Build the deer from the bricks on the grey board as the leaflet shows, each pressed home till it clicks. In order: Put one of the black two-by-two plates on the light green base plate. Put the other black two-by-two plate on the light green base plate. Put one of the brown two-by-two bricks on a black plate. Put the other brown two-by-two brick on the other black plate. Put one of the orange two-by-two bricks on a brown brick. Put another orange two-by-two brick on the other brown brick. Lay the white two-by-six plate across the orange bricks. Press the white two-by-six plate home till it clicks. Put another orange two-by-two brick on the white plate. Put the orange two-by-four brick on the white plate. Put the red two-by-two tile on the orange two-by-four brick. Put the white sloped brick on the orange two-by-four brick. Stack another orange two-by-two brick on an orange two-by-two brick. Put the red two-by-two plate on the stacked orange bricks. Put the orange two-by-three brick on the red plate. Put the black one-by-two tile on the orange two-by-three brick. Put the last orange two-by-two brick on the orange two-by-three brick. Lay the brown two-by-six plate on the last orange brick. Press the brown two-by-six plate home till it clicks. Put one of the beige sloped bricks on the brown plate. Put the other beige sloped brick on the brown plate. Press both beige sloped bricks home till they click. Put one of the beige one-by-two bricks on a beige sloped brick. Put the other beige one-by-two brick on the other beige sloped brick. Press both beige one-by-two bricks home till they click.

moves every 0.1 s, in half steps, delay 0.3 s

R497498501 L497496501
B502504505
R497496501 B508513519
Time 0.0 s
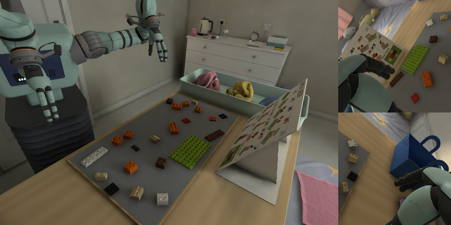C532 R424565353500600500558500419081t513490603i518589604m503590605e348486349 L489552443500600500442500581081t513510603i518411604m503410605e462545524

B516524536
B522534550
B525541558
B526543561
B525540557
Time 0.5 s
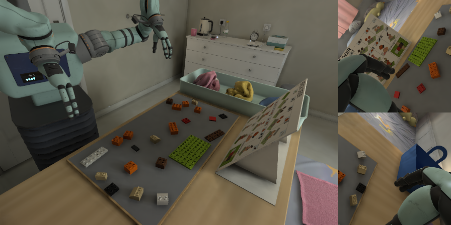C532 R439564359501600500564500424081t513490603i518589604m503590605e360486349 L496551453501600500435500576081t513510603i518411604m503410605e464545531

B521533547
B514523533
B506511516
hold
hold
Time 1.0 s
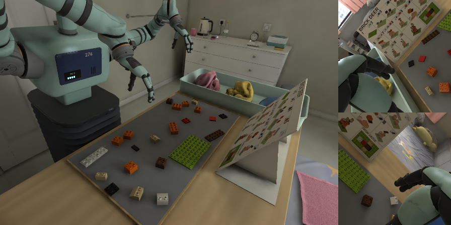C532 R482565383499600500579500438081t513490603i518589604m503590605e406486356 L519553487499600500421500562081t513510603i518411604m503410605e469545556

hold
hold
hold
hold
hold
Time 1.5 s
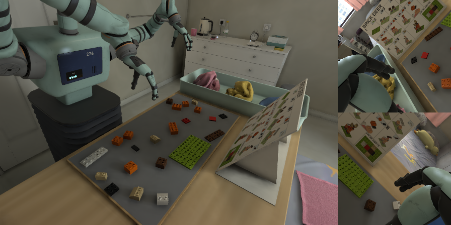C532 R483564384500600500580500440081t513490603i518589604m503590605e411486358 L517551489500600500420500560081t513510603i518411604m503410605e469545559

hold
hold
hold
R498500503503500499500
R496502511512504500500
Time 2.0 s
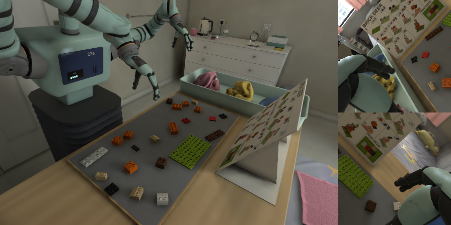C532 R483565384500600500580500440081t513490603i518589604m503590605e411486358 L518552489500600500420500560081t513510603i518411604m503410605e469545559

R491506523522508502500e503508488
R487510534536512503500e503512483
R484510549551518505500e502520473
R484506561564524506500e500526465
R485496571576530509500e497532458
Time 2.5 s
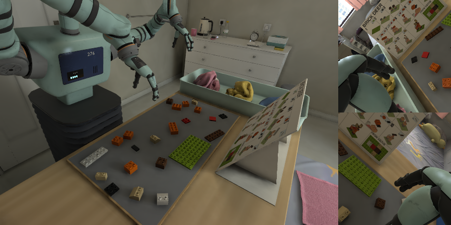C532 R483566388499599513577509437081t513490603i518589604m503590605e412487356 L518552489500600500420500560081t513510603i518411604m503410605e469545559

R487480576587538510500e496538453
R491458576597548517500e493544446
R498436569608556523500e488546446
R508416549614562527500e483552443
R521398520622568534500e478560440
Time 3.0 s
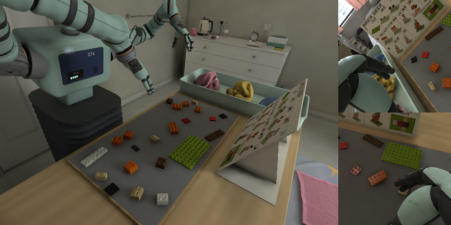C532 R480564409506568573555559441081t513490603i518589604m503590605e411494347 L518552489500600500420500560081t513510603i518411604m503410605e469545559

R534388486627572541500e474564442
R541390448632576549500e467568443
R544402407634576553500e461566448
R541424373635576556500
R534456347635576558500
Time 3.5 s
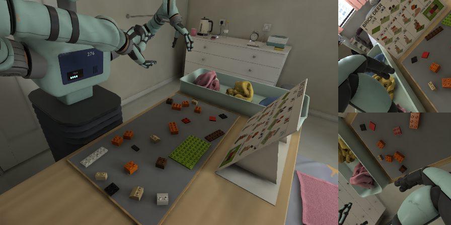C532 R488536416557478579509598520081t513490603i518589604m503590605e405507332 L518552489500600500420500560081t513510603i518411604m503410605e469545559

R520490332635576558500
R501522328632574556500
R479550333627574553500e438548474
R459572351619572551500e441544481
R441584373608570549500e441538485
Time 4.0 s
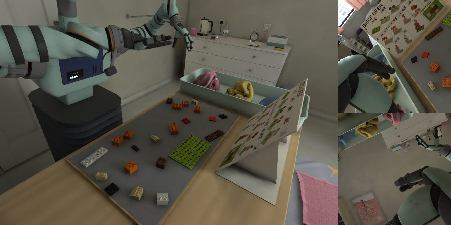C532 R498524373597486479523515596081t513490603i518589604m503590605e392522320 L518552489500600500420500560081t513510603i518411604m503410605e469545559

R425590396600568547500e444530492
R416588422589564542500e448522497
R413580443578560540500e452518499
R412570461568556539500e457508502
R414560476555550536500e463506503
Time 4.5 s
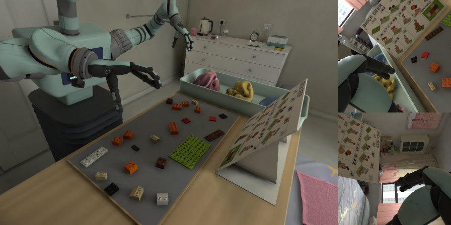C532 R483549337556569454583459539081t513490603i518589604m503590605e375533316 L518552489500600500420500560081t513510603i518411604m503410605e469545559

R421548487546542532500e472506504
R433536495537536527500e475504503
R445526497529528522500e482502503
R458518500520520517500e486498503
R471510501513514513500e493502500
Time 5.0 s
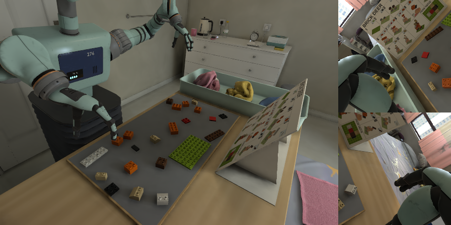C532 R459567330513598487596485478081t513490603i518589604m503590605e362536316 L518552489500600500420500560081t513510603i518411604m503410605e469545559

R485502502508508507500
hold
hold
hold
hold
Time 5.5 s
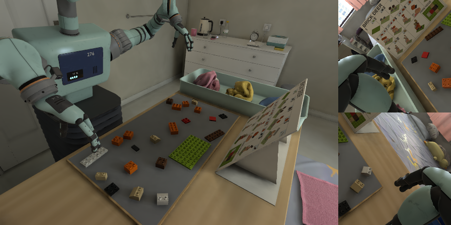C532 R451571331500600500593500462081t513490603i518589604m503590605e358536317 L518552489500600500420500560081t513510603i518411604m503410605e469545559

R497496501
R496494500
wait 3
L498498499
L500502496497500501500
L503508488496502502500e512508496
L505512480495504504500e524520491
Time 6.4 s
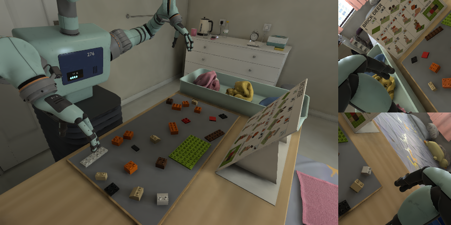C532 R451571331500600500593500462081t513490603i518589604m503590605e358535317 L518552489500600500420500560081t513510603i518411604m503410605e469545559

L508518472492504505500e529524487
L509522461490504505500e534524483
L508524451491506506500e541522478
Re504502498 L508526444491508506500e547526472
Re504502498 L506526436490510505500e550528467
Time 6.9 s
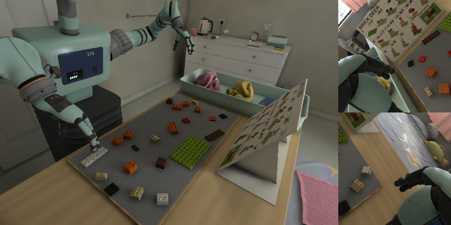C532 R450571331500600500593500462081t513490603i518589604m503590605e358535317 L520555484497600496422500562081t513510603i518411604m503410605e473548557

L505524426491510506500e553522462
L503522422494512506500e557512455
L497518419495512504500e558506451
L495518420497512501500e556506450
L493514419498512499500e554494446
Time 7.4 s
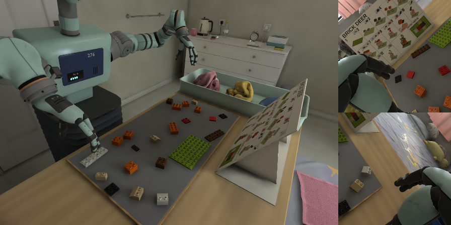C532 R451571331500600500593500462081t513490603i518589604m503590605e358535317 L522564467489599489427500568081t513510603i518411604m503410605e486555549

L493512423501512498500e549488450
L490510431502510497500e543484451
L490506440503508495500e538478453
L493504446504506493500e532468454
L496502456505504491500e527468460
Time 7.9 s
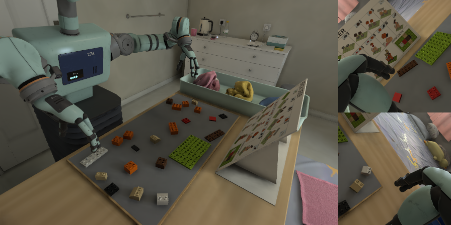C532 R451571331500600500593500462081t513490603i518589604m503590605e358535317 L522569445486599490435499576081t513510603i518411604m503410605e501553535

L498500464505504491500e522470464
L500500472503502490500e515470472
L501498479503500490500e510468480
L501496487504500493500e508472479
L502496489503500495500e507480485
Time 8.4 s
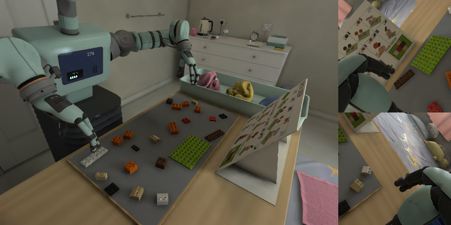C532 R450571331500600500593500462081t513490603i518589604m503590605e358535317 L521571431492600496439498579081t513510603i518411604m503410605e509544524

L504496493500498496500e503484490
L502496497500498496500e503492490
Le502494497
hold
hold
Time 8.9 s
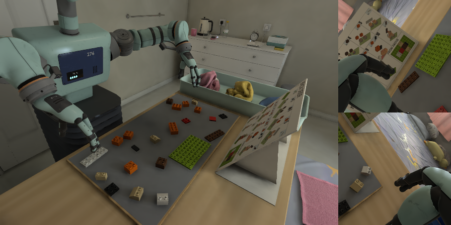C532 R450571331500600500593500462081t513490603i518589604m503590605e358534317 L522571427499600500439500579081t513510603i518411604m503410605e511537519

L499498502
hold
hold
hold
L496496502
L496494502
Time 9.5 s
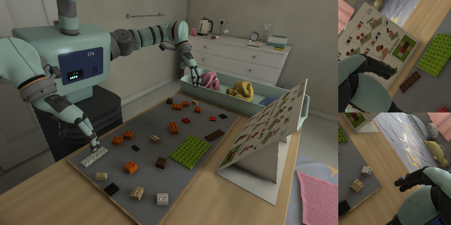C532 R450571331500600500593500462081t513490603i518589604m503590605e358535317 L523571426500600500438500579081t513510603i518411604m503410605e511536519

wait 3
Lm500501500
Li498500500m500513500
Li497500500m500540488
Li496500500m501547471
Li497500500m502536460
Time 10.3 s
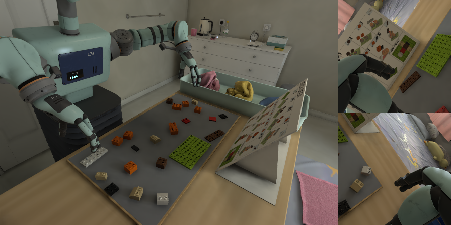C532 R450571331500600500593500462081t513490603i518589604m503590605e358535317 L523571426500600500438500579081t513510603i518411604m503411605e511535519

Lm502516469
Li499500500
Lm500501494
hold
L513502506500502500500t500495501i500505501m500500499
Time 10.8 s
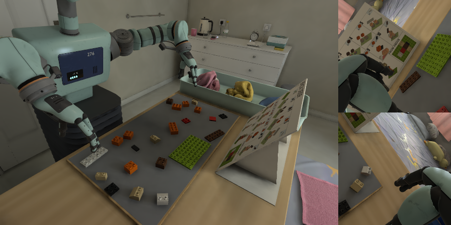C532 R450571331500600500593500462081t513490603i518589604m503590605e358535317 L523571426500600500438500579061t513510603i513411604m505463566e511535519

L538510511500504500500t500491500i500511498
L562520517500508500500t500488495i500511495
L583530522500510500500t500487489i500512488
L592538525501510498500t500488487i500509488
L592544525501510498500t500491498i500507498m500500499
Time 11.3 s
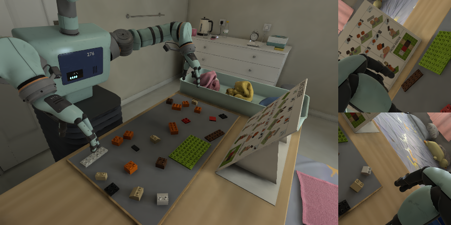C532 R450571331500600500593500462081t513490603i518589604m503590605e358535317 L528573428500600500440500580049t513504604i513420604m505463562e510536520

L590548524498510499500t500500498i500500498m500500501
L589554523498510499500t500498498i500500499m500500501
L583562522501508498500t500491497i501510495m500500499
L577570519501508498500t499502498i499500498m500500499
L567578517499508497500t500499498i500501499
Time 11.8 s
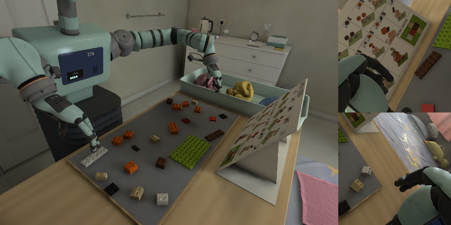C532 R450571331500600500593500462081t513490603i518589604m503590605e357535317 L554585434499600500449500586031t513491595i513431594m505463562e511543521

L551584512499506497500t500504498i499495500m500500501
L534582509
L516570505
L503546502i500499500
L497518501
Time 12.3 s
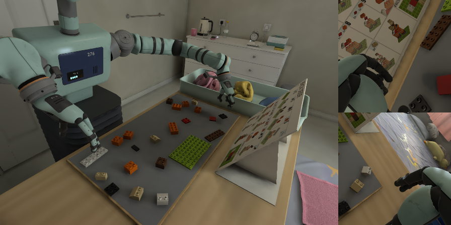C532 R451571331500600500593500462081t513490603i518589604m503590605e357534317 L573607439499600500455500589028t513489591i513433591m505463562e514557514

hold
hold
hold
hold
hold
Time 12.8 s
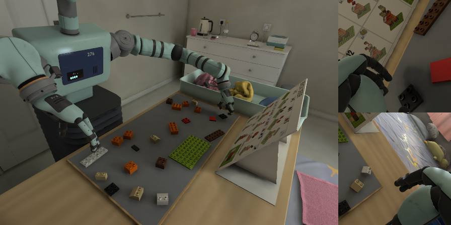C532 R450571331500600500593500462081t513490603i518589604m503590605e357534317 L574616439500600500455500589030t513490591i513431591m505463563e514563512

hold
L498496499
hold
L497496501
hold
L497498501
L497514501
L496530502
L498530503
L499522502
L497514501
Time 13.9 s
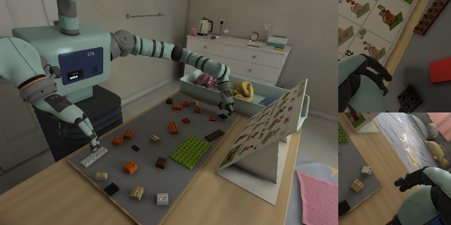C532 R450571331500600500593500462081t513490603i518589604m503590605e357534317 L574618439500600500455500589030t513490591i513431591m505463563e514564511

L497508501
hold
hold
hold
L499498502t501495500i501505500
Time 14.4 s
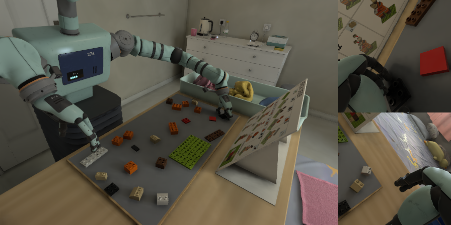C532 R450571331500600500593500462081t513490603i518589604m503590605e357534317 L574624439500600500455500589030t513490591i513431591m505463563e513567510

L498494503
hold
L497494501500500500500t500497500i500505500
L497494501t500498500i500505500
Lt500498500
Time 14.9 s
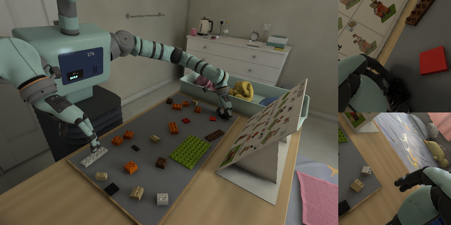C532 R451571331500600500593500462081t513490603i518589604m503590605e358535317 L574624439500600500455500589024t513486591i514435591m505463563e513567511

Lt500498500i500505501
Lt500498500i500504501
Lt500496500i500502500
Lt500499500m500500499
Lt501497499i501504498m500500497
hold
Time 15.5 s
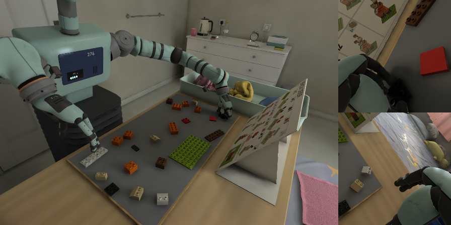C532 R450571331500600500593500462081t513490603i518589604m503590605e357534317 L574623439500600500455500589017t513482591i514442592m505463563e513567511

Lt501496499i501505499m500500497
Lm500500497
L497492501t500495498i501506498
L497480501i501507497m500500497
L494468494500498500500t500494498
L484458484500496500500i501508497m500500497
L467454462499490502500t500493497i501509496
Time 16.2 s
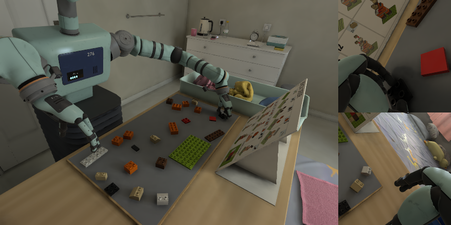C532 R451571331500600500593500462081t513490603i518589604m503590605e357535317 L574622439500600500455500589016t514481591i514442592m505463558e513567511

L449458434498484503500t500492497
L436468417498480503500m500499498
L429476408497478505500
L426482406497476505500
L426488406495476504500
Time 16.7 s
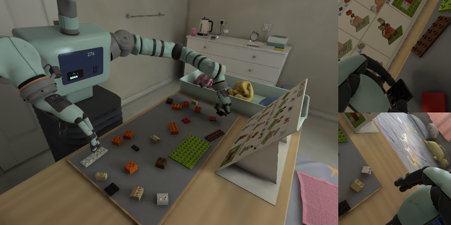C532 R450571331500600500593500462081t513490603i518589604m503590605e357534317 L566612428499600500447500585016t514481591i514442592m505463554e514561510

L426494406495476504500
L425500408495476504500
L432506415495478504500
L440514424496482502500
L455522447497486501500
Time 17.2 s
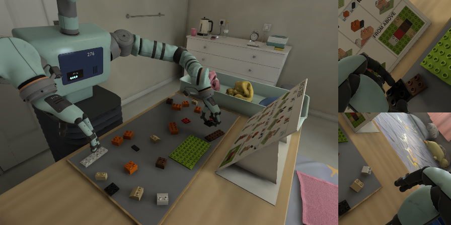C532 R450571331500600500593500462081t513490603i518589604m503590605e357534317 L545610402495600496429499570017t514481591i514442592m505462553e518563496

L476528474499492502500
L491522492
hold
hold
hold
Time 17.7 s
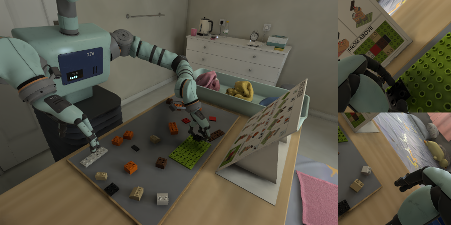C532 R450571330500600500593500462081t513490603i518589604m503590605e357534317 L534616386494600493420499561017t514481591i514442592m505462553e517570479

hold
hold
L501498503
hold
L500498504
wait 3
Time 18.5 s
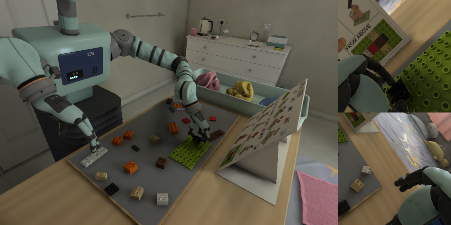C532 R450571331500600500593500462081t513490603i518589604m503590605e357534317 L534617386494600493421499561017t514481591i514442592m505462553e517571479

L499508502504500498500
L499518502508500495500
L499516502
L499508502
L499502502
hold
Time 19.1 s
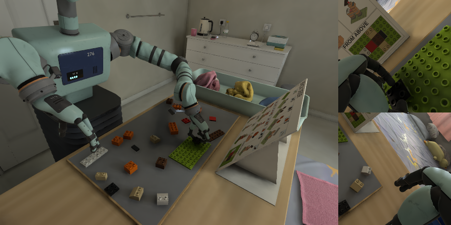C532 R450571331500600500593500462081t513490603i518589604m503590605e357534317 L534619387496600496421499561017t514481591i514442592m505462553e516572478

hold
hold
L499506502
L499512502
L499514502e499502495
L499514502
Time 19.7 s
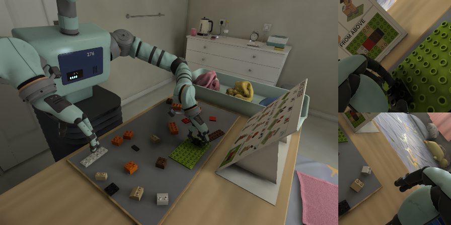C532 R450571331500600500593500462081t513490603i518589604m503590605e357534317 L534620387496600496421499561017t514481591i514442592m505462553e516573478

L499512502
hold
hold
L502504501t500496499i501505499
L499498502t500500501i500501500
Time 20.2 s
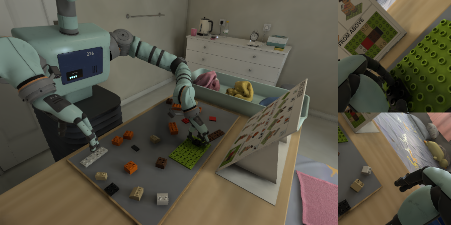C532 R450571331500600500593500462081t513490603i518589604m503590605e358535317 L534621387496600496420500561017t514481590i514442591m505462553e516573477

L499496502t500501500i500499500
Lt500502500i500498500
L499496502t500503500i500497500
L499490502t499504500i499496500
L499478502t498507500i499491500m500501503
L496466500500502500500m500500505
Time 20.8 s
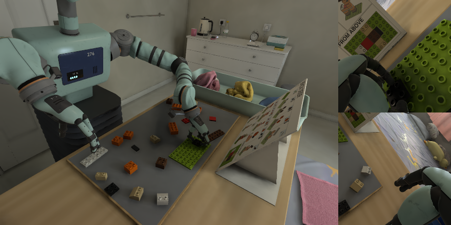C532 R451571330500600500593500462081t513490603i518589604m503590605e358535317 L534621386496600496421499561019t514483591i514441591m505462553e516572477

L479460488501512498500m500500505
L460458473501526498500t501501500m500500505
L435464454500540500500t501500500m500501504
L415472439500554500500m500501504
L407480434501560498500
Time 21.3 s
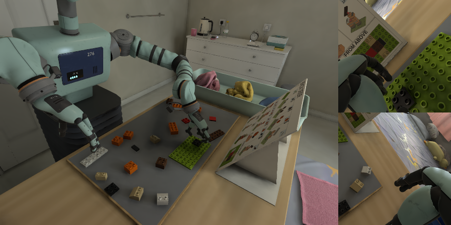C532 R450571331500600500593500462081t513490603i518589604m503590605e357534317 L531614384497600497425499566030t512490591i513432591m505463558e517569477

L404484430501560498500
L404488430500560500500
L405492433498560499500
L405494433498562499500
L405496433498562499500
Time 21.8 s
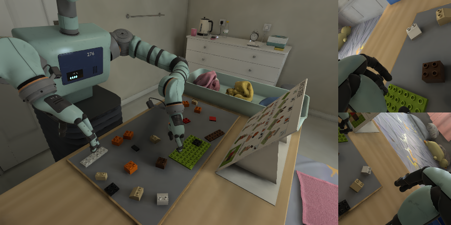C532 R450571330500600500593500462081t513490603i518589604m503590605e357534317 L507608366497600501468499595030t513490591i513431591m505464562e515568464

L405498433498560499500
L405502433498560499500
L407508434497560498500
L412514437496556500500
L434526455497542501500
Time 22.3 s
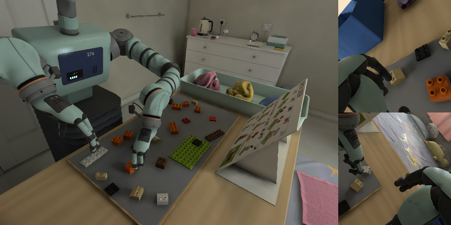C532 R450571330500600500593500462081t513490603i518589604m503590605e357534317 L481608347499600502527499596030t513490591i513431591m505464562e504568442

L459534475498526499500
L480522490498512499500
hold
hold
hold
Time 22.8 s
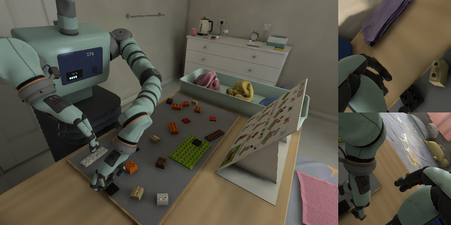C532 R450571330500600500593500462081t513490603i518589604m503590605e358534317 L462615333500600501562500578030t513490591i513431591m505464562e484570423

hold
hold
L500518504t500495500i500505501
L501536505
L502532504t500495500
L500520504t501497500i501505500
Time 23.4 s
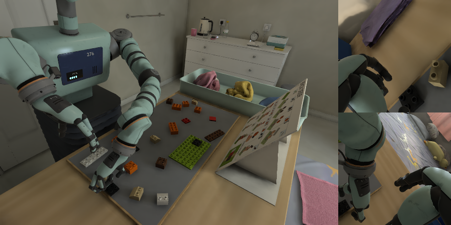C532 R450571330500600500593500462081t513490603i518589604m503590605e358534317 L462616333500600500563500578029t513490591i513431591m505464562e483570423

L498508503i501505500
Lt501498500i501505500
Li500505500
Lt500498500i500505500
Lt499501499i500502499
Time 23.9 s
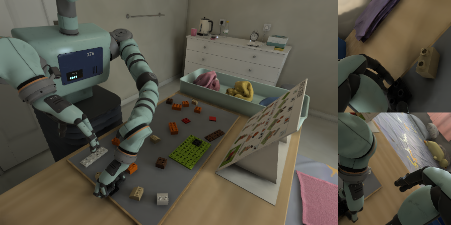C532 R450571330500600500593500462081t513490603i518589604m503590605e358534317 L463623333500600500563500578019t514484591i514440592m505464562e481574423

Lt500498499i501503498m500500499
Lt500496499i501504498m500500497
Lt500497499i500502499
Lt500496499i500504499m500500497
Lt500496499i500505499m500500497
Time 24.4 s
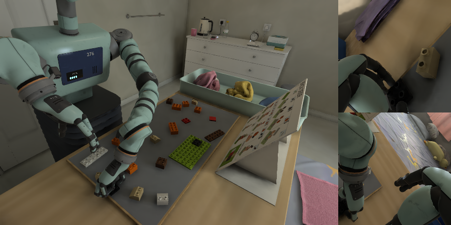C532 R450571330500600500593500462081t513490603i518589604m503590605e358534317 L463623333500600500563500578017t514483590i514443591m505464562e481573423

Lt500495498i501506498
L500486504i501507498m500500497
L501474505t500494498i501508497
L512464512500490500500m500500497
R500496504 L527456521500478500500i502509496
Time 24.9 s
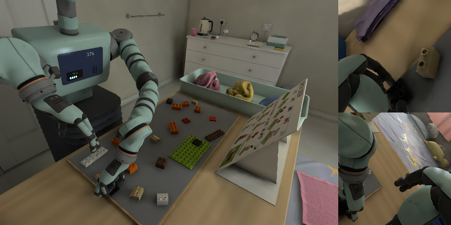C532 R450571330500600500593500462081t513490603i518589604m503590605e358534317 L463623333500600500563500578016t514482591i514442592m505464557e481573423

L556460539501460503500t500493497m500499498
L577468554502444504500
L587476562501436505500e578486573
L588482560501434505500e564486571
L588486560501434505500
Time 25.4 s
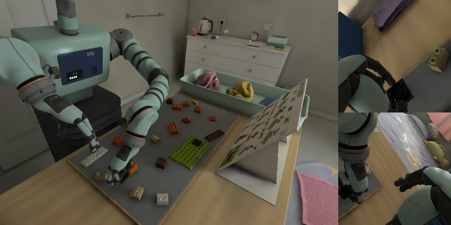C532 R450571330500600500593500463081t513490603i518589604m503590605e358534317 L472614339499600501542500591016t514481591i515442592m505463554e492572430

L588490560500432504500
L589496561500432504500
L589498561500432504500
L589502561500432504500
L586504559501434503500
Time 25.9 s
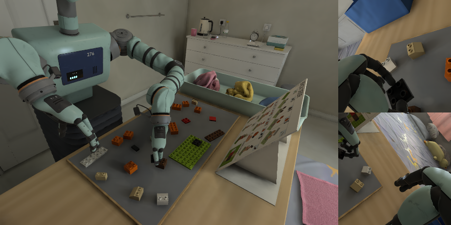C532 R450571331500600500593500462081t513490603i518589604m503590605e357534317 L497610356495600498480501598016t514481591i515442592m505462553e509569450

L577512554499440502500
L564518545499450502500
L541526529499468502500
L518528513500486500500
L504516505
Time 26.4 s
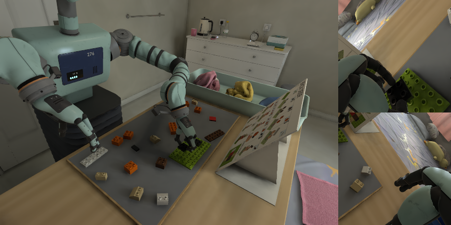C532 R450571331500600500593500462081t513490603i518589604m503590605e357534317 L520613371494600493427500569016t514481591i515442592m505462553e515569464

L501502503
hold
hold
L498504503499496502500
L500512504497494505500
L500510504
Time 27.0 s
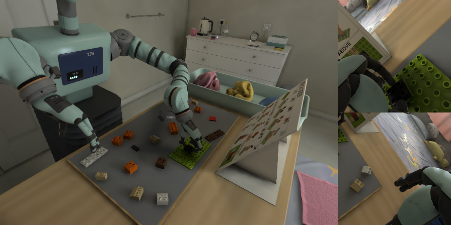C532 R450571331500600500593500462081t513490603i518589604m503590605e357534317 L525618374494600493420500560016t514481591i515442592m505462553e514572466

L498506503
hold
L499500502
hold
hold
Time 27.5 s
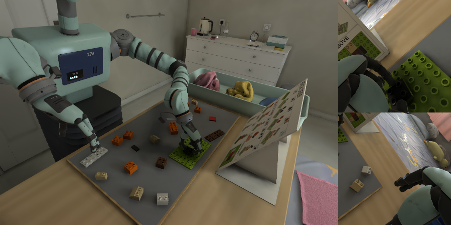C532 R450571331500600500593500462081t513490603i518589604m503590605e357534317 L525620374492599491419499558016t514481591i515442592m505462553e514573467

L499506502
L499512502
L499514502
L499514502t501493497i500509497
L499514502500500500500
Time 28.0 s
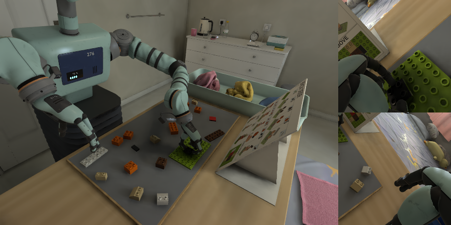C532 R450571331500600500593500462081t513490603i518589604m503590605e358534317 L524621374492599491419499558016t514481591i515442591m505462553e514574467

hold
hold
hold
hold
Ri501500500m501500500
Ri502500500
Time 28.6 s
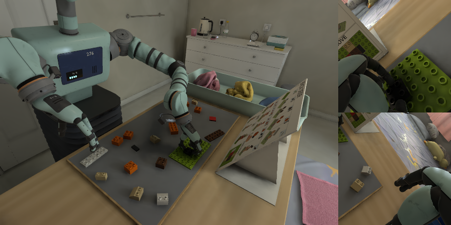C532 R450571331500600500593500462081t513490603i518589604m504590605e358535317 L524622374493599490419500559017t514481590i514441591m505462553e513574467

Rm502500500
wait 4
R524504514t500502501i500495501m500497500 L501504503t500495499i501507498
R550512530500498500500t500508501i500489501m500492500 L501498503t500498500i500503500
R570520542t500512501i500486501m500488500 L501498503t500501500i500499500
R581526551498498499500t500512501i500488500m500488500 L501498503t500502500
R586534554i500490500m500488500 L499496502t500503500i500497500
R585538553500498500500t500505499i500496500m500494500 L499490502t499503500i499497500
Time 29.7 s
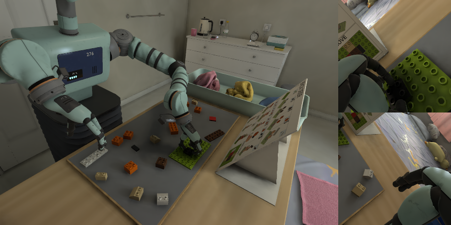C532 R456573334500600501593500463081t513491604i520583605m505586605e365538316 L524621374493599491419499559017t513481590i514441591m505462553e514574467

R582542554500496500500t500503498i500497500m500495500e603550520 L498478503t499505500i499493500m500500501
R580548553t500503499i501500500m500499500 L498464503t498505500i499493500m500501505
R576558548499498497500t500507500i500493499m500493499 L500450504500502500500t499504500m500501506e509470501
R569566544t500501500i500499500m500498500 L501436510t500502500m500501506
R557576537t500506500i500498500m500497500 L502420527501508498500t501501500m500500504
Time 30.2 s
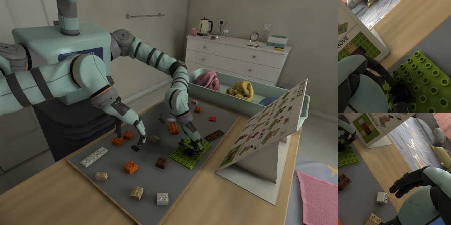C532 R479583347499600500594501465053t513505605i520570606m505572605e394548317 L525619374492599491419499558022t513485590i514438591m505462553e514573467

R543584529t500501500i500502500m500501500 L506410544502514497500m500500503
R526576518 L512412558504518498500
R509560508499498497500m500501500 L516420570504520498500
R501534503i500501500 L517428580505524496500
R497510501500500500500 L517436588506526494500
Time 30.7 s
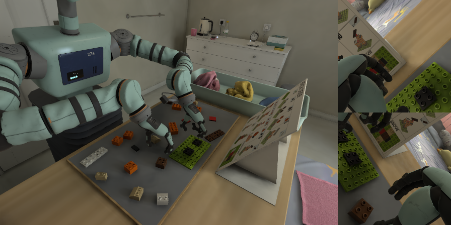C532 R497603358499600500594501466044t513511605i520567605m505568605e412562326 L526601380493599492422500563028t513489590i513432591m505464561e518562473

L517442592506528494500
L519448593505528496500
L519456589505526496500
L516464578505524496500
L510480546504514498500
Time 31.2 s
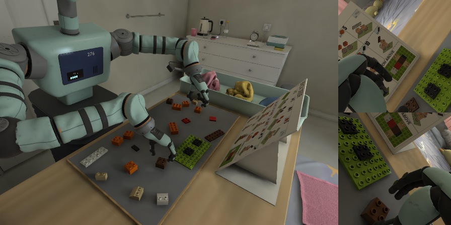C532 R499611359500600500594500467045t513510605i520568605m505569605e412568328 L531582402497600497439501579028t513489590i513432591m505464562e519550496

hold
R498498499
L498496499500500500500
hold
R497500501t500503500i500497500m500497500
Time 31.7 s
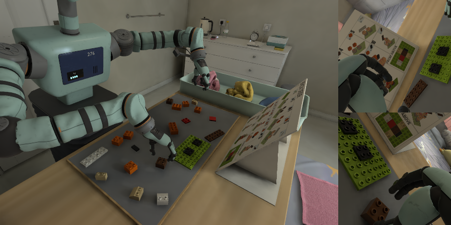C532 R499611359500600500594500467045t513510605i520568605m505569605e412568328 L535575418500600500453500588028t513489590i513432591m505464562e515544511

R497518501t500505500i500495500m500495500
R498534499i500495500
R498532499t500505500i500495500m500495500
R497520501t500504500i500495500m500495500
R497508501t500504500i500495500m500495500
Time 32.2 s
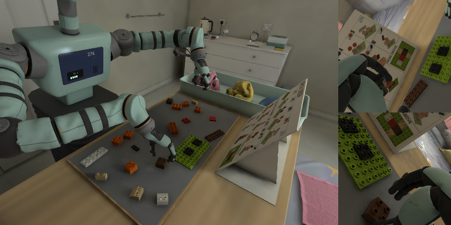C532 R499613359500600500594500467041t513512605i520566605m505566605e412569328 L535575418500600500453500588028t513489590i513432591m505464562e515544511

Rt500505500i500495500m500495500
Rt499500500i500495500m500495500
Rt500506498i500498499m500498499
Rt501517495i499494498m500494497
Rt503527491i499490497m499491496
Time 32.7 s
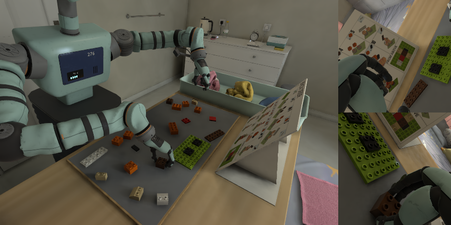C532 R499619359500600500594500467029t513518605i520559605m505560605e412572329 L535575418500600500453500588028t513489590i513432591m505464562e515544511

R497498501t503527491i498488497m499489496
Ri498487497m499487496
R497494501t502525492
R497480498i499486496
R500464500
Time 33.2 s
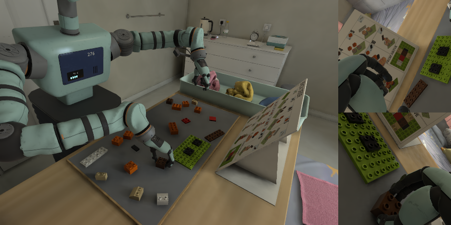C532 R499619359500600500594500467026t513520604i520559605m505559605e412572329 L535575418500600500453500588028t513489590i513432591m505464562e515544511

R514450511501506498500
R535446523500514500500
R565458539500522500500
R589474554500530500500
R590496556498532499500
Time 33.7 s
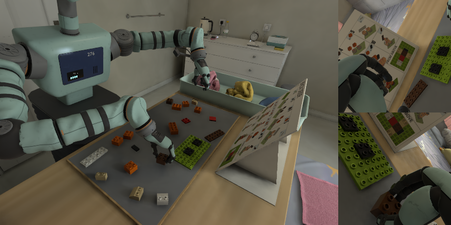C532 R500612360500600500594500465026t513520604i520558605m505558605e414569329 L535575418500600500453500588028t513489590i513432591m505464562e515544511

R574514547498526499500
R543524529499516497500
R514528511
R502518501499502497500
hold
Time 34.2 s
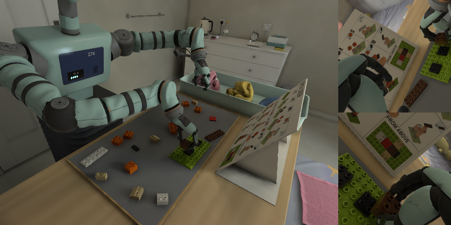C532 R522609372499600500582501443026t513520604i520558605m505558605e436565350 L535576418500600500453500588028t513489590i513432591m505464562e515544511

hold
hold
R496502502498498499500
R495508501497498498500
R495508501
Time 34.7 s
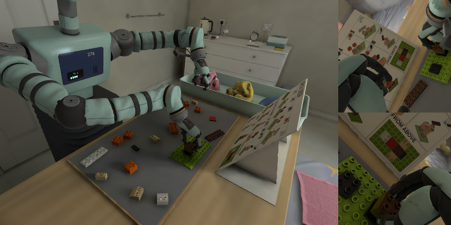C532 R525613374500600500580500440026t513520604i520558605m505558605e438567354 L535575418500600500453500588028t513489590i513432591m505464562e515544511

R496504500
R497500501
R497500501
hold
hold
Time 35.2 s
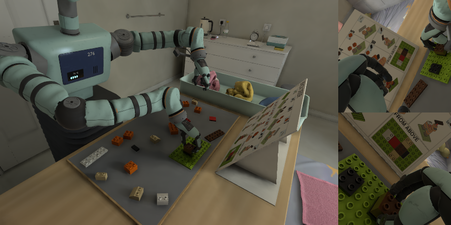C532 R524615374501600498581498441026t513520604i520558605m505558605e438568354 L535575418500600500453500588028t513489590i513432591m505464562e515544511

R497506501e502498501
R497510501
R497512501
R497512501
hold
R497510501 L498498499
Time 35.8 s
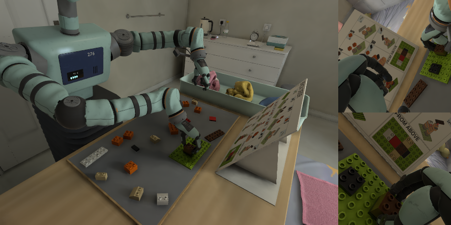C532 R524616374501600498580498441026t513520604i520558605m505558605e438568354 L535575418500600500453500588028t513489590i513432591m505464562e515544511

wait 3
Lt501502503i500497505m500500504
Lt503507509i502490511m499496519
Lt500514513i503484513m499476537
Lt498518509i505484508m500456537
Lt499514504i505492503m501455523
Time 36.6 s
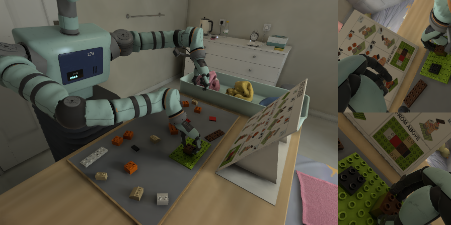C532 R524616374501600498580498441026t513520604i520558605m505558605e438568355 L534575418500600500453500588029t513490591i513431592m505464563e515544511

Lt500508500i504496500m501467507
Lt500503500m501483501
hold
hold
R497504501t502520495i499490498m500491497 L486504524500512500500t500493501i500502501m500502500
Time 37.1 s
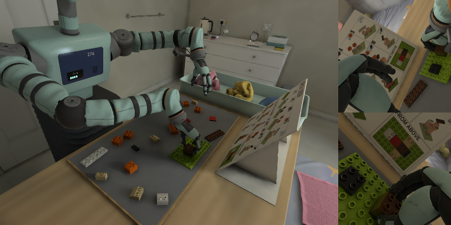C532 R524616374501600498580498441026t513520604i520558605m505558605e438568355 L534575418500600500453500588081t513509603i519412605m505418605e515544511

R497498501t501507499i500497499m500497499 L472510551500522500500t500489501i500508501m500509499
Rt500499500i500501500m500501500 L461516572500532500500t500487501i500512501m500512500
R496498502i500501500m500501500 L452522588500538500500t500488500i501512500m500511500
R495496501t500499500i500502500m500502500 L449526593500540500500t500490500i501511500m500512500
R496490500t500498500i500502500m500502500 L447528592502542501500t500495500i500504500m500510500
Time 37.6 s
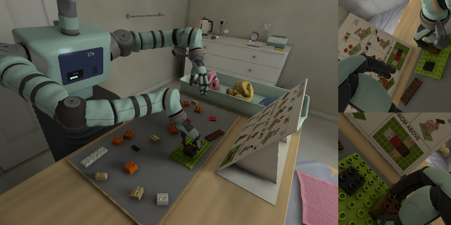C532 R525616374501600498580498441027t513519604i520558605m505558605e438568355 L532577424500600500460500592078t513504604i519414605m505414605e512543518

R497476498t500494500i500506500m500506500 L448534590502542501500t500496500i500505500m500505500
R495460497t500492500i500508500m500508500 L449540588502540501500t500496500i499500500m500499500
R485450491501498498500t500494500i500506500m500506500 L453548586502538501500t500492500i500502500m500500499
R472446481500494500500t500497500m501503500 L458556582499536502500t500501500i500500499m500501500
R450448463500488500500 L461566572499532502500t500497500i500503500m500504500
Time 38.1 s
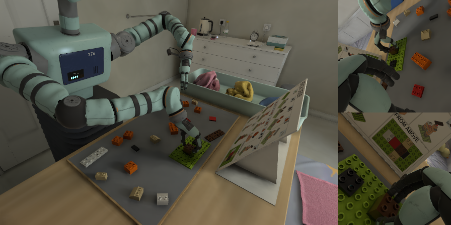C532 R524614374501600498581498441034t512516604i520562605m505562605e438567354 L519585448501600500498500600050t513492605i520428606m505430605e493522537

R427454447502482501500e437484418 L467576559502526501500t499503500i500502500m500502500
R413466438502480501500e422486413 L477572535503516499500
R408476435501478503500t500501500 L488558516
R409482434501478503500 L494532506502502501500t500501500
R409484434501478503500
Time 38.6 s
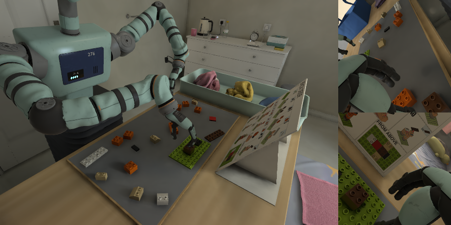C532 R514600367502600499586498448045t512510604i520568605m506568605e429562340 L508603469500600499528501596044t513488605i520431605m505432605e485515539

R407488434501478503500
R408490435501478503500
R413494438501480503500
R425498446501482503500
R456498469502490501500
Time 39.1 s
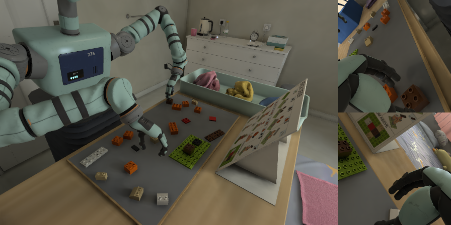C532 R489596349501600499594498467045t512511604i520568605m506568605e401560320 L507611470500600500531500595045t513490605i520431605m505432605e488519539

hold
R498498499
hold
L497500501t500498500i500503500m500502500
L497518501t500495500i500505500m500505500
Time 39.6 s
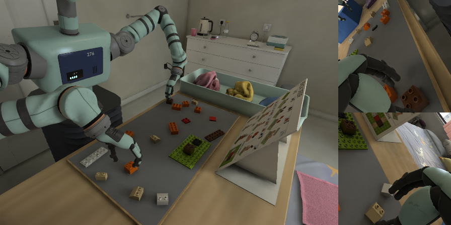C532 R474595338501600500598499479045t512511604i520568605m506568605e382557315 L507611470500600500531500595045t513490605i520431605m505432605e488519539

L497536501i500505500
L499534502t500495500i500505500m500505500
L499522502t500495500i500505500m500504500
L497508501i500505500m500504500
Lt500495500i500505500m500504500
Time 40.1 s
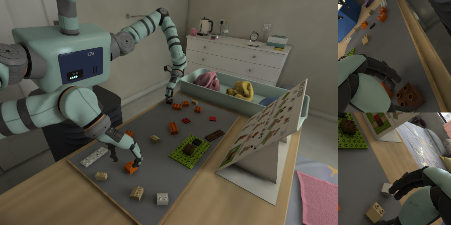C532 R474595338500600500598500479045t512511604i520568605m506568605e382557315 L507616470500600500531500595038t513486605i520435605m505435605e491523539

Lt500498500i500505500m500504500
Li500501500m500500501
Lt501488498i499505499m500504499
Lt502478493i499509497m500508496
Lt503472490i499513496m499512495
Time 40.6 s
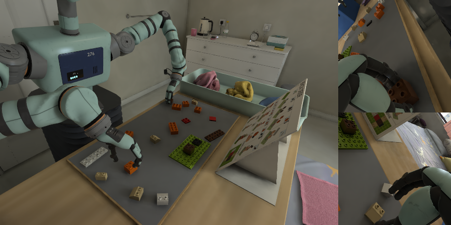C532 R474595338500600500598500479045t512511604i520568605m506568605e382557315 L507619470500600500531500595029t513482605i520441606m505441605e492525539

hold
Lt502473490i498515495m499514495
Lt502474491
hold
hold
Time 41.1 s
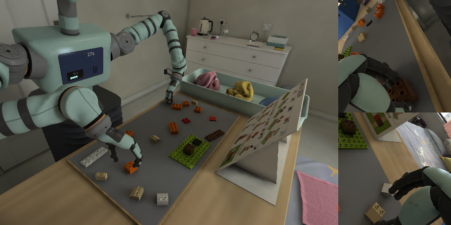C532 R474595338500600500598500479045t512511604i520568605m506568605e382557315 L507619470500600500531500595026t513479604i520441605m505441605e492525539

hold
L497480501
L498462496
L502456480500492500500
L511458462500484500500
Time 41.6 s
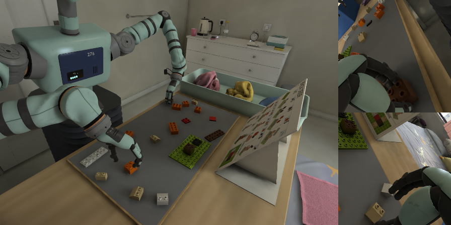C532 R474595338500600500598500479045t512511604i520568605m506568605e382557315 L507619470500600500531500595026t512480605i520442605m505441605e492525539

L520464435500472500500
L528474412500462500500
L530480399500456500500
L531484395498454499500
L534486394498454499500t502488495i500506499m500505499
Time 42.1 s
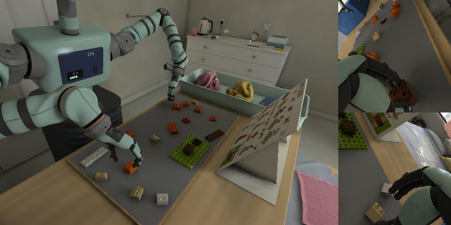C532 R474595338500600500598500479045t512511604i520568605m506568605e382557315 L510609462500600500519500598026t512480605i520442605m505442605e492523538

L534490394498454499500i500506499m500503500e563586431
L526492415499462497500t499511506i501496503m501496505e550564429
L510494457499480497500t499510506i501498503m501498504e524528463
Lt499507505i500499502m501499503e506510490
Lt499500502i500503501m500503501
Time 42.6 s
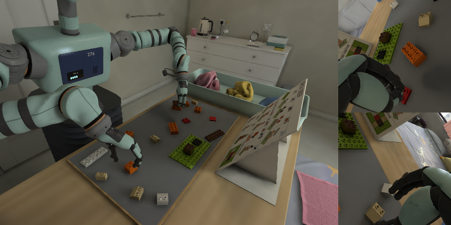C532 R474595338500600500598500479045t512511604i520568605m506568605e382557315 L519606433499600501477499597000t514459599i519453603m505454601e507546527

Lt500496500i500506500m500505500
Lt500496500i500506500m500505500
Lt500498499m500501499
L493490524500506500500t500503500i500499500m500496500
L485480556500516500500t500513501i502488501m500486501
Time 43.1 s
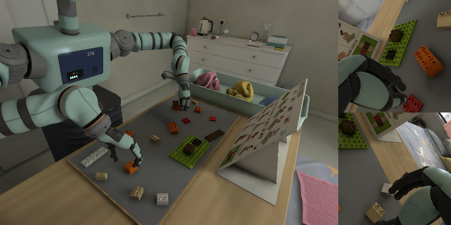C532 R474595338500600500598500479045t512511604i520568605m506568605e382557315 L520605428500600500468500595000t513466605i520453606m506454605e510549523

L477476589502524501500t500523501i501479500m500479501
L472478609501530503500t500522500i500482500m500480500
L475496595501528503500i499485499
L485520563502518501500
L494524534502510501500
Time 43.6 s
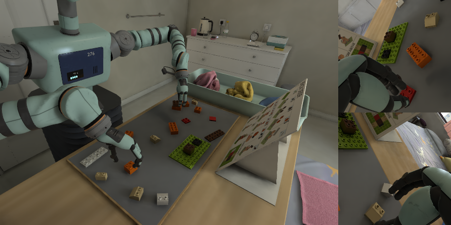C532 R474595338500600500598500479045t512511604i520568605m506568605e382557315 L518603439500600501479499598018t513475605i521446607m506444606e503539532

L499510513
L498500503500500500500
L496496502
hold
Lt500498500i500501500m500501500
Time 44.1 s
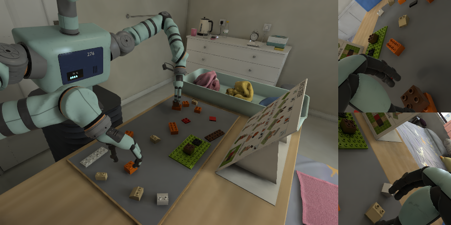C532 R474596338500600500598500479045t512511604i520568605m506568605e382557315 L515606454499600501494499600046t513490605i520431606m506431605e494526537

L497512501t500494500i500505500m500505500
L497532501
L497534501t500495500i500506500m500506500
L497524501t500496500i500506500m500506500
L497512501t500496500i500506500m500506500
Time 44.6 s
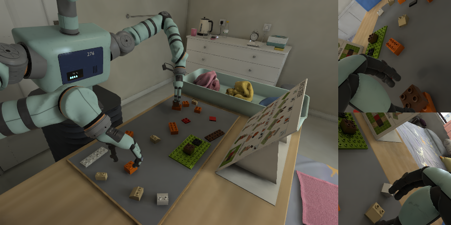C532 R474595338500600500598500479045t512511604i520568605m506568605e382557315 L514607454499600501494499600043t513488605i520432606m506432606e494527537

Lt500496500i500507500m500506500
Lt500500499i500507500m500506500
Lt501492499i499504499m500503499
Lt502480495i498507497m499507497
Lt503470491i498511496m499510495
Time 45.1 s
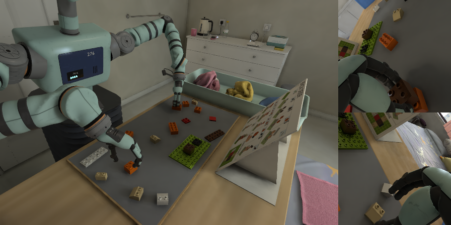C532 R474595338500600500598500479045t512511604i520568605m506568605e382557315 L514613454499600501494499600029t513483605i521441606m506441606e496531537

Li498512496m499511495
Li499515496m499513495
hold
L499484502t502473490m500513495
L499468502
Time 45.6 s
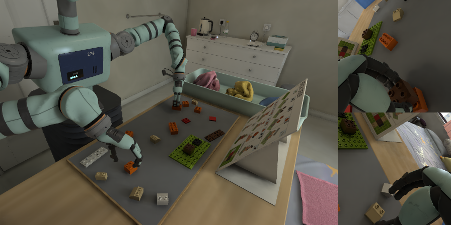C532 R474595338500600500598500479045t512511604i520568605m506568605e382557315 L514613454499600501494499600026t513481604i520442605m505442605e496531537

L503458483500494500500
L510456460500486500500
L518466431500476500500
L526478403500464500500
L532486389499458497500
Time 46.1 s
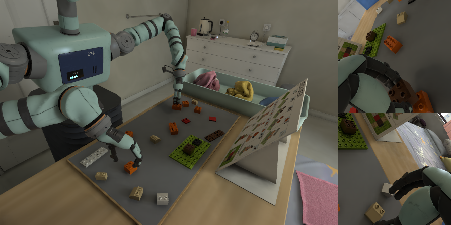C532 R474595338500600500598500479045t512511604i520568605m506568605e382557315 L515608453499600501492499600026t512481604i521443605m506442605e495529537

L533490384499456497500
L531496383498456499500
L531502383499456497500
L530508385499458497500
L530512385499458497500
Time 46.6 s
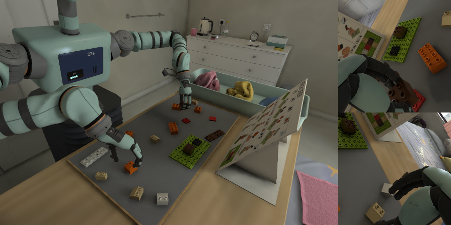C532 R474595338500600500598500479045t512511604i520568605m506568605e382557315 L523602427498600501460498591026t512481604i521443605m506442605e511550521

L525520396499462497500
L520528412499468497500
L514534443499478497500e493522426
L506534475499490497500
L501524494499496497500
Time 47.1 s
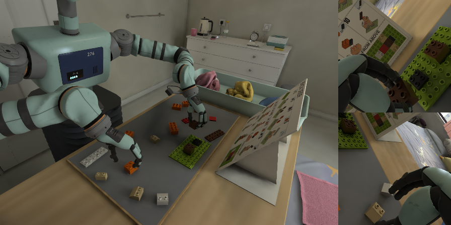C532 R474595337500600500598500479045t512511604i520568605m506568605e382557315 L532606395498600501427498568026t512481604i521443605m506442605e519563486

Lt504473491
L498500503
hold
hold
L499502502498498499500
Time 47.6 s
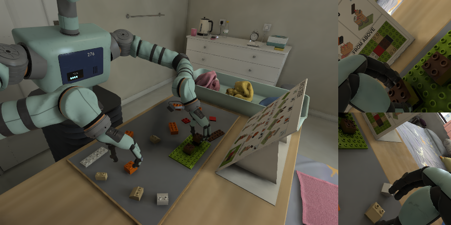C532 R474595338500600500598500479045t512511604i520568605m506568605e382557315 L534613387500600501420500560026t512481604i521443605m506442605e517567476

L499506502497496498500
L496506502
L496506502
hold
L499500502
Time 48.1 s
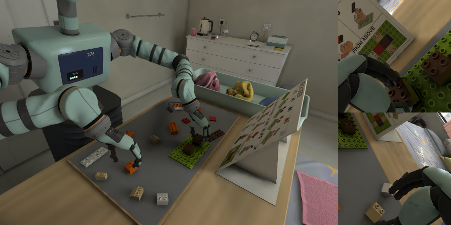C532 R474595338500600500598500479045t512511604i520568605m506568605e382557315 L534614387501600499419501559026t513481604i521443606m506442605e517568476

hold
hold
L499506502
L499512502
L499514502
L499514502
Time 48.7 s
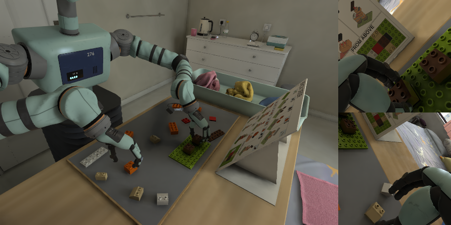C532 R474595338500600500598500479045t512511604i520568605m506568605e382557315 L534615387501600499419501559026t513481604i521443605m506442605e517569477

L499512502
hold
hold
R499504521500518500500t500499500i500501500m500501500 L499506502t502486497i498507498m499506498
R496514545500538500500 L499500502t500499500i500500501m500501500
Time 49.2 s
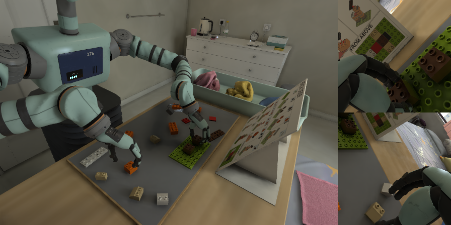C532 R474595338500600500598500479045t512511604i520568605m506568605e382557315 L534616387501600499419502559025t513481604i521443605m506443605e517570476

R498530562500554500500 L499498502t500501500i500499500m500499500
R496546568500560500500 Lt500501500i501498500m500498500
R497554552500544500500 L498496503t500501500m500498500
R497556528500524500500 L498490503t500502500i500497500m500497500
R496536511500510500500 L497474501t500507500i499492500m500492500
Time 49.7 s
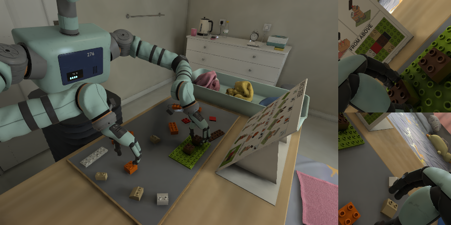C532 R473601348500600500586500450046t512510604i520569605m506569605e389559317 L534616387501600499419501559029t512483605i521441606m506441605e517569476

L496460500i499492500
L498448503
L499440509t500501500
L500424523
L500414539
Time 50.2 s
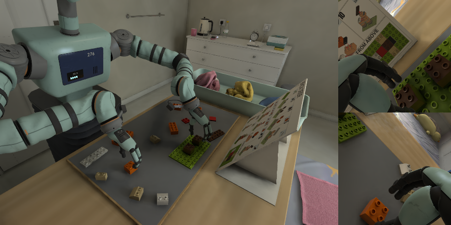C532 R473611353500600500577500436046t512510604i520569605m506569605e397566320 L534610387501600499419501559043t512489605i520433606m506433605e518567477

L499414553
L500420566502500501500
L501428575
L500438582
L500450582503500502500
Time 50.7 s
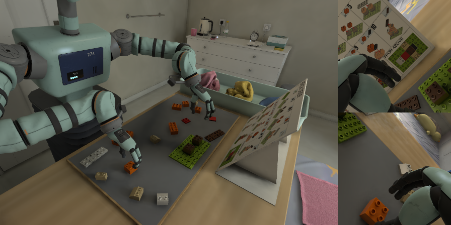C532 R473611353500600500577500436046t512510604i520569605m506569605e397566320 L534589397501600499419502559045t512490605i520432606m506432605e520556484

L499460572
L500476542
L499492513
hold
hold
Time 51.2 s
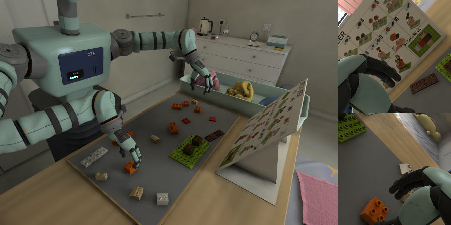C532 R473611353500600500577500436046t512510604i520569605m506569605e397566320 L534575417501600500419501559045t512490605i520432606m506432605e518544504

R499518502t500503500i500497500m500497500
R499538502t500505500i500495500m500495500
R497534501i500495500
R497522501t500505500i500495500m500495500
Rt500504500i500495500m500495500
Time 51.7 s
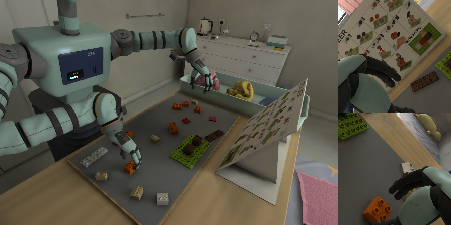C532 R473614353500600500577500436044t512511604i520567605m506567605e397567321 L535575418500600500419500559045t512490605i520432606m506432605e517543505

R497500501t500504500i500495500m500495500
Rt500504500i500496500m500495500
Rt500504500i500496500m500495500
Rt501504499i500498499m500498499
Rt501515497i499494499m499494498
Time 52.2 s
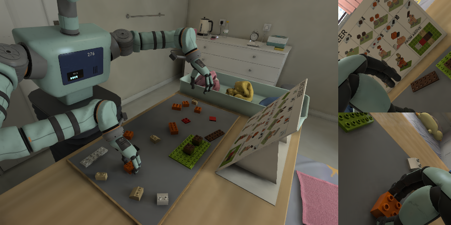C532 R473619353500600500577500436030t512517605i520560605m506560605e396571321 L535575418500600500419500559045t512490605i520432606m506432605e517543505

Rt502524492i498490497m499490495
Rt502527491i498488497m499488495
R499494502i498486496m500487495
R499480502
R502462501i499486496
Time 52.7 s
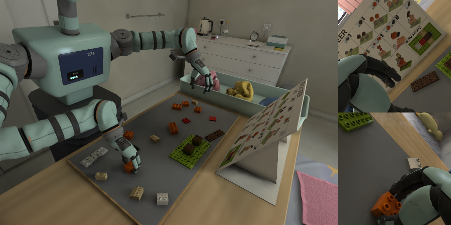C532 R473619353500600500577500436026t513520604i520559605m505558605e396571321 L535576418500600501419500559045t512490605i520432606m506432605e517543505

R515450507
R533444515
R564448529500498500500 L499496502
R593456540
R606468545500498500500
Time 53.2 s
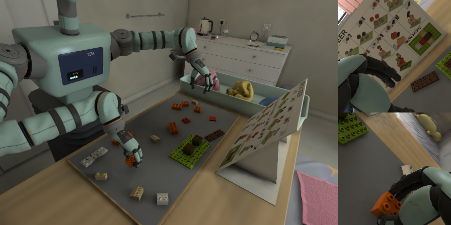C532 R476611354500600500577500436026t512520604i520558605m506558605e398568321 L534575418500600501419500559045t512490605i520432606m506432605e517543505

R609476547499496497500
R608486549499496497500
R605494547499496497500
R595506541499496497500
R578516533
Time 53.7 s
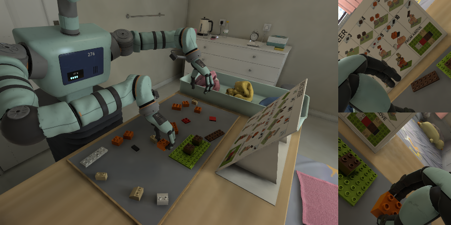C532 R503602365499600500578501438026t512520604i520558605m506558605e422563333 L535575418500600501419500559045t512490605i520432606m506432605e517543505

R547524519
R519528507500498496500
R503518502
hold
hold
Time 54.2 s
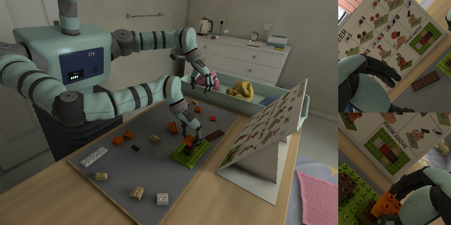C532 R524606374499600500580500440026t512520604i520558605m506558605e438563353 L535575418500600500419500559045t512490605i520432606m506432605e517543505

hold
hold
hold
R495498497
hold
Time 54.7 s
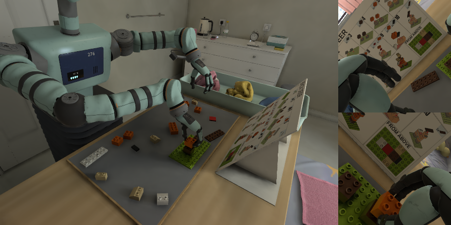C532 R525608375501600500580500440026t512520604i520558605m506558605e438564354 L535575418500600500419500559045t512490605i520432606m506432605e517543505

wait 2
R496500502501500498500
R496506502504500498500
R496508500
R497504498
R497500501
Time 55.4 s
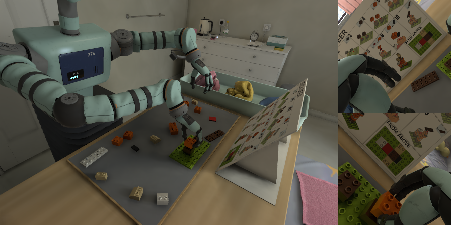C532 R524609374501600500580499440026t512520604i520558605m506558605e438565353 L535575418500600500419500559045t512490605i520432606m506432605e517543505

hold
hold
R496504500
R496510500
R497512501
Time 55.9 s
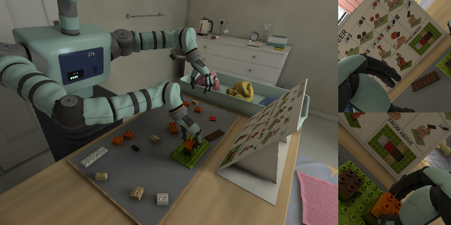C532 R524610374502600502580500440026t512520604i520558605m506558605e438566353 L535575418500600500419500559045t512490605i520432606m506432605e517543505

R497514501
hold
hold
hold
R496502500t502513497i499493499m499493499 L505508526500494500500m500499500
R496496500t500501500i500500501m500499500 L514520555500488500500
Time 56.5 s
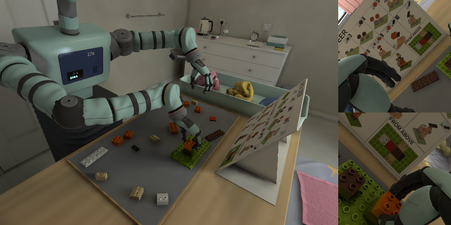C532 R524611374502600501580499440026t512520604i520558605m506558605e437567353 L534575418500600500419500559045t512490605i520432606m506432605e517543505

R497496501t500499500i500501500m500501500 L521534578500486500500
Rt500499500i500501500m500501500 L521548590500482500500
R496494500t500499499i500502499m500502499 L519560589500482500500
R496490500t500498500i500503500m500503500 L519568581500484500500
R497476498t500491500i500508500m500508500e504482500 L516580566500486500500
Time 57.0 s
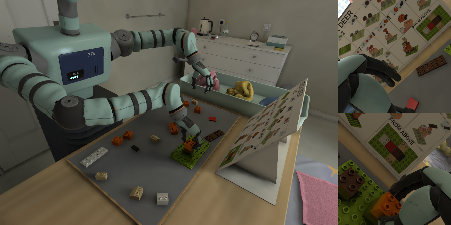C532 R525611374502600502580500440029t512518604i520560606m506560605e438567353 L539582431500600500414500551045t512490605i520432606m506431605e513542516

R495460497t501492500 L511588548500490500500
R485452491t501495500m500505500 L506580529503494499500
R470452480 L500564512
R447456461 L498534503
R424464445499502502500 L496508500
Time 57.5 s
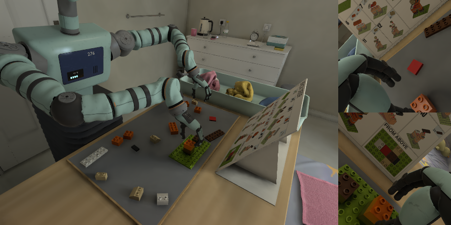C532 R524605374502600502580500440044t512511604i520567605m506567605e437563352 L543604449500600500408500540045t512490605i520432606m506431605e505541530

R410474436
R408482435499500502500
R410488436
R410492436
R408496435
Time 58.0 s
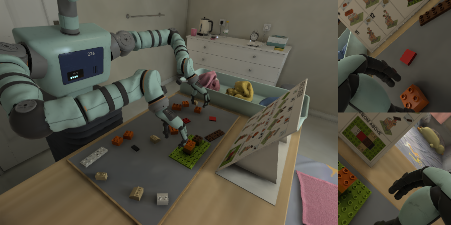C532 R506596361502600501580499440046t513510604i520568605m506568605e425561336 L543611450500600500408500539045t512490605i520432606m506431605e505546530

R409496434
R415500439500500504500
R426500448
R456500469499500502500
hold
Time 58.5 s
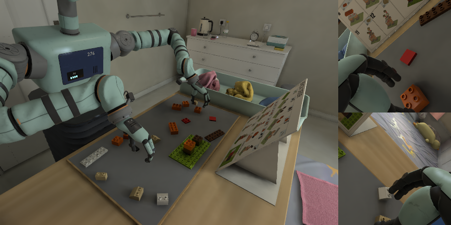C532 R482595343502600501580499440046t513510604i520568605m506568605e400560320 L543611450500600500408500539045t512490605i520432606m506431605e505545530

hold
hold
hold
hold
hold
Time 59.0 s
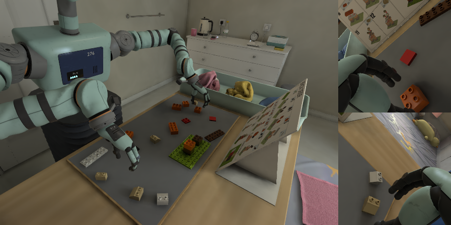C532 R474595338500600500580500440046t513510604i520568605m506568605e389558317 L543611450500600501408500539045t512490605i520432606m506431605e505546529

L497496501
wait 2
L498516499t500495500i500505500m500505500
L498536499
L497534501t500495500i500506500m500505500
L497522501t500495500i500507500m500505500
L497508501t500496500i500507500m500505500
L497500501t500495500i500507500m500505500
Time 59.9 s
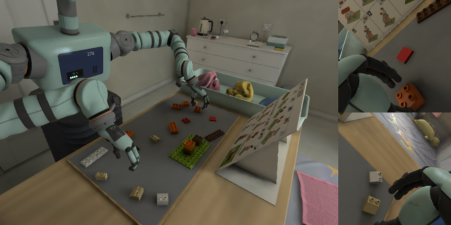C532 R474595338500600500580500440046t513510604i520568605m506568605e389558317 L543615450500600501408500539039t512487605i520435606m506435605e506548529

Lt500500499i500502500m500505500
Li499501499m500503500
Lt501489498i499508498m499504499
Lt502477495i498512497m499507497
Lt503470490i498515495m499511495
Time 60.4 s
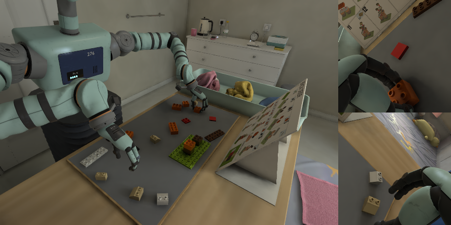C532 R474595338500600500580500440046t513510604i520568605m506568605e389558317 L543619450500600501408500539029t512483605i521442606m506441605e506551529

hold
L497494501i498516495m500512495
L497480501t503473491
L499462497498502499500
L496450484e506478490
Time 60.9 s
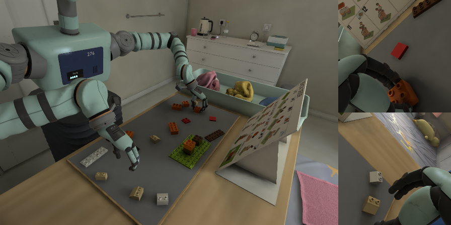C532 R474595338500600500580500440046t513510604i520568605m506568605e389558317 L543619450500600501408500539026t512481604i520443606m505442605e506551529

L493446465500504500500
L488452434502508501500
L484460406500510500500
L482468391500512500500
L481476388500512500500
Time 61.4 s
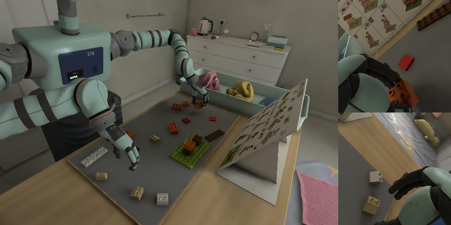C532 R474595338500600500580500440046t513510604i520568605m506568605e389558317 L543609446500600500409500541026t512481604i521443606m506442605e507546527

L480482390498512499500
L480488390498512499500
L480494390498512499500
R497496501 L481500393498512499500
L482508405498510499500
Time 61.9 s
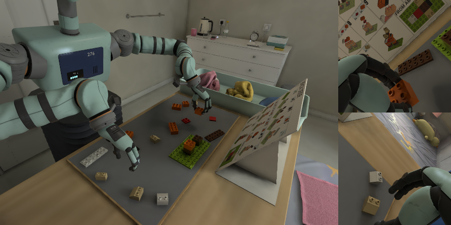C532 R474595338500600500580500440046t513510604i520568605m506568605e389558317 L539602417500600501414499551026t512481604i521444606m506442605e517557504

L486518426498508499500
L492524455
L496526484
L498518499
Lt505472491
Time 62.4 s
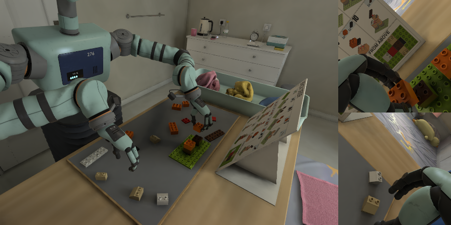C532 R474595337500600500580500440046t513510604i520568605m506568605e389558317 L534604389500600501419499559026t512481604i521444606m506442605e518563478

hold
hold
hold
hold
hold
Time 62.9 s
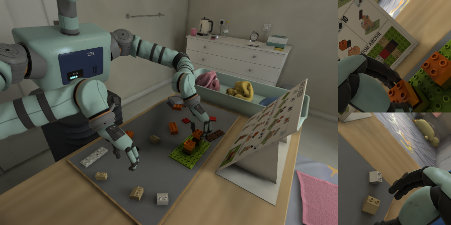C532 R474595337500600500580500440046t513510604i520568605m506568605e389558317 L534608387500600500420500559026t513481604i521443606m506442605e518566476

L501498503
hold
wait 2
L499500502499496502500
L499504502497494501500
L499506502497496501500
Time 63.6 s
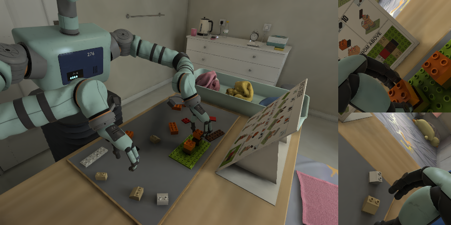C532 R474595337500600500580500440046t513510604i520568605m506568605e389558317 L534608387500600500420500559026t513481604i521443606m506442605e518566476

L499506502
hold
hold
L497496501
L497494501t502472491
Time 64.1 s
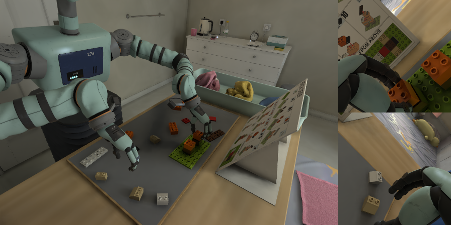C532 R474595337500600500580500440046t513510604i520568605m506568605e389558317 L534610387499600499418500557026t513481604i521443606m506442605e517567477

L496494502500498500500
hold
L499498502
L499502502
hold
hold
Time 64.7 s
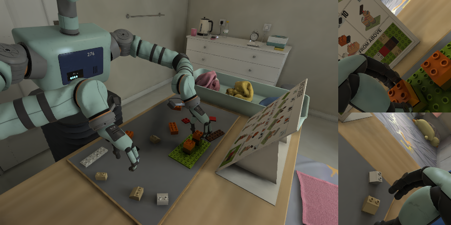C532 R474595337500600500580500440046t513510604i520568605m506568605e389558317 L534610387499600499417500556026t512481605i521443606m506442605e517567476

L497506501
L499510502
L499514502
L499514502
hold
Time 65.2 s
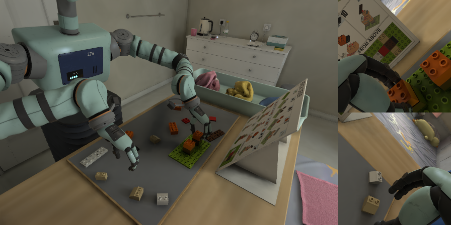C532 R474595338500600500580500440046t513510604i520568605m506568605e389558317 L534610387499600499417500556026t512481605i521444606m506442605e517567476

hold
hold
L499504502501500498500t502485497i499508498m499506498
L499498502t500499500i500500501m500501500
L499498502t500501500i500499500m500499500
L498498503t500501500i500498500m500498500
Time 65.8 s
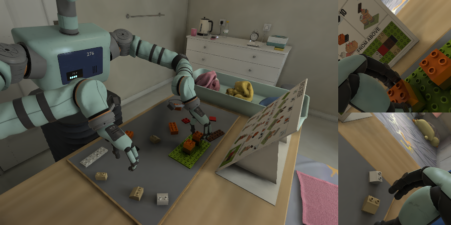C532 R474595338500600500580500440046t513510604i520568605m506568605e389558317 L534611387499600498417500556026t512481605i521444606m506442605e517568476

L496494502t500501500m500498500
L497488501t500502500i500497500m500497500
L499466502t501507499i500491499m500492500
L499448502i499491499m500492500
L497462501m499495500
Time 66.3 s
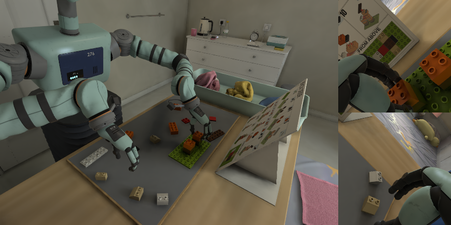C532 R474595337500600500580500440046t513510604i520568605m506568605e389558317 L534611387500600499417501556031t512484605i521441606m506440605e517568476

L499484502t500501500
hold
hold
hold
Lt500502501i499497501m500504499
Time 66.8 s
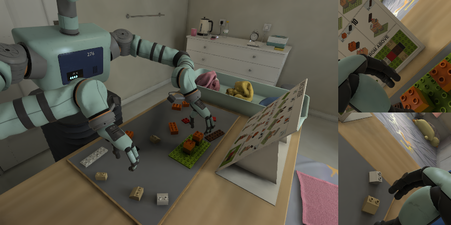C532 R474595337500600500580500440046t513510604i520568605m506568605e389558317 L534603387500600499417501556046t512490604i520432605m505432605e518564476

Lt500508501i497490501m499515491
Lt500515500i495484500m499526477
Lt501518499i495484498m500525465
Li496490497m501516471
Li498495498m501506481
Lt500502499i499498499
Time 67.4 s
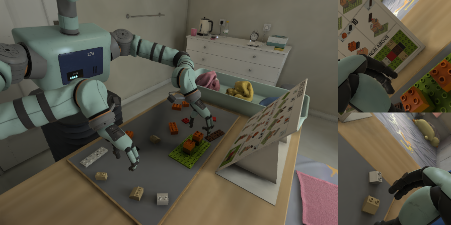C532 R474595337500600500580500440046t513510604i520568605m506568605e389558317 L534603387500600499417501556052t512500605i516418606m504453589e518564476

Lm500500495
hold
hold
R499478502500490500500 L470496496t500492501i499508500e499496490
R499458502500476500500 L437496488t500488497i499516492
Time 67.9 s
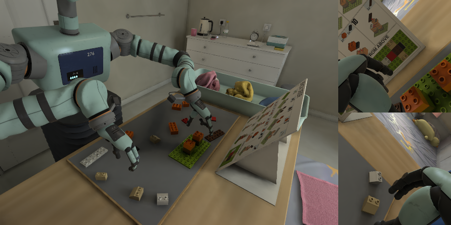C532 R474595337500600500580500440046t513510604i520568605m506568605e389558317 L534603387500600499417501556060t513510603i513411604m505463563e518564476

R497440501500464500500 L413494482t500485491i500517488
R497430501500456500500 L397494477t500487487i501511488
R499428502500458500500 L391496476502498501500t500493491i500503494
R501438503501464498500 L388498477t500496494i500501498
R499462502501478498500 L388498477t500497500i500504499
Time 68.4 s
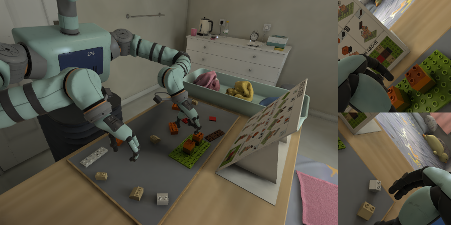C532 R474585337500600500591500458046t513510604i520568605m506568605e386554316 L519603384500600499417501556037t513496599i513429595m505463562e518564472

R499486502500492500500 L390498478t500500499i500501500
R499496502 L390500478500498500500t500500499i500499500
L390500478
L390502478i500499500
L390504478
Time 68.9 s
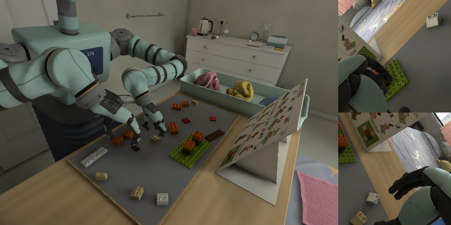C532 R474575337500600500598500480046t513510604i520568605m506568605e384550315 L488603377500600499417501555029t513490592i513433591m505463562e512564454

L391506479502498501500
L391510479
L394518478
L401524482
L430534488e444532469
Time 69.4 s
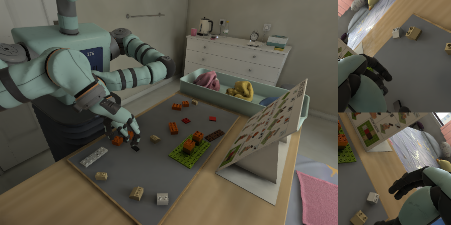C532 R474575337500600500598500479046t513510604i520568605m506568605e384550315 L458606370501600500416500554030t513490591i513431591m505463562e498559431

L461540495e467542489
L484526500499500502500e487528499
Le498512503
hold
hold
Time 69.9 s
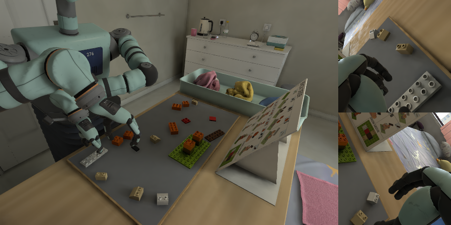C532 R474575337500600500598500479046t513510604i520568605m506568605e384550315 L438615366500600500416500554030t513490591i513431591m505463562e481563419

hold
hold
R502498504
hold
R501496505
hold
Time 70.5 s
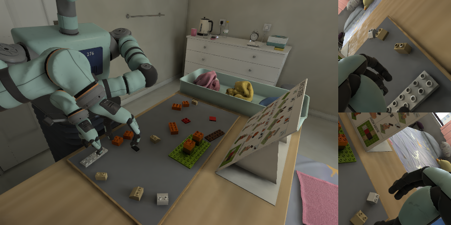C532 R474575337500600500598500479046t513510604i520568605m506568605e384550315 L438615366500600500416500554030t513490591i513431591m505463562e480564419

hold
hold
L500518504t500495500i500505500
L500538504
L501534503t500495500i500505500
L501520503t501496500i501505500
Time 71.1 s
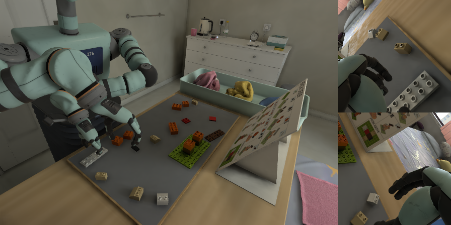C532 R474575338500600500598500479046t513510604i520568605m506568605e385550315 L438615366500600500416500554030t513490591i513431591m505463562e480564419

L500508504i501505500
Lt500498500i500505500
Li500505500
L499496502t500498500i500505500
Li500501500
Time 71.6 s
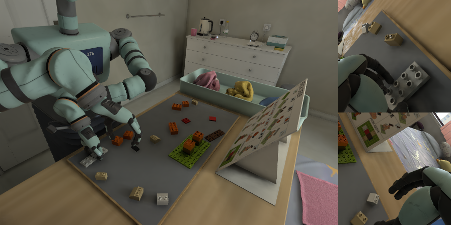C532 R475575338500600500598500479046t513510604i520568605m506568605e385550315 L438623366500600500416500554020t514484591i514439591m505463562e479569420

Lt500498499i500502499
Lt500497499i500503499m500500497
hold
Lt501496499i501505499
Lt501495498i501506498m500500497
L501496503
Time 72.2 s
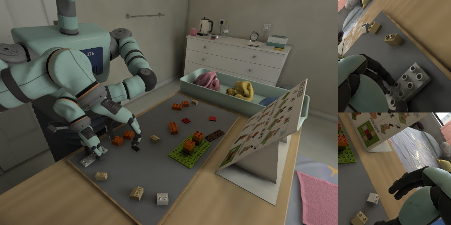C532 R474575338500600500598500479046t513510604i520568605m506568605e385550315 L438623366500600500416500554017t514482591i514442592m505463561e479569420

L499486502m500500497
L501474503
L511460504t499496499m500500498
L528450508
L557446514499502502500m500500498e553480528
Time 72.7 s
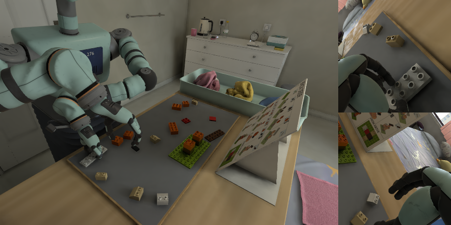C532 R475575338500600500598500479046t513510604i520568605m506568605e385550315 L438621366500600500416500554016t515481591i514442592m505463557e479568420

L587448518497502501500e575488550
L605456519497502501500e580496565
L611462520497504501500t500496498m500499498
L613470522497504501500
L615474523497502501500
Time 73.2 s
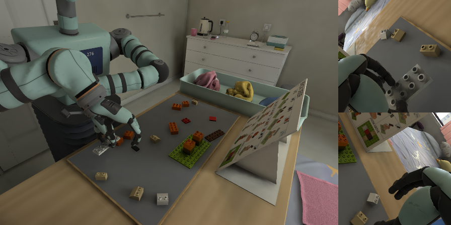C532 R475575338500600500598500479046t513510604i520568605m506568605e385550315 L454608368499600498416500555016t514481591i514442592m505463554e491562426

L615478523497502501500
L615482523496504502500
L616484521
L618488522497502501500
L615492523497504501500
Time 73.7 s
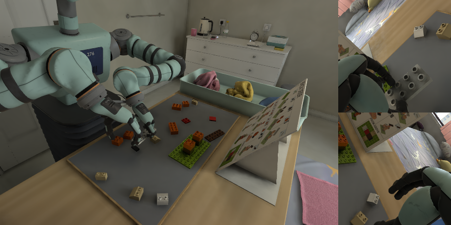C532 R475575338501600500598500479046t513510604i520568605m506568605e385550315 L486602374497600496418500558017t514481591i514442592m505462552e510562448

L613496522497504501500
L603502520497504501500
L583510517497502501500
L554520511
L523524505
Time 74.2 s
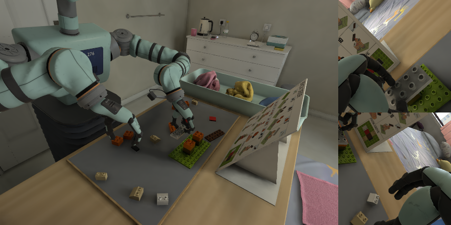C532 R475575338500600500598500479046t513510604i520568605m506568605e385550315 L519600379495600494420499560017t514481591i514442592m505462552e517563468

L505514503498500499500
hold
hold
hold
L497510501501502498500
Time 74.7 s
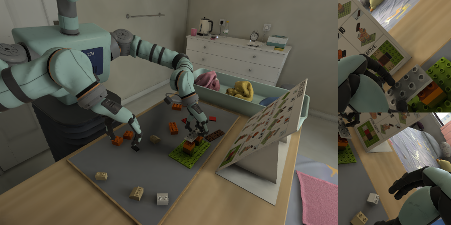C532 R475575338500600500598500479046t513510604i520568605m506568605e385550315 L529605381494600493421500561017t514481591i514442592m505462552e517566474

L497522501502502497500
L497518501
L499508502
hold
L499500502
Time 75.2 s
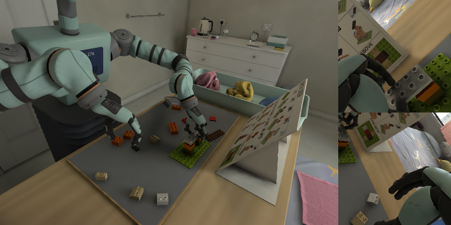C532 R475575338500600500598500479046t513510604i520568605m506568605e385550315 L529608381496600494421500562017t514481591i514442592m505462552e517568474

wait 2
L499498502t500498499i501503499
Lt500500501i500501500
Lt500501500i500499500
Lt500502500i500498500
L499494502t499503500i499497500
L499490502t499504500i499496500
L497482501t499507500i499492500m500501504
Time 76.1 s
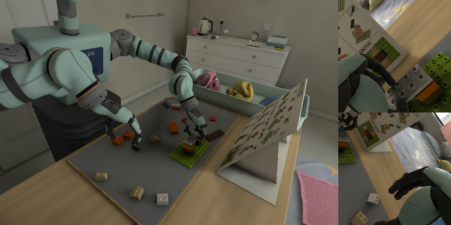C532 R475575338500600500598500479046t513510604i520568605m506568605e385550315 L529609381496600493421501562017t514482591i514442592m505462552e517568473

L493478503503500499500t499505499m500502506
L478484517508500495500m500501507
L463494527511498493500i500498499m500500505
L473506521509498494500m500500504
L490514508
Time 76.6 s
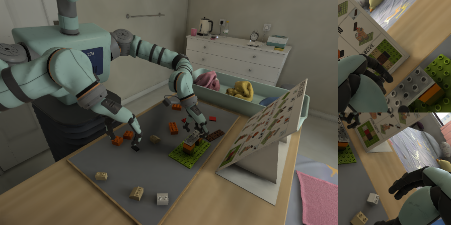C532 R475575338500600500598500479046t513510604i520568605m506568605e385550315 L528606382496600495421500562028t513489591i513433592m505464557e517567473

L499522502m500500502
L499526502
L496528502
L496532502i499499503
L499530502
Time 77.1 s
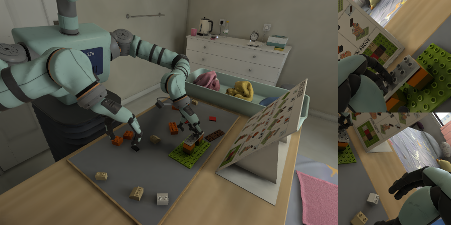C532 R474575338500600500598500479046t513510604i520568605m506568605e385550315 L524609385501600499421501561028t513489590i513433590m505464562e517568474

Li499499505
Li499499506
Li499498507
hold
Li498497508
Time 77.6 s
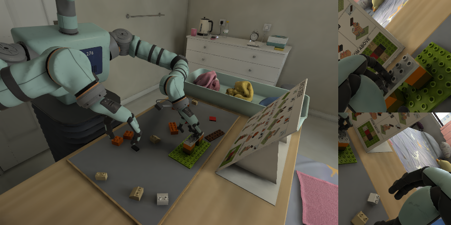C532 R474575338501600500598499479046t513510604i520568605m506568605e385550315 L524611385503600497421504561028t513489590i514433587m505464562e516569474

R501498503 L496522502i498496508
R496504526 L496496502
R491508553 L500470504i498495507
R486514578 L507450516504506505500
R479518597 L513438536502510501500i500499499
R476522605 L526448569502516501500i501502496
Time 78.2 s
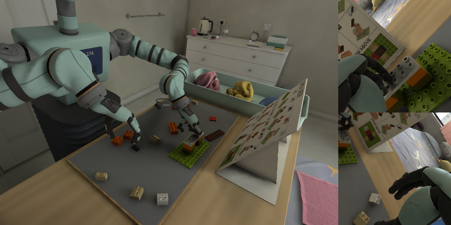C532 R474576340500600500598500479046t513510604i520568605m506568605e385550315 L524609385502600498421503561028t513489590i513434592m505464562e517569474

R478528606 L539460594501522503500i501503495
R480536603 L547474603499526502500
R482542596 L550486607500526500500
R482548592 L550492607502526501500
R482556587 L547494603502526501500
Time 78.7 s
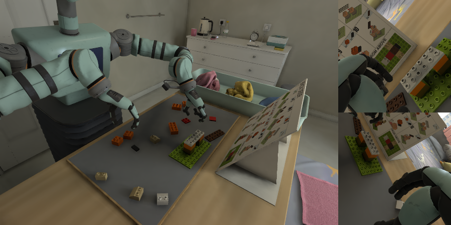C532 R469583366501600500598499479046t513510604i520568605m506568605e395551317 L530597398500600500429500570029t513489590i513432593m505464562e519560490

R483568574 L544496597500524500500
R485574559 L537498585501522498500
R490570536 L521498550
R494556513
R496532502
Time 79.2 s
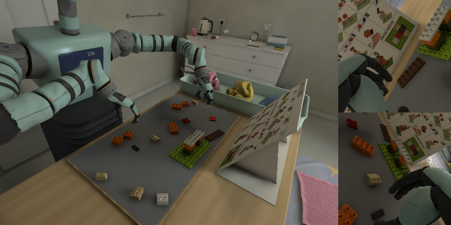C532 R465598390501600500598499479046t513510604i520568605m506568605e413559326 L544595427500600499448500585028t513489590i513433591m505464562e512551519

L497498498500502500500
L497498501
hold
hold
hold
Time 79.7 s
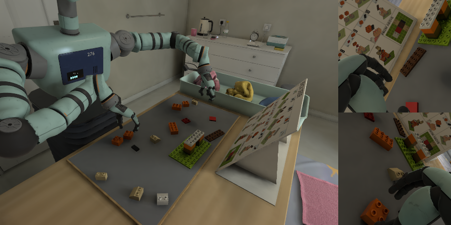C532 R464611395500600500598500479046t513510604i520568605m506568605e414570330 L547595434500600500453500588028t513489590i513433591m505464562e509549523

R497498498 L497498498
R495498497 L495498497
hold
hold
hold
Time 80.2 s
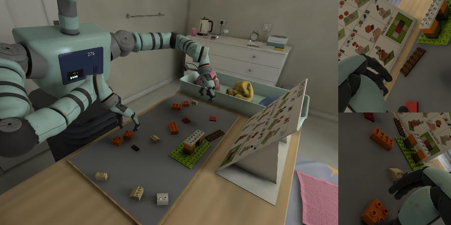C532 R464611395500600500598500479046t513510604i520568605m506568605e414569330 L547595434500600500453500588028t513489590i513433591m505464562e510549523

R498518499t500506500i500495500m500495500
R498538499
R497534501i500495500m500495500
R497522501t500504500i500495500m500495500
Rt500504500i500495500m500495500
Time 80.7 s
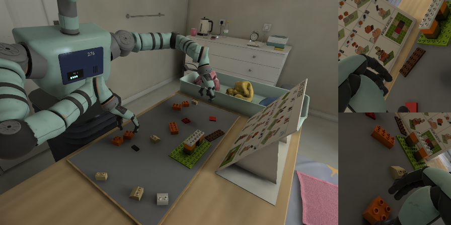C532 R464614395500600500598500479041t513512604i520566605m506566605e413571330 L547595434500600500453500588028t513489590i513433591m505464562e510549523

Ri500495500m500495500
Rt500503500i500495500m500495500
Rt500499500i500499500m499500500
Rt501510498i499495499m499496499
Rt502521495i499491498m499492497
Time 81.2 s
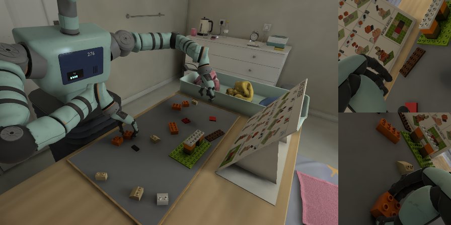C532 R464619395500600500598500479030t513517604i520559606m506559605e411575330 L547595434500600500453500588028t513489590i513433591m505464562e510549523

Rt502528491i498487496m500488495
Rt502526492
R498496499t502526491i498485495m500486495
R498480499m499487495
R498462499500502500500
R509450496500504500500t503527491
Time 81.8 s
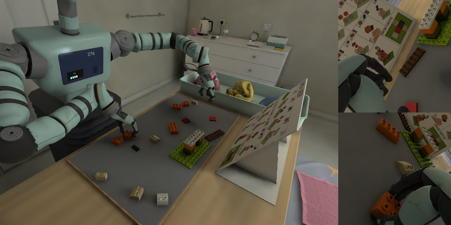C532 R464619395500600500598500479026t513520604i520558605m506558605e411575330 L547595433500600500453500588028t513489590i513433591m505464562e510549523

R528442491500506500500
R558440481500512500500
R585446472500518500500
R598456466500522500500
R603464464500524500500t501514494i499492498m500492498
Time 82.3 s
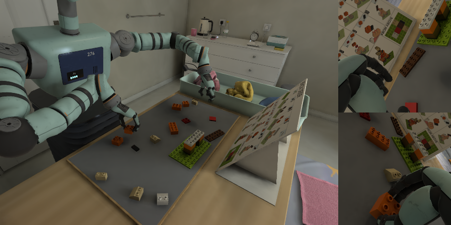C532 R467609394500600500597500477026t513519604i520557605m505558605e415568330 L547595434500600500453500588028t513489590i513433591m505464562e510549523

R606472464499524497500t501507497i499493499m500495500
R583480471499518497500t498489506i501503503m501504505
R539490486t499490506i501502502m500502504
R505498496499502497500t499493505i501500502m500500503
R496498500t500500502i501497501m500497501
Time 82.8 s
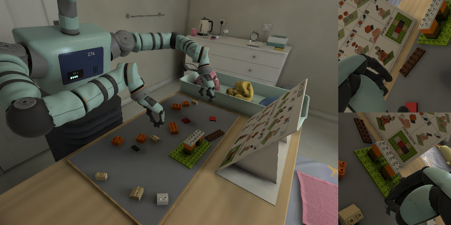C532 R494598385499600500590501457000t514540599i519547603m505544601e426559336 L547596433500600500453500588028t513489590i513433591m505464562e510549523

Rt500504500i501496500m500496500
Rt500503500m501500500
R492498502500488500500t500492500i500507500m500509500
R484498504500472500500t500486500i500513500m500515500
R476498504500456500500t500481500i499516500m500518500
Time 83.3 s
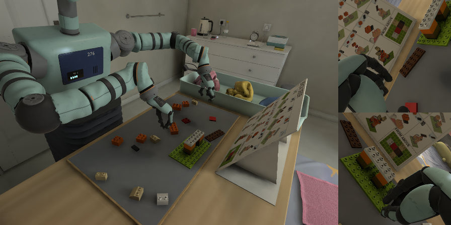C532 R500597383500600500589500454000t513533605i520546606m505544605e428558338 L546595433500600500453500588028t513489590i513433591m505464562e510549523

R473498507500444500500t500482500i500518500m500517500
R469500509500440500500i500512500
R469502509500438500500
R469504509500436500500
R469506509500436500500
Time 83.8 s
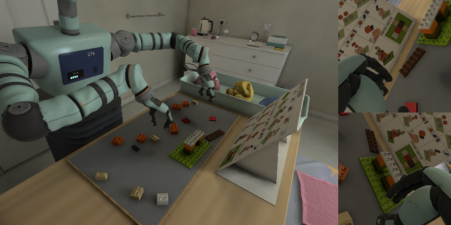C532 R496597384500600500599500484033t513517605i520561606m506563605e422562333 L547595433500600500453500588028t513489590i513433591m505464562e510549523

R469506509502438501500
R469506509502438501500
R469510509500436500500
R470512510500436500500
R472518509500438500500e498526508
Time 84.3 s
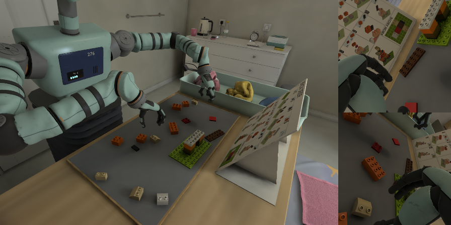C532 R487599387500600500590500543046t513510605i520568605m506569605e412566328 L547595433500600500453500588028t513489590i513433591m505464562e510549523

R469524509500438500500
R474534508500450500500
R484542504500468500500
R491534504500484500500
hold
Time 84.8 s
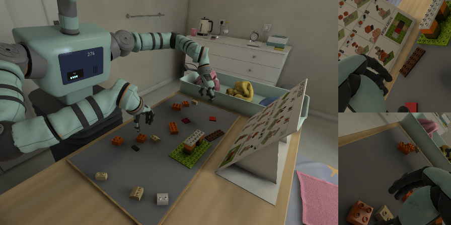C532 R479604390500600500550500587046t513510605i520568605m506569605e410571328 L547595433500600500453500588028t513489590i513433591m505464562e510549523

hold
hold
R497518498t500504500i500496500m500496500
R497538498t500505500i500495500m500495500
R498534499500498500500t500506500i500495500m500495500
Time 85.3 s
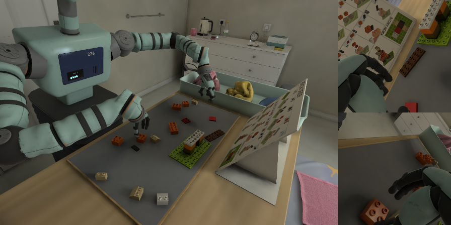C532 R478611391500600500536500593046t513510605i520568605m506569605e410576330 L547595433500600500453500588028t513489590i513433591m505464562e510549523

R498522499t500505500i500495500m500495500
R498508499498500499500t500505500i500494500m500495500
R497500501t500505500i500494500m500495500
Rt500505500i500494500m500495500
Rt500501500i500499500m500499500
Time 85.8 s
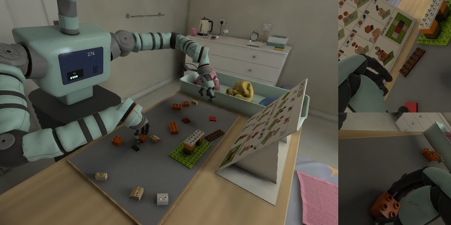C532 R478619390500600500535500594034t513516605i520563605m505563605e409580331 L547595433500600500453500588028t513489590i513433591m505464562e510549523

Rt501511497i499495498m500496498
Rt502521494i498490497m499491497
Rt503528490i498486496m499488495
hold
R498494499i498485496m500487495
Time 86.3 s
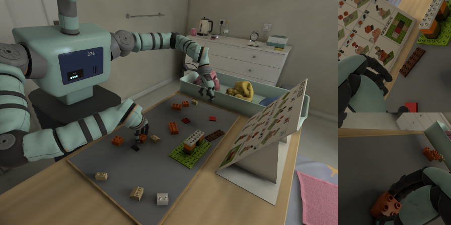C532 R478619390500600499535501594028t513518605i520559606m506559605e409580331 L547595434500600500453500588028t513489590i513433591m505464562e510549523

R498480499t502526491
R498462499
R508446498500502500500
R523438493500506500500
R553438483500510500500
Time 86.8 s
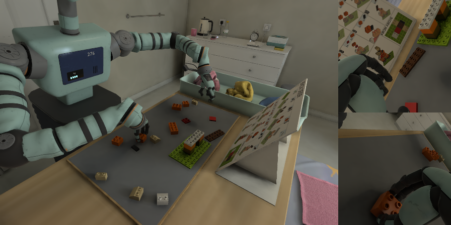C532 R478617390500600499535501594026t513520604i520558605m505558605e409579331 L547595433500600500453500588028t513489590i513433591m505464562e510549523

R581442474500514500500
R596450469501518498500
R601462465501520498500
R603474464499520497500
R603484464499520497500
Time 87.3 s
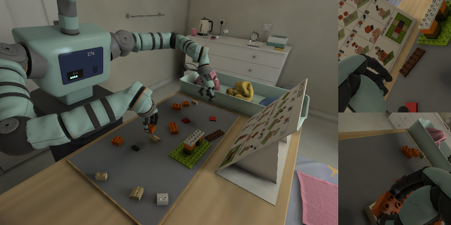C532 R490602386499600499542501591026t513520604i520558605m506558605e418568332 L547595434500600500453500588028t513489590i513433591m505464562e510549523

R594496468499518497500
R576510475498516499500
R543522484497510498500
R514528492498504496500
R501518498499502497500
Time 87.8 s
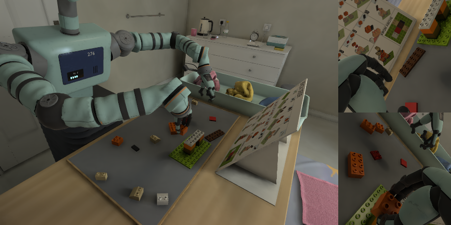C532 R518597377499600501558500582026t513520604i520558605m506558605e435560347 L547596433500600500453500588028t513489590i513433591m505464562e510549523

hold
hold
hold
hold
hold
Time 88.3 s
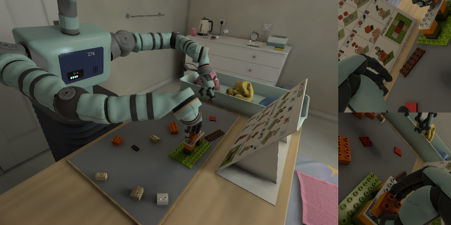C532 R525602375500600500561500579026t513520604i520558605m506558605e440560354 L546595433500600500453500588028t513489590i513433591m505464562e510549523

hold
R495496501
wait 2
R494500499
R494506499502502501500
R494508499
R496504500
R496500500
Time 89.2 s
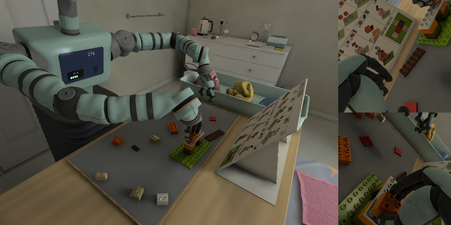C532 R524602375500600500561500579026t513520604i520558605m506558605e439560354 L547595434500600500453500588028t513489590i513433591m505464562e510549523

hold
hold
R496504500
R496510500
R496512500
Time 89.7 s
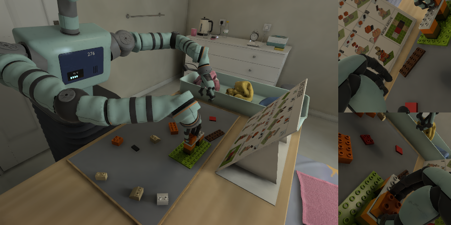C532 R524604375499600501562500578026t513520604i520558605m506558605e439561354 L547595434500600500453500588028t513489590i513433591m505464562e510549523

R496514500
hold
hold
hold
R496504500t501514496i500493498m499494498
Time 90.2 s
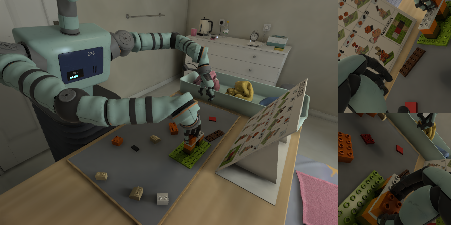C532 R524605375500600501562500578025t513520604i519558605m506558605e439562354 L546595434500600500453500588028t513489590i513433591m505464562e510549523

R496498500t500501500i500500501m500499500
R496496500t500499500i500501500m500501500
Rt500499500i500502500m500502500
R496496500t500499500i500502500m500502500
R496490500t500498500i500503500m500503500
R496474500t500491500i500508500m500508500
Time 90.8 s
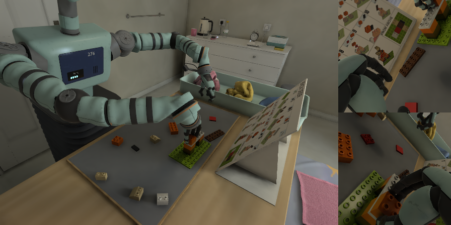C532 R524605375499600501562500578029t513518605i520559606m505560605e439562354 L547596433500600500453500588028t513489590i513433591m505464562e510549523

R493460503t500492500
R490456517500510500500
R482462534500522500500t500498500
R471476560500536500500
R462492582500550500500
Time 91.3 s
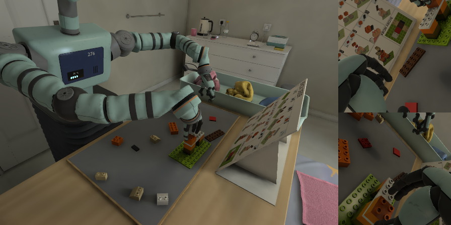C532 R524599375499600500563500578044t512510605i520567606m505568605e439560353 L547595433500600500453500588028t513489590i513433591m505464562e510549523

R459508592500556500500t500501500
R458522594501554498500
R462538587501550498500
R468550572502544501500
R479552546502530501500
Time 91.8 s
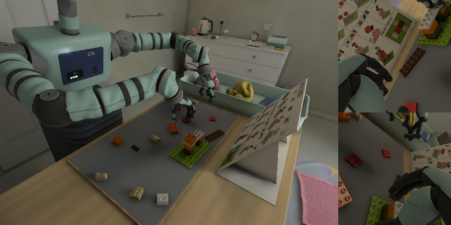C532 R516597395500600499589501545046t512510605i520568606m505569605e434558345 L546595433500600500453500588028t513489590i513433591m505464562e509549523

R488548521501514498500
R494528506
R497506501
hold
hold
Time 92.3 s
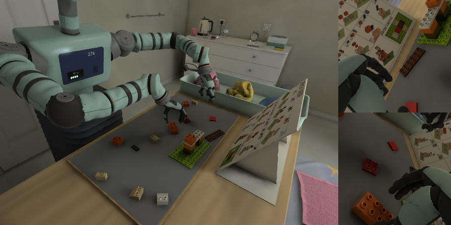C532 R510611409500600500598500518046t512510605i520568606m505569605e436563350 L547596434500600500453500588028t513489590i513433591m505464562e510549523

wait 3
R498498499
hold
R498496499
hold
hold
R496518500t500505500i500495500m500495500
R497538498
R498532499t500505500i500495500m500495500
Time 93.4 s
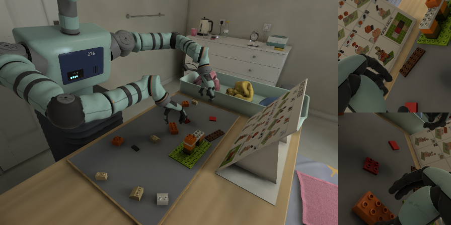C532 R510611409500600500598500518046t512510605i520568606m505569605e436564350 L547595434500600500453500588028t513489590i513433591m505464562e510549523

R497520501t500504500i500494500m500495500
R497508501t500504500i500494500m500495500
R497500501t500504500i500494500m500495500
Rt500504500i500494500m500495500
Rt500499500i500499500m500495500
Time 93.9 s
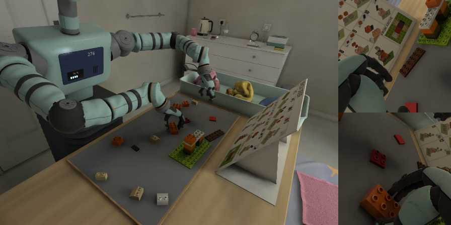C532 R510618409500600500598500518035t513515605i520562606m505563605e435568351 L547596433500600500453500588028t513489590i513433591m505464562e510549523

Rt501507498i500496498m500498499
Rt502520495i499490497m500493497
Rt503532489i498485495m499489495
Rt503533488i498484495m499487495
R497494501i498483495m499486495
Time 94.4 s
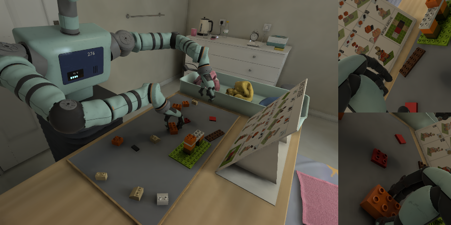C532 R510619409500600500598500518029t512516605i520558606m505558605e435569351 L547595434500600500453500588028t513489590i513433591m505464562e510549523

R497478501m500486494
R499460497500502500500
R503444490499510502500i497483494e511460497
R514432480500520500500
R534430460500540500500
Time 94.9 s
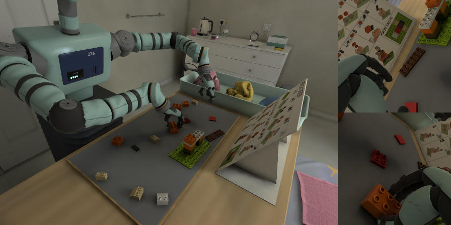C532 R510617409501600500598499518025t512519604i521557605m505558605e435568351 L547596433500600500453500588028t513489590i513433591m505464562e510549523

R552436440500558500500
R559450433500568500500
R557466432500568500500
R553486439498562499500t505532487
R545502448498554499500
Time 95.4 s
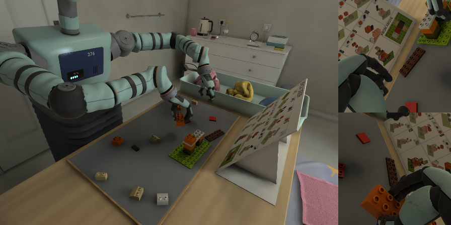C532 R518601400500600500599500488025t512519604i520557605m506558605e439556352 L547595434500600500453500588028t513489590i513433591m505464562e510549523

R526518464499536497500
R510528483499516497500
R501518494
R497504498498502499500
hold
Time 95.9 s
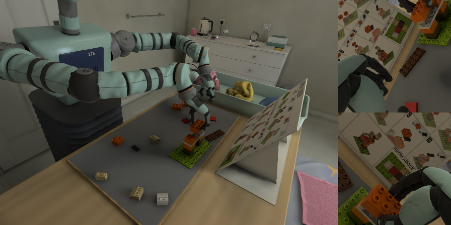C532 R532599385499600501580501440025t512519604i520557605m506558605e446552365 L547596434500600500453500588028t513489590i513433591m505464562e510549523

hold
hold
hold
R493502496499502497500
R490506494499504497500
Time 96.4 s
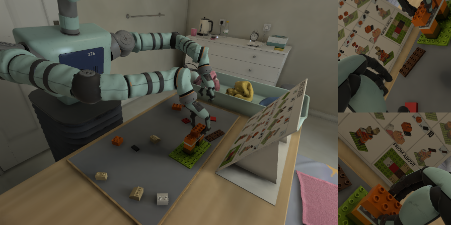C532 R533602385500600500578500438025t512519604i520557605m506558605e446554366 L547595434500600500453500588028t513489590i513433591m505464562e510549523

R491506495499504497500
R495504497
R496502500
hold
hold
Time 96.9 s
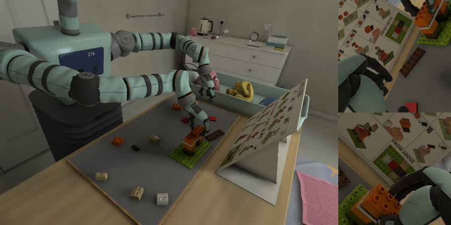C532 R532604384502600499577498436025t512519604i520557605m506558605e445555365 L547595433500600500453500588028t513489590i513433591m505464562e510549523

R496508500
R496514500
R496520500
R498524499
R498522499
hold
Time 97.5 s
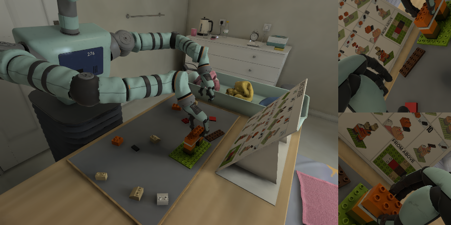C532 R532604384502600499577498436025t513520604i520558605m506558604e445555365 L546595434500600500453500588028t513489590i513433591m505464562e510549523

hold
R496506500t501517496i499491498m499493498 L511504497500516500500t500501500i500499500
R496498500t500501500i500500501m500500501 L523512497500534500500
R497498501t500499500i500501500m500501500 L532520498500548500500
R496498500t500499500i500501500m500501500 L536528498501556498500
R496494500t500499499i500502499m500502499 L539542498501560498500
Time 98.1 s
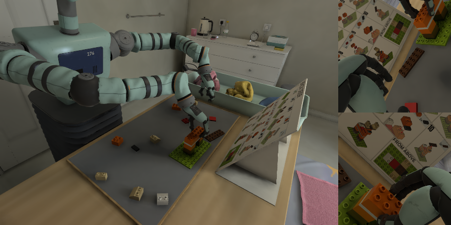C532 R532605384502600499577498436026t513520604i520558605m506558604e445556365 L547596434500600500458500591029t513489591i513432591m505464562e510551522

R496490500t500498500i500503500m500502500 L534556497499556497500
R496476500t500492500i500508500m500509501e502482504 L520562498499538497500
R494460499i500508500 L508556498501518498500
R481454489500496500500t501495500m500505500 L502530501501506498500
R463460476502492501500m500501500 L497508501501502498500
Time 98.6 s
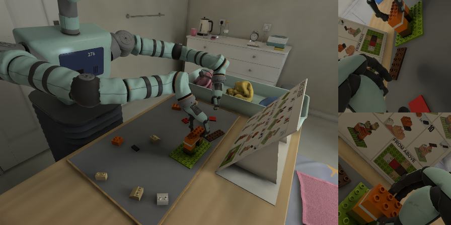C532 R532605384502600499577498436032t512516604i520560605m506561604e445555365 L558607433500600500508500600030t513490591i513432591m505464562e514563511

R442468456502488501500
R424478440501482503500t500501500
R416486433499480502500
R414492434500480500500
R414496434501480503500
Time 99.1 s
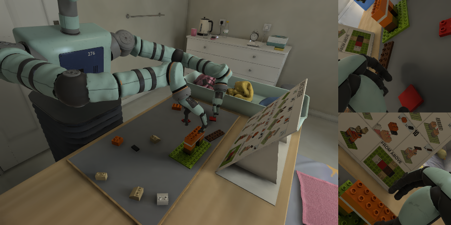C532 R525595378502600500580499441046t513510604i520568605m506568605e440550353 L560616433500600500517500599030t513490591i513432591m505464562e514568506

R415498432501480503500
R415500432501480503500 L497496501
R413504431501480503500e400498445
R413504431501480503500
R415504435501480503500
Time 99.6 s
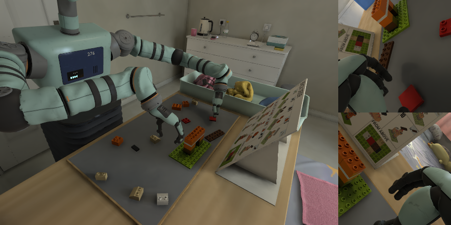C532 R502593360502600500590498457045t513511604i520568605m506568605e417551328 L560616433500600500517500599030t513490591i513432591m505464562e514568506

R422504439499482502500 L497496501
R433504445499484502500
R459502468
hold
hold
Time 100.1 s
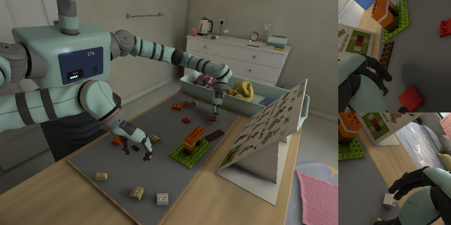C532 R479594342501600500597499475045t513511604i520568605m506568605e388550316 L559616433500600500517500599030t513490591i513432591m505464562e514568506

R499498502500498500500
hold
R497498501500500500500
hold
hold
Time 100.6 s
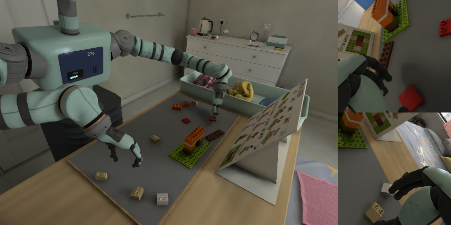C532 R474595338500600500598500479045t513511604i520568605m506568605e381549315 L560616433500600500517500599030t513490591i513432591m505464562e514568506

L499496502
R499498502
L499496502
hold
hold
L497518501t500498500i500503500
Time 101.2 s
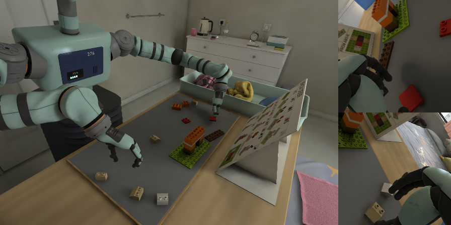C532 R474595338500600500598500479045t513511604i520568605m506568605e382549315 L560616433500600500517500599030t513490591i513432591m505464562e514568506

L497538501t501495500i501505500
L497534501
L497520501t501495500i501505500
L497508501i500505500
Li500505500
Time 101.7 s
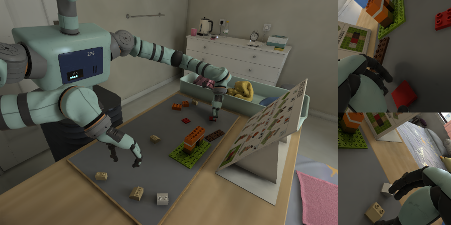C532 R474595338500600500598500479045t513511604i520568605m506568605e382549315 L560621433500600500517500599025t513487591i513435591m505464562e514570506

Li500505501
Lt500498500i500505501
Li500499500
Lt500498499i500502498
Lt500496499i501504498m500500497
Li501505498
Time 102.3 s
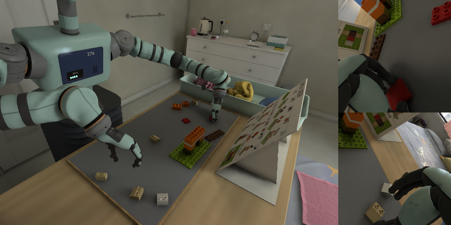C532 R474595338500600500598500479045t513511604i520568605m506568605e382549315 L560623433500600500517500599018t514483591i514442592m505464562e513572505

Li501505499
Lt501496499m500500497
L497496501i501506498
L497486501t501495498i501507498m500500497
L497474501t500493498i501508497m500500497
L494456494500496500500i501509497
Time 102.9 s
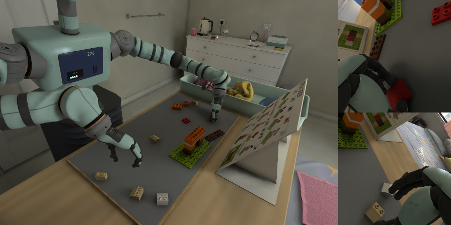C532 R474595338500600500598500479045t513511604i520568605m506568605e382549315 L560623433500600500517500599016t514482591i514442592m505464558e513572505

L489442484499490502500t500492497m500500498
L475434459499476502500m500499498
L461430437501462503500
L451436419500452504500
L445446409499446506500
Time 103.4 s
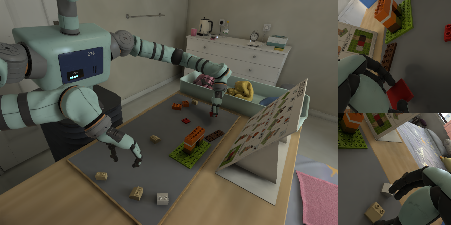C532 R474595338500600500598500479045t513511604i520568605m506568605e382549315 L558613430499600500510500599016t514482591i514442592m505463555e514568507

L441454404497444505500
L440462403497442505500
L440472403496440507500
L441480404495442504500
L448490412495448504500
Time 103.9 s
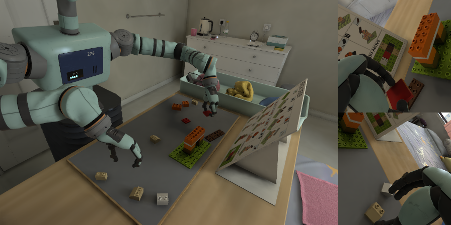C532 R474595338500600500598500479045t513511604i520568605m506568605e382549315 L544599406496600499463500593016t514481591i514442592m505462553e518559501

L455502428495454504500
L470516456497470501500
L487524483497488501500
L495516497499496502500
hold
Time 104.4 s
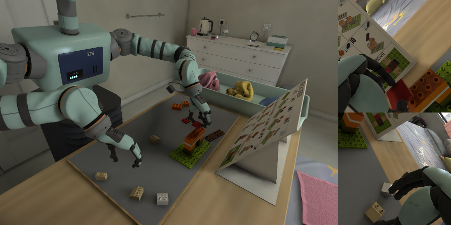C532 R474595337500600500598500479045t513511604i520568605m506568605e382549315 L530597382494600493424500565016t514481591i514442592m505462553e519558477

hold
hold
L501504503499502497500
L500510504499504497500
L500510504499504497500
L501506503
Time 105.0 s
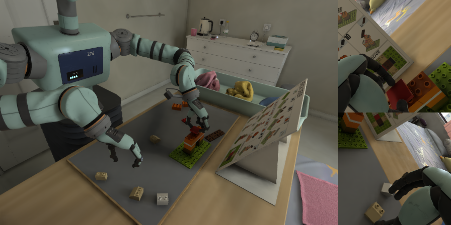C532 R474595337500600500598500479045t513511604i520568605m506568605e382549315 L529600380494600493422500562016t514481591i514442592m505462553e518560473

L499502502
hold
hold
L497506501
L497512501
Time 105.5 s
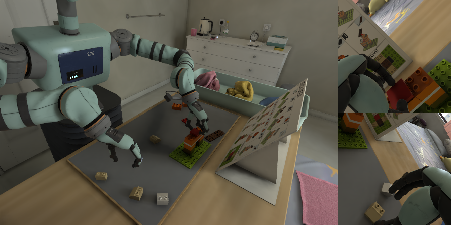C532 R474595338500600500598500479045t513511604i520568605m506568605e382549315 L530603381496600492423502564016t514481591i514442592m505462553e518562474

L499514502
L499516502
hold
Lt499493498m500500499
hold
hold
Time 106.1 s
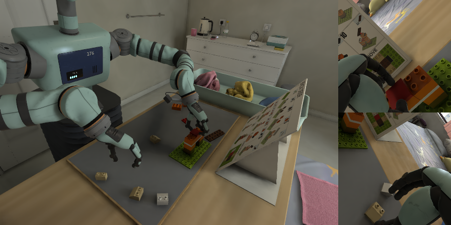C532 R474595338500600500598500479045t513511604i520568605m506568605e382549315 L529604381496600492423502564016t514481590i514442592m505462553e518563474

R527500490500494500500t500499500m500501500 L499504502t499496499i501505499
R553504478500486500500 L499498502t500499500i500501500m500500501
R573510472500480500500 L499496502t500501500i500499500
R585520467500476500500 Lt500502500i500498500
R583536466499476497500 L499496502t500503500i500497500
R571550471499480497500 L497490501t500504500i500497500
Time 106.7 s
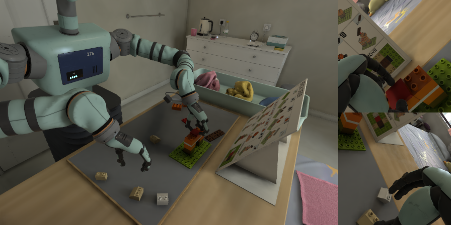C532 R482597334499600500599501486046t513510604i520568605m506568605e386551315 L529604381496600492423502564017t514481591i514441592m505463553e518563474

R545556483498486499500 L496478502t498507500i499492500m500501503
R520550494 L499466506m500501506
R503530499 L505458522502504501500m500501506
R497508501 L511456544503510499500t500501500m500500505
L522466576501516498500m500500503
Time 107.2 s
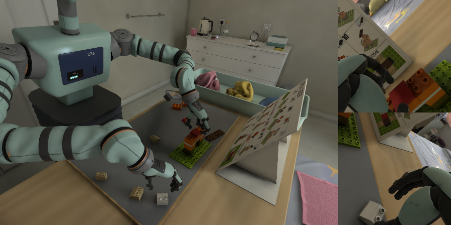C532 R500610327499600500600501505046t513510604i520568605m506569605e403561322 L530601381496600492423502564025t513487591i514435592m505463555e518562474

L532482601504520498500m500500502
L536492611505524496500
L535498612504524498500m500500501
L535502612504524498500
L534504609505524496500
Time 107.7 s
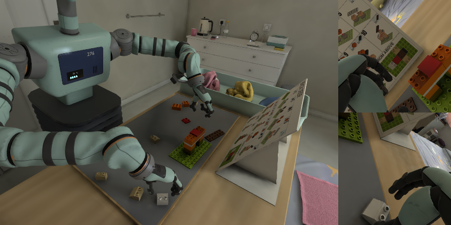C532 R501612327500600500600500504046t513510604i520568605m506569605e404563322 L536593400497600495432502574029t513489591i513432592m505464562e520555491

L531504603505522496500
L526504588504518498500
L515502553503510499500
hold
hold
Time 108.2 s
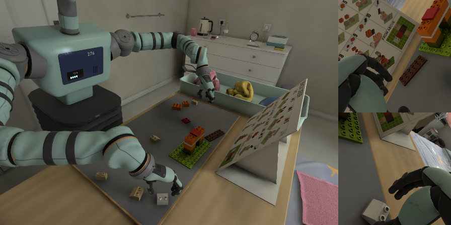C532 R501612327500600500600500504046t513510604i520568605m506569605e404563323 L545595430500600499451501587029t513489591i513432592m505464562e512548519

hold
hold
L497498501
hold
R497494501 L497500501
hold
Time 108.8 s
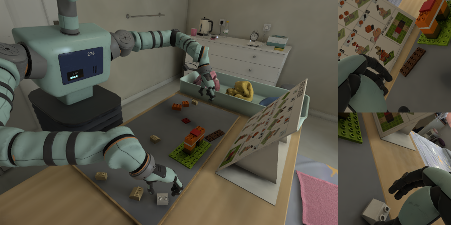C532 R501612327500600500600500504046t513510604i520568605m506569605e404563323 L547595434500600500453500588029t513489591i513432592m505464562e509546523

hold
hold
R496520502t500506500i500495500m500495500
R496538502
R497534501i500495500m500495500
R498522499t500504500i500495500m500495500
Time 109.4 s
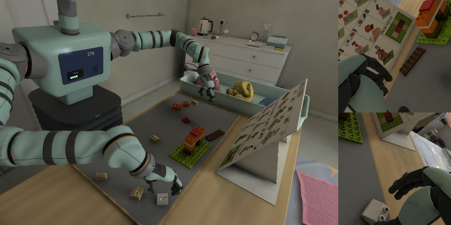C532 R501612327500600500600500504046t513510604i520568605m506569605e404563323 L547596434500600500453500588029t513489591i513432592m505464562e509546523

Rt500503500i500495500m500495500
R497500501t500503500i500495500m500495500
Rt500503500i500495500m500495500
Rt500499500i500497500m500497500 L497496501
Rt500508499i499497499m499497499
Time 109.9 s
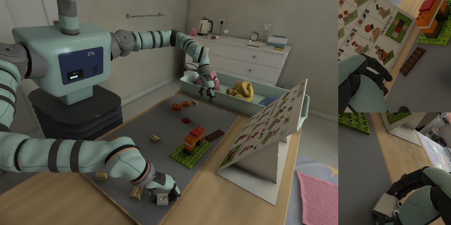C532 R501620327500600500600500504031t513517604i520561605m506561605e404567324 L547596434500600500453500588029t513489591i513432592m505464562e509546523

Rt501518496i498493498m499493497
Rt502526492i498490497m499490496
Rt502524493
R497494501t502524493i499487497m500488496
R497480501
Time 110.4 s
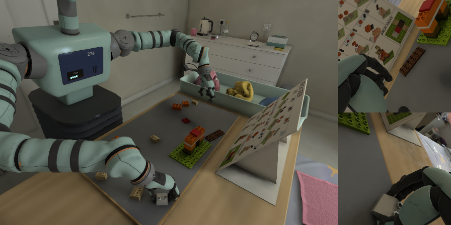C532 R501620327500600500600500504027t513518604i520558605m505558605e404567324 L547596434500600500453500588029t513489591i513432592m505464562e509546523

R496462502
R501448510501502498500t502524492
R510440522501508498500
R523440547500516500500
R538440569500524500500
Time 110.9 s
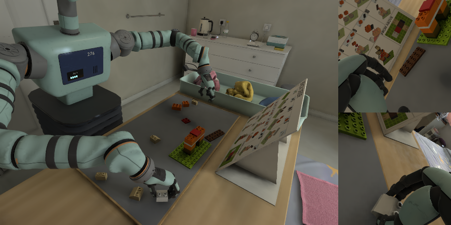C532 R501615327500600500600500504026t513519604i520557606m506557605e404565323 L547596434500600500453500588029t513489591i513432592m505464562e509546523

R545448583500528500500
R548456590500528500500
R547464592500530500500e575470550
R547470592500532500500e578470561
R549474593500532500500
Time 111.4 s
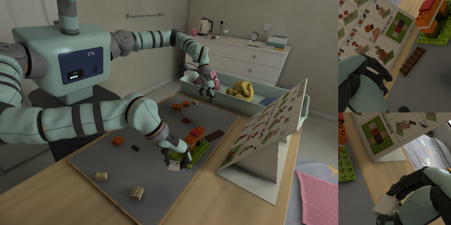C532 R510600344500600500599500484026t513519604i520557606m506558605e413557326 L547596434500600500453500588029t513489591i513432592m505464562e509546523

R550478595501532498500
R548484594501532498500
R547492592500532500500
R540500580498528499500
R532510564499522497500
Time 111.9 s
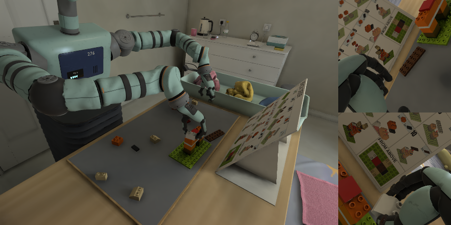C532 R525593370500600500589500455026t513519604i520557606m506558605e434550344 L547596434500600500453500588029t513489591i513432592m505464562e509546523

R518518536501512498500
R503522514501504498500
R498516503
hold
hold
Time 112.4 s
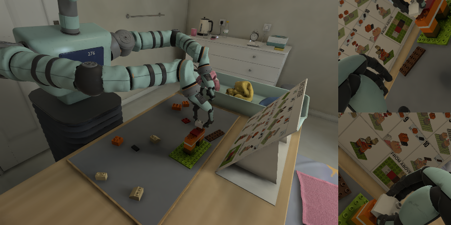C532 R535596387499600500579500438026t513519604i520557606m506558605e447549369 L547596434500600500453500588029t513489591i513432592m505464562e509546523

hold
hold
R495496497
hold
R495496497
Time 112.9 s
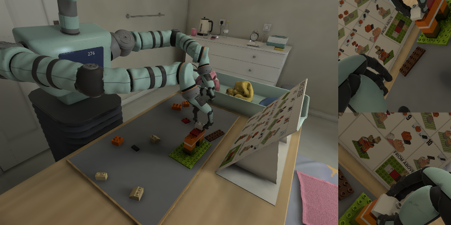C532 R535598388500600500579500438026t513519604i520557606m506558605e447550370 L547596434500600500453500588029t513489591i513432592m505464562e509546523

hold
hold
hold
R495500501496502500500
R495504501492502498500
hold
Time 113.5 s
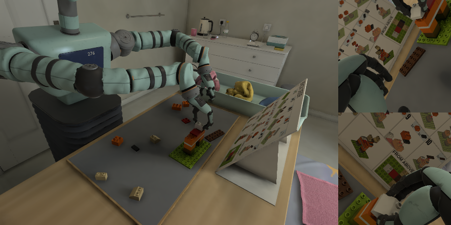C532 R535598387500600500579500438026t513519604i520557606m506558605e447550370 L547596434500600500453500588029t513489591i513432592m505464562e509546523

R497498498
R497500498
R496504500
hold
hold
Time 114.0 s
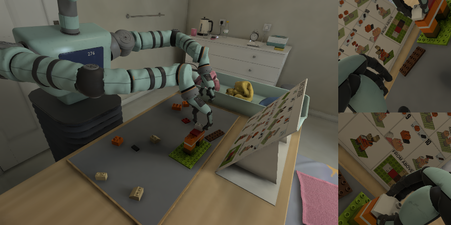C532 R535599387501600497578497438026t513519604i520557606m506558605e447551370 L547596434500600500453500588029t513489591i513432592m505464562e509546523

R496504500
R496510500
R496514500
R496516500
hold
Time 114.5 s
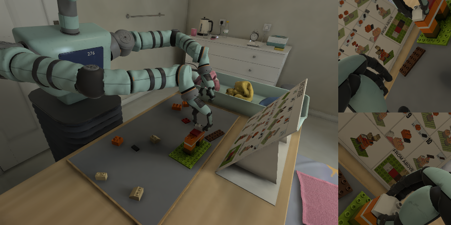C532 R535600387501600497578497438026t513519604i520558606m506558605e447551370 L547595434500600500453500588029t513489591i513432592m505464562e509546523

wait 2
R496504500t501512497i499494498m499494498
R496498500t500501500i500500501m500499500
R496498500t500499500i500501500m500501500
R496498500t500499500i500501500m500501500
R496494500t500499500i500502500m500502500
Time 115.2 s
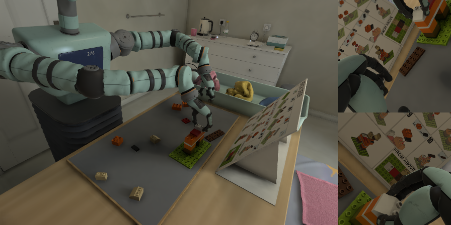C532 R534601387501600497578497438027t513519604i520558605m505558605e447552371 L547596434500600500453500588029t513489591i513432592m505464562e510546523

R496488500t500498500i500503500m500503500
R496472500t500492500i500509500m500508500
R491456499500498500500t500492500i500508499m500508500
R475454499500486500500t500495500e490474462
R454464498500472500500
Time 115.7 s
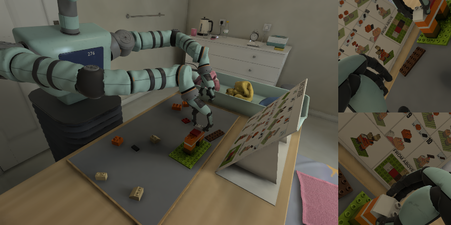C532 R535599387501600497578497438033t513516604i520562606m506561605e447552370 L547596434500600500453500588029t513489591i513432592m505464562e509546523

R430478495502456501500
R410488497502444501500
R403494498502438501500
R403500498501436503500
R403504498501438503500
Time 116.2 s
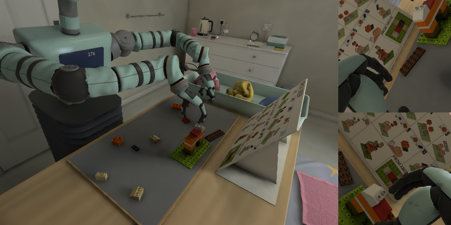C532 R523591387502600497592497460046t512510604i520569605m506569606e442547355 L547596434500600500453500588029t513489591i513432592m505464562e509546523

R402508499502438504500
R402510499502436504500
R403512498501436503500
R405516499501436503500
R405518499501436503500
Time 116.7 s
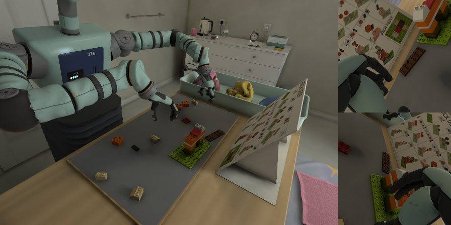C532 R497592386503600499598498519047t512510604i520569605m506569606e422552331 L547596434500600500453500588029t513489591i513432592m505464562e509546523

R403522498501436503500
R403528498500438504500
R407536500500438504500
R414546499501442503500
R438552498501458503500
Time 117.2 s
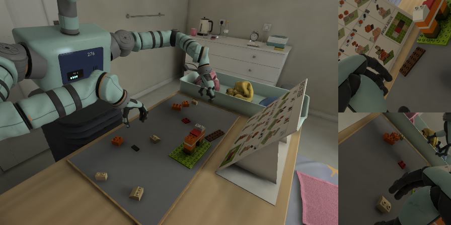C532 R471598386502600499570499572047t513510604i520569605m506569606e402557320 L547596434500600500453500588029t513489591i513432592m505464562e509546523

R465550500501478503500
R484532500501490503500
hold
R497498501500500500500
hold
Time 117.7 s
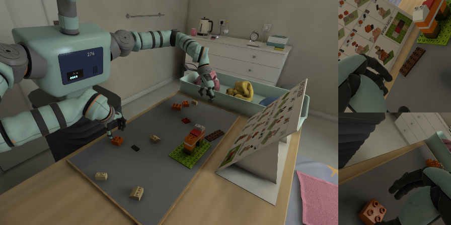C532 R454610385500600500538500592047t513510604i520569605m506569606e390565318 L547596434500600500453500588029t513489591i513432592m505464562e509546523

R497502501t500504500i500497500m500497500
R499520502t500506500i500495500m500495500
R501536503i500495500m500495500
R499532502t500505500i500495500m500494500
R497522501t500504500i500495500m500494500
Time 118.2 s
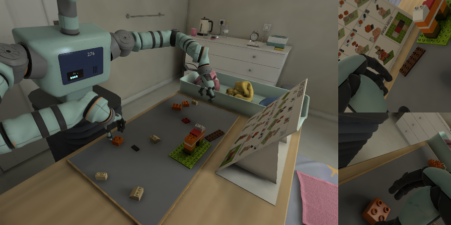C532 R454612385500600500538500593044t513511604i520567605m506567606e390566318 L547596434500600500453500588029t513489591i513432592m505464562e509546523

R497510501t500504500i500495500m500494500
Rt500504500i500496500m500494500
Rt500499500i500496500m500499499
Rt500504500i500499500m500497499
Rt501515497i499494499m499493497
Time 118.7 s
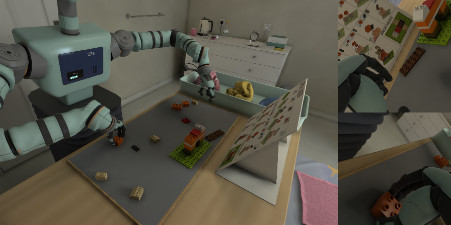C532 R454619386500600500538500593029t513517604i520560605m506559606e390571320 L547596434500600500453500588029t513489591i513432592m505464562e509546523

Rt502526492i498490497m499488496
Rt503527491i498488497m499487495
Rt503527491i499486496m500485495
Rt502526491i499486496
hold
R499498502i498487496
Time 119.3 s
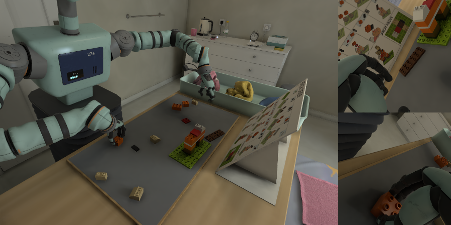C532 R454619386500600500538500593026t513520604i519558605m505558605e390571320 L547596434500600500453500588029t513489591i513432592m505464562e509546523

hold
hold
R500480500
R502462501500502500500
R510448499500510500500
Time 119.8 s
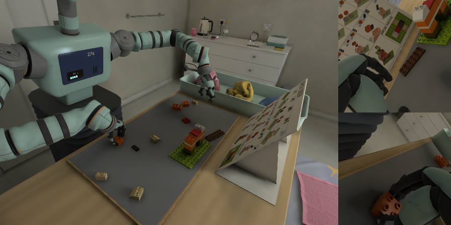C532 R454619386500600500538500593026t513519604i520558605m506557606e390571320 L547596434500600500453500588029t513489591i513432592m505464562e509546523

R526438495500522500500
R553438490500540500500
R574444489500558500500
R583454487501566498500
R585462486499566497500
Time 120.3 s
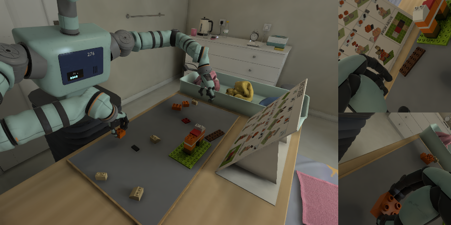C532 R459607385500600500549500587026t513519604i520558605m506558606e392564318 L547595434500600500453500588029t513489591i513432592m505464562e509546523

R584468485498566499500
R584472485499568497500e559486526
R585476486499568497500
R585480486499568497500
R584484485499566497500
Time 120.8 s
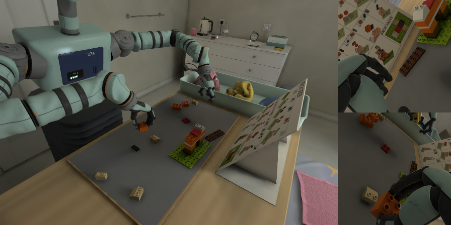C532 R483596381499600500591501542026t513519604i520558605m506558606e405555322 L547596434500600500453500588029t513489591i513432592m505464562e509546523

R584488485498566499500
R583492487498568499500
R583496487498566499500
R574502486497558498500
R560508490497550498500
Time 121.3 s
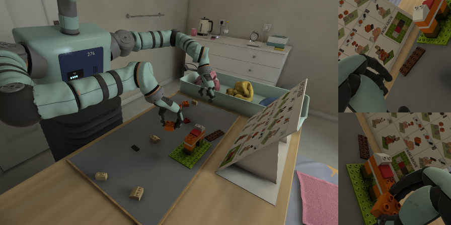C532 R507592377499600501598501479026t513519604i520558605m506558606e424550333 L547596434500600500453500588029t513489591i513432592m505464562e509546523

R537518492499532497500
R516526496499516497500
R504518498
hold
hold
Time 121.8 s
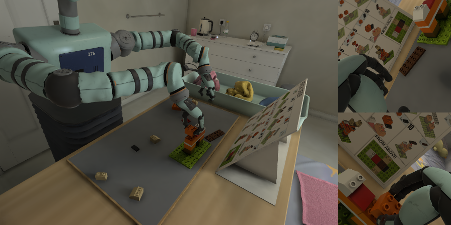C532 R524595374500600500579501439026t513519604i520558605m506558606e439548351 L547596434500600500453500588029t513489591i513432592m505464562e509546523

hold
hold
R495502501497500501500
R495506501495500501500
R497504501
R499500502t503527490m498485494
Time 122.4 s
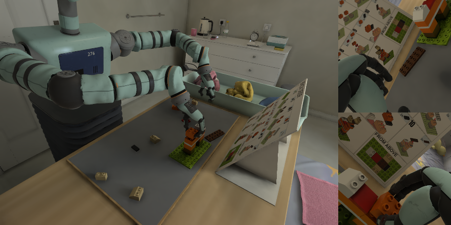C532 R525597374500600500578500438026t513519604i520558605m506558606e440550352 L547596434500600500453500588029t513489591i513432592m505464562e509546523

R497500501
R496502500
hold
hold
R497506501
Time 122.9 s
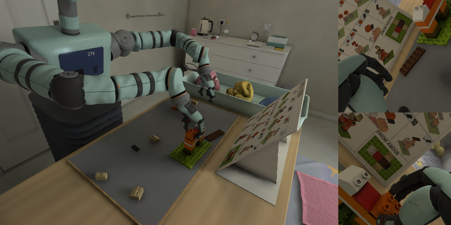C532 R525599375499600497578499438026t513519604i520558605m505558606e440550353 L547596434500600500453500588029t513489591i513432592m505464562e509546523

R497512501
R497514501
R497514501
hold
hold
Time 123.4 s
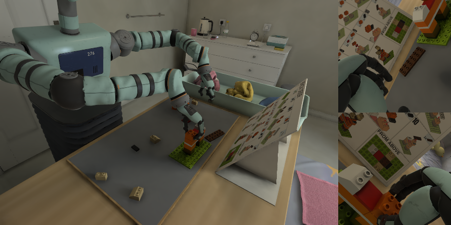C532 R525600375500600497579498438025t512520604i520558605m505558605e440551353 L546595434500600500453500588029t513489591i513432592m505464562e509546523

hold
R496504500t502514497i499494499m500493498 L477504491500496500500t500501500
R496498500t500501500i500500501m500500501 L454512484500492500500
Rt500499500i500501500m500501500 L436522478501490498500
Rt500499500i500501500m500501500 L427534474501488498500
R497496501t500499499i500502499m500502499 L432550478500488500500
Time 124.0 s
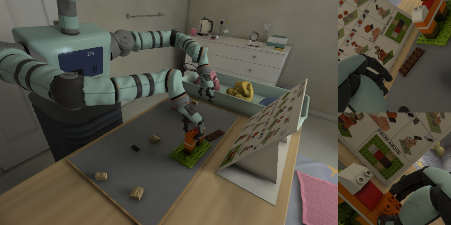C532 R525600375500600497579499438026t512519604i520558605m505558605e440551353 L545596433500600500452500588029t513490591i513432592m505464562e510546523

R497488501t500498500i500503500m500502500 L445560483500490500500
R497474501t500492500i500508500m500508500 L464558490500494500500
R494462499500498500500m500508500 L484548495
R479460488500496500500t501495500 L494526499
R462464475500492500500
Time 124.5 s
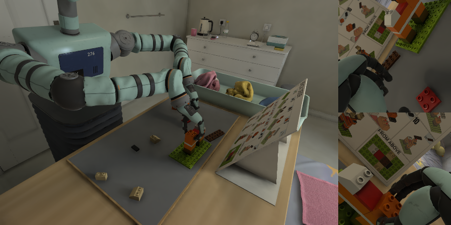C532 R525600375499600498578499438032t512516604i520561605m505561606e440551353 L528609427501600500443500582030t513490591i513432592m505464562e511554520

R437476457500484500500
R419488442502480501500
R413498436502478501500e416500414
R412504437502478501500
R410506436502478501500
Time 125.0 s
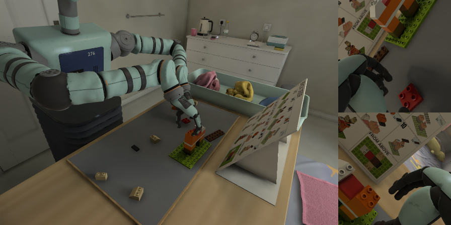C532 R517591369500600497583498444046t513510604i520568605m505568606e433547343 L526616427500600500442500582030t513490591i513432592m505464562e511559519

R410506436502478501500
R410510436503478502500
R413512436502478504500
R419510442501478503500
R429510450502482501500
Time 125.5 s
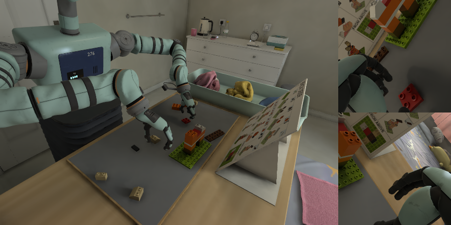C532 R493592352501600498593498463046t513510604i520568605m505569606e407548322 L526616427500600500442500582030t513490591i513432592m505464562e511559520

R458506470502490501500
hold
hold
hold
hold
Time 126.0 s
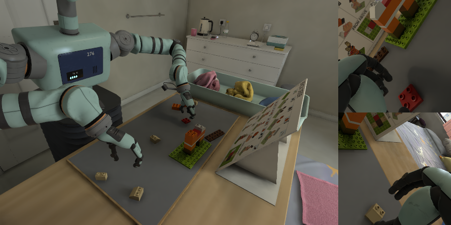C532 R474595338500600500598500479046t513510604i520568605m505569606e382548315 L526616427500600500442500582030t513490591i513432592m505464562e511559520

hold
L497494501
hold
hold
hold
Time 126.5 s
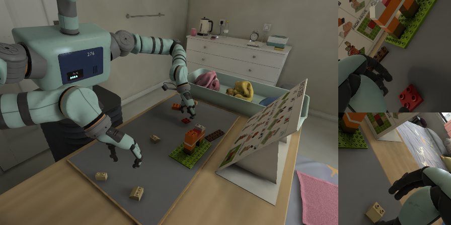C532 R474595338500600500598500479046t513510604i520568605m505569606e382548315 L526616427500600500442500582030t513490591i513432592m505464562e511559519

L498518499t500495500i500505500
L498538499
L499534502t501495500i501505500
L497520501t501496500i501505500
L497508501i501505500
Li500505500
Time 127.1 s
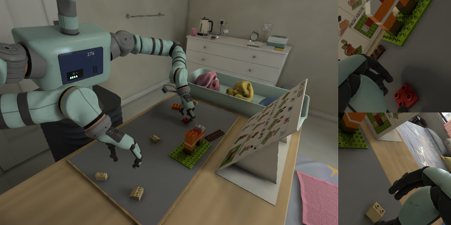C532 R474595338500600500598500479046t513510604i520568605m505569606e382548315 L526620427500600500442500582025t513487591i513435592m505464562e511562519

Lt500498500i500505500
L499498502t500498500i500505500
Lt500499500i500501500
Lt500498499i500502499m500500499
Lt500497499i501504498m500500497
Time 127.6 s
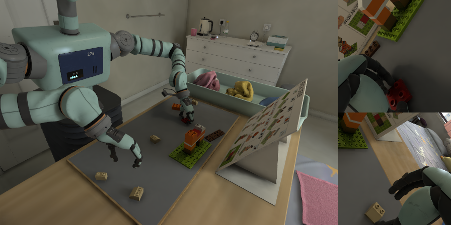C532 R474595338500600500598500479046t513510604i520568605m505569606e382548315 L526623427500600500442500582017t514483591i514442592m505464562e510564519

hold
Lt500496499i501505498m500500497
Li501506498m500500497
L498496499t500495499i501507498
L498486499t500495498i501508497m500500497
L498474499t500494498
L499460497t500493497i501508497m500500498
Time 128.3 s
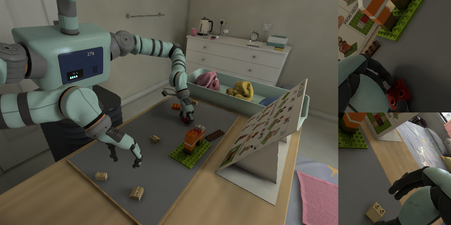C532 R474595338500600500598500479046t513510604i520568605m505569606e382548315 L526623427500600500442500582016t514482591i514442592m505464558e510564519

L497446489499498502500t500492497i501509496m500499498
L495432466499494502500
L496422441497490501500m500499498
L498426422496488502500
L496434409497486505500
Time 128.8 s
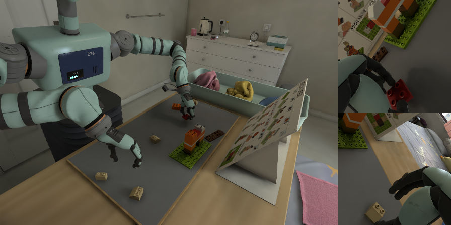C532 R474595338500600500598500479046t513510604i520568605m505569606e382548315 L526615425500600500442500581016t514482591i514443592m505463555e511559518

L495444404497486505500
L493452400496486502500
L495460396495484501500
L495470396493484503500
L495486408495484501500
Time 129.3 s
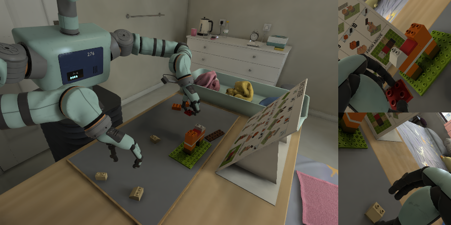C532 R474595338500600500598500479046t513510604i520568605m505569606e382548315 L526597403496600498432499574017t514482591i514443592m505462553e519558496

L496502425496488502500
L497516454497494501500
L499524483497496498500
L498516499
hold
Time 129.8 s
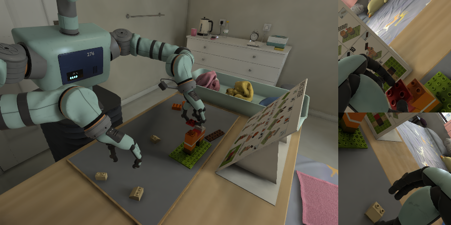C532 R474596337500600500598500479046t513510604i520568605m505569606e382548315 L524591376494600494423499564017t514482591i514443592m505462553e518558468

hold
L501498503
L501500503
L499504502505502499500
L499510502508504498500
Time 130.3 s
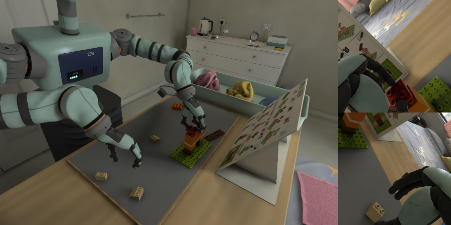C532 R474595338500600500598500479046t513510604i520568605m505569606e382548315 L524595374495600492422501562017t514482591i514443592m505462553e517560466

L499510502505502499500
L499508502
hold
hold
hold
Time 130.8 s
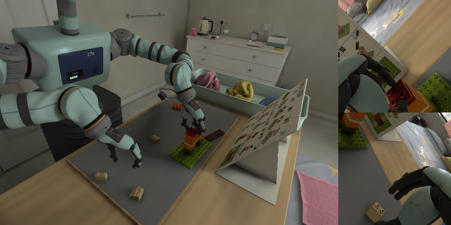C532 R474595337500600500598500479046t513510604i520568605m505569606e382548315 L525597374495600497423499563017t514482591i514443592m505462553e517561465

L499506502
L499512502
L499514502
L499516502
hold
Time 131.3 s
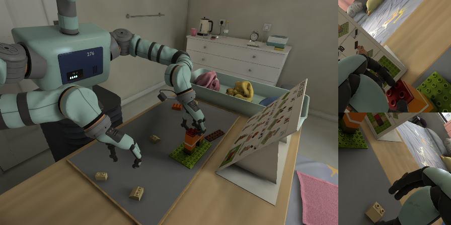C532 R474595338500600500598500479046t513510604i520568605m505569606e382548315 L525598374496600496423499563017t514482591i514442591m505462553e517561465

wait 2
L499504502t500496499i501505499
L499498502t500500501i500501500
R499496502 L499496502t500501500i500499500
Lt500502500i500498500
L499496502t500503500i500497500
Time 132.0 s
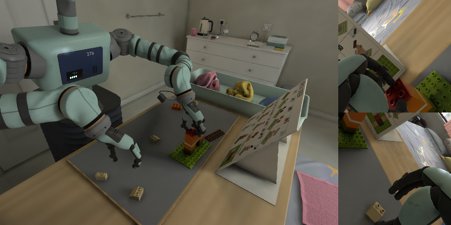C532 R474596338500600500598500479046t513510604i520568605m505569606e382548315 L524599374495600496423499563017t514481590i514442591m505462553e517562465

L499488502t499504500i499496500
L497462501t498507500i499492500m500501503
L496442502t499505500m500501506
L498458503m500501506
Lm500500505
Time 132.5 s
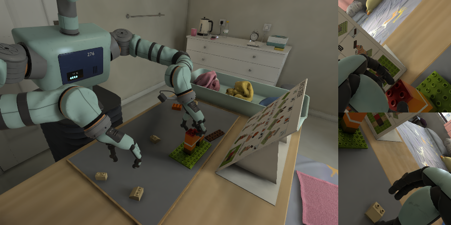C532 R474595338500600500598500479046t513510604i520568605m505569606e382548315 L525598374495600497423499563021t514484591i514439591m505462553e517561465

Lm500500504
hold
L499496502m500500502
hold
hold
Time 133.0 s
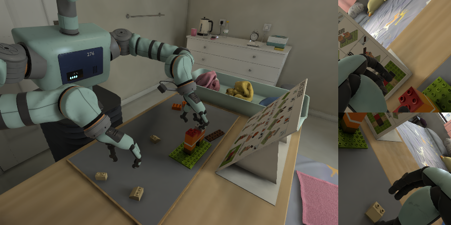C532 R474595338500600500598500479046t513510604i520568605m505569606e382548315 L524591374495600497423499563029t513489591i513432591m505464560e517557464

L500496504
hold
hold
L499498502
hold
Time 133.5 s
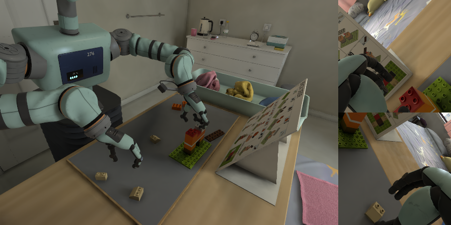C532 R474595338500600500598500479046t513510604i520568605m505569606e382548315 L525590374495600497423499563029t513489591i513432591m505464562e517557465

Lt500500501i500499502m500500501
Lt501503506i500494508m499499510
Lt502510512i502487513m499492527
Lt500517511i504482510m499468539
Lt500517507i506487505m501450532
Lt501511502i505494501m501460516
Lt499504500i503498500m501475502
Lt499502499m501489499
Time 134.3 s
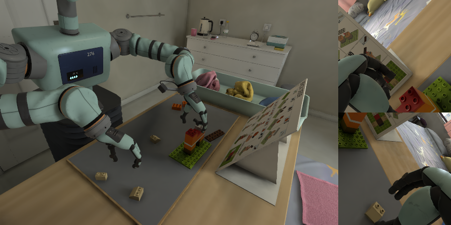C532 R474595338500600500598500479046t513510604i520568605m505569606e382548315 L525590374495600497423499563049t514499602i514418604m504456590e517557465

hold
Lm500497500
L497498517501506498500t500491501i501505501m500507500
L495498544501518498500t500485501i501511501m500512500
L493500573500528500500t500484501i500513501m500512500
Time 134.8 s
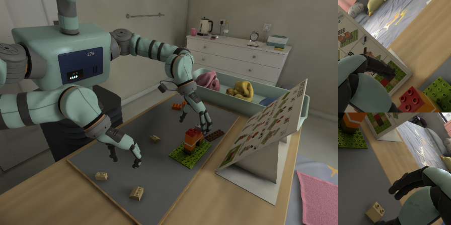C532 R474595338500600500598500479046t513510604i520568605m505569606e382548315 L525590374495600497423499563081t513510603i519411604m506411605e517557465

L491502597500538500500t500487500i500511500m500512500
L489502610501542498500t499493500i500510500m500510500
L490504613501544498500i500504500m500505500
L491508611503544499500t500498500i500504500m500504500
L489510610503544499500t500495500i500500499m500501500
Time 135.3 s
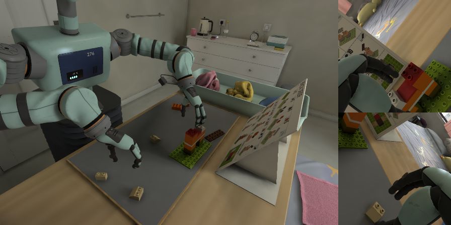C532 R474595338500600500598500479046t513510604i520568605m505569606e382548315 L523591389496600498437499578057t513494604i520425606m505424605e520558482

L489512610501544498500t501491500i500502500m500503500
L491514611500544500500t500501500i500501500m500501500
L489518610502544501500t500503500
L489522610501542498500
L491528604501540498500
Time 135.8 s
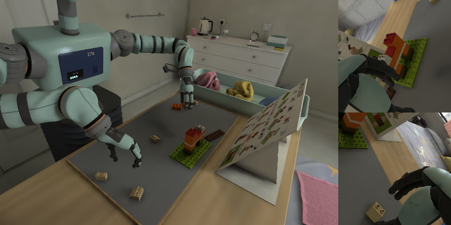C532 R474595338500600500598500479046t513510604i520568605m505569606e382548315 L521594419499600500474500597044t513487604i520430605m505431605e513554516

L491538600500540500500
L493548578500532500500e474464519
L495552546500518500500e493502508
L498540522500508500500
L498518511
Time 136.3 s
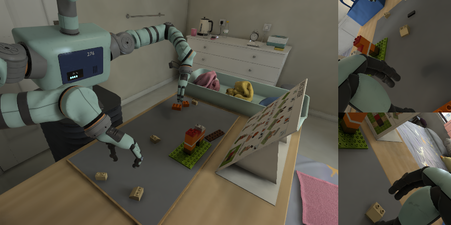C532 R474595338500600500598500479046t513510604i520568605m505569606e382548315 L518602449500600500514500599045t513490604i520431605m505432605e498538537

hold
hold
hold
L497518501t500495500i500505500m500505500
L497536501
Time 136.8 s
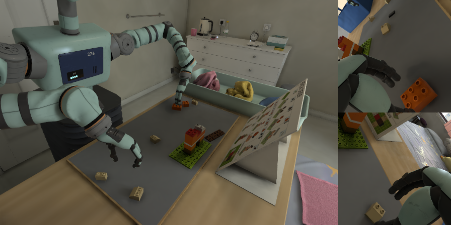C532 R474595338500600500598500479046t513510604i520568605m505569606e382548315 L518611455500600499523501597045t513490604i520431605m505432605e497538538

L497532501t500495500i500505500m500505500
L496520502t500496500i500505500m500505500
L497508501t500496500i500505500m500505500
Lt500496500i500505500m500505500
Lt500496500i500506500m500505500
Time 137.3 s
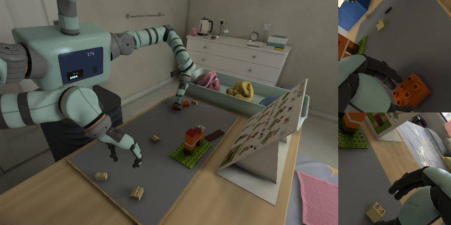C532 R474595338500600500598500479046t513510604i520568605m505569606e382548315 L518617455500600500523500597037t513485604i520436605m505436605e498543538

Lt500501500i500501500m500501500
Lt501489498i499505499m500505498
Lt502477493i499510497m499510496
Lt503468488i498515495m499514494
Lt503470489
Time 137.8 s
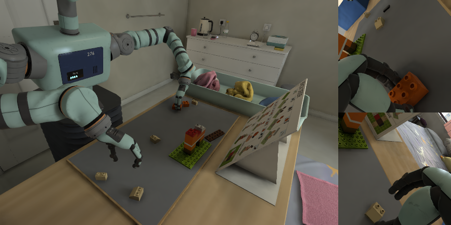C532 R474595338500600500598500479046t513510604i520568605m505569606e382548315 L518619455500600500523500597029t513484605i520441606m505442606e498545538

L497494501t503470489i498516495m500515494
L497480501
L497462501
L498448492500496500500
L500440477500490500500
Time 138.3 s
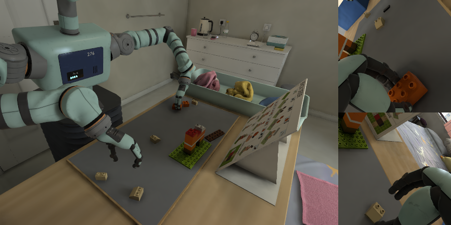C532 R474595338500600500598500479046t513510604i520568605m505569606e382548315 L518618455500600500523500597026t513480604i520442605m505442605e498545538

L502434450500480500500
L503434425500470500500
L504442412500464500500
L505452403500460500500
L505458398499458502500
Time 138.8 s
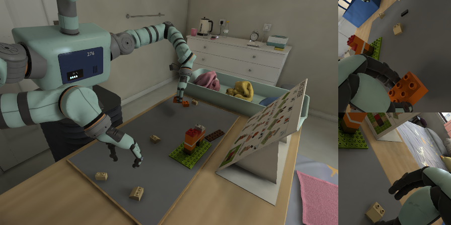C532 R474595338500600500598500479046t513510604i520568605m505569606e382548315 L519603447500600500511500599026t513480604i520442605m506442605e499538536

L507462395498458499500
L506466394498456499500
L504470393498456499500
L506476394498456499500
L506480394500456500500
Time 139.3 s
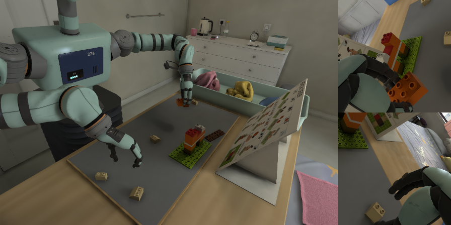C532 R474595338500600500598500479046t513510604i520568605m505569606e382548315 L521591419500600501473499596026t513480604i520442605m506442605e512551518

L507486392500456500500
L506492394498456499500
L504500409498462499500
L501510428500470500500
L501520459500480500500
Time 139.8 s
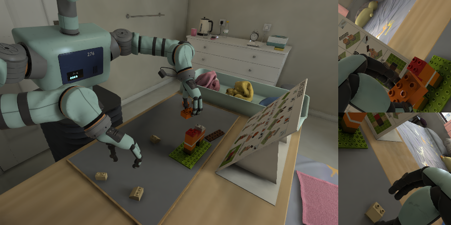C532 R474595338500600500598500479046t513510604i520568605m505569606e382548315 L524586388500600500436499577026t513480604i520442605m506442605e520553483

L500526484
L499518497498498499500
L500506504
hold
hold
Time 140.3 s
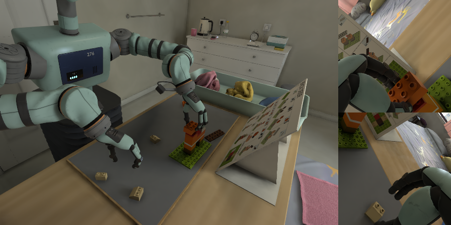C532 R474595338500600500598500479046t513510604i520568605m505569606e382548315 L525590374500600500422500562026t513480604i520442605m506442605e517554463

hold
hold
hold
L499498502
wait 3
L500500504499502502500
L500504504497504501500
L499506502
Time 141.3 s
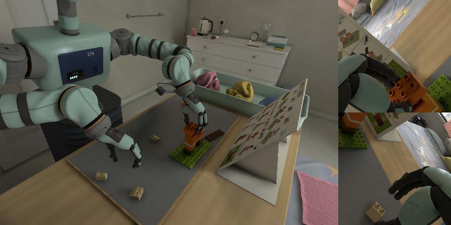C532 R474595338500600500598500479046t513510604i520568605m505569606e382548315 L525591374500600500422500562026t513480604i520442605m506442605e517555463

L499506502
hold
L498500503
hold
hold
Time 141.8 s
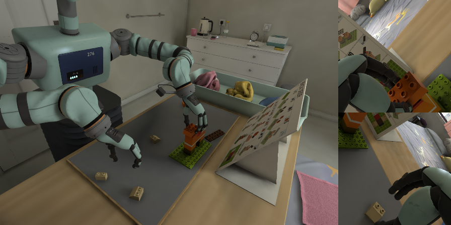C532 R474595338500600500598500479046t513510604i520568605m505569606e382548315 L525592374500600499423501564026t513480604i520442605m506442605e517556464

L499506502
L499512502
L498514503
L499516502
hold
hold
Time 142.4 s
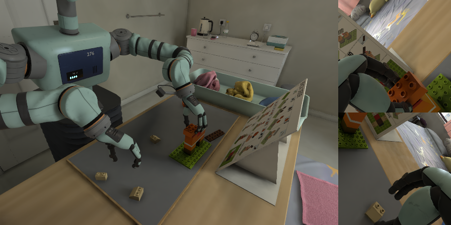C532 R474595338500600500598500479046t513510604i520568605m505569606e382548315 L525593374500600499423501564025t513480604i520442605m506442605e517557464

hold
Ri500501500m500499499
Rt500496501i499507501m499490496
Rt500488501i496514501m499475482
Rt500483500i495517499m500471467
Rt500484498i495514497m501480464
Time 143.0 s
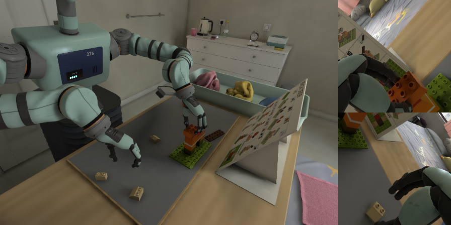C532 R474595338500600500598500479046t513510604i520568605m505568605e382548315 L525594374500600498423501564025t513480604i520442605m506442605e517557464

Ri496507498m501492478
hold
Ri499501500m500500495
hold
R501498510500504500500t500509500i500495501 L499508502t502484496i499508498m499508498
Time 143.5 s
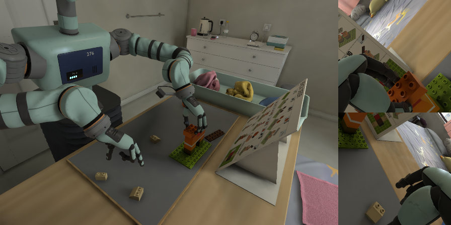C532 R474595338500600500598500479059t513491603i514589604m505537566e382548315 L525594374500600498423501564025t513480604i520442605m506442605e517557464

R501498526500510500500t500513496i500491498 L499502502t501500500i500501500m500501500
R499500544498516499500t500516490i500488493 L498498503t500501500i500499500m500499500
R497504559500520500500t500513487i500490489 Lt500501500i500498500m500498500
R497506571500524500500t500505493i500491488 L498496503t500501500i500498500m500498500
R496508577500526500500t500503495i500497494 L498494503t500502500i500497500m500497500
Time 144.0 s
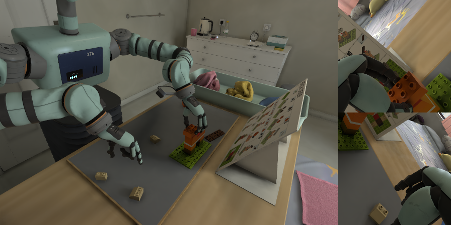C532 R474596341500600500596500474046t513500602i513580605m505537562e383548315 L525593374500600499423501564028t513482604i520442605m506442605e517557464

R497512578500528500500t500501499i500499499 L498484503t500508500i500492500m500492500
R497518578500528500500t500505498i500497500 L499468502t500507500
R497524575500526500500t500500499i500498498 L502460515t500505500
R498532569500524500500t500505499i500494497 L507466539t500501500
R496538561500522500500t500498500i500501499 L514480569
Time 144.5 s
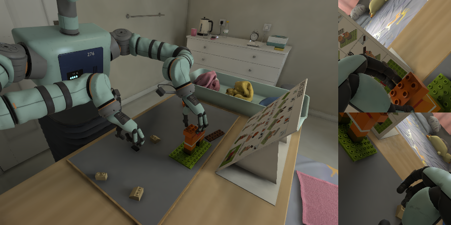C532 R473599361500600500587500451031t513510591i513570594m505537562e398550318 L525591375500600499423501564039t513487604i520435605m506435605e517556464

R497546547502518501500 L522502600502500501500
R498546531502512501500 L524520615
R498540515i500501500 L525528618
R498528503 L523530612
R497512501 L520532603503502499500
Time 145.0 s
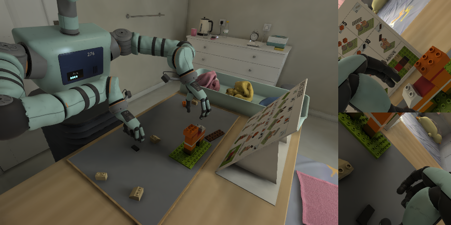C532 R473610377500600500576500435030t513510591i513568592m505537562e417554328 L529587392500600499423501564045t513490604i520432605m506432605e520552479

L514524574
L505510534
hold
hold
hold
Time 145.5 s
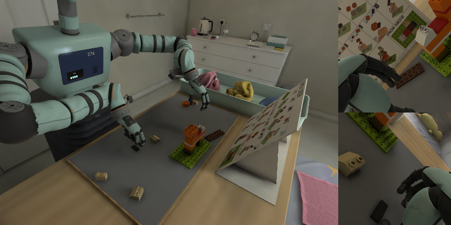C532 R473616378500600500575500434030t513510591i513569592m505537562e418559330 L535595418500600500424501565045t513490604i520432605m506432605e517552507

hold
R497496501
L496496500
hold
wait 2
R497518501t500505500i500495500
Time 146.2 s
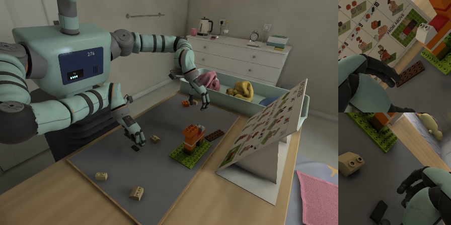C532 R473616378500600500575500434030t513510591i513569592m505537562e418559330 L535595418500600500423500564045t513490604i520432605m506432605e516552508

R497538501
R498534499i500495500
R497522498t501504500i501495500
Ri501495500
R497500501i501495500
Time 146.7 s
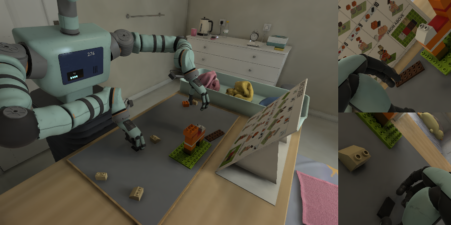C532 R473621378500600500575500434025t513514591i513565592m505537562e418562330 L535595418500600500424500564045t513490604i520432605m506432605e516552508

Rt500502500i501495500
Rt500502500i500495500
Rt500499499i500499499
Rt500501499i500497499m500500499
Rt500504499i501496498m500500497
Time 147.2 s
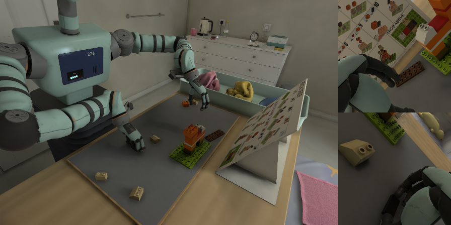C532 R473623378500600500575500434018t514517591i514558592m505537562e417565330 L535595418500600500424500564045t513490604i520432605m506432605e516552508

Rt500503499
Rt500504499i501496499m500500497
Rt500504499i501494499m500500497
R498496499t500505499i501494498
R498488499t500505498i501493497m500500497
R498474499
R500458500m500500498
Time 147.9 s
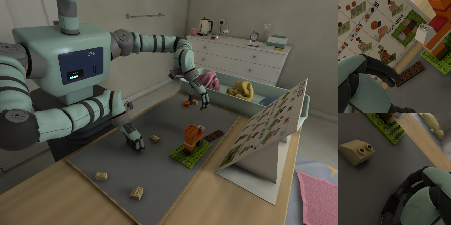C532 R473623378500600500575500434017t514518591i515558592m505537558e417565330 L534595418500600500424500564045t513490604i520432605m506432605e516552508

R507444500t500505498m500500498
R525428497501500498500
R545416492
R563416489502498497500m500501498
R577422488503496495500
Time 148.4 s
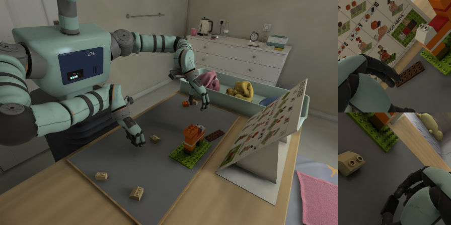C532 R474615378500600500575500434016t514518591i515558592m505537555e418559330 L535595418500600500424500564045t513490604i520432605m506432605e516552508

R585430486505496496500
R592438483505496496500
R596448481503496495500
R597460482503498495500
R588476483504498493500
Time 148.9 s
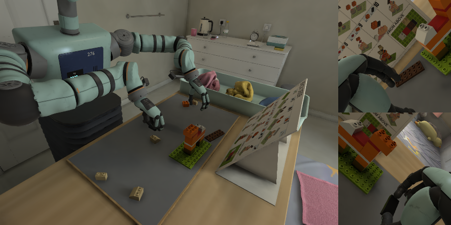C532 R493594375502600503576500435017t514518591i515558592m505538552e424548333 L535595418500600500423500564045t513490604i520432605m506432605e516552508

R572494485503498495500
R543512491502498497500
R516524496
R501518498
R497504498499500497500
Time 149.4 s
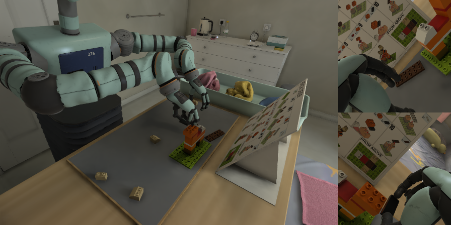C532 R519585370504600507578501437017t514518591i515558592m505538552e434547343 L535595418500600500423500564045t513490604i520432605m506432605e516552508

hold
hold
R497506501499500502500
R496512500497502505500
R496510500
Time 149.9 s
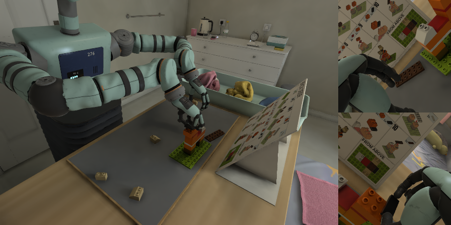C532 R521589370506600508578500438017t514518591i515558592m505538552e434550344 L535595418500600500424500564045t513490604i520432605m506432605e516552508

R497506501499500502500
hold
hold
hold
R496496500
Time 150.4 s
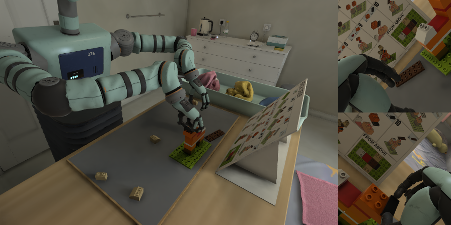C532 R521592370503600506578501437017t514518591i515558592m505538552e435551345 L535595418500600500423500564045t513490604i520432605m506432605e516552508

R496492500501500498500
R497492498513500489500
R495494497522500483500
R493498496517500487500
R496502500
R497502501
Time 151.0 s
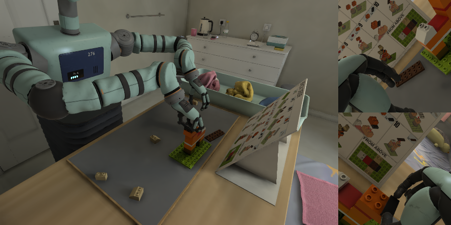C532 R521591370508599513578502437017t514518591i515558592m505538552e434552343 L535595418500600500424500564045t513490604i520432605m506432605e516552508

hold
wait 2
R497496501
R497492501504500498500
R495492497521500485500
R494496494535502472500
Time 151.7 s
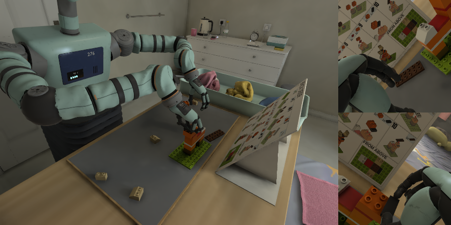C532 R521592369512598518578502438017t514518591i515558592m505538552e431554340 L535595418500600500424500564045t513490604i520432605m506432605e516552508

R493500496527502479500
R495504497 L497496498
hold
hold
hold
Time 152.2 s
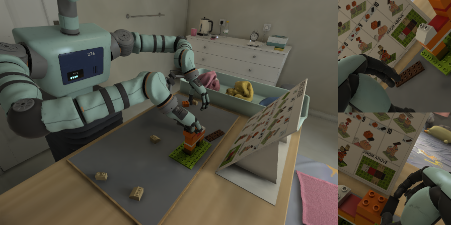C532 R521591369525590535578503437017t514518591i515558592m505538552e425560335 L534595418500600500424500564045t513490604i520432605m506432605e516552508

hold
R497496501
R499492502
R498492503499498502500
R498494503500496504500
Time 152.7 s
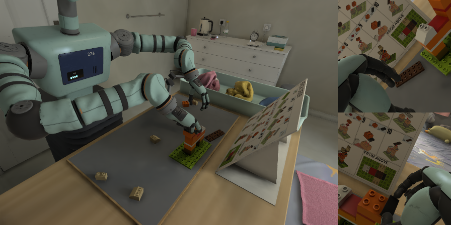C532 R521592369525590535578503437017t514518591i515558592m505538552e424561335 L535595418500600500424500564045t513490604i520432605m506432605e516552508

R496498502
R497502501
hold
hold
R497504501
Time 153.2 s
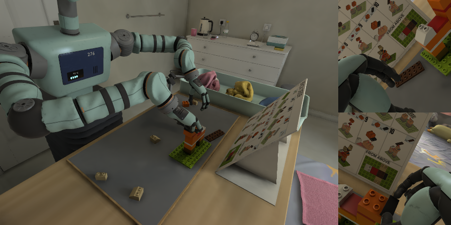C532 R521591370523591536579504439017t514518591i515558592m505538552e425560336 L535595418500600500424500564045t513490604i520432605m506432605e516552508

R497508501
R497508501
R497508501t500506497i500493499
hold
hold
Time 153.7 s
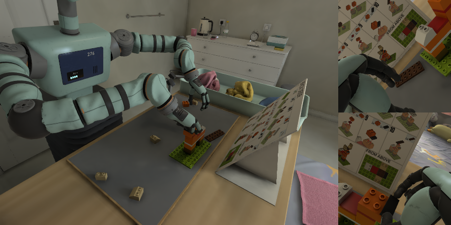C532 R521592370523591535579504439017t514518591i515558591m505538552e425560336 L534595418500600500424500564045t513490604i520432605m506432605e516552508

hold
hold
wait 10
R498500499t500502499i501496499 L494498529500512500500m499499500
R498498499t499500500i500499500 L490498564500526500500
R499496502t500499500i500501500 L486500592500538500500
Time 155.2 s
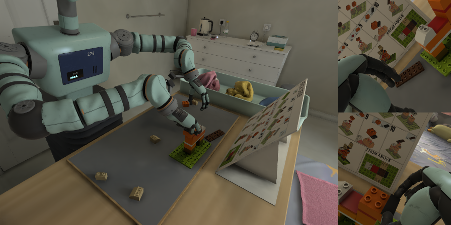C532 R521593370523591535579504439017t515519590i514558592m505538552e425561336 L534595418500600500424500564045t513490604i520432605m506432605e516552508

Rt500498500i500502500 L483506609500544500500
R497496501t500497500i500503500 L483510613501548503500
R496490500t500497500i500503500 L481516612501548503500
R497478498t498493500i499509499m500499504 L484528605500544500500
R495470497499500502500i499507499m500499505 L487540595500540500500
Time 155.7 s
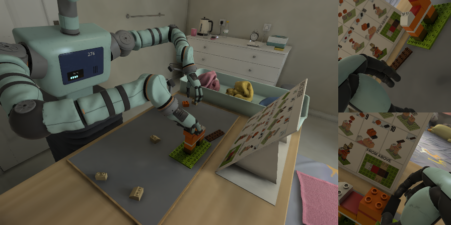C532 R521593370523591536579504439019t515517591i514560592m505538552e425561336 L531597440500600500447500585045t513490604i520432605m505431605e506541528

R478468487495500504500t498496500m500500505 L495548567500528500500
R458470472490500505500t500499500m500500505e476472474 L497552536500514500500
R434484455485500510500m500500505e457472460 L495534516
R411500442481500512500m500499504 L497510505
R399512435480500514500
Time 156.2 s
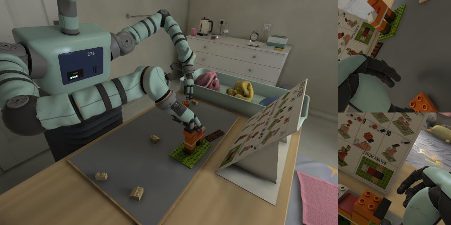C532 R518587368521592533579504439030t513510591i513568591m505537557e424557334 L529608463500600500479500598045t513490604i520432605m505431605e492523538

R399518435479500515500
R401522436478500517500
R403526437478500517500
R410526441480500514500
R420522447481498512500
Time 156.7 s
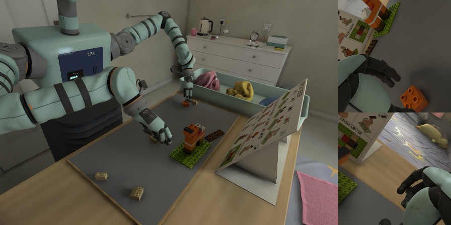C532 R493589351510598515578501438029t513511591i513568591m505536562e407552322 L528611464500600500480500598045t513490604i520432605m505431605e493526538

R448514466488500509500
R479504488 L497496501
hold
hold
L497518501t500497500i500502500m500502500
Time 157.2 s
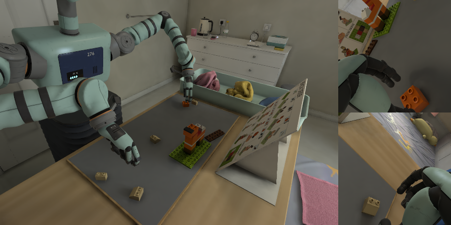C532 R474595338501600500579499438029t513511591i513568591m505536562e389550316 L528611464500600500480500598045t513490604i520432605m505431605e493526538

L497536501t500495500i500505500m500505500
L497534501t500495500
L499522502t500495500i500505500m500505500
L499508502t500496500i500505500m500505500
Lt500496500i500505500m500505500
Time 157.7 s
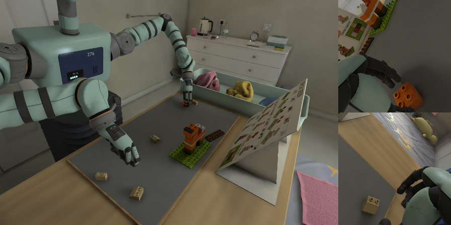C532 R474595338500600500578500438029t513511591i513568591m505536562e389550316 L528617464499600500480500598039t513487604i520435605m505434605e495529538

Lt500496500i500505500m500505500
Lt500501500i500505500m501505500
Lt500496499i500503499m500502499
Lt501485496i499506498m500505497
Lt502474492i499510497m499509496
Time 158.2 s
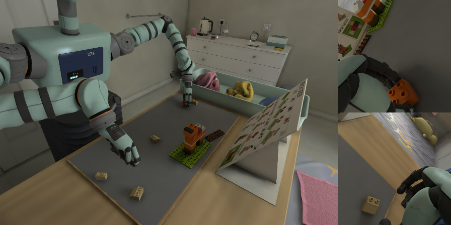C532 R474595338500600500578500438029t513511591i513568591m505536562e389550316 L528619464500600500480500598029t513483605i520441606m505441605e496531538

Lt503472491i498512497m500511496
L497494501i498513496m500512496
L497480501i498514496
L498462499
L497444489500498500500
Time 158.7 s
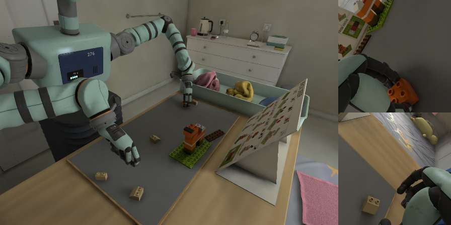C532 R474595338500600500578500438029t513511591i513568591m505536562e389550316 L529619464500600500480500598026t513480604i520442605m505441605e496531538

L498432473500494500500
L496426444500488500500
L494426417500482500500
L493436400500478500500
L492446393498474499500e562572456
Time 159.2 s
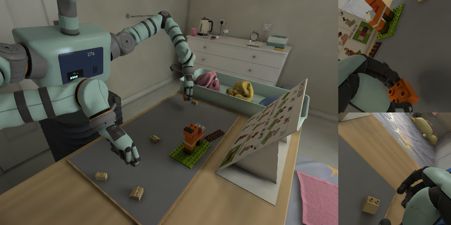C532 R474595338500600500578500438029t513511591i513568591m505536562e389550316 L528606460500600500477500597026t513480604i520442605m506442605e493525538

L494452389498472499500e569572427
L494456386500472500500
L492462385500472500500
L490468384498474499500
L490472384498474499500
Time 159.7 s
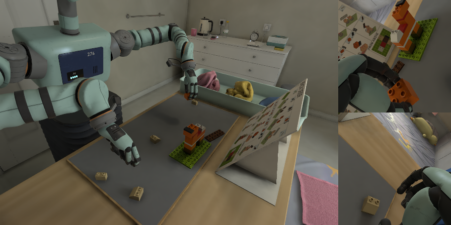C532 R474595338500600500578500438029t513511591i513568591m505536562e389550316 L527590431500600501456499590026t513480604i520442605m506442605e506539528

L490476384500472500500
L491482383500472500500
L492488385500474500500
L492496397500476500500
L493506414498480499500
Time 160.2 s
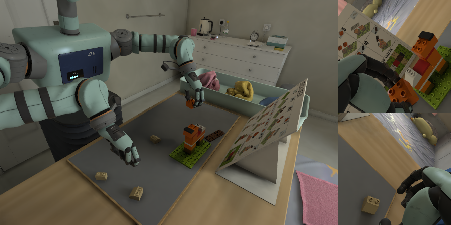C532 R474595338500600500578500438029t513511591i513568591m505536562e389550316 L526582398500600501434500575026t513480604i520442605m506442605e520548493

L494518448498486499500
L496526479
R500496504 L499520497500498500500
L501508503
hold
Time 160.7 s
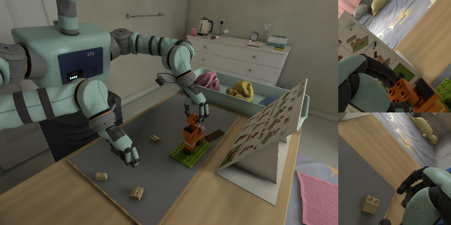C532 R474595337500600500578500438029t513511591i513568591m505536562e389550316 L524584375501600501422500562026t513480604i520442605m506442605e518548464

hold
hold
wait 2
L500496504
hold
hold
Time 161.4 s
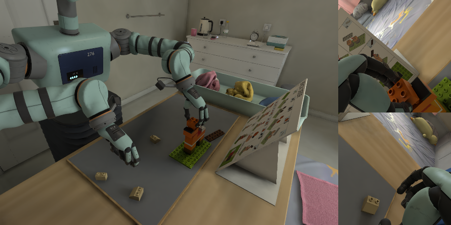C532 R474595337500600500578500438029t513511591i513568591m505536562e389550316 L525586374501600501421500562026t513480604i520442605m506442605e517550463

hold
L499502502497498501500
L499506502496494502500
L498504503496496502500
L498502503
L499502502
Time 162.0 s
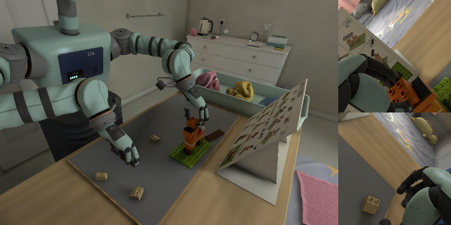C532 R474595337500600500578500438029t513511591i513568591m505536562e389550316 L525586375501600500421500561026t513480604i520442605m506442605e518550463

L499502502
hold
L499500502
hold
hold
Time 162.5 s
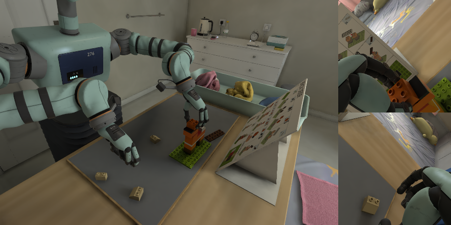C532 R474595338500600500578500438029t513511591i513568591m505536562e389550316 L525588375500600498420501560026t513480604i520442605m506442605e518551464

L499506502
L499512502t504474491m499512496
L499514502
L499514502
L499512502
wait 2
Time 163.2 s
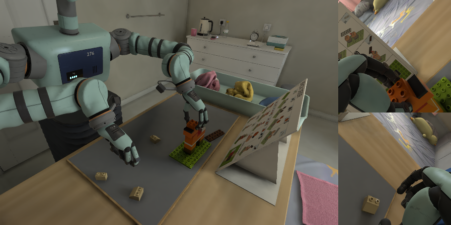C532 R474595338500600500578499438029t513511591i513568591m505536562e389550316 L525589375500600498420501560026t513480604i520442605m505442605e518552464

L497504501t502487497i499507498m499506498
L497498501t500499500i500501500m500501500
Lt500501500i500499500m500499500
Lt500501500i500498500m500498500
L496496502t500501500i500498500m500498500
L498486503t500502500i500497500m500497500
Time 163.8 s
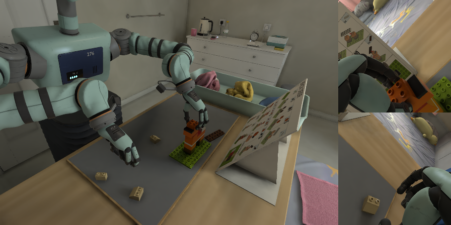C532 R474596338500600500578500438029t513511591i513568591m505536562e389550316 L525589375500600498420501560027t513481604i520442605m505441605e518552464

L499464502t500508500i500492500m500492500
L499448502t500507500
L499462502t500505500m500495500
hold
hold
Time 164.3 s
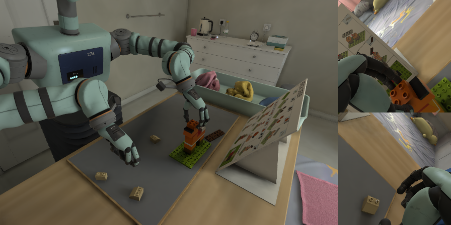C532 R474595337500600500578500438029t513511591i513568591m505536562e389550316 L525586375500600498420501560036t512485604i520437605m505437605e518550464

hold
hold
Lt500502501i499497501m500504499
Lt500508501i497490501m499515491
Lt500515500i495484500m499526477
Lt501517499i495483498m500526465
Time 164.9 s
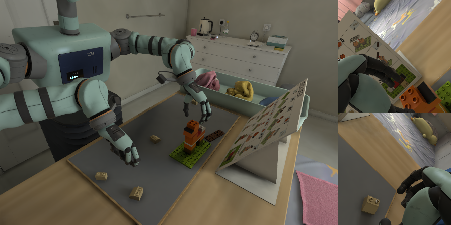C532 R474595338500600500578500438029t513511591i513568591m505536562e389550316 L525581375499600498420501560046t512490604i520432605m505432605e518548463

Lt501513498i496489497m500516471
Li498495498m501506481
Li499498499
Lm500500495
L500498504t500497501i499503501m500500498
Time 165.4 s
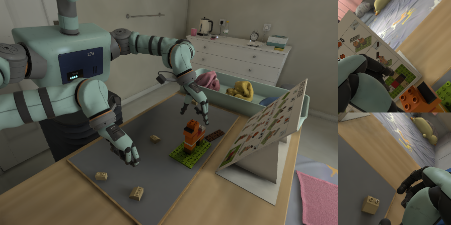C532 R474595338500600500578500438029t513511591i513568591m505536562e389550316 L525581375499600498420501560058t513509604i514413605m504463569e518548463

L512502514500504500500t500492501i499508497
L527508528500508500500t499490497i499512491
L543516540500512500500t500488492i500510488
L554522549500514500500t499489487i500508488
L557528553501516498500t500492490i500503494
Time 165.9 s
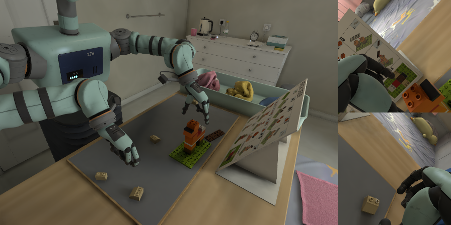C532 R474595337500600500578500438029t513511591i513568591m505536562e389550316 L527582376500600499421501562050t513505605i513421605m505463563e518548465

L557532553501516498500i500502497
L555538552500514500500t500499500i500501499
L553544548500514500500t500494500i501507498m500500498
L549552543501514498500t500499499i500501500m500500499
L542558539501512498500t500499498i500499501
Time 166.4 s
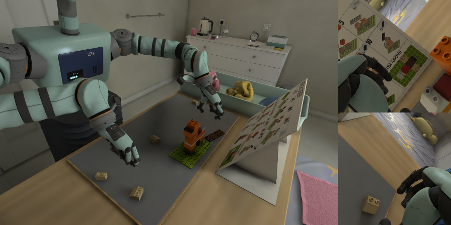C532 R474595338500600500578500438029t513511591i513568591m505536562e389550316 L542591390500600499431500572032t513491592i513431592m505463563e520554480

L531564530500508500500m500500501
L522566522500506500500t500501499i500498500
L511556513
L501542505
L497522501
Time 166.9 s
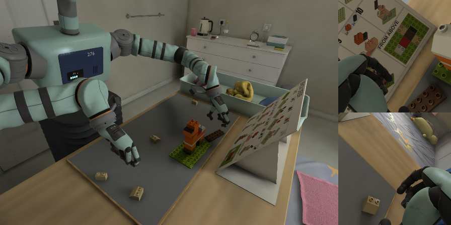C532 R474595338500600500578500438029t513511591i513568591m505536562e389550316 L554607400500600500439500579029t513489591i513432592m505463562e519562490

hold
hold
L497496501
hold
hold
L498496499
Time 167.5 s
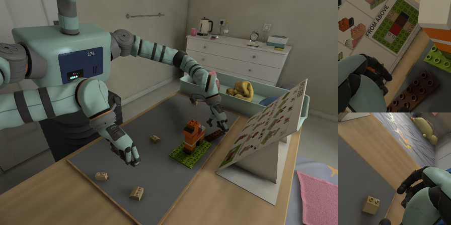C532 R474595338500600500578500438029t513511591i513568591m505536562e389550316 L555616401500600500440500580030t513490591i513431591m505463562e518567490

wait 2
L497516501t500498500i500503500
L497536501t500495500i500505500
L497534501
L499520502t501495500i501505500
L497508501i501505500
Li501505500
Li500505500
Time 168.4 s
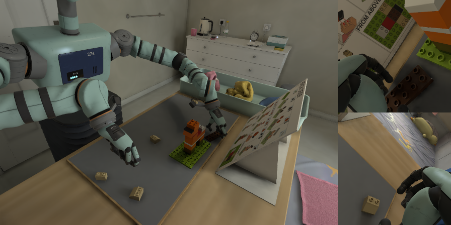C532 R474595338500600500578500438029t513511591i513568591m505536562e389550316 L555622401500600500440500580025t513486591i513435591m505463562e517570489

Lt500498499i500505500
Lt500497499i500505500
Lt500500499i500501500
Lt500498500i500502499m500500499
Lt500497499i501503498m500500497
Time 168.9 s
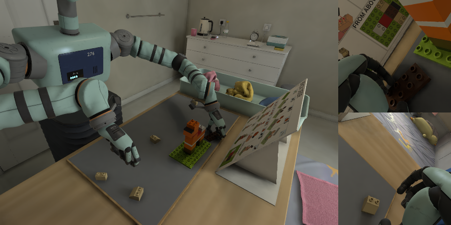C532 R474595338500600500578500438029t513511591i513568591m505536562e389550316 L555623401500600500440500580017t514483591i514442592m505463562e517571489

Lt500496499i501505498
Lt500496499m500500497
L500496500i501506498m500500497
L500486500
L497474501m500500497
L496454500500502500500
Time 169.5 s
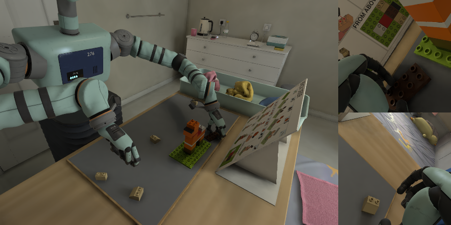C532 R474595338500600500578500438029t513511591i513568591m505536562e389550316 L555623401500600500440500580016t514482591i514442592m505463559e517571489

L494434499500504500500
L490410494500512500500m500500498
L480392486499522502500
L468388476498536503500
L458392465500550504500m500499498
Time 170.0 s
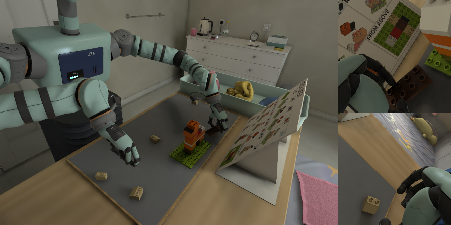C532 R474595338500600500578500438029t513511591i513568591m505536562e389550316 L555611400500600500442500582016t514482591i515442592m505463556e518566490

L450406458500558504500
L446424454499564506500
L445442453499568506500
L442456453501568505500
L442470453501568505500
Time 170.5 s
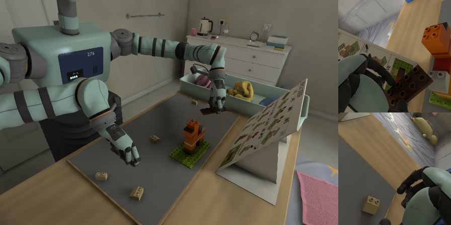C532 R474595338500600500578500438029t513511591i513568591m505536562e389550316 L544584391497600500482499598017t514482591i515442592m505462553e520555484

L444484454501566505500
L448502459502558504500
L455518466501548503500
L472528481501530503500
L489530496500512500500
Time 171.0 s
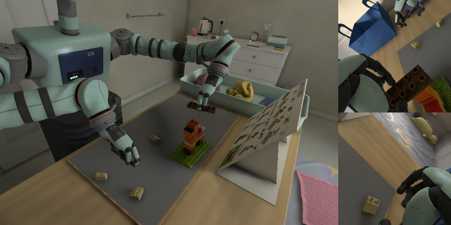C532 R474595338500600500578500438029t513511591i513568591m505536562e389550316 L529576378493600505545499589017t514482591i515442592m505462553e517551462

L496518502
hold
hold
L499498502
hold
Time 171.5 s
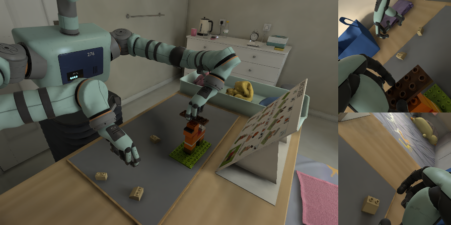C532 R474595338500600500578500438029t513511591i513568591m505536562e389550316 L524582374493600506562499579017t514482591i515442592m505462553e513554452

L498500503
L498510503504500500500
L500520504506500501500
L499516502
L499510502
hold
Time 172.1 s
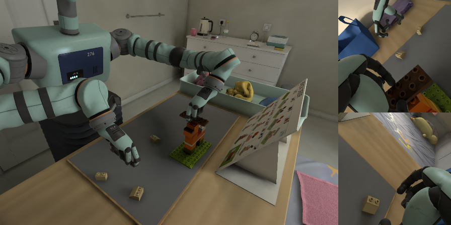C532 R474595338500600500578500438029t513511591i513568591m505536562e389550316 L524584374493599508562498579017t514482591i515442592m505462553e513554452

hold
hold
hold
L499498502
L498494503
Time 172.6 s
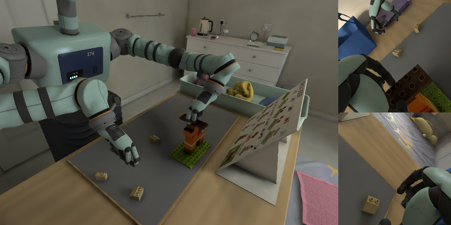C532 R474595338500600500578500438029t513511591i513568591m505536562e389550316 L524587374492599509562498579017t514482591i515442592m505462553e513555451

hold
hold
L498498503
L498502503
hold
hold
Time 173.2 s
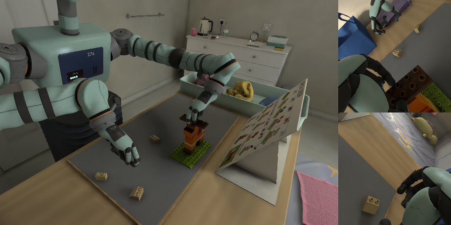C532 R474595337500600500578500438029t513511591i513568591m505536562e389550316 L525586374492599509562498579017t514482591i515442592m505462553e513555451

Li500504499
L496496502t500499500i500501500
Lt500501500i500499500
Lt500502500
L498494503t500503500i500497500
L498492503t499504500i499495500m500501502
L498484503t499507500i499491500m500501505
L501480505498498499500t499505500m500502506
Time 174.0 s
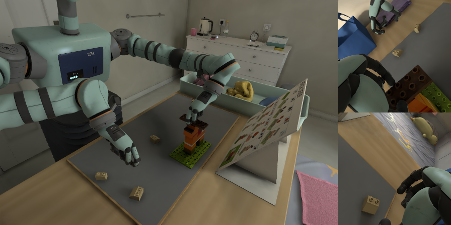C532 R474595337500600500578500438029t513511591i513568591m505536562e389550316 L524587374492599509562498579018t514483591i514441592m505462553e513555451

L513484522489500491500t499503499m500501506
L525494536483500485500m500500505
L517506529488500488500
L506514513
L499518502m500500501
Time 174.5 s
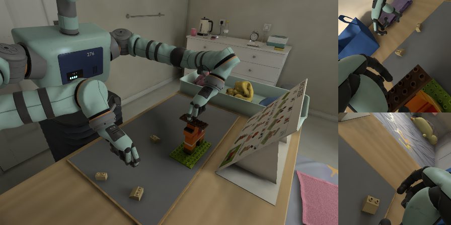C532 R474595337500600500578500438029t513511591i513568591m505536562e389550316 L527584377497600504561499579028t513489591i513432592m505464559e514555455

L498518499
L499518502i499500500
L499520502
Li499499502
Li499497503
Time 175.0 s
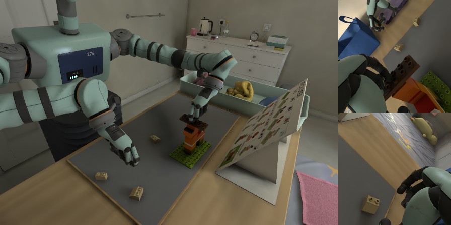C532 R474595338501600500578499438029t513511591i513568591m505536562e389550316 L528587379500600500561500579028t513489590i514433590m505464562e516559461

L501514503i499497504
Li498496505
hold
Li498495505
L500508500i498495505
L500474500i498494505
L500442500i498493505
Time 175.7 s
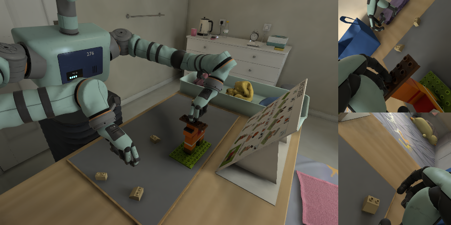C532 R474595338500600500578499438029t513511591i513568591m505536562e389550316 L528588379499600499561501579027t513489590i513434589m505464562e516560461

L497448501i499498500
Li501503498
Li501504497
hold
hold
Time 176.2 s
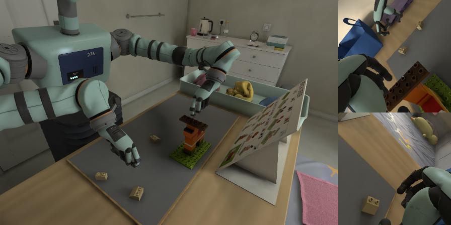C532 R474595337500600500578500438029t513511591i513568591m505536562e389550316 L529580379500600500561499579030t513489590i512429594m505464562e516554460

L499498502
hold
L498498503
hold
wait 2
Lt501501503i500497504m500500504
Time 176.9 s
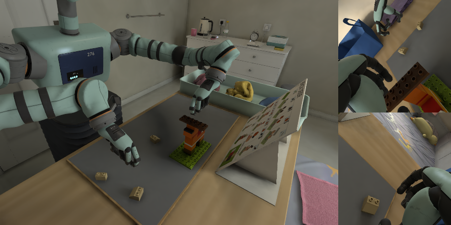C532 R474595338500600500578500438029t513511591i513568591m505536562e389550316 L529580379500600501561499579028t513489590i513432592m505464562e516554460

Lt503507509i502491511m499496519
Lt500514513i503484512m499476537
Lt499518510i505484508m500456537
Lt500514504i505492503m501455523
Lt499508500i504496500m501470507
Lm501483500
hold
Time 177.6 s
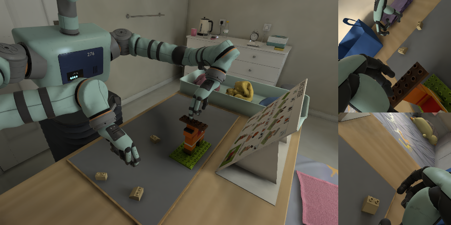C532 R474595338500600500578500438029t513511591i513568591m505536562e389550316 L529580379500600501561499579060t513502603i516415604m504444598e516554460

Li501499500
L496494502500498500500t500498501i500506501m500503500
L484480507500486500500t500492501i500512501m500510500e506492518
L469468512500468500500t500489501i500513500m500512500e513488541
L457470516500452500500t500489501i500511500m500512500
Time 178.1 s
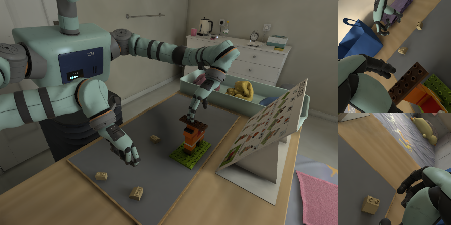C532 R474595338500600500578500438029t513511591i513568591m505536562e389550316 L529580379500600501561499579081t512510603i520411604m505410605e516554460

L446478519499442502500t500491500i500504500m500512500
L441488520499438502500t500494499i500506500m500505500
L442496519500436500500t500497498m500505500
L440506518500436500500t500500499i500501500m500501500
L440516518499436502500t500497500i500503500m500505500
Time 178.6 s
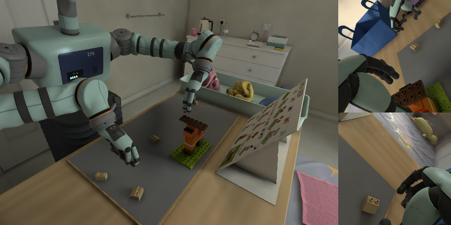C532 R474595338500600500578500438029t513511591i513568591m505536562e389550316 L520574382500600501530499595058t513497606i520427605m505426605e519551472

L440528518499436502500t500498500i500501500m500502500
L442544519499436502500t500497500m500501500
L445566518499440502500t500493500i500503500m500502500
L449584516502446501500t500499500i500501500m500501500
L463598511502458501500t500499500i500499500m500499500
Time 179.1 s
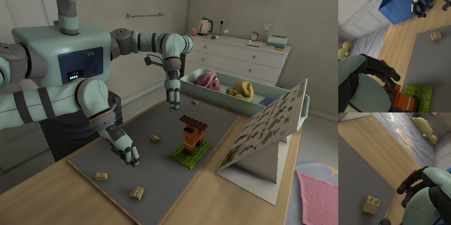C532 R474595338500600500578500438029t513511591i513568591m505536562e389550316 L504578387501600500469500595049t513493604i520432605m505432605e520544479

L477602507500474500500
L487590506499486502500m500499500
L493568503
L496536502
hold
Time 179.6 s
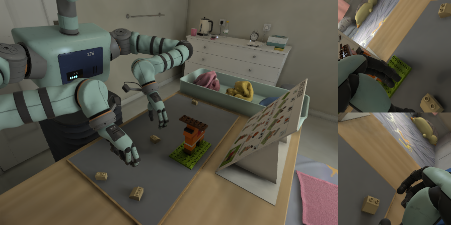C532 R474595337500600500578500438029t513511591i513568591m505536562e389550316 L492603390500600500432500573046t513490604i520432605m505432605e519552469

hold
L499496502
hold
hold
L499518502t500495500i500505500m500505500
L499536502
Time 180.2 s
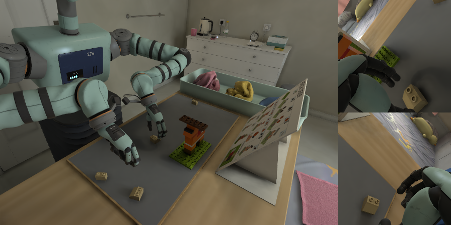C532 R474595338500600500578500438029t513511591i513568591m505536562e389550316 L492612391500600500430500571046t513490604i520431605m505431605e518559469

L498534503t500495500i500505500m500505500
L498520503t500496500i500505500m500505500
L499508502t500496500i500505500m500505500
Lt500496500i500505500m500505500
Lt500496500i500505500m500505500
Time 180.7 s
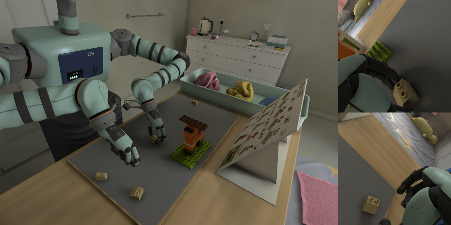C532 R474595338500600500578500438029t513511591i513568591m505536562e389550316 L492619391499600500430500571036t513485604i520436605m505437605e517564469

Lt500501500i500505500m500503500
Lt501492498i500503499m500503498
Lt501482495i499507498m500507497
Lt502473492i499509497m500510496
Lt502476493i499511497
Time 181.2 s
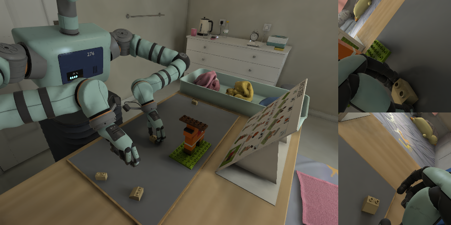C532 R474595338500600500578500438029t513511591i513568591m505536562e389550316 L492620391500600500430500571029t513484605i520442606m505442606e517565469

L499494502t502476493i499512497m499512496
L499480502
L499462502
L500442500501502498500
L503422499500506500500
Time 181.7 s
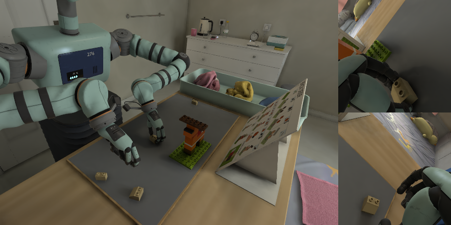C532 R474595338500600500578500438029t513511591i513568591m505536562e389550316 L492619391499600500430500571026t513481604i520442605m506442605e517565469

L511402497500518500500
L519390492500534500500
L529396487502550501500
L538408483502560501500
L544424482499566502500
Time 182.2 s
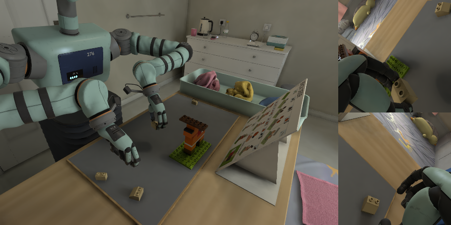C532 R474595337500600500578500438029t513511591i513568591m505536562e389550316 L494599390500600500438500578026t513481604i520442605m505442605e519553471

L544440482497568501500
L544456482498568499500
L544468482500568500500e498524476
L541480483500568500500
L539490482499568497500
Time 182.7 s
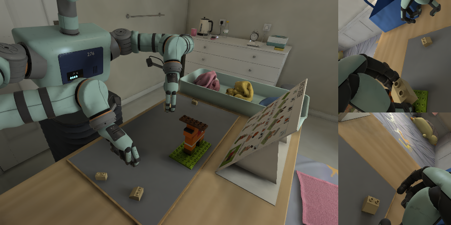C532 R474595338500600500578500438029t513511591i513568591m505536562e389550316 L505578385499600501493499600026t513481604i520442605m505442605e520545479

L535502484499562497500
L529514487498552499500
L519526492498532499500
L505530499501514498500
L501518503501504498500
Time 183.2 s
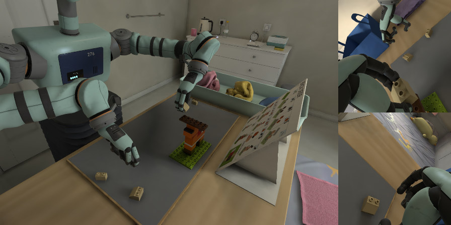C532 R474595338500600500578500438029t513511591i513568591m505536562e389550316 L516575380499600501552500585026t513481604i520442605m505442605e519550468

hold
hold
hold
hold
hold
L497502501502500501500
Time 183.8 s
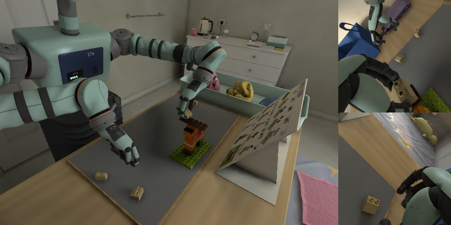C532 R474595338500600500578500438029t513511591i513568591m505536562e389550316 L518580379500600501561499579026t513481604i520442605m505442605e518553464

L497508501501500503500t503476492m500511496
L500508500501500503500
L499504502
hold
hold
hold
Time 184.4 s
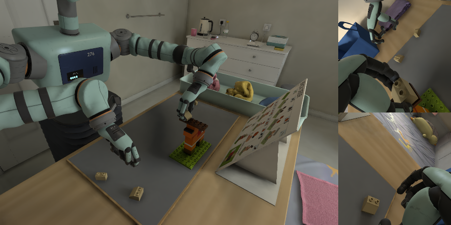C532 R474595338500600500578500438029t513511591i513568591m505536562e389550316 L518582378498600502561500579026t513481604i520442605m506442605e517554463

R472478497500486500500 L499498502t501488497i499506498m499506498
R441456493500472500500 Lt501500500i500501500m500501500
R417438490500462500500 Lt500501500i500499500m500499500
R404430489502456501500 Lt500501500i500498500m500498500
R406430490501456503500 L499494502t500501500i500498500m500498500
R418438493499460502500 L499490502t500502500i500497500m500497500
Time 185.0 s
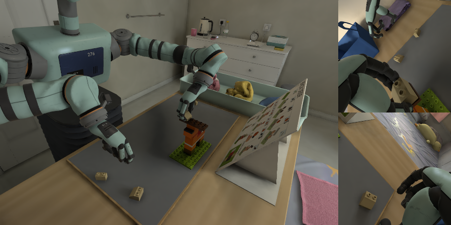C532 R468591337501600500585499447029t513511591i513568591m505536562e381546315 L518582378498600502561500579027t513482604i520442605m506442605e517554463

R451460496500476500500 L499472502t500508500i500492500m500492500
L496456500i500492500m500492500
R498496499 L487460483500496500500t500505500
L472474462500490500500t500501500
L450494440498486499500
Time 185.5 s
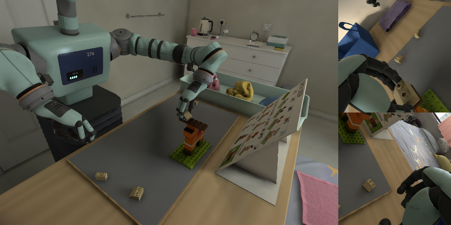C532 R447576334501600499598499479029t513511591i513568591m505536562e352532319 L518580378498600502561500579036t513486604i521437605m506437605e517553463

L435512421498482499500
L430526415498480499500
L432536415498480499500
L435544419498480499500
L435550421497482498500
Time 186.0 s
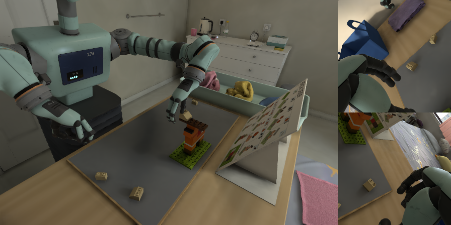C532 R446575334500600500598500479029t513511591i513568591m505536562e351532320 L508576365498600502552500585046t513490604i521431605m506431605e514550453

L439558426498482496500
L444566431498482496500
L450578440497486498500
L459586452498488499500
L474580470498492499500
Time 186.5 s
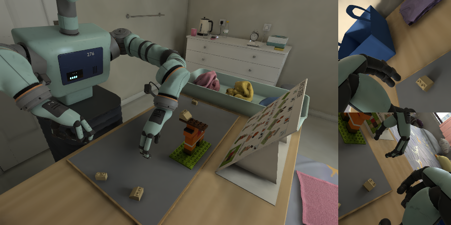C532 R446575333500600500598500479029t513511591i513568591m505536562e351532320 L490589342499600501536499593046t513490604i521431605m506431605e502554435

R500496504 L488564488e469528486
L496536500e487514494
Lm499500500e492506498
hold
hold
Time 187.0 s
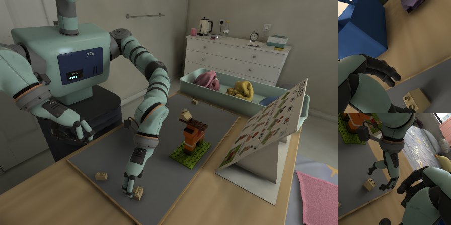C532 R446575333500600500598500479029t513511591i513568591m505536562e352532319 L481611330500600501528499596046t513490604i521431605m506431605e489563424

hold
hold
L501496505
R501496505
hold
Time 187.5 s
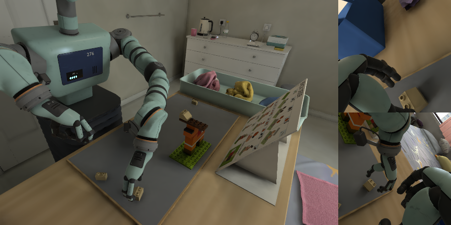C532 R446575334500600500598500479029t513511591i513568591m505536562e351532319 L481612330500600500528500596046t513490604i521431605m505431605e489563424

hold
hold
L497516505t500495500i499505500m500505500
L497536505
L500532504t500495500i500505500m500505500
L500520504t500496500i500505500m500505500
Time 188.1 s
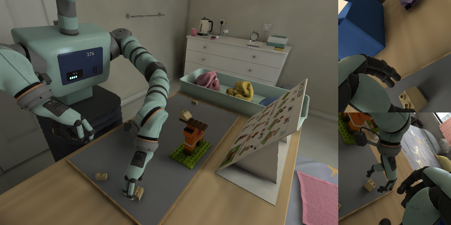C532 R447575334500600500598500479029t513511591i513568591m505536562e352532319 L482612330500600500528500596046t513490604i521431605m505431605e489563425

L498508503t500496500i500505500m500505500
Lt500496500i500505500m500505500
Lt500496500i500505500m500505500
Lt500501500i500506500m500505500
Lt500492499i499504499m500503499
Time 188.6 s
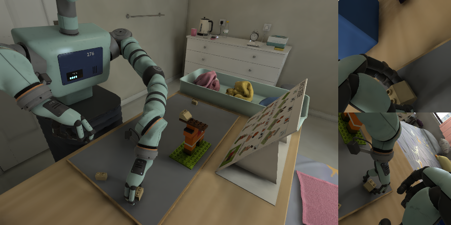C532 R447575334500600500598500479029t513511591i513568591m505536562e352532319 L481620330500600500528500596032t513484604i520439605m505439605e487567424

L500496504t501481495i499507498m500506497
Lt502473492i499509497m500509496
Li499510497m500510496
L500494504t502475492i499513496m500513495
L500478504
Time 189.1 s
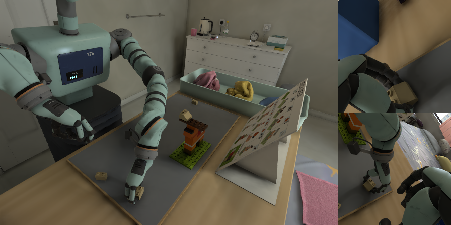C532 R447575334500600500598500479029t513511591i513568591m505536562e352532319 L481620330500600500528500596027t513482605i520443605m505442605e487567424

L500460504i498513496
L502446508499502502500
L511434513
L527420525500506500500
L545414539500510500500e542460528
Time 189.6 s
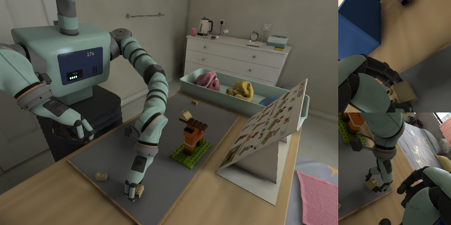C532 R447575334500600500598500479029t513511591i513568591m505536562e352532319 L482616330500600500528500596026t513481604i521443605m506442605e488566425

L558418551500514500500
L567426559500516500500
L573434561500516500500
L577442563502516501500
L577448565502516501500
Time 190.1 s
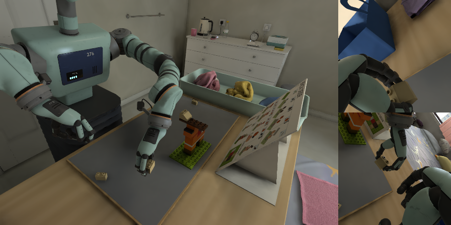C532 R447575334500600500598500479029t513511591i513568591m505536562e352532319 L491596338500600500535500594026t513481604i520443605m506442605e499556432

L579454566500518500500
L583462568500518500500t504475492
L584470569502518501500
L574482563502516501500
L558496551501512498500
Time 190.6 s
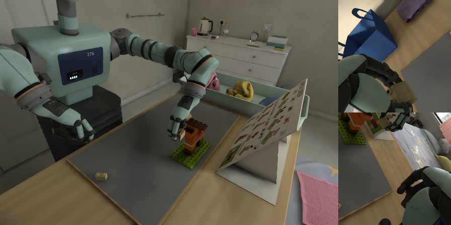C532 R447575334500600500598500479029t513511591i513568591m505536562e352532319 L512580354500600500549500587026t513481604i520443605m506442605e508551443

L536512533501508498500
L516522516
L503514507
hold
hold
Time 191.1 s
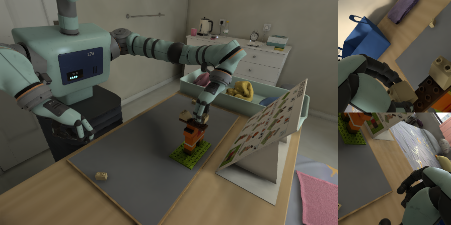C532 R447575334500600500598500479029t513511591i513568591m505536562e352532319 L530578369500600500560500580026t514481604i520443605m506443605e511549447

hold
hold
L498504503500504500500
L496508502501508498500t501475492m499511496
L498506503
L498504503
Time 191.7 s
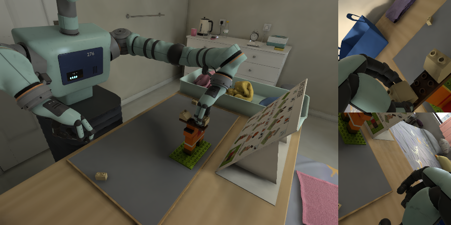C532 R447575334500600500598500479029t513511591i513568591m505536562e352532319 L531580369500600501560499580026t514481604i520443605m506443605e511550448

hold
hold
hold
hold
hold
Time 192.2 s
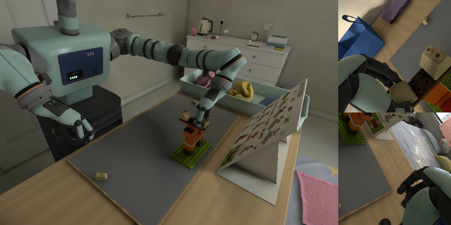C532 R447575334500600500598500479029t513511591i513568591m505536562e352532319 L531582369501600501563499578026t514481604i520443605m506443605e511550446

hold
L497500505
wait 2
Lt501481495i499509498m499509497
L498498503t500493499i500503499m500503499
Lt500501500i500499500m500499500
Lt500501500i500499500
Lt500501500i500498500m500498500
Lt500502500i500498500m500498500
Lt500505500i500494500m500494500
Lt499508500i500492500m500492500
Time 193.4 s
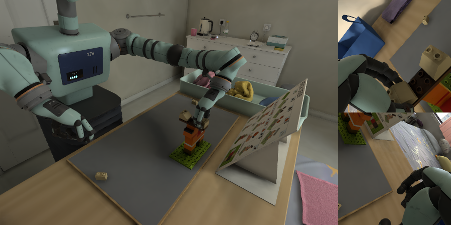C532 R447575334500600500598500479029t513511591i513568591m505536562e352532319 L531583369501600501563498578030t514483605i520441605m506441605e511551446

Lt499505500m500493500
hold
hold
hold
hold
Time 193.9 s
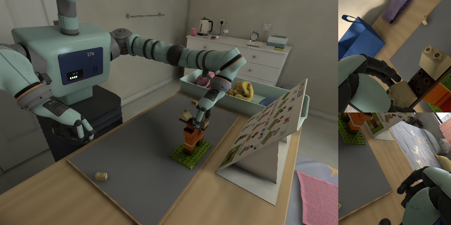C532 R447575334500600500598500479029t513511591i513568591m505536562e352532319 L531583369501600501563498578045t513490605i520433605m506433605e511551446

L500494504
L500486504
L498464503
L498446503
L497460505
L497484505
hold
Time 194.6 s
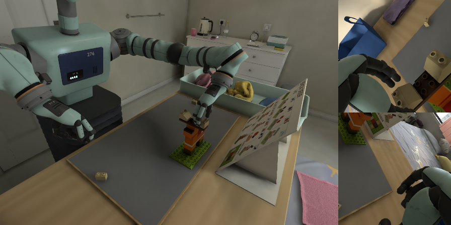C532 R447575334500600500598500479029t513511591i513568591m505536562e352532319 L531578369501600501563499578045t513490605i520432605m506432605e510549446

hold
hold
Lt500502500i500497500m499504499
Lt500508501i498490501m499515491
Lt500515500i495484500m499527476
Lt500517498i495483498m500526464
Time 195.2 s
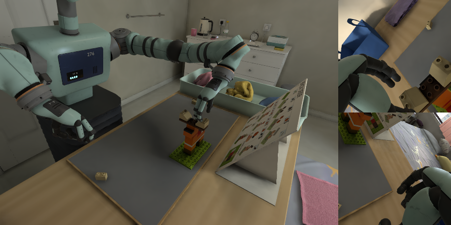C532 R447575334500600500598500479029t513511591i513568591m505536562e352532319 L531574369501600501563498578045t513490605i520432605m506432605e510546445

Lt500513498i495489498m501514469
Lm501505481
hold
Lm500501497
hold
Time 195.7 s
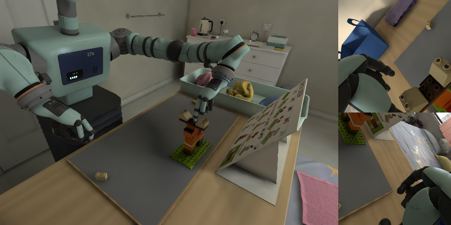C532 R447575334500600500598500479029t513511591i513568591m505536562e352532319 L531574369501600501563498578057t513507604i515413604m505462571e510546445

L498496503500498500500t500494501i500506501
L495496504500484500500t500488501i500512501e509500520
L493494508498466499500t500485501i500515501
L493492512497448501500t500492501i500506501
L490490513499438502500t500493501i500508501m500500499
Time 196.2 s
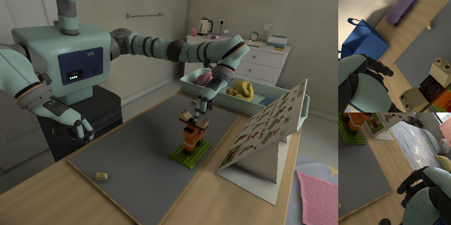C532 R447575334500600500598500479029t513511591i513568591m505536562e352532319 L531574369501600501561498579056t513507604i513415605m505463563e510546445

L489490510500434500500t500499500i500502500
L489492510500432500500t500498499i500502499
L489492510497432501500i500500499
L489492510497432501500t500500499
L489492510499432502500t500491500i500511500m500500499
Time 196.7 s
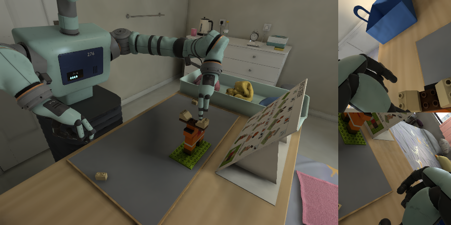C532 R447575334500600500598500479029t513511591i513568591m505536562e352532319 L529573371501600502511498599037t513495605i513428606m505463562e517546461

L489494510500432500500t500499500i499500500m500500501
L490494508500432500500m500500501
L490496508500434500500i500495500
L493506508500446500500
L494514506500462500500
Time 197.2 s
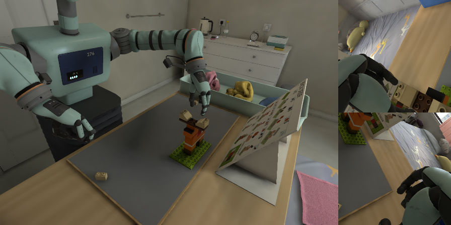C532 R447575334500600500598500479029t513511591i513568591m505536562e352532319 L526572373501600501448500585030t513491604i513432605m505463562e518538467

L495510504500480500500
L498502503
hold
hold
L501508503
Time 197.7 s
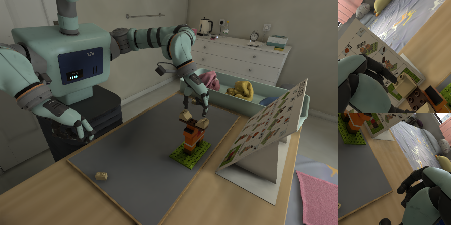C532 R447575334500600500598500479029t513511591i513568591m505536562e352532319 L524574374500600501420500560035t513493604i513429605m505463563e516533463

L501516503499500502500
L500516504
L498512503
L499510502
L499516502
L501520503
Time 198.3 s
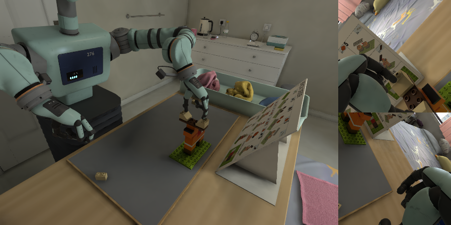C532 R447575334500600500598500479029t513511591i513568591m505536562e352532319 L525578374499600501420499560034t513493604i513429605m505463563e517535463

L501522503
L501528503
L501532503t500499501i500503501
hold
Li501503501
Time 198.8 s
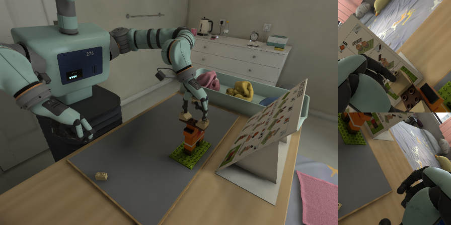C532 R446575334500600500598500479029t513511591i513568591m505536562e352532319 L524578374500600500420500560036t512494604i512426605m505463563e517536463

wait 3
Li502502500
hold
hold
R483498474 L501504503t500498500i501504500
R462498447 L496480502503502499500t500492500i501506500
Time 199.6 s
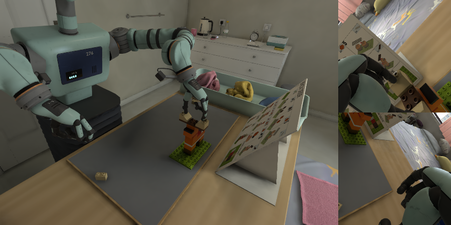C532 R446575334500600500598500479029t513511591i513568591m505536562e352532319 L524579374500600499420500560034t513493605i512429605m505463563e517536463

R446494430 L474468493501510498500t500490500i500506500
R441492432 L445466483498520499500t500496500i500505500
R459494459 L416484473498530499500t500497500i500505500
R486496489 L399504462500536500500t500498500i500503500m500500499
L396520456499538502500t500489498i500510498m500500498
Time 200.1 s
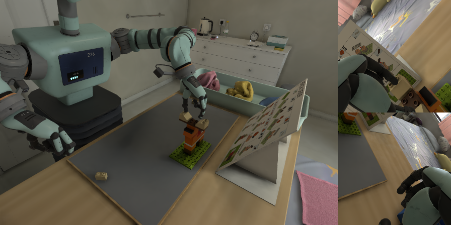C532 R438576321500600500598500479029t513511591i513568591m505536562e342527324 L521575372500600501424499564024t513486605i513434605m505463563e516534462

L398526457499540502500t500499500i500501500m500501500
L395530460499540502500t500491498i500509498m500500499
L393534461499538502500t499504500i499496501m500500501
L397538461500538500500
L400544461500538500500i500495501
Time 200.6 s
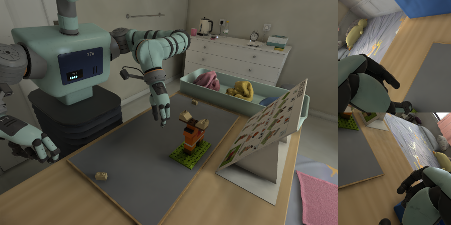C532 R435575318500600500598500479029t513511591i513568591m505536562e338524328 L493579361500600501451500587015t513480604i513441605m505464562e513536451

L403552463499536502500
L408560466497534501500
L416570468497530501500
L429578474499526502500
L455576485499518502500
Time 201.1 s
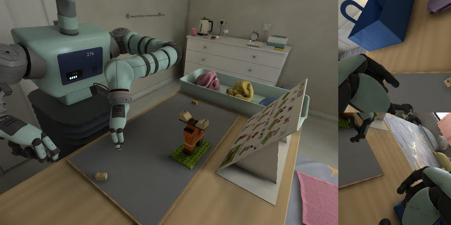C532 R434575318500600500598500479029t513511591i513568591m505536562e338524328 L465592349500600501485499599019t512483604i513439605m505463562e504546436

L480566495
L496536500497502501500
L501510503
L501500503500500500500
hold
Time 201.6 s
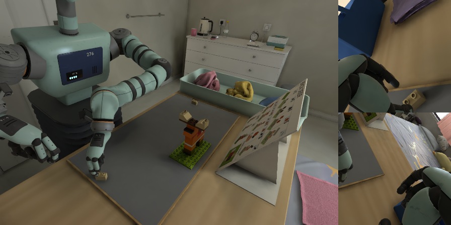C532 R434575318500600500598500479029t513511591i513568591m505536562e338524328 L451611344500600500502500600019t512483604i513439605m505463562e494561428

R499498502
hold
hold
L501496503
L502496504
hold
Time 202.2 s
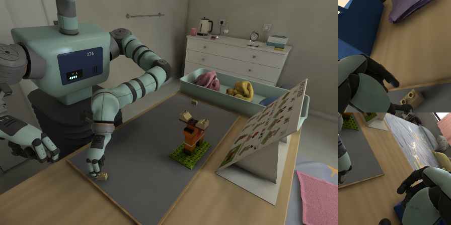C532 R434575318500600500598500479029t513511591i513568591m505536562e338524328 L452612344500600500502500600019t512483604i513439605m505463562e494562428

hold
L499496502
hold
L499508502t501496500i500504500
L501530503e496514500
L501536503t500496500i499504500
L501526503t500497500i500504500
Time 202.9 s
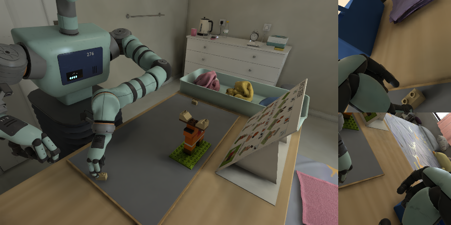C532 R434575318500600500598500479029t513511591i513568591m505536562e338524328 L452612343500600500502500600019t512483604i513439605m505463562e494562429

L500514504t500497500i500504500
L498504503i500505500
Lt500497500i500505500
L499496502500502500500t500497500i500505500
Li501505500
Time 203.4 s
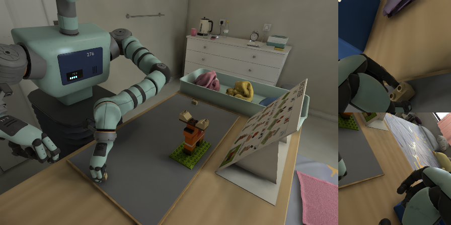C532 R435575318500600500598500479029t513511591i513568591m505536562e338524328 L452620344500600500502500600011t513478604i513445605m505463562e493566429

Lt500497500i501505500
Lt500499500i500503499
Lt500494498i501506497m500500499
Lt501489497i502510496m500500497
L501488503t501488496i502510496
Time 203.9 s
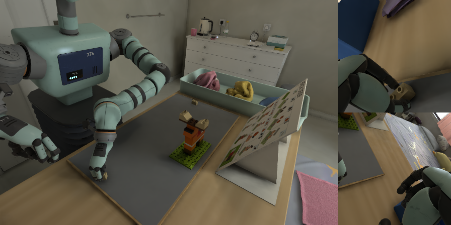C532 R435575318500600500598500479029t513511591i513568591m505536562e338524328 L452620343500600500503500600006t513476604i513450606m505463562e493566429

L501472503m500500497
L502454504498498499500t501489497i501511496m500500497
L508440507500496500500
L520428517500492500500m500500497
L540416527500484500500
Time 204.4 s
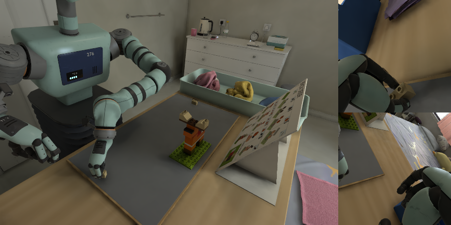C532 R435575318500600500598500479029t513511591i513568591m505536562e338524328 L452616343500600500503500600004t513474604i514451605m505463559e494564429

L558414535500476500500
L570420542500470500500i502510497m500500498
L577430546502466501500
L582438547503466499500
L585444549501464498500i501511496m500499498
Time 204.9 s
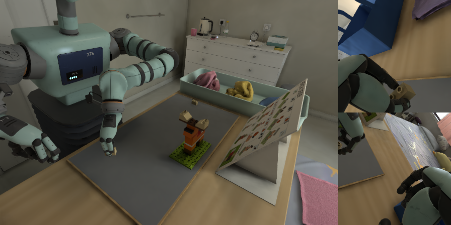C532 R435575318500600500598500479029t513511591i513568591m505536562e338524328 L463595350500600499488501599005t513474604i513451605m505463556e501552433

L587448553501462498500
L589452554502462501500
L592456553502462501500
L594464554501460498500
L595470555501460498500
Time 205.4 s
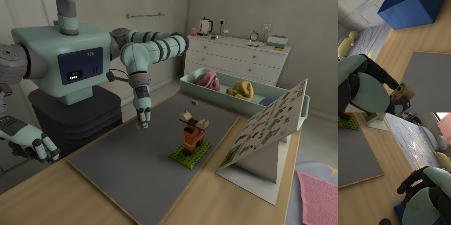C532 R435575318500600500598500479029t513511591i513568591m505536562e338524328 L486580363500600500455500589005t513474604i513451605m505462553e511539448

L588478551503462499500
L575488545503468499500
L555502533501476498500
L528518519500488500500
L509520508500496500500
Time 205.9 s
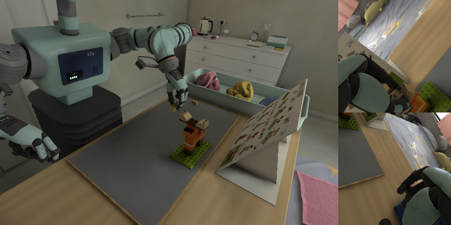C532 R435575318500600500598500479029t513511591i513568591m505536562e338524328 L511572377500600501426499567005t513474604i513451605m505462553e516531463

L502508504
hold
hold
hold
hold
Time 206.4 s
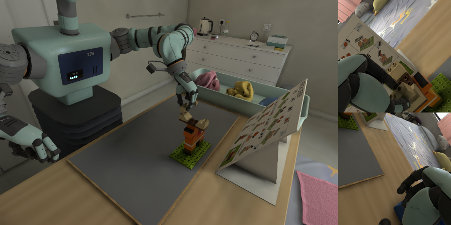C532 R435575318500600500598500479029t513511591i513568591m505536562e338524328 L517575380500600501421499561005t513474604i513451605m505462553e517532467

hold
L496496502
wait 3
L501502503498498499500
L501508503
L501508503498498499500
L501504503
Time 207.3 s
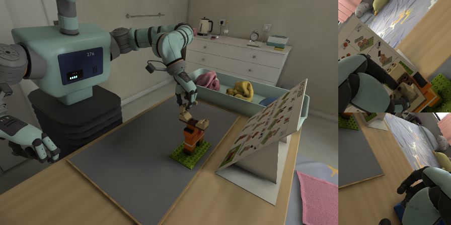C532 R435575318500600500598500479029t513511591i513568591m505536562e338524328 L517575380500600501421499561005t513474604i513451605m505462553e517531467

hold
hold
hold
L499494502
hold
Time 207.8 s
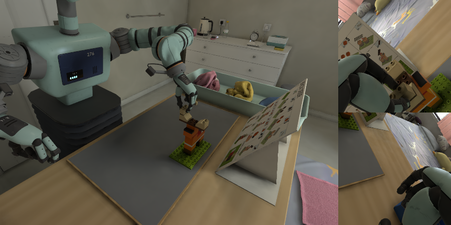C532 R435575318500600500598500479029t513511591i513568591m505536562e338524328 L517577380500600500420501560005t513474604i513451605m505462553e517533467

L500496504
L500500504
hold
L501500503
hold
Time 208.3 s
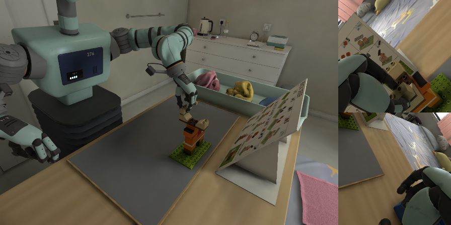C532 R435575318500600500598500479029t513511591i513568591m505536562e338524328 L517577380500600500420501560005t513474604i513451605m505462553e517532467

L498498503
hold
Lt501492498i501508497
Lt500497499i500503499
Lt500501500i500499500
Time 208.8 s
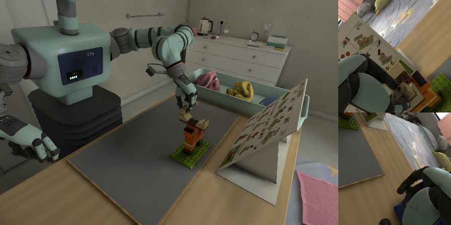C532 R434575318500600500598500479029t513511591i513568591m505536562e338524328 L517577380500600500420501560005t513474604i513451605m505462553e518533467

Lt500501500i500499500
Lt500502500i500498500
Lt500503500i500498500
L501496503t500506500i499493500m500500501
Lt500506500i499492500m500499503
Lt500503500i500493500m500500504
Lm500501507
hold
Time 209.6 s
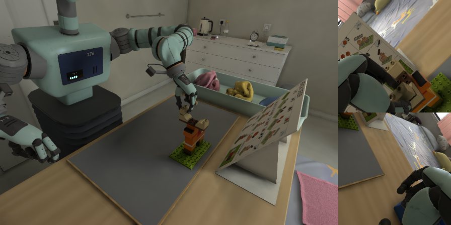C532 R435575318500600500598500479029t513511591i513568591m505536562e338524328 L517577380500600500420500560013t513479604i513445605m505462553e518533467

L498494503
L498488503m500500502
L499466502
L501446503m500500501
L500460504m500500501
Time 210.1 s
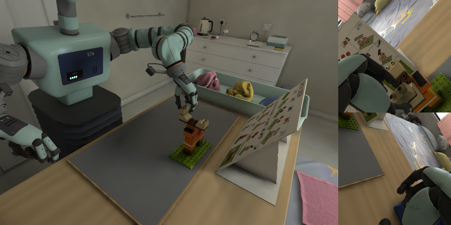C532 R435575318500600500598500479029t513511591i513568591m505536562e338524328 L517577380500600500420500560017t513481604i513440605m505463561e518532467

L498486503
hold
hold
hold
hold
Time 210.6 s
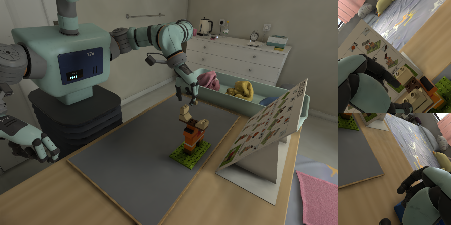C532 R434575318500600500598500479029t513511591i513568591m505536562e338524328 L517569380500600500420501560017t513481604i513440605m505463562e517528467

Le502514497
Le506536494
Le507552492
Le506560490
Le503554488
L499498502500502500500
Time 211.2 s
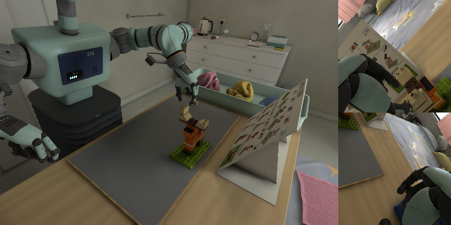C532 R434575318500600500598500479029t513511591i513568591m505536562e338524328 L517569380500600500420501560017t513481604i513440605m505463562e517532467

hold
hold
hold
hold
L508502533500516500500t500502501i500499500
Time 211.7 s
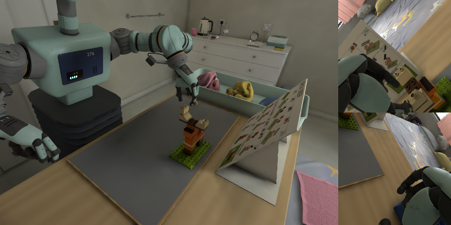C532 R435575318500600500598500479029t513511591i513568591m505536562e338524328 L517569380500600500420500560017t513481604i513440605m505463562e518541465

L518508567500534500500
L525514594499546502500
L527518610499556502500
L530522614500560500500e488542633
L530524614500562500500e476534625
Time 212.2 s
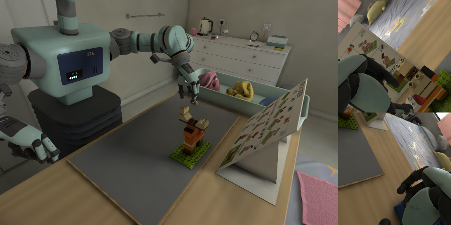C532 R435575318500600500598500479029t513511591i513568591m505536562e338524328 L520571389500600500432500573020t512483605i513439605m505463562e520544475

L530526614500562500500e467520613
L531528612500560500500e462512598
L531530612502560501500e463508581
L529534611502560501500e467510562
L528538608502558501500e471512548
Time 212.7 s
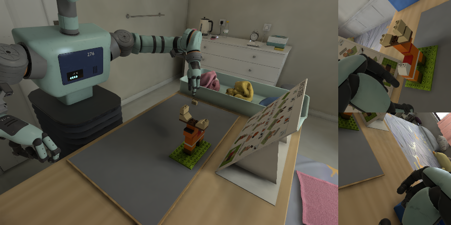C532 R435575318500600500598500479029t513511591i513568591m505536562e338524328 L528578420500600499483501599020t512483605i513439605m505463562e515553511

L528542608502558501500e478512533
L527548607500556500500e481520524
L525556602500554500500e488522512
L522568591503550499500e495528501
L519578577503542499500
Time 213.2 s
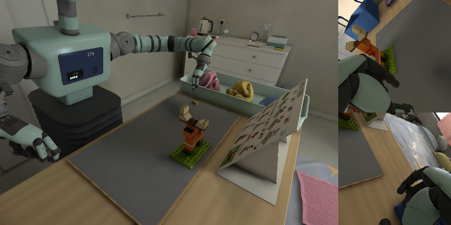C532 R435575318500600500598500479029t513511591i513568591m505536562e338524328 L536589450500600499538501592020t512483605i513439605m505463562e506555528

L511574551502528501500
L503564525503514499500
L499538509
hold
hold
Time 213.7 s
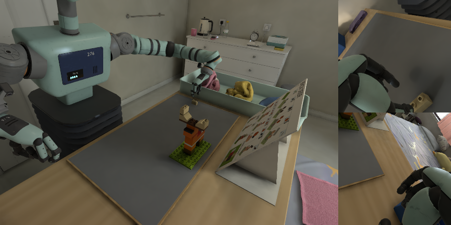C532 R435575318500600500598500479029t513511591i513568591m505536562e338524327 L541609470499600499569501572020t512483605i513439605m505463562e503564530

hold
hold
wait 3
L497496498
hold
L497498501
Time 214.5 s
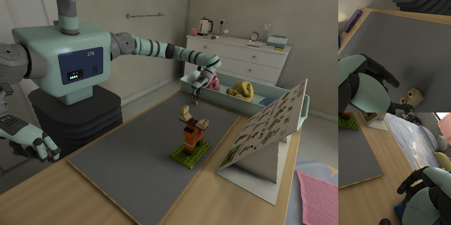C532 R435575318500600500598500479029t513511591i513568591m505536562e338524327 L542612470500600500570500572020t512483605i513439605m505463562e503566530

hold
L499508502t500493500i500505500
L500526500
L500534500t500493500i500505500
L497528501t500494500i500505500
L497514501t500494500i500505500
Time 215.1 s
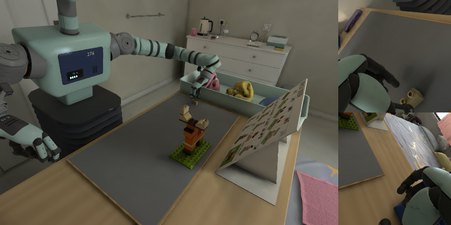C532 R435575318500600500598500479029t513511591i513568591m505536562e338524327 L541613470500600500570500572018t513482605i513439605m505463562e503567529

Lt500494500i500506500
L497498501t500494500i500506500
Lt500497499i500503499
Lt501492497i501507497m500500499
Lt501487495i502511496m500500497
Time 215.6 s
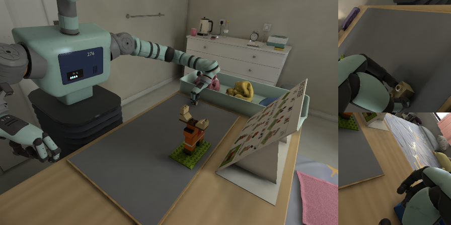C532 R435575318500600500598500479029t513511591i513568591m505536562e338524327 L542620470500600500570500572005t513473605i513447606m505463562e503571528

Lt501486495i502512496
Li502513496m500500497
Lm500500497
L499486502
L499470502m500500497
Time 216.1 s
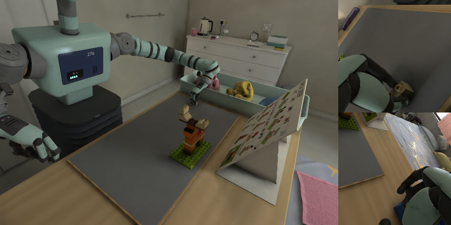C532 R435575318500600500598500479029t513511591i513568591m505536562e338524327 L542620470500600500570500572003t513471604i513448605m505463560e503571528

L498454496
L497442489500496500500
L496432472499486502500m500500498
L494422445499472502500
L492422425500464500500
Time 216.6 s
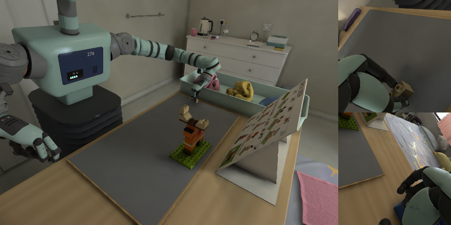C532 R435575318500600500598500479029t513511591i513568591m505536562e338524327 L542614470500600500570500572003t512471604i513448606m506463556e503568529

L490432412500458500500m500499498
L490440405500454500500
L489446402498452499500
L490450401498452499500
L490454396498450499500
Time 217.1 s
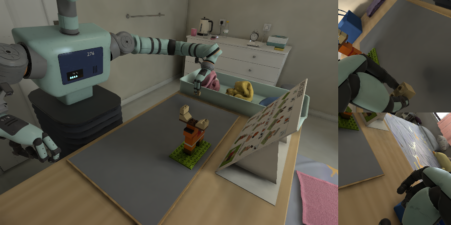C532 R435575318500600500598500479029t513511591i513568591m505536562e338524327 L540595453500600501548499588003t512471604i513448606m506462554e507560526

L489458395498450499500
L489460395498450499500
L488464392498448499500
L488466392498448499500
L488470392498448499500e519490395
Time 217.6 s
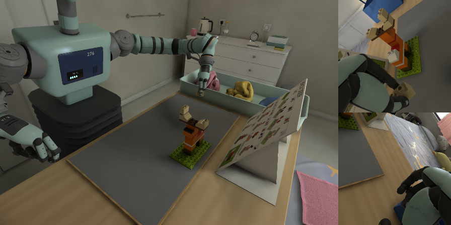C532 R435575318500600500598500479029t513511591i513568591m505536562e338524327 L538583425500600502503499600003t512471604i513448606m506462553e514556513

L489472391498448499500
L489476391499446497500
L489480391499446497500
L489486398499452497500
L489494414499458497500
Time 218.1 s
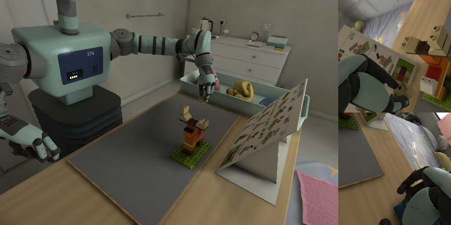C532 R435575318500600500598500479029t513511591i513568591m505536562e338524328 L535574395498600501455498589003t512471604i513448606m506462553e520551486

L491506438498468496500
L496518467499482497500
L499518490
L500508500498498499500
hold
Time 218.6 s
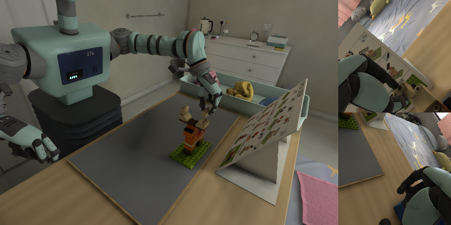C532 R434575318500600500598500479029t513511591i513568591m505536562e338524328 L533573369499600501422499563003t512471604i513448606m506462553e516545457

hold
hold
hold
hold
L499498506
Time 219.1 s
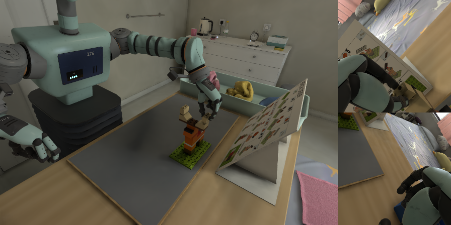C532 R435575318500600500598500479029t513511591i513568591m505536562e338524328 L533575368499600501420499560003t512471604i513448606m506462553e515546455

hold
L500496504
hold
hold
L497498505497498498500
L494498506494498494500
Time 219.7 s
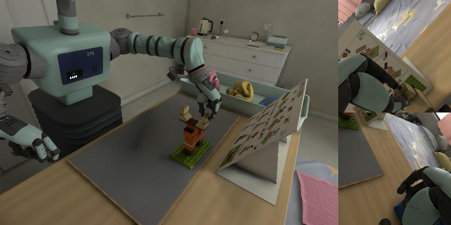C532 R435575318500600500598500479029t513511591i513568591m505536562e338524328 L533575368500600501420499560003t512471604i513448606m506462553e515547456

L497500505496500495500
L498502503
L498502503
hold
hold
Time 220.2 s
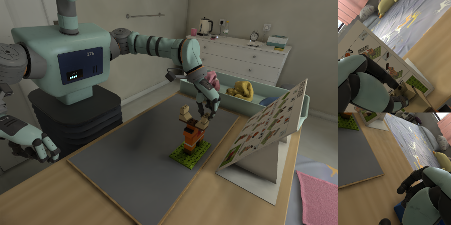C532 R435575318500600500598500479029t513511591i513568591m505536562e338524328 L532576368502600498420503560003t512471604i513448606m506462553e516547457

L501496503t501489496
L501494503
L498494503498498499500
L496496502
L499500502
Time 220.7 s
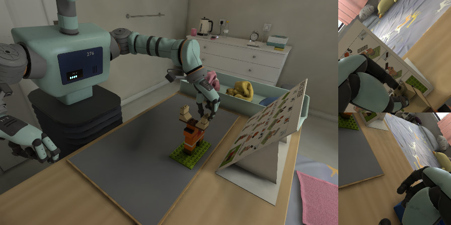C532 R435575318500600500598500479029t513511591i513568591m505536562e338524328 L532576368502600498420503560004t512471604i513448605m506462553e516548457

L499502502
hold
hold
Lt501491498i501510497
Lt500497499i500503499
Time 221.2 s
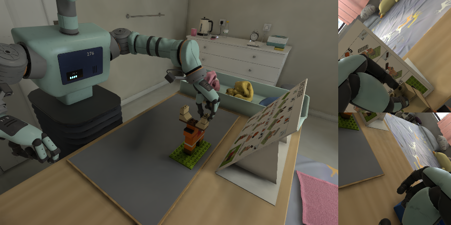C532 R435575318500600500598500479029t513511591i513568591m505536562e338524328 L532576368503600497419504559004t512471604i513448605m506462552e516548457

Lt500501500i500499500
Lt500501500i500499500
L500496504t500502500i500498500
Lt500502500i500498500
Lt500506500i500495500m500500501
Lt501511500i500490500m500501505
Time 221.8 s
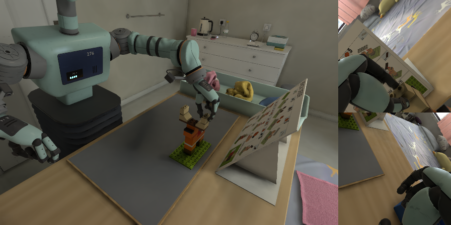C532 R435575318500600500598500479029t513511591i513568591m505536562e338524328 L532577368503600497419504559007t512473605i513446606m506462552e516548457

Lt501515500i500486500
Lt501515500i500486500m500500505
L499498502m500500505
hold
Lt500502500m500501503
hold
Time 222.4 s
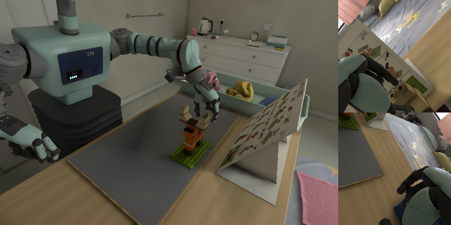C532 R435575318500600500598500479029t513511591i513568591m505536562e338524328 L532576368503600497419504559028t513488605i513432606m506463557e516548457

hold
L500494504
L500488504
L499472502
L497458505
L484452516502502501500
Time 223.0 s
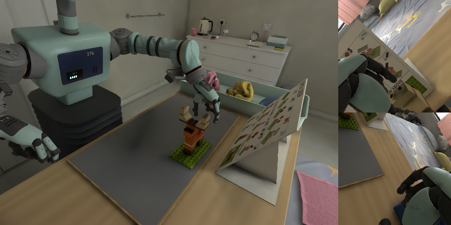C532 R435575318500600500598500479029t513511591i513568591m505536562e338524328 L532576368503600497419504559035t513493605i513428606m506463562e516548457

L470460526504502505500
L466488529504502505500
L470514526504502505500
L482514517
hold
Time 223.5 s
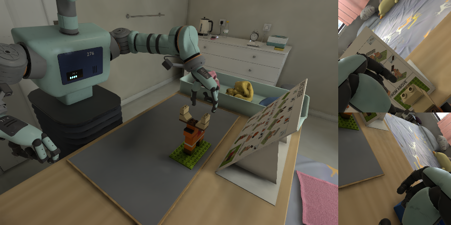C532 R435575318500600500598500479029t513511591i513568591m505536562e338524328 L529567371501600499420502560035t513493605i513428606m506464562e516542458

hold
hold
L499506502
L499516502
L501516503
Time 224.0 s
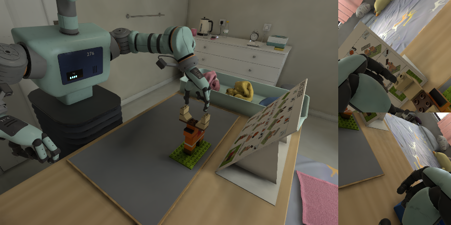C532 R435575318500600500598500479029t513511591i513568591m505536562e338524328 L525570374499600501420499561035t513493605i513428606m506464562e517543461

L501512503
L499508502
L499510502
L501512503i500501500
L501514503
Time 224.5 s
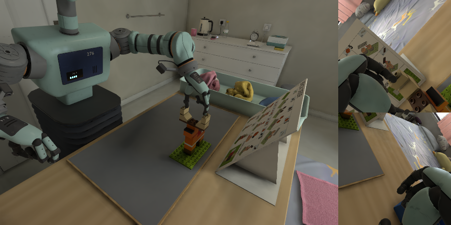C532 R435575318500600500598500479029t513511591i513568591m505536562e338524328 L525573374499600500420499560035t513493605i513427606m506464562e517545461

L501514503t500501500
L501516503
Li501500500
hold
Li501501500
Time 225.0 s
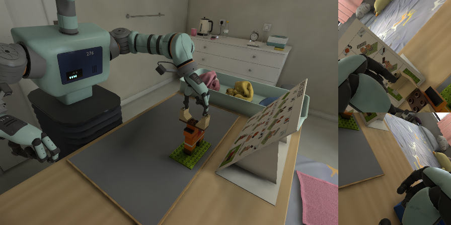C532 R434575318500600500598500479029t513511591i513568591m505536562e338524327 L525574374500600500420500561034t512493605i512428605m506464562e517545461

Lt501502500
hold
Li501502500
L500512504t501505500i501499500
L500496504t501506500i501498500
L500478507t501507500i501497501
L504464528t500507500
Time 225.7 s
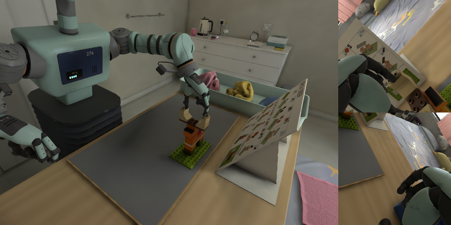C532 R434575318500600500598500479029t513511591i513568591m505536562e339524327 L525574374499600500420499560035t512493604i512427605m506464562e517545461

L510462557t500503500i500498500
L518482590t499499500
L523504612500498500500t499497500i499500500
L527516621500498500500
L526522619500500500500t500498500
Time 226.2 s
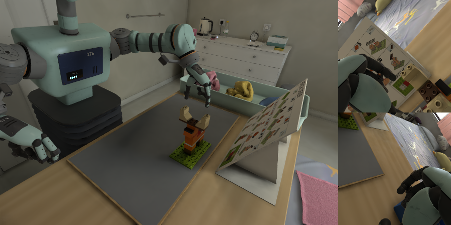C532 R434575318500600500598500479029t513511591i513568591m505536562e338524328 L527568382499600500420499561044t513500604i513424606m506464562e518542467

L524524611
L521524597
L512514558
hold
hold
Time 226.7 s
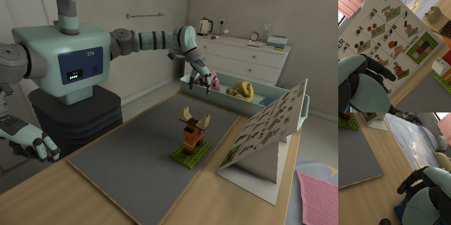C532 R435575318500600500598500479029t513511591i513568591m505536562e338524328 L534574413500600499420501560041t512497604i513424606m506464562e519543499

hold
hold
hold
hold
hold
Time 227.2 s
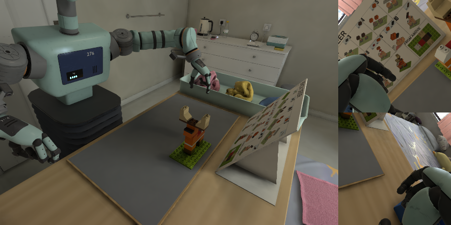C532 R435575318500600500598500479029t513511591i513568591m505536562e338524327 L535575418500600500420500560041t512497604i512424606m506464562e517543506

L499498502
hold
hold
hold
hold
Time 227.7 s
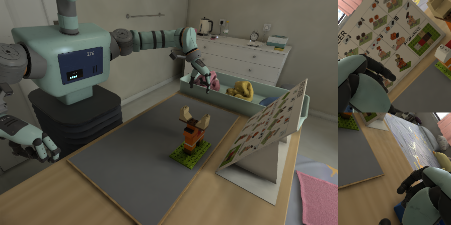C532 R435575318500600500598500479029t513511591i513568591m505536562e338524328 L535575418500600500420500560041t512497604i512424606m506464562e517543506

hold
hold
hold
hold
hold
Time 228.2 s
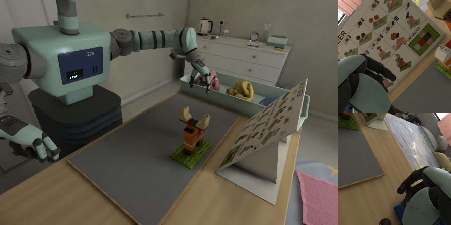C532 R435575318500600500598500479029t513511591i513568591m505536562e338524328 L535575418500600500420500560041t512497604i512424606m506464562e517543506

done
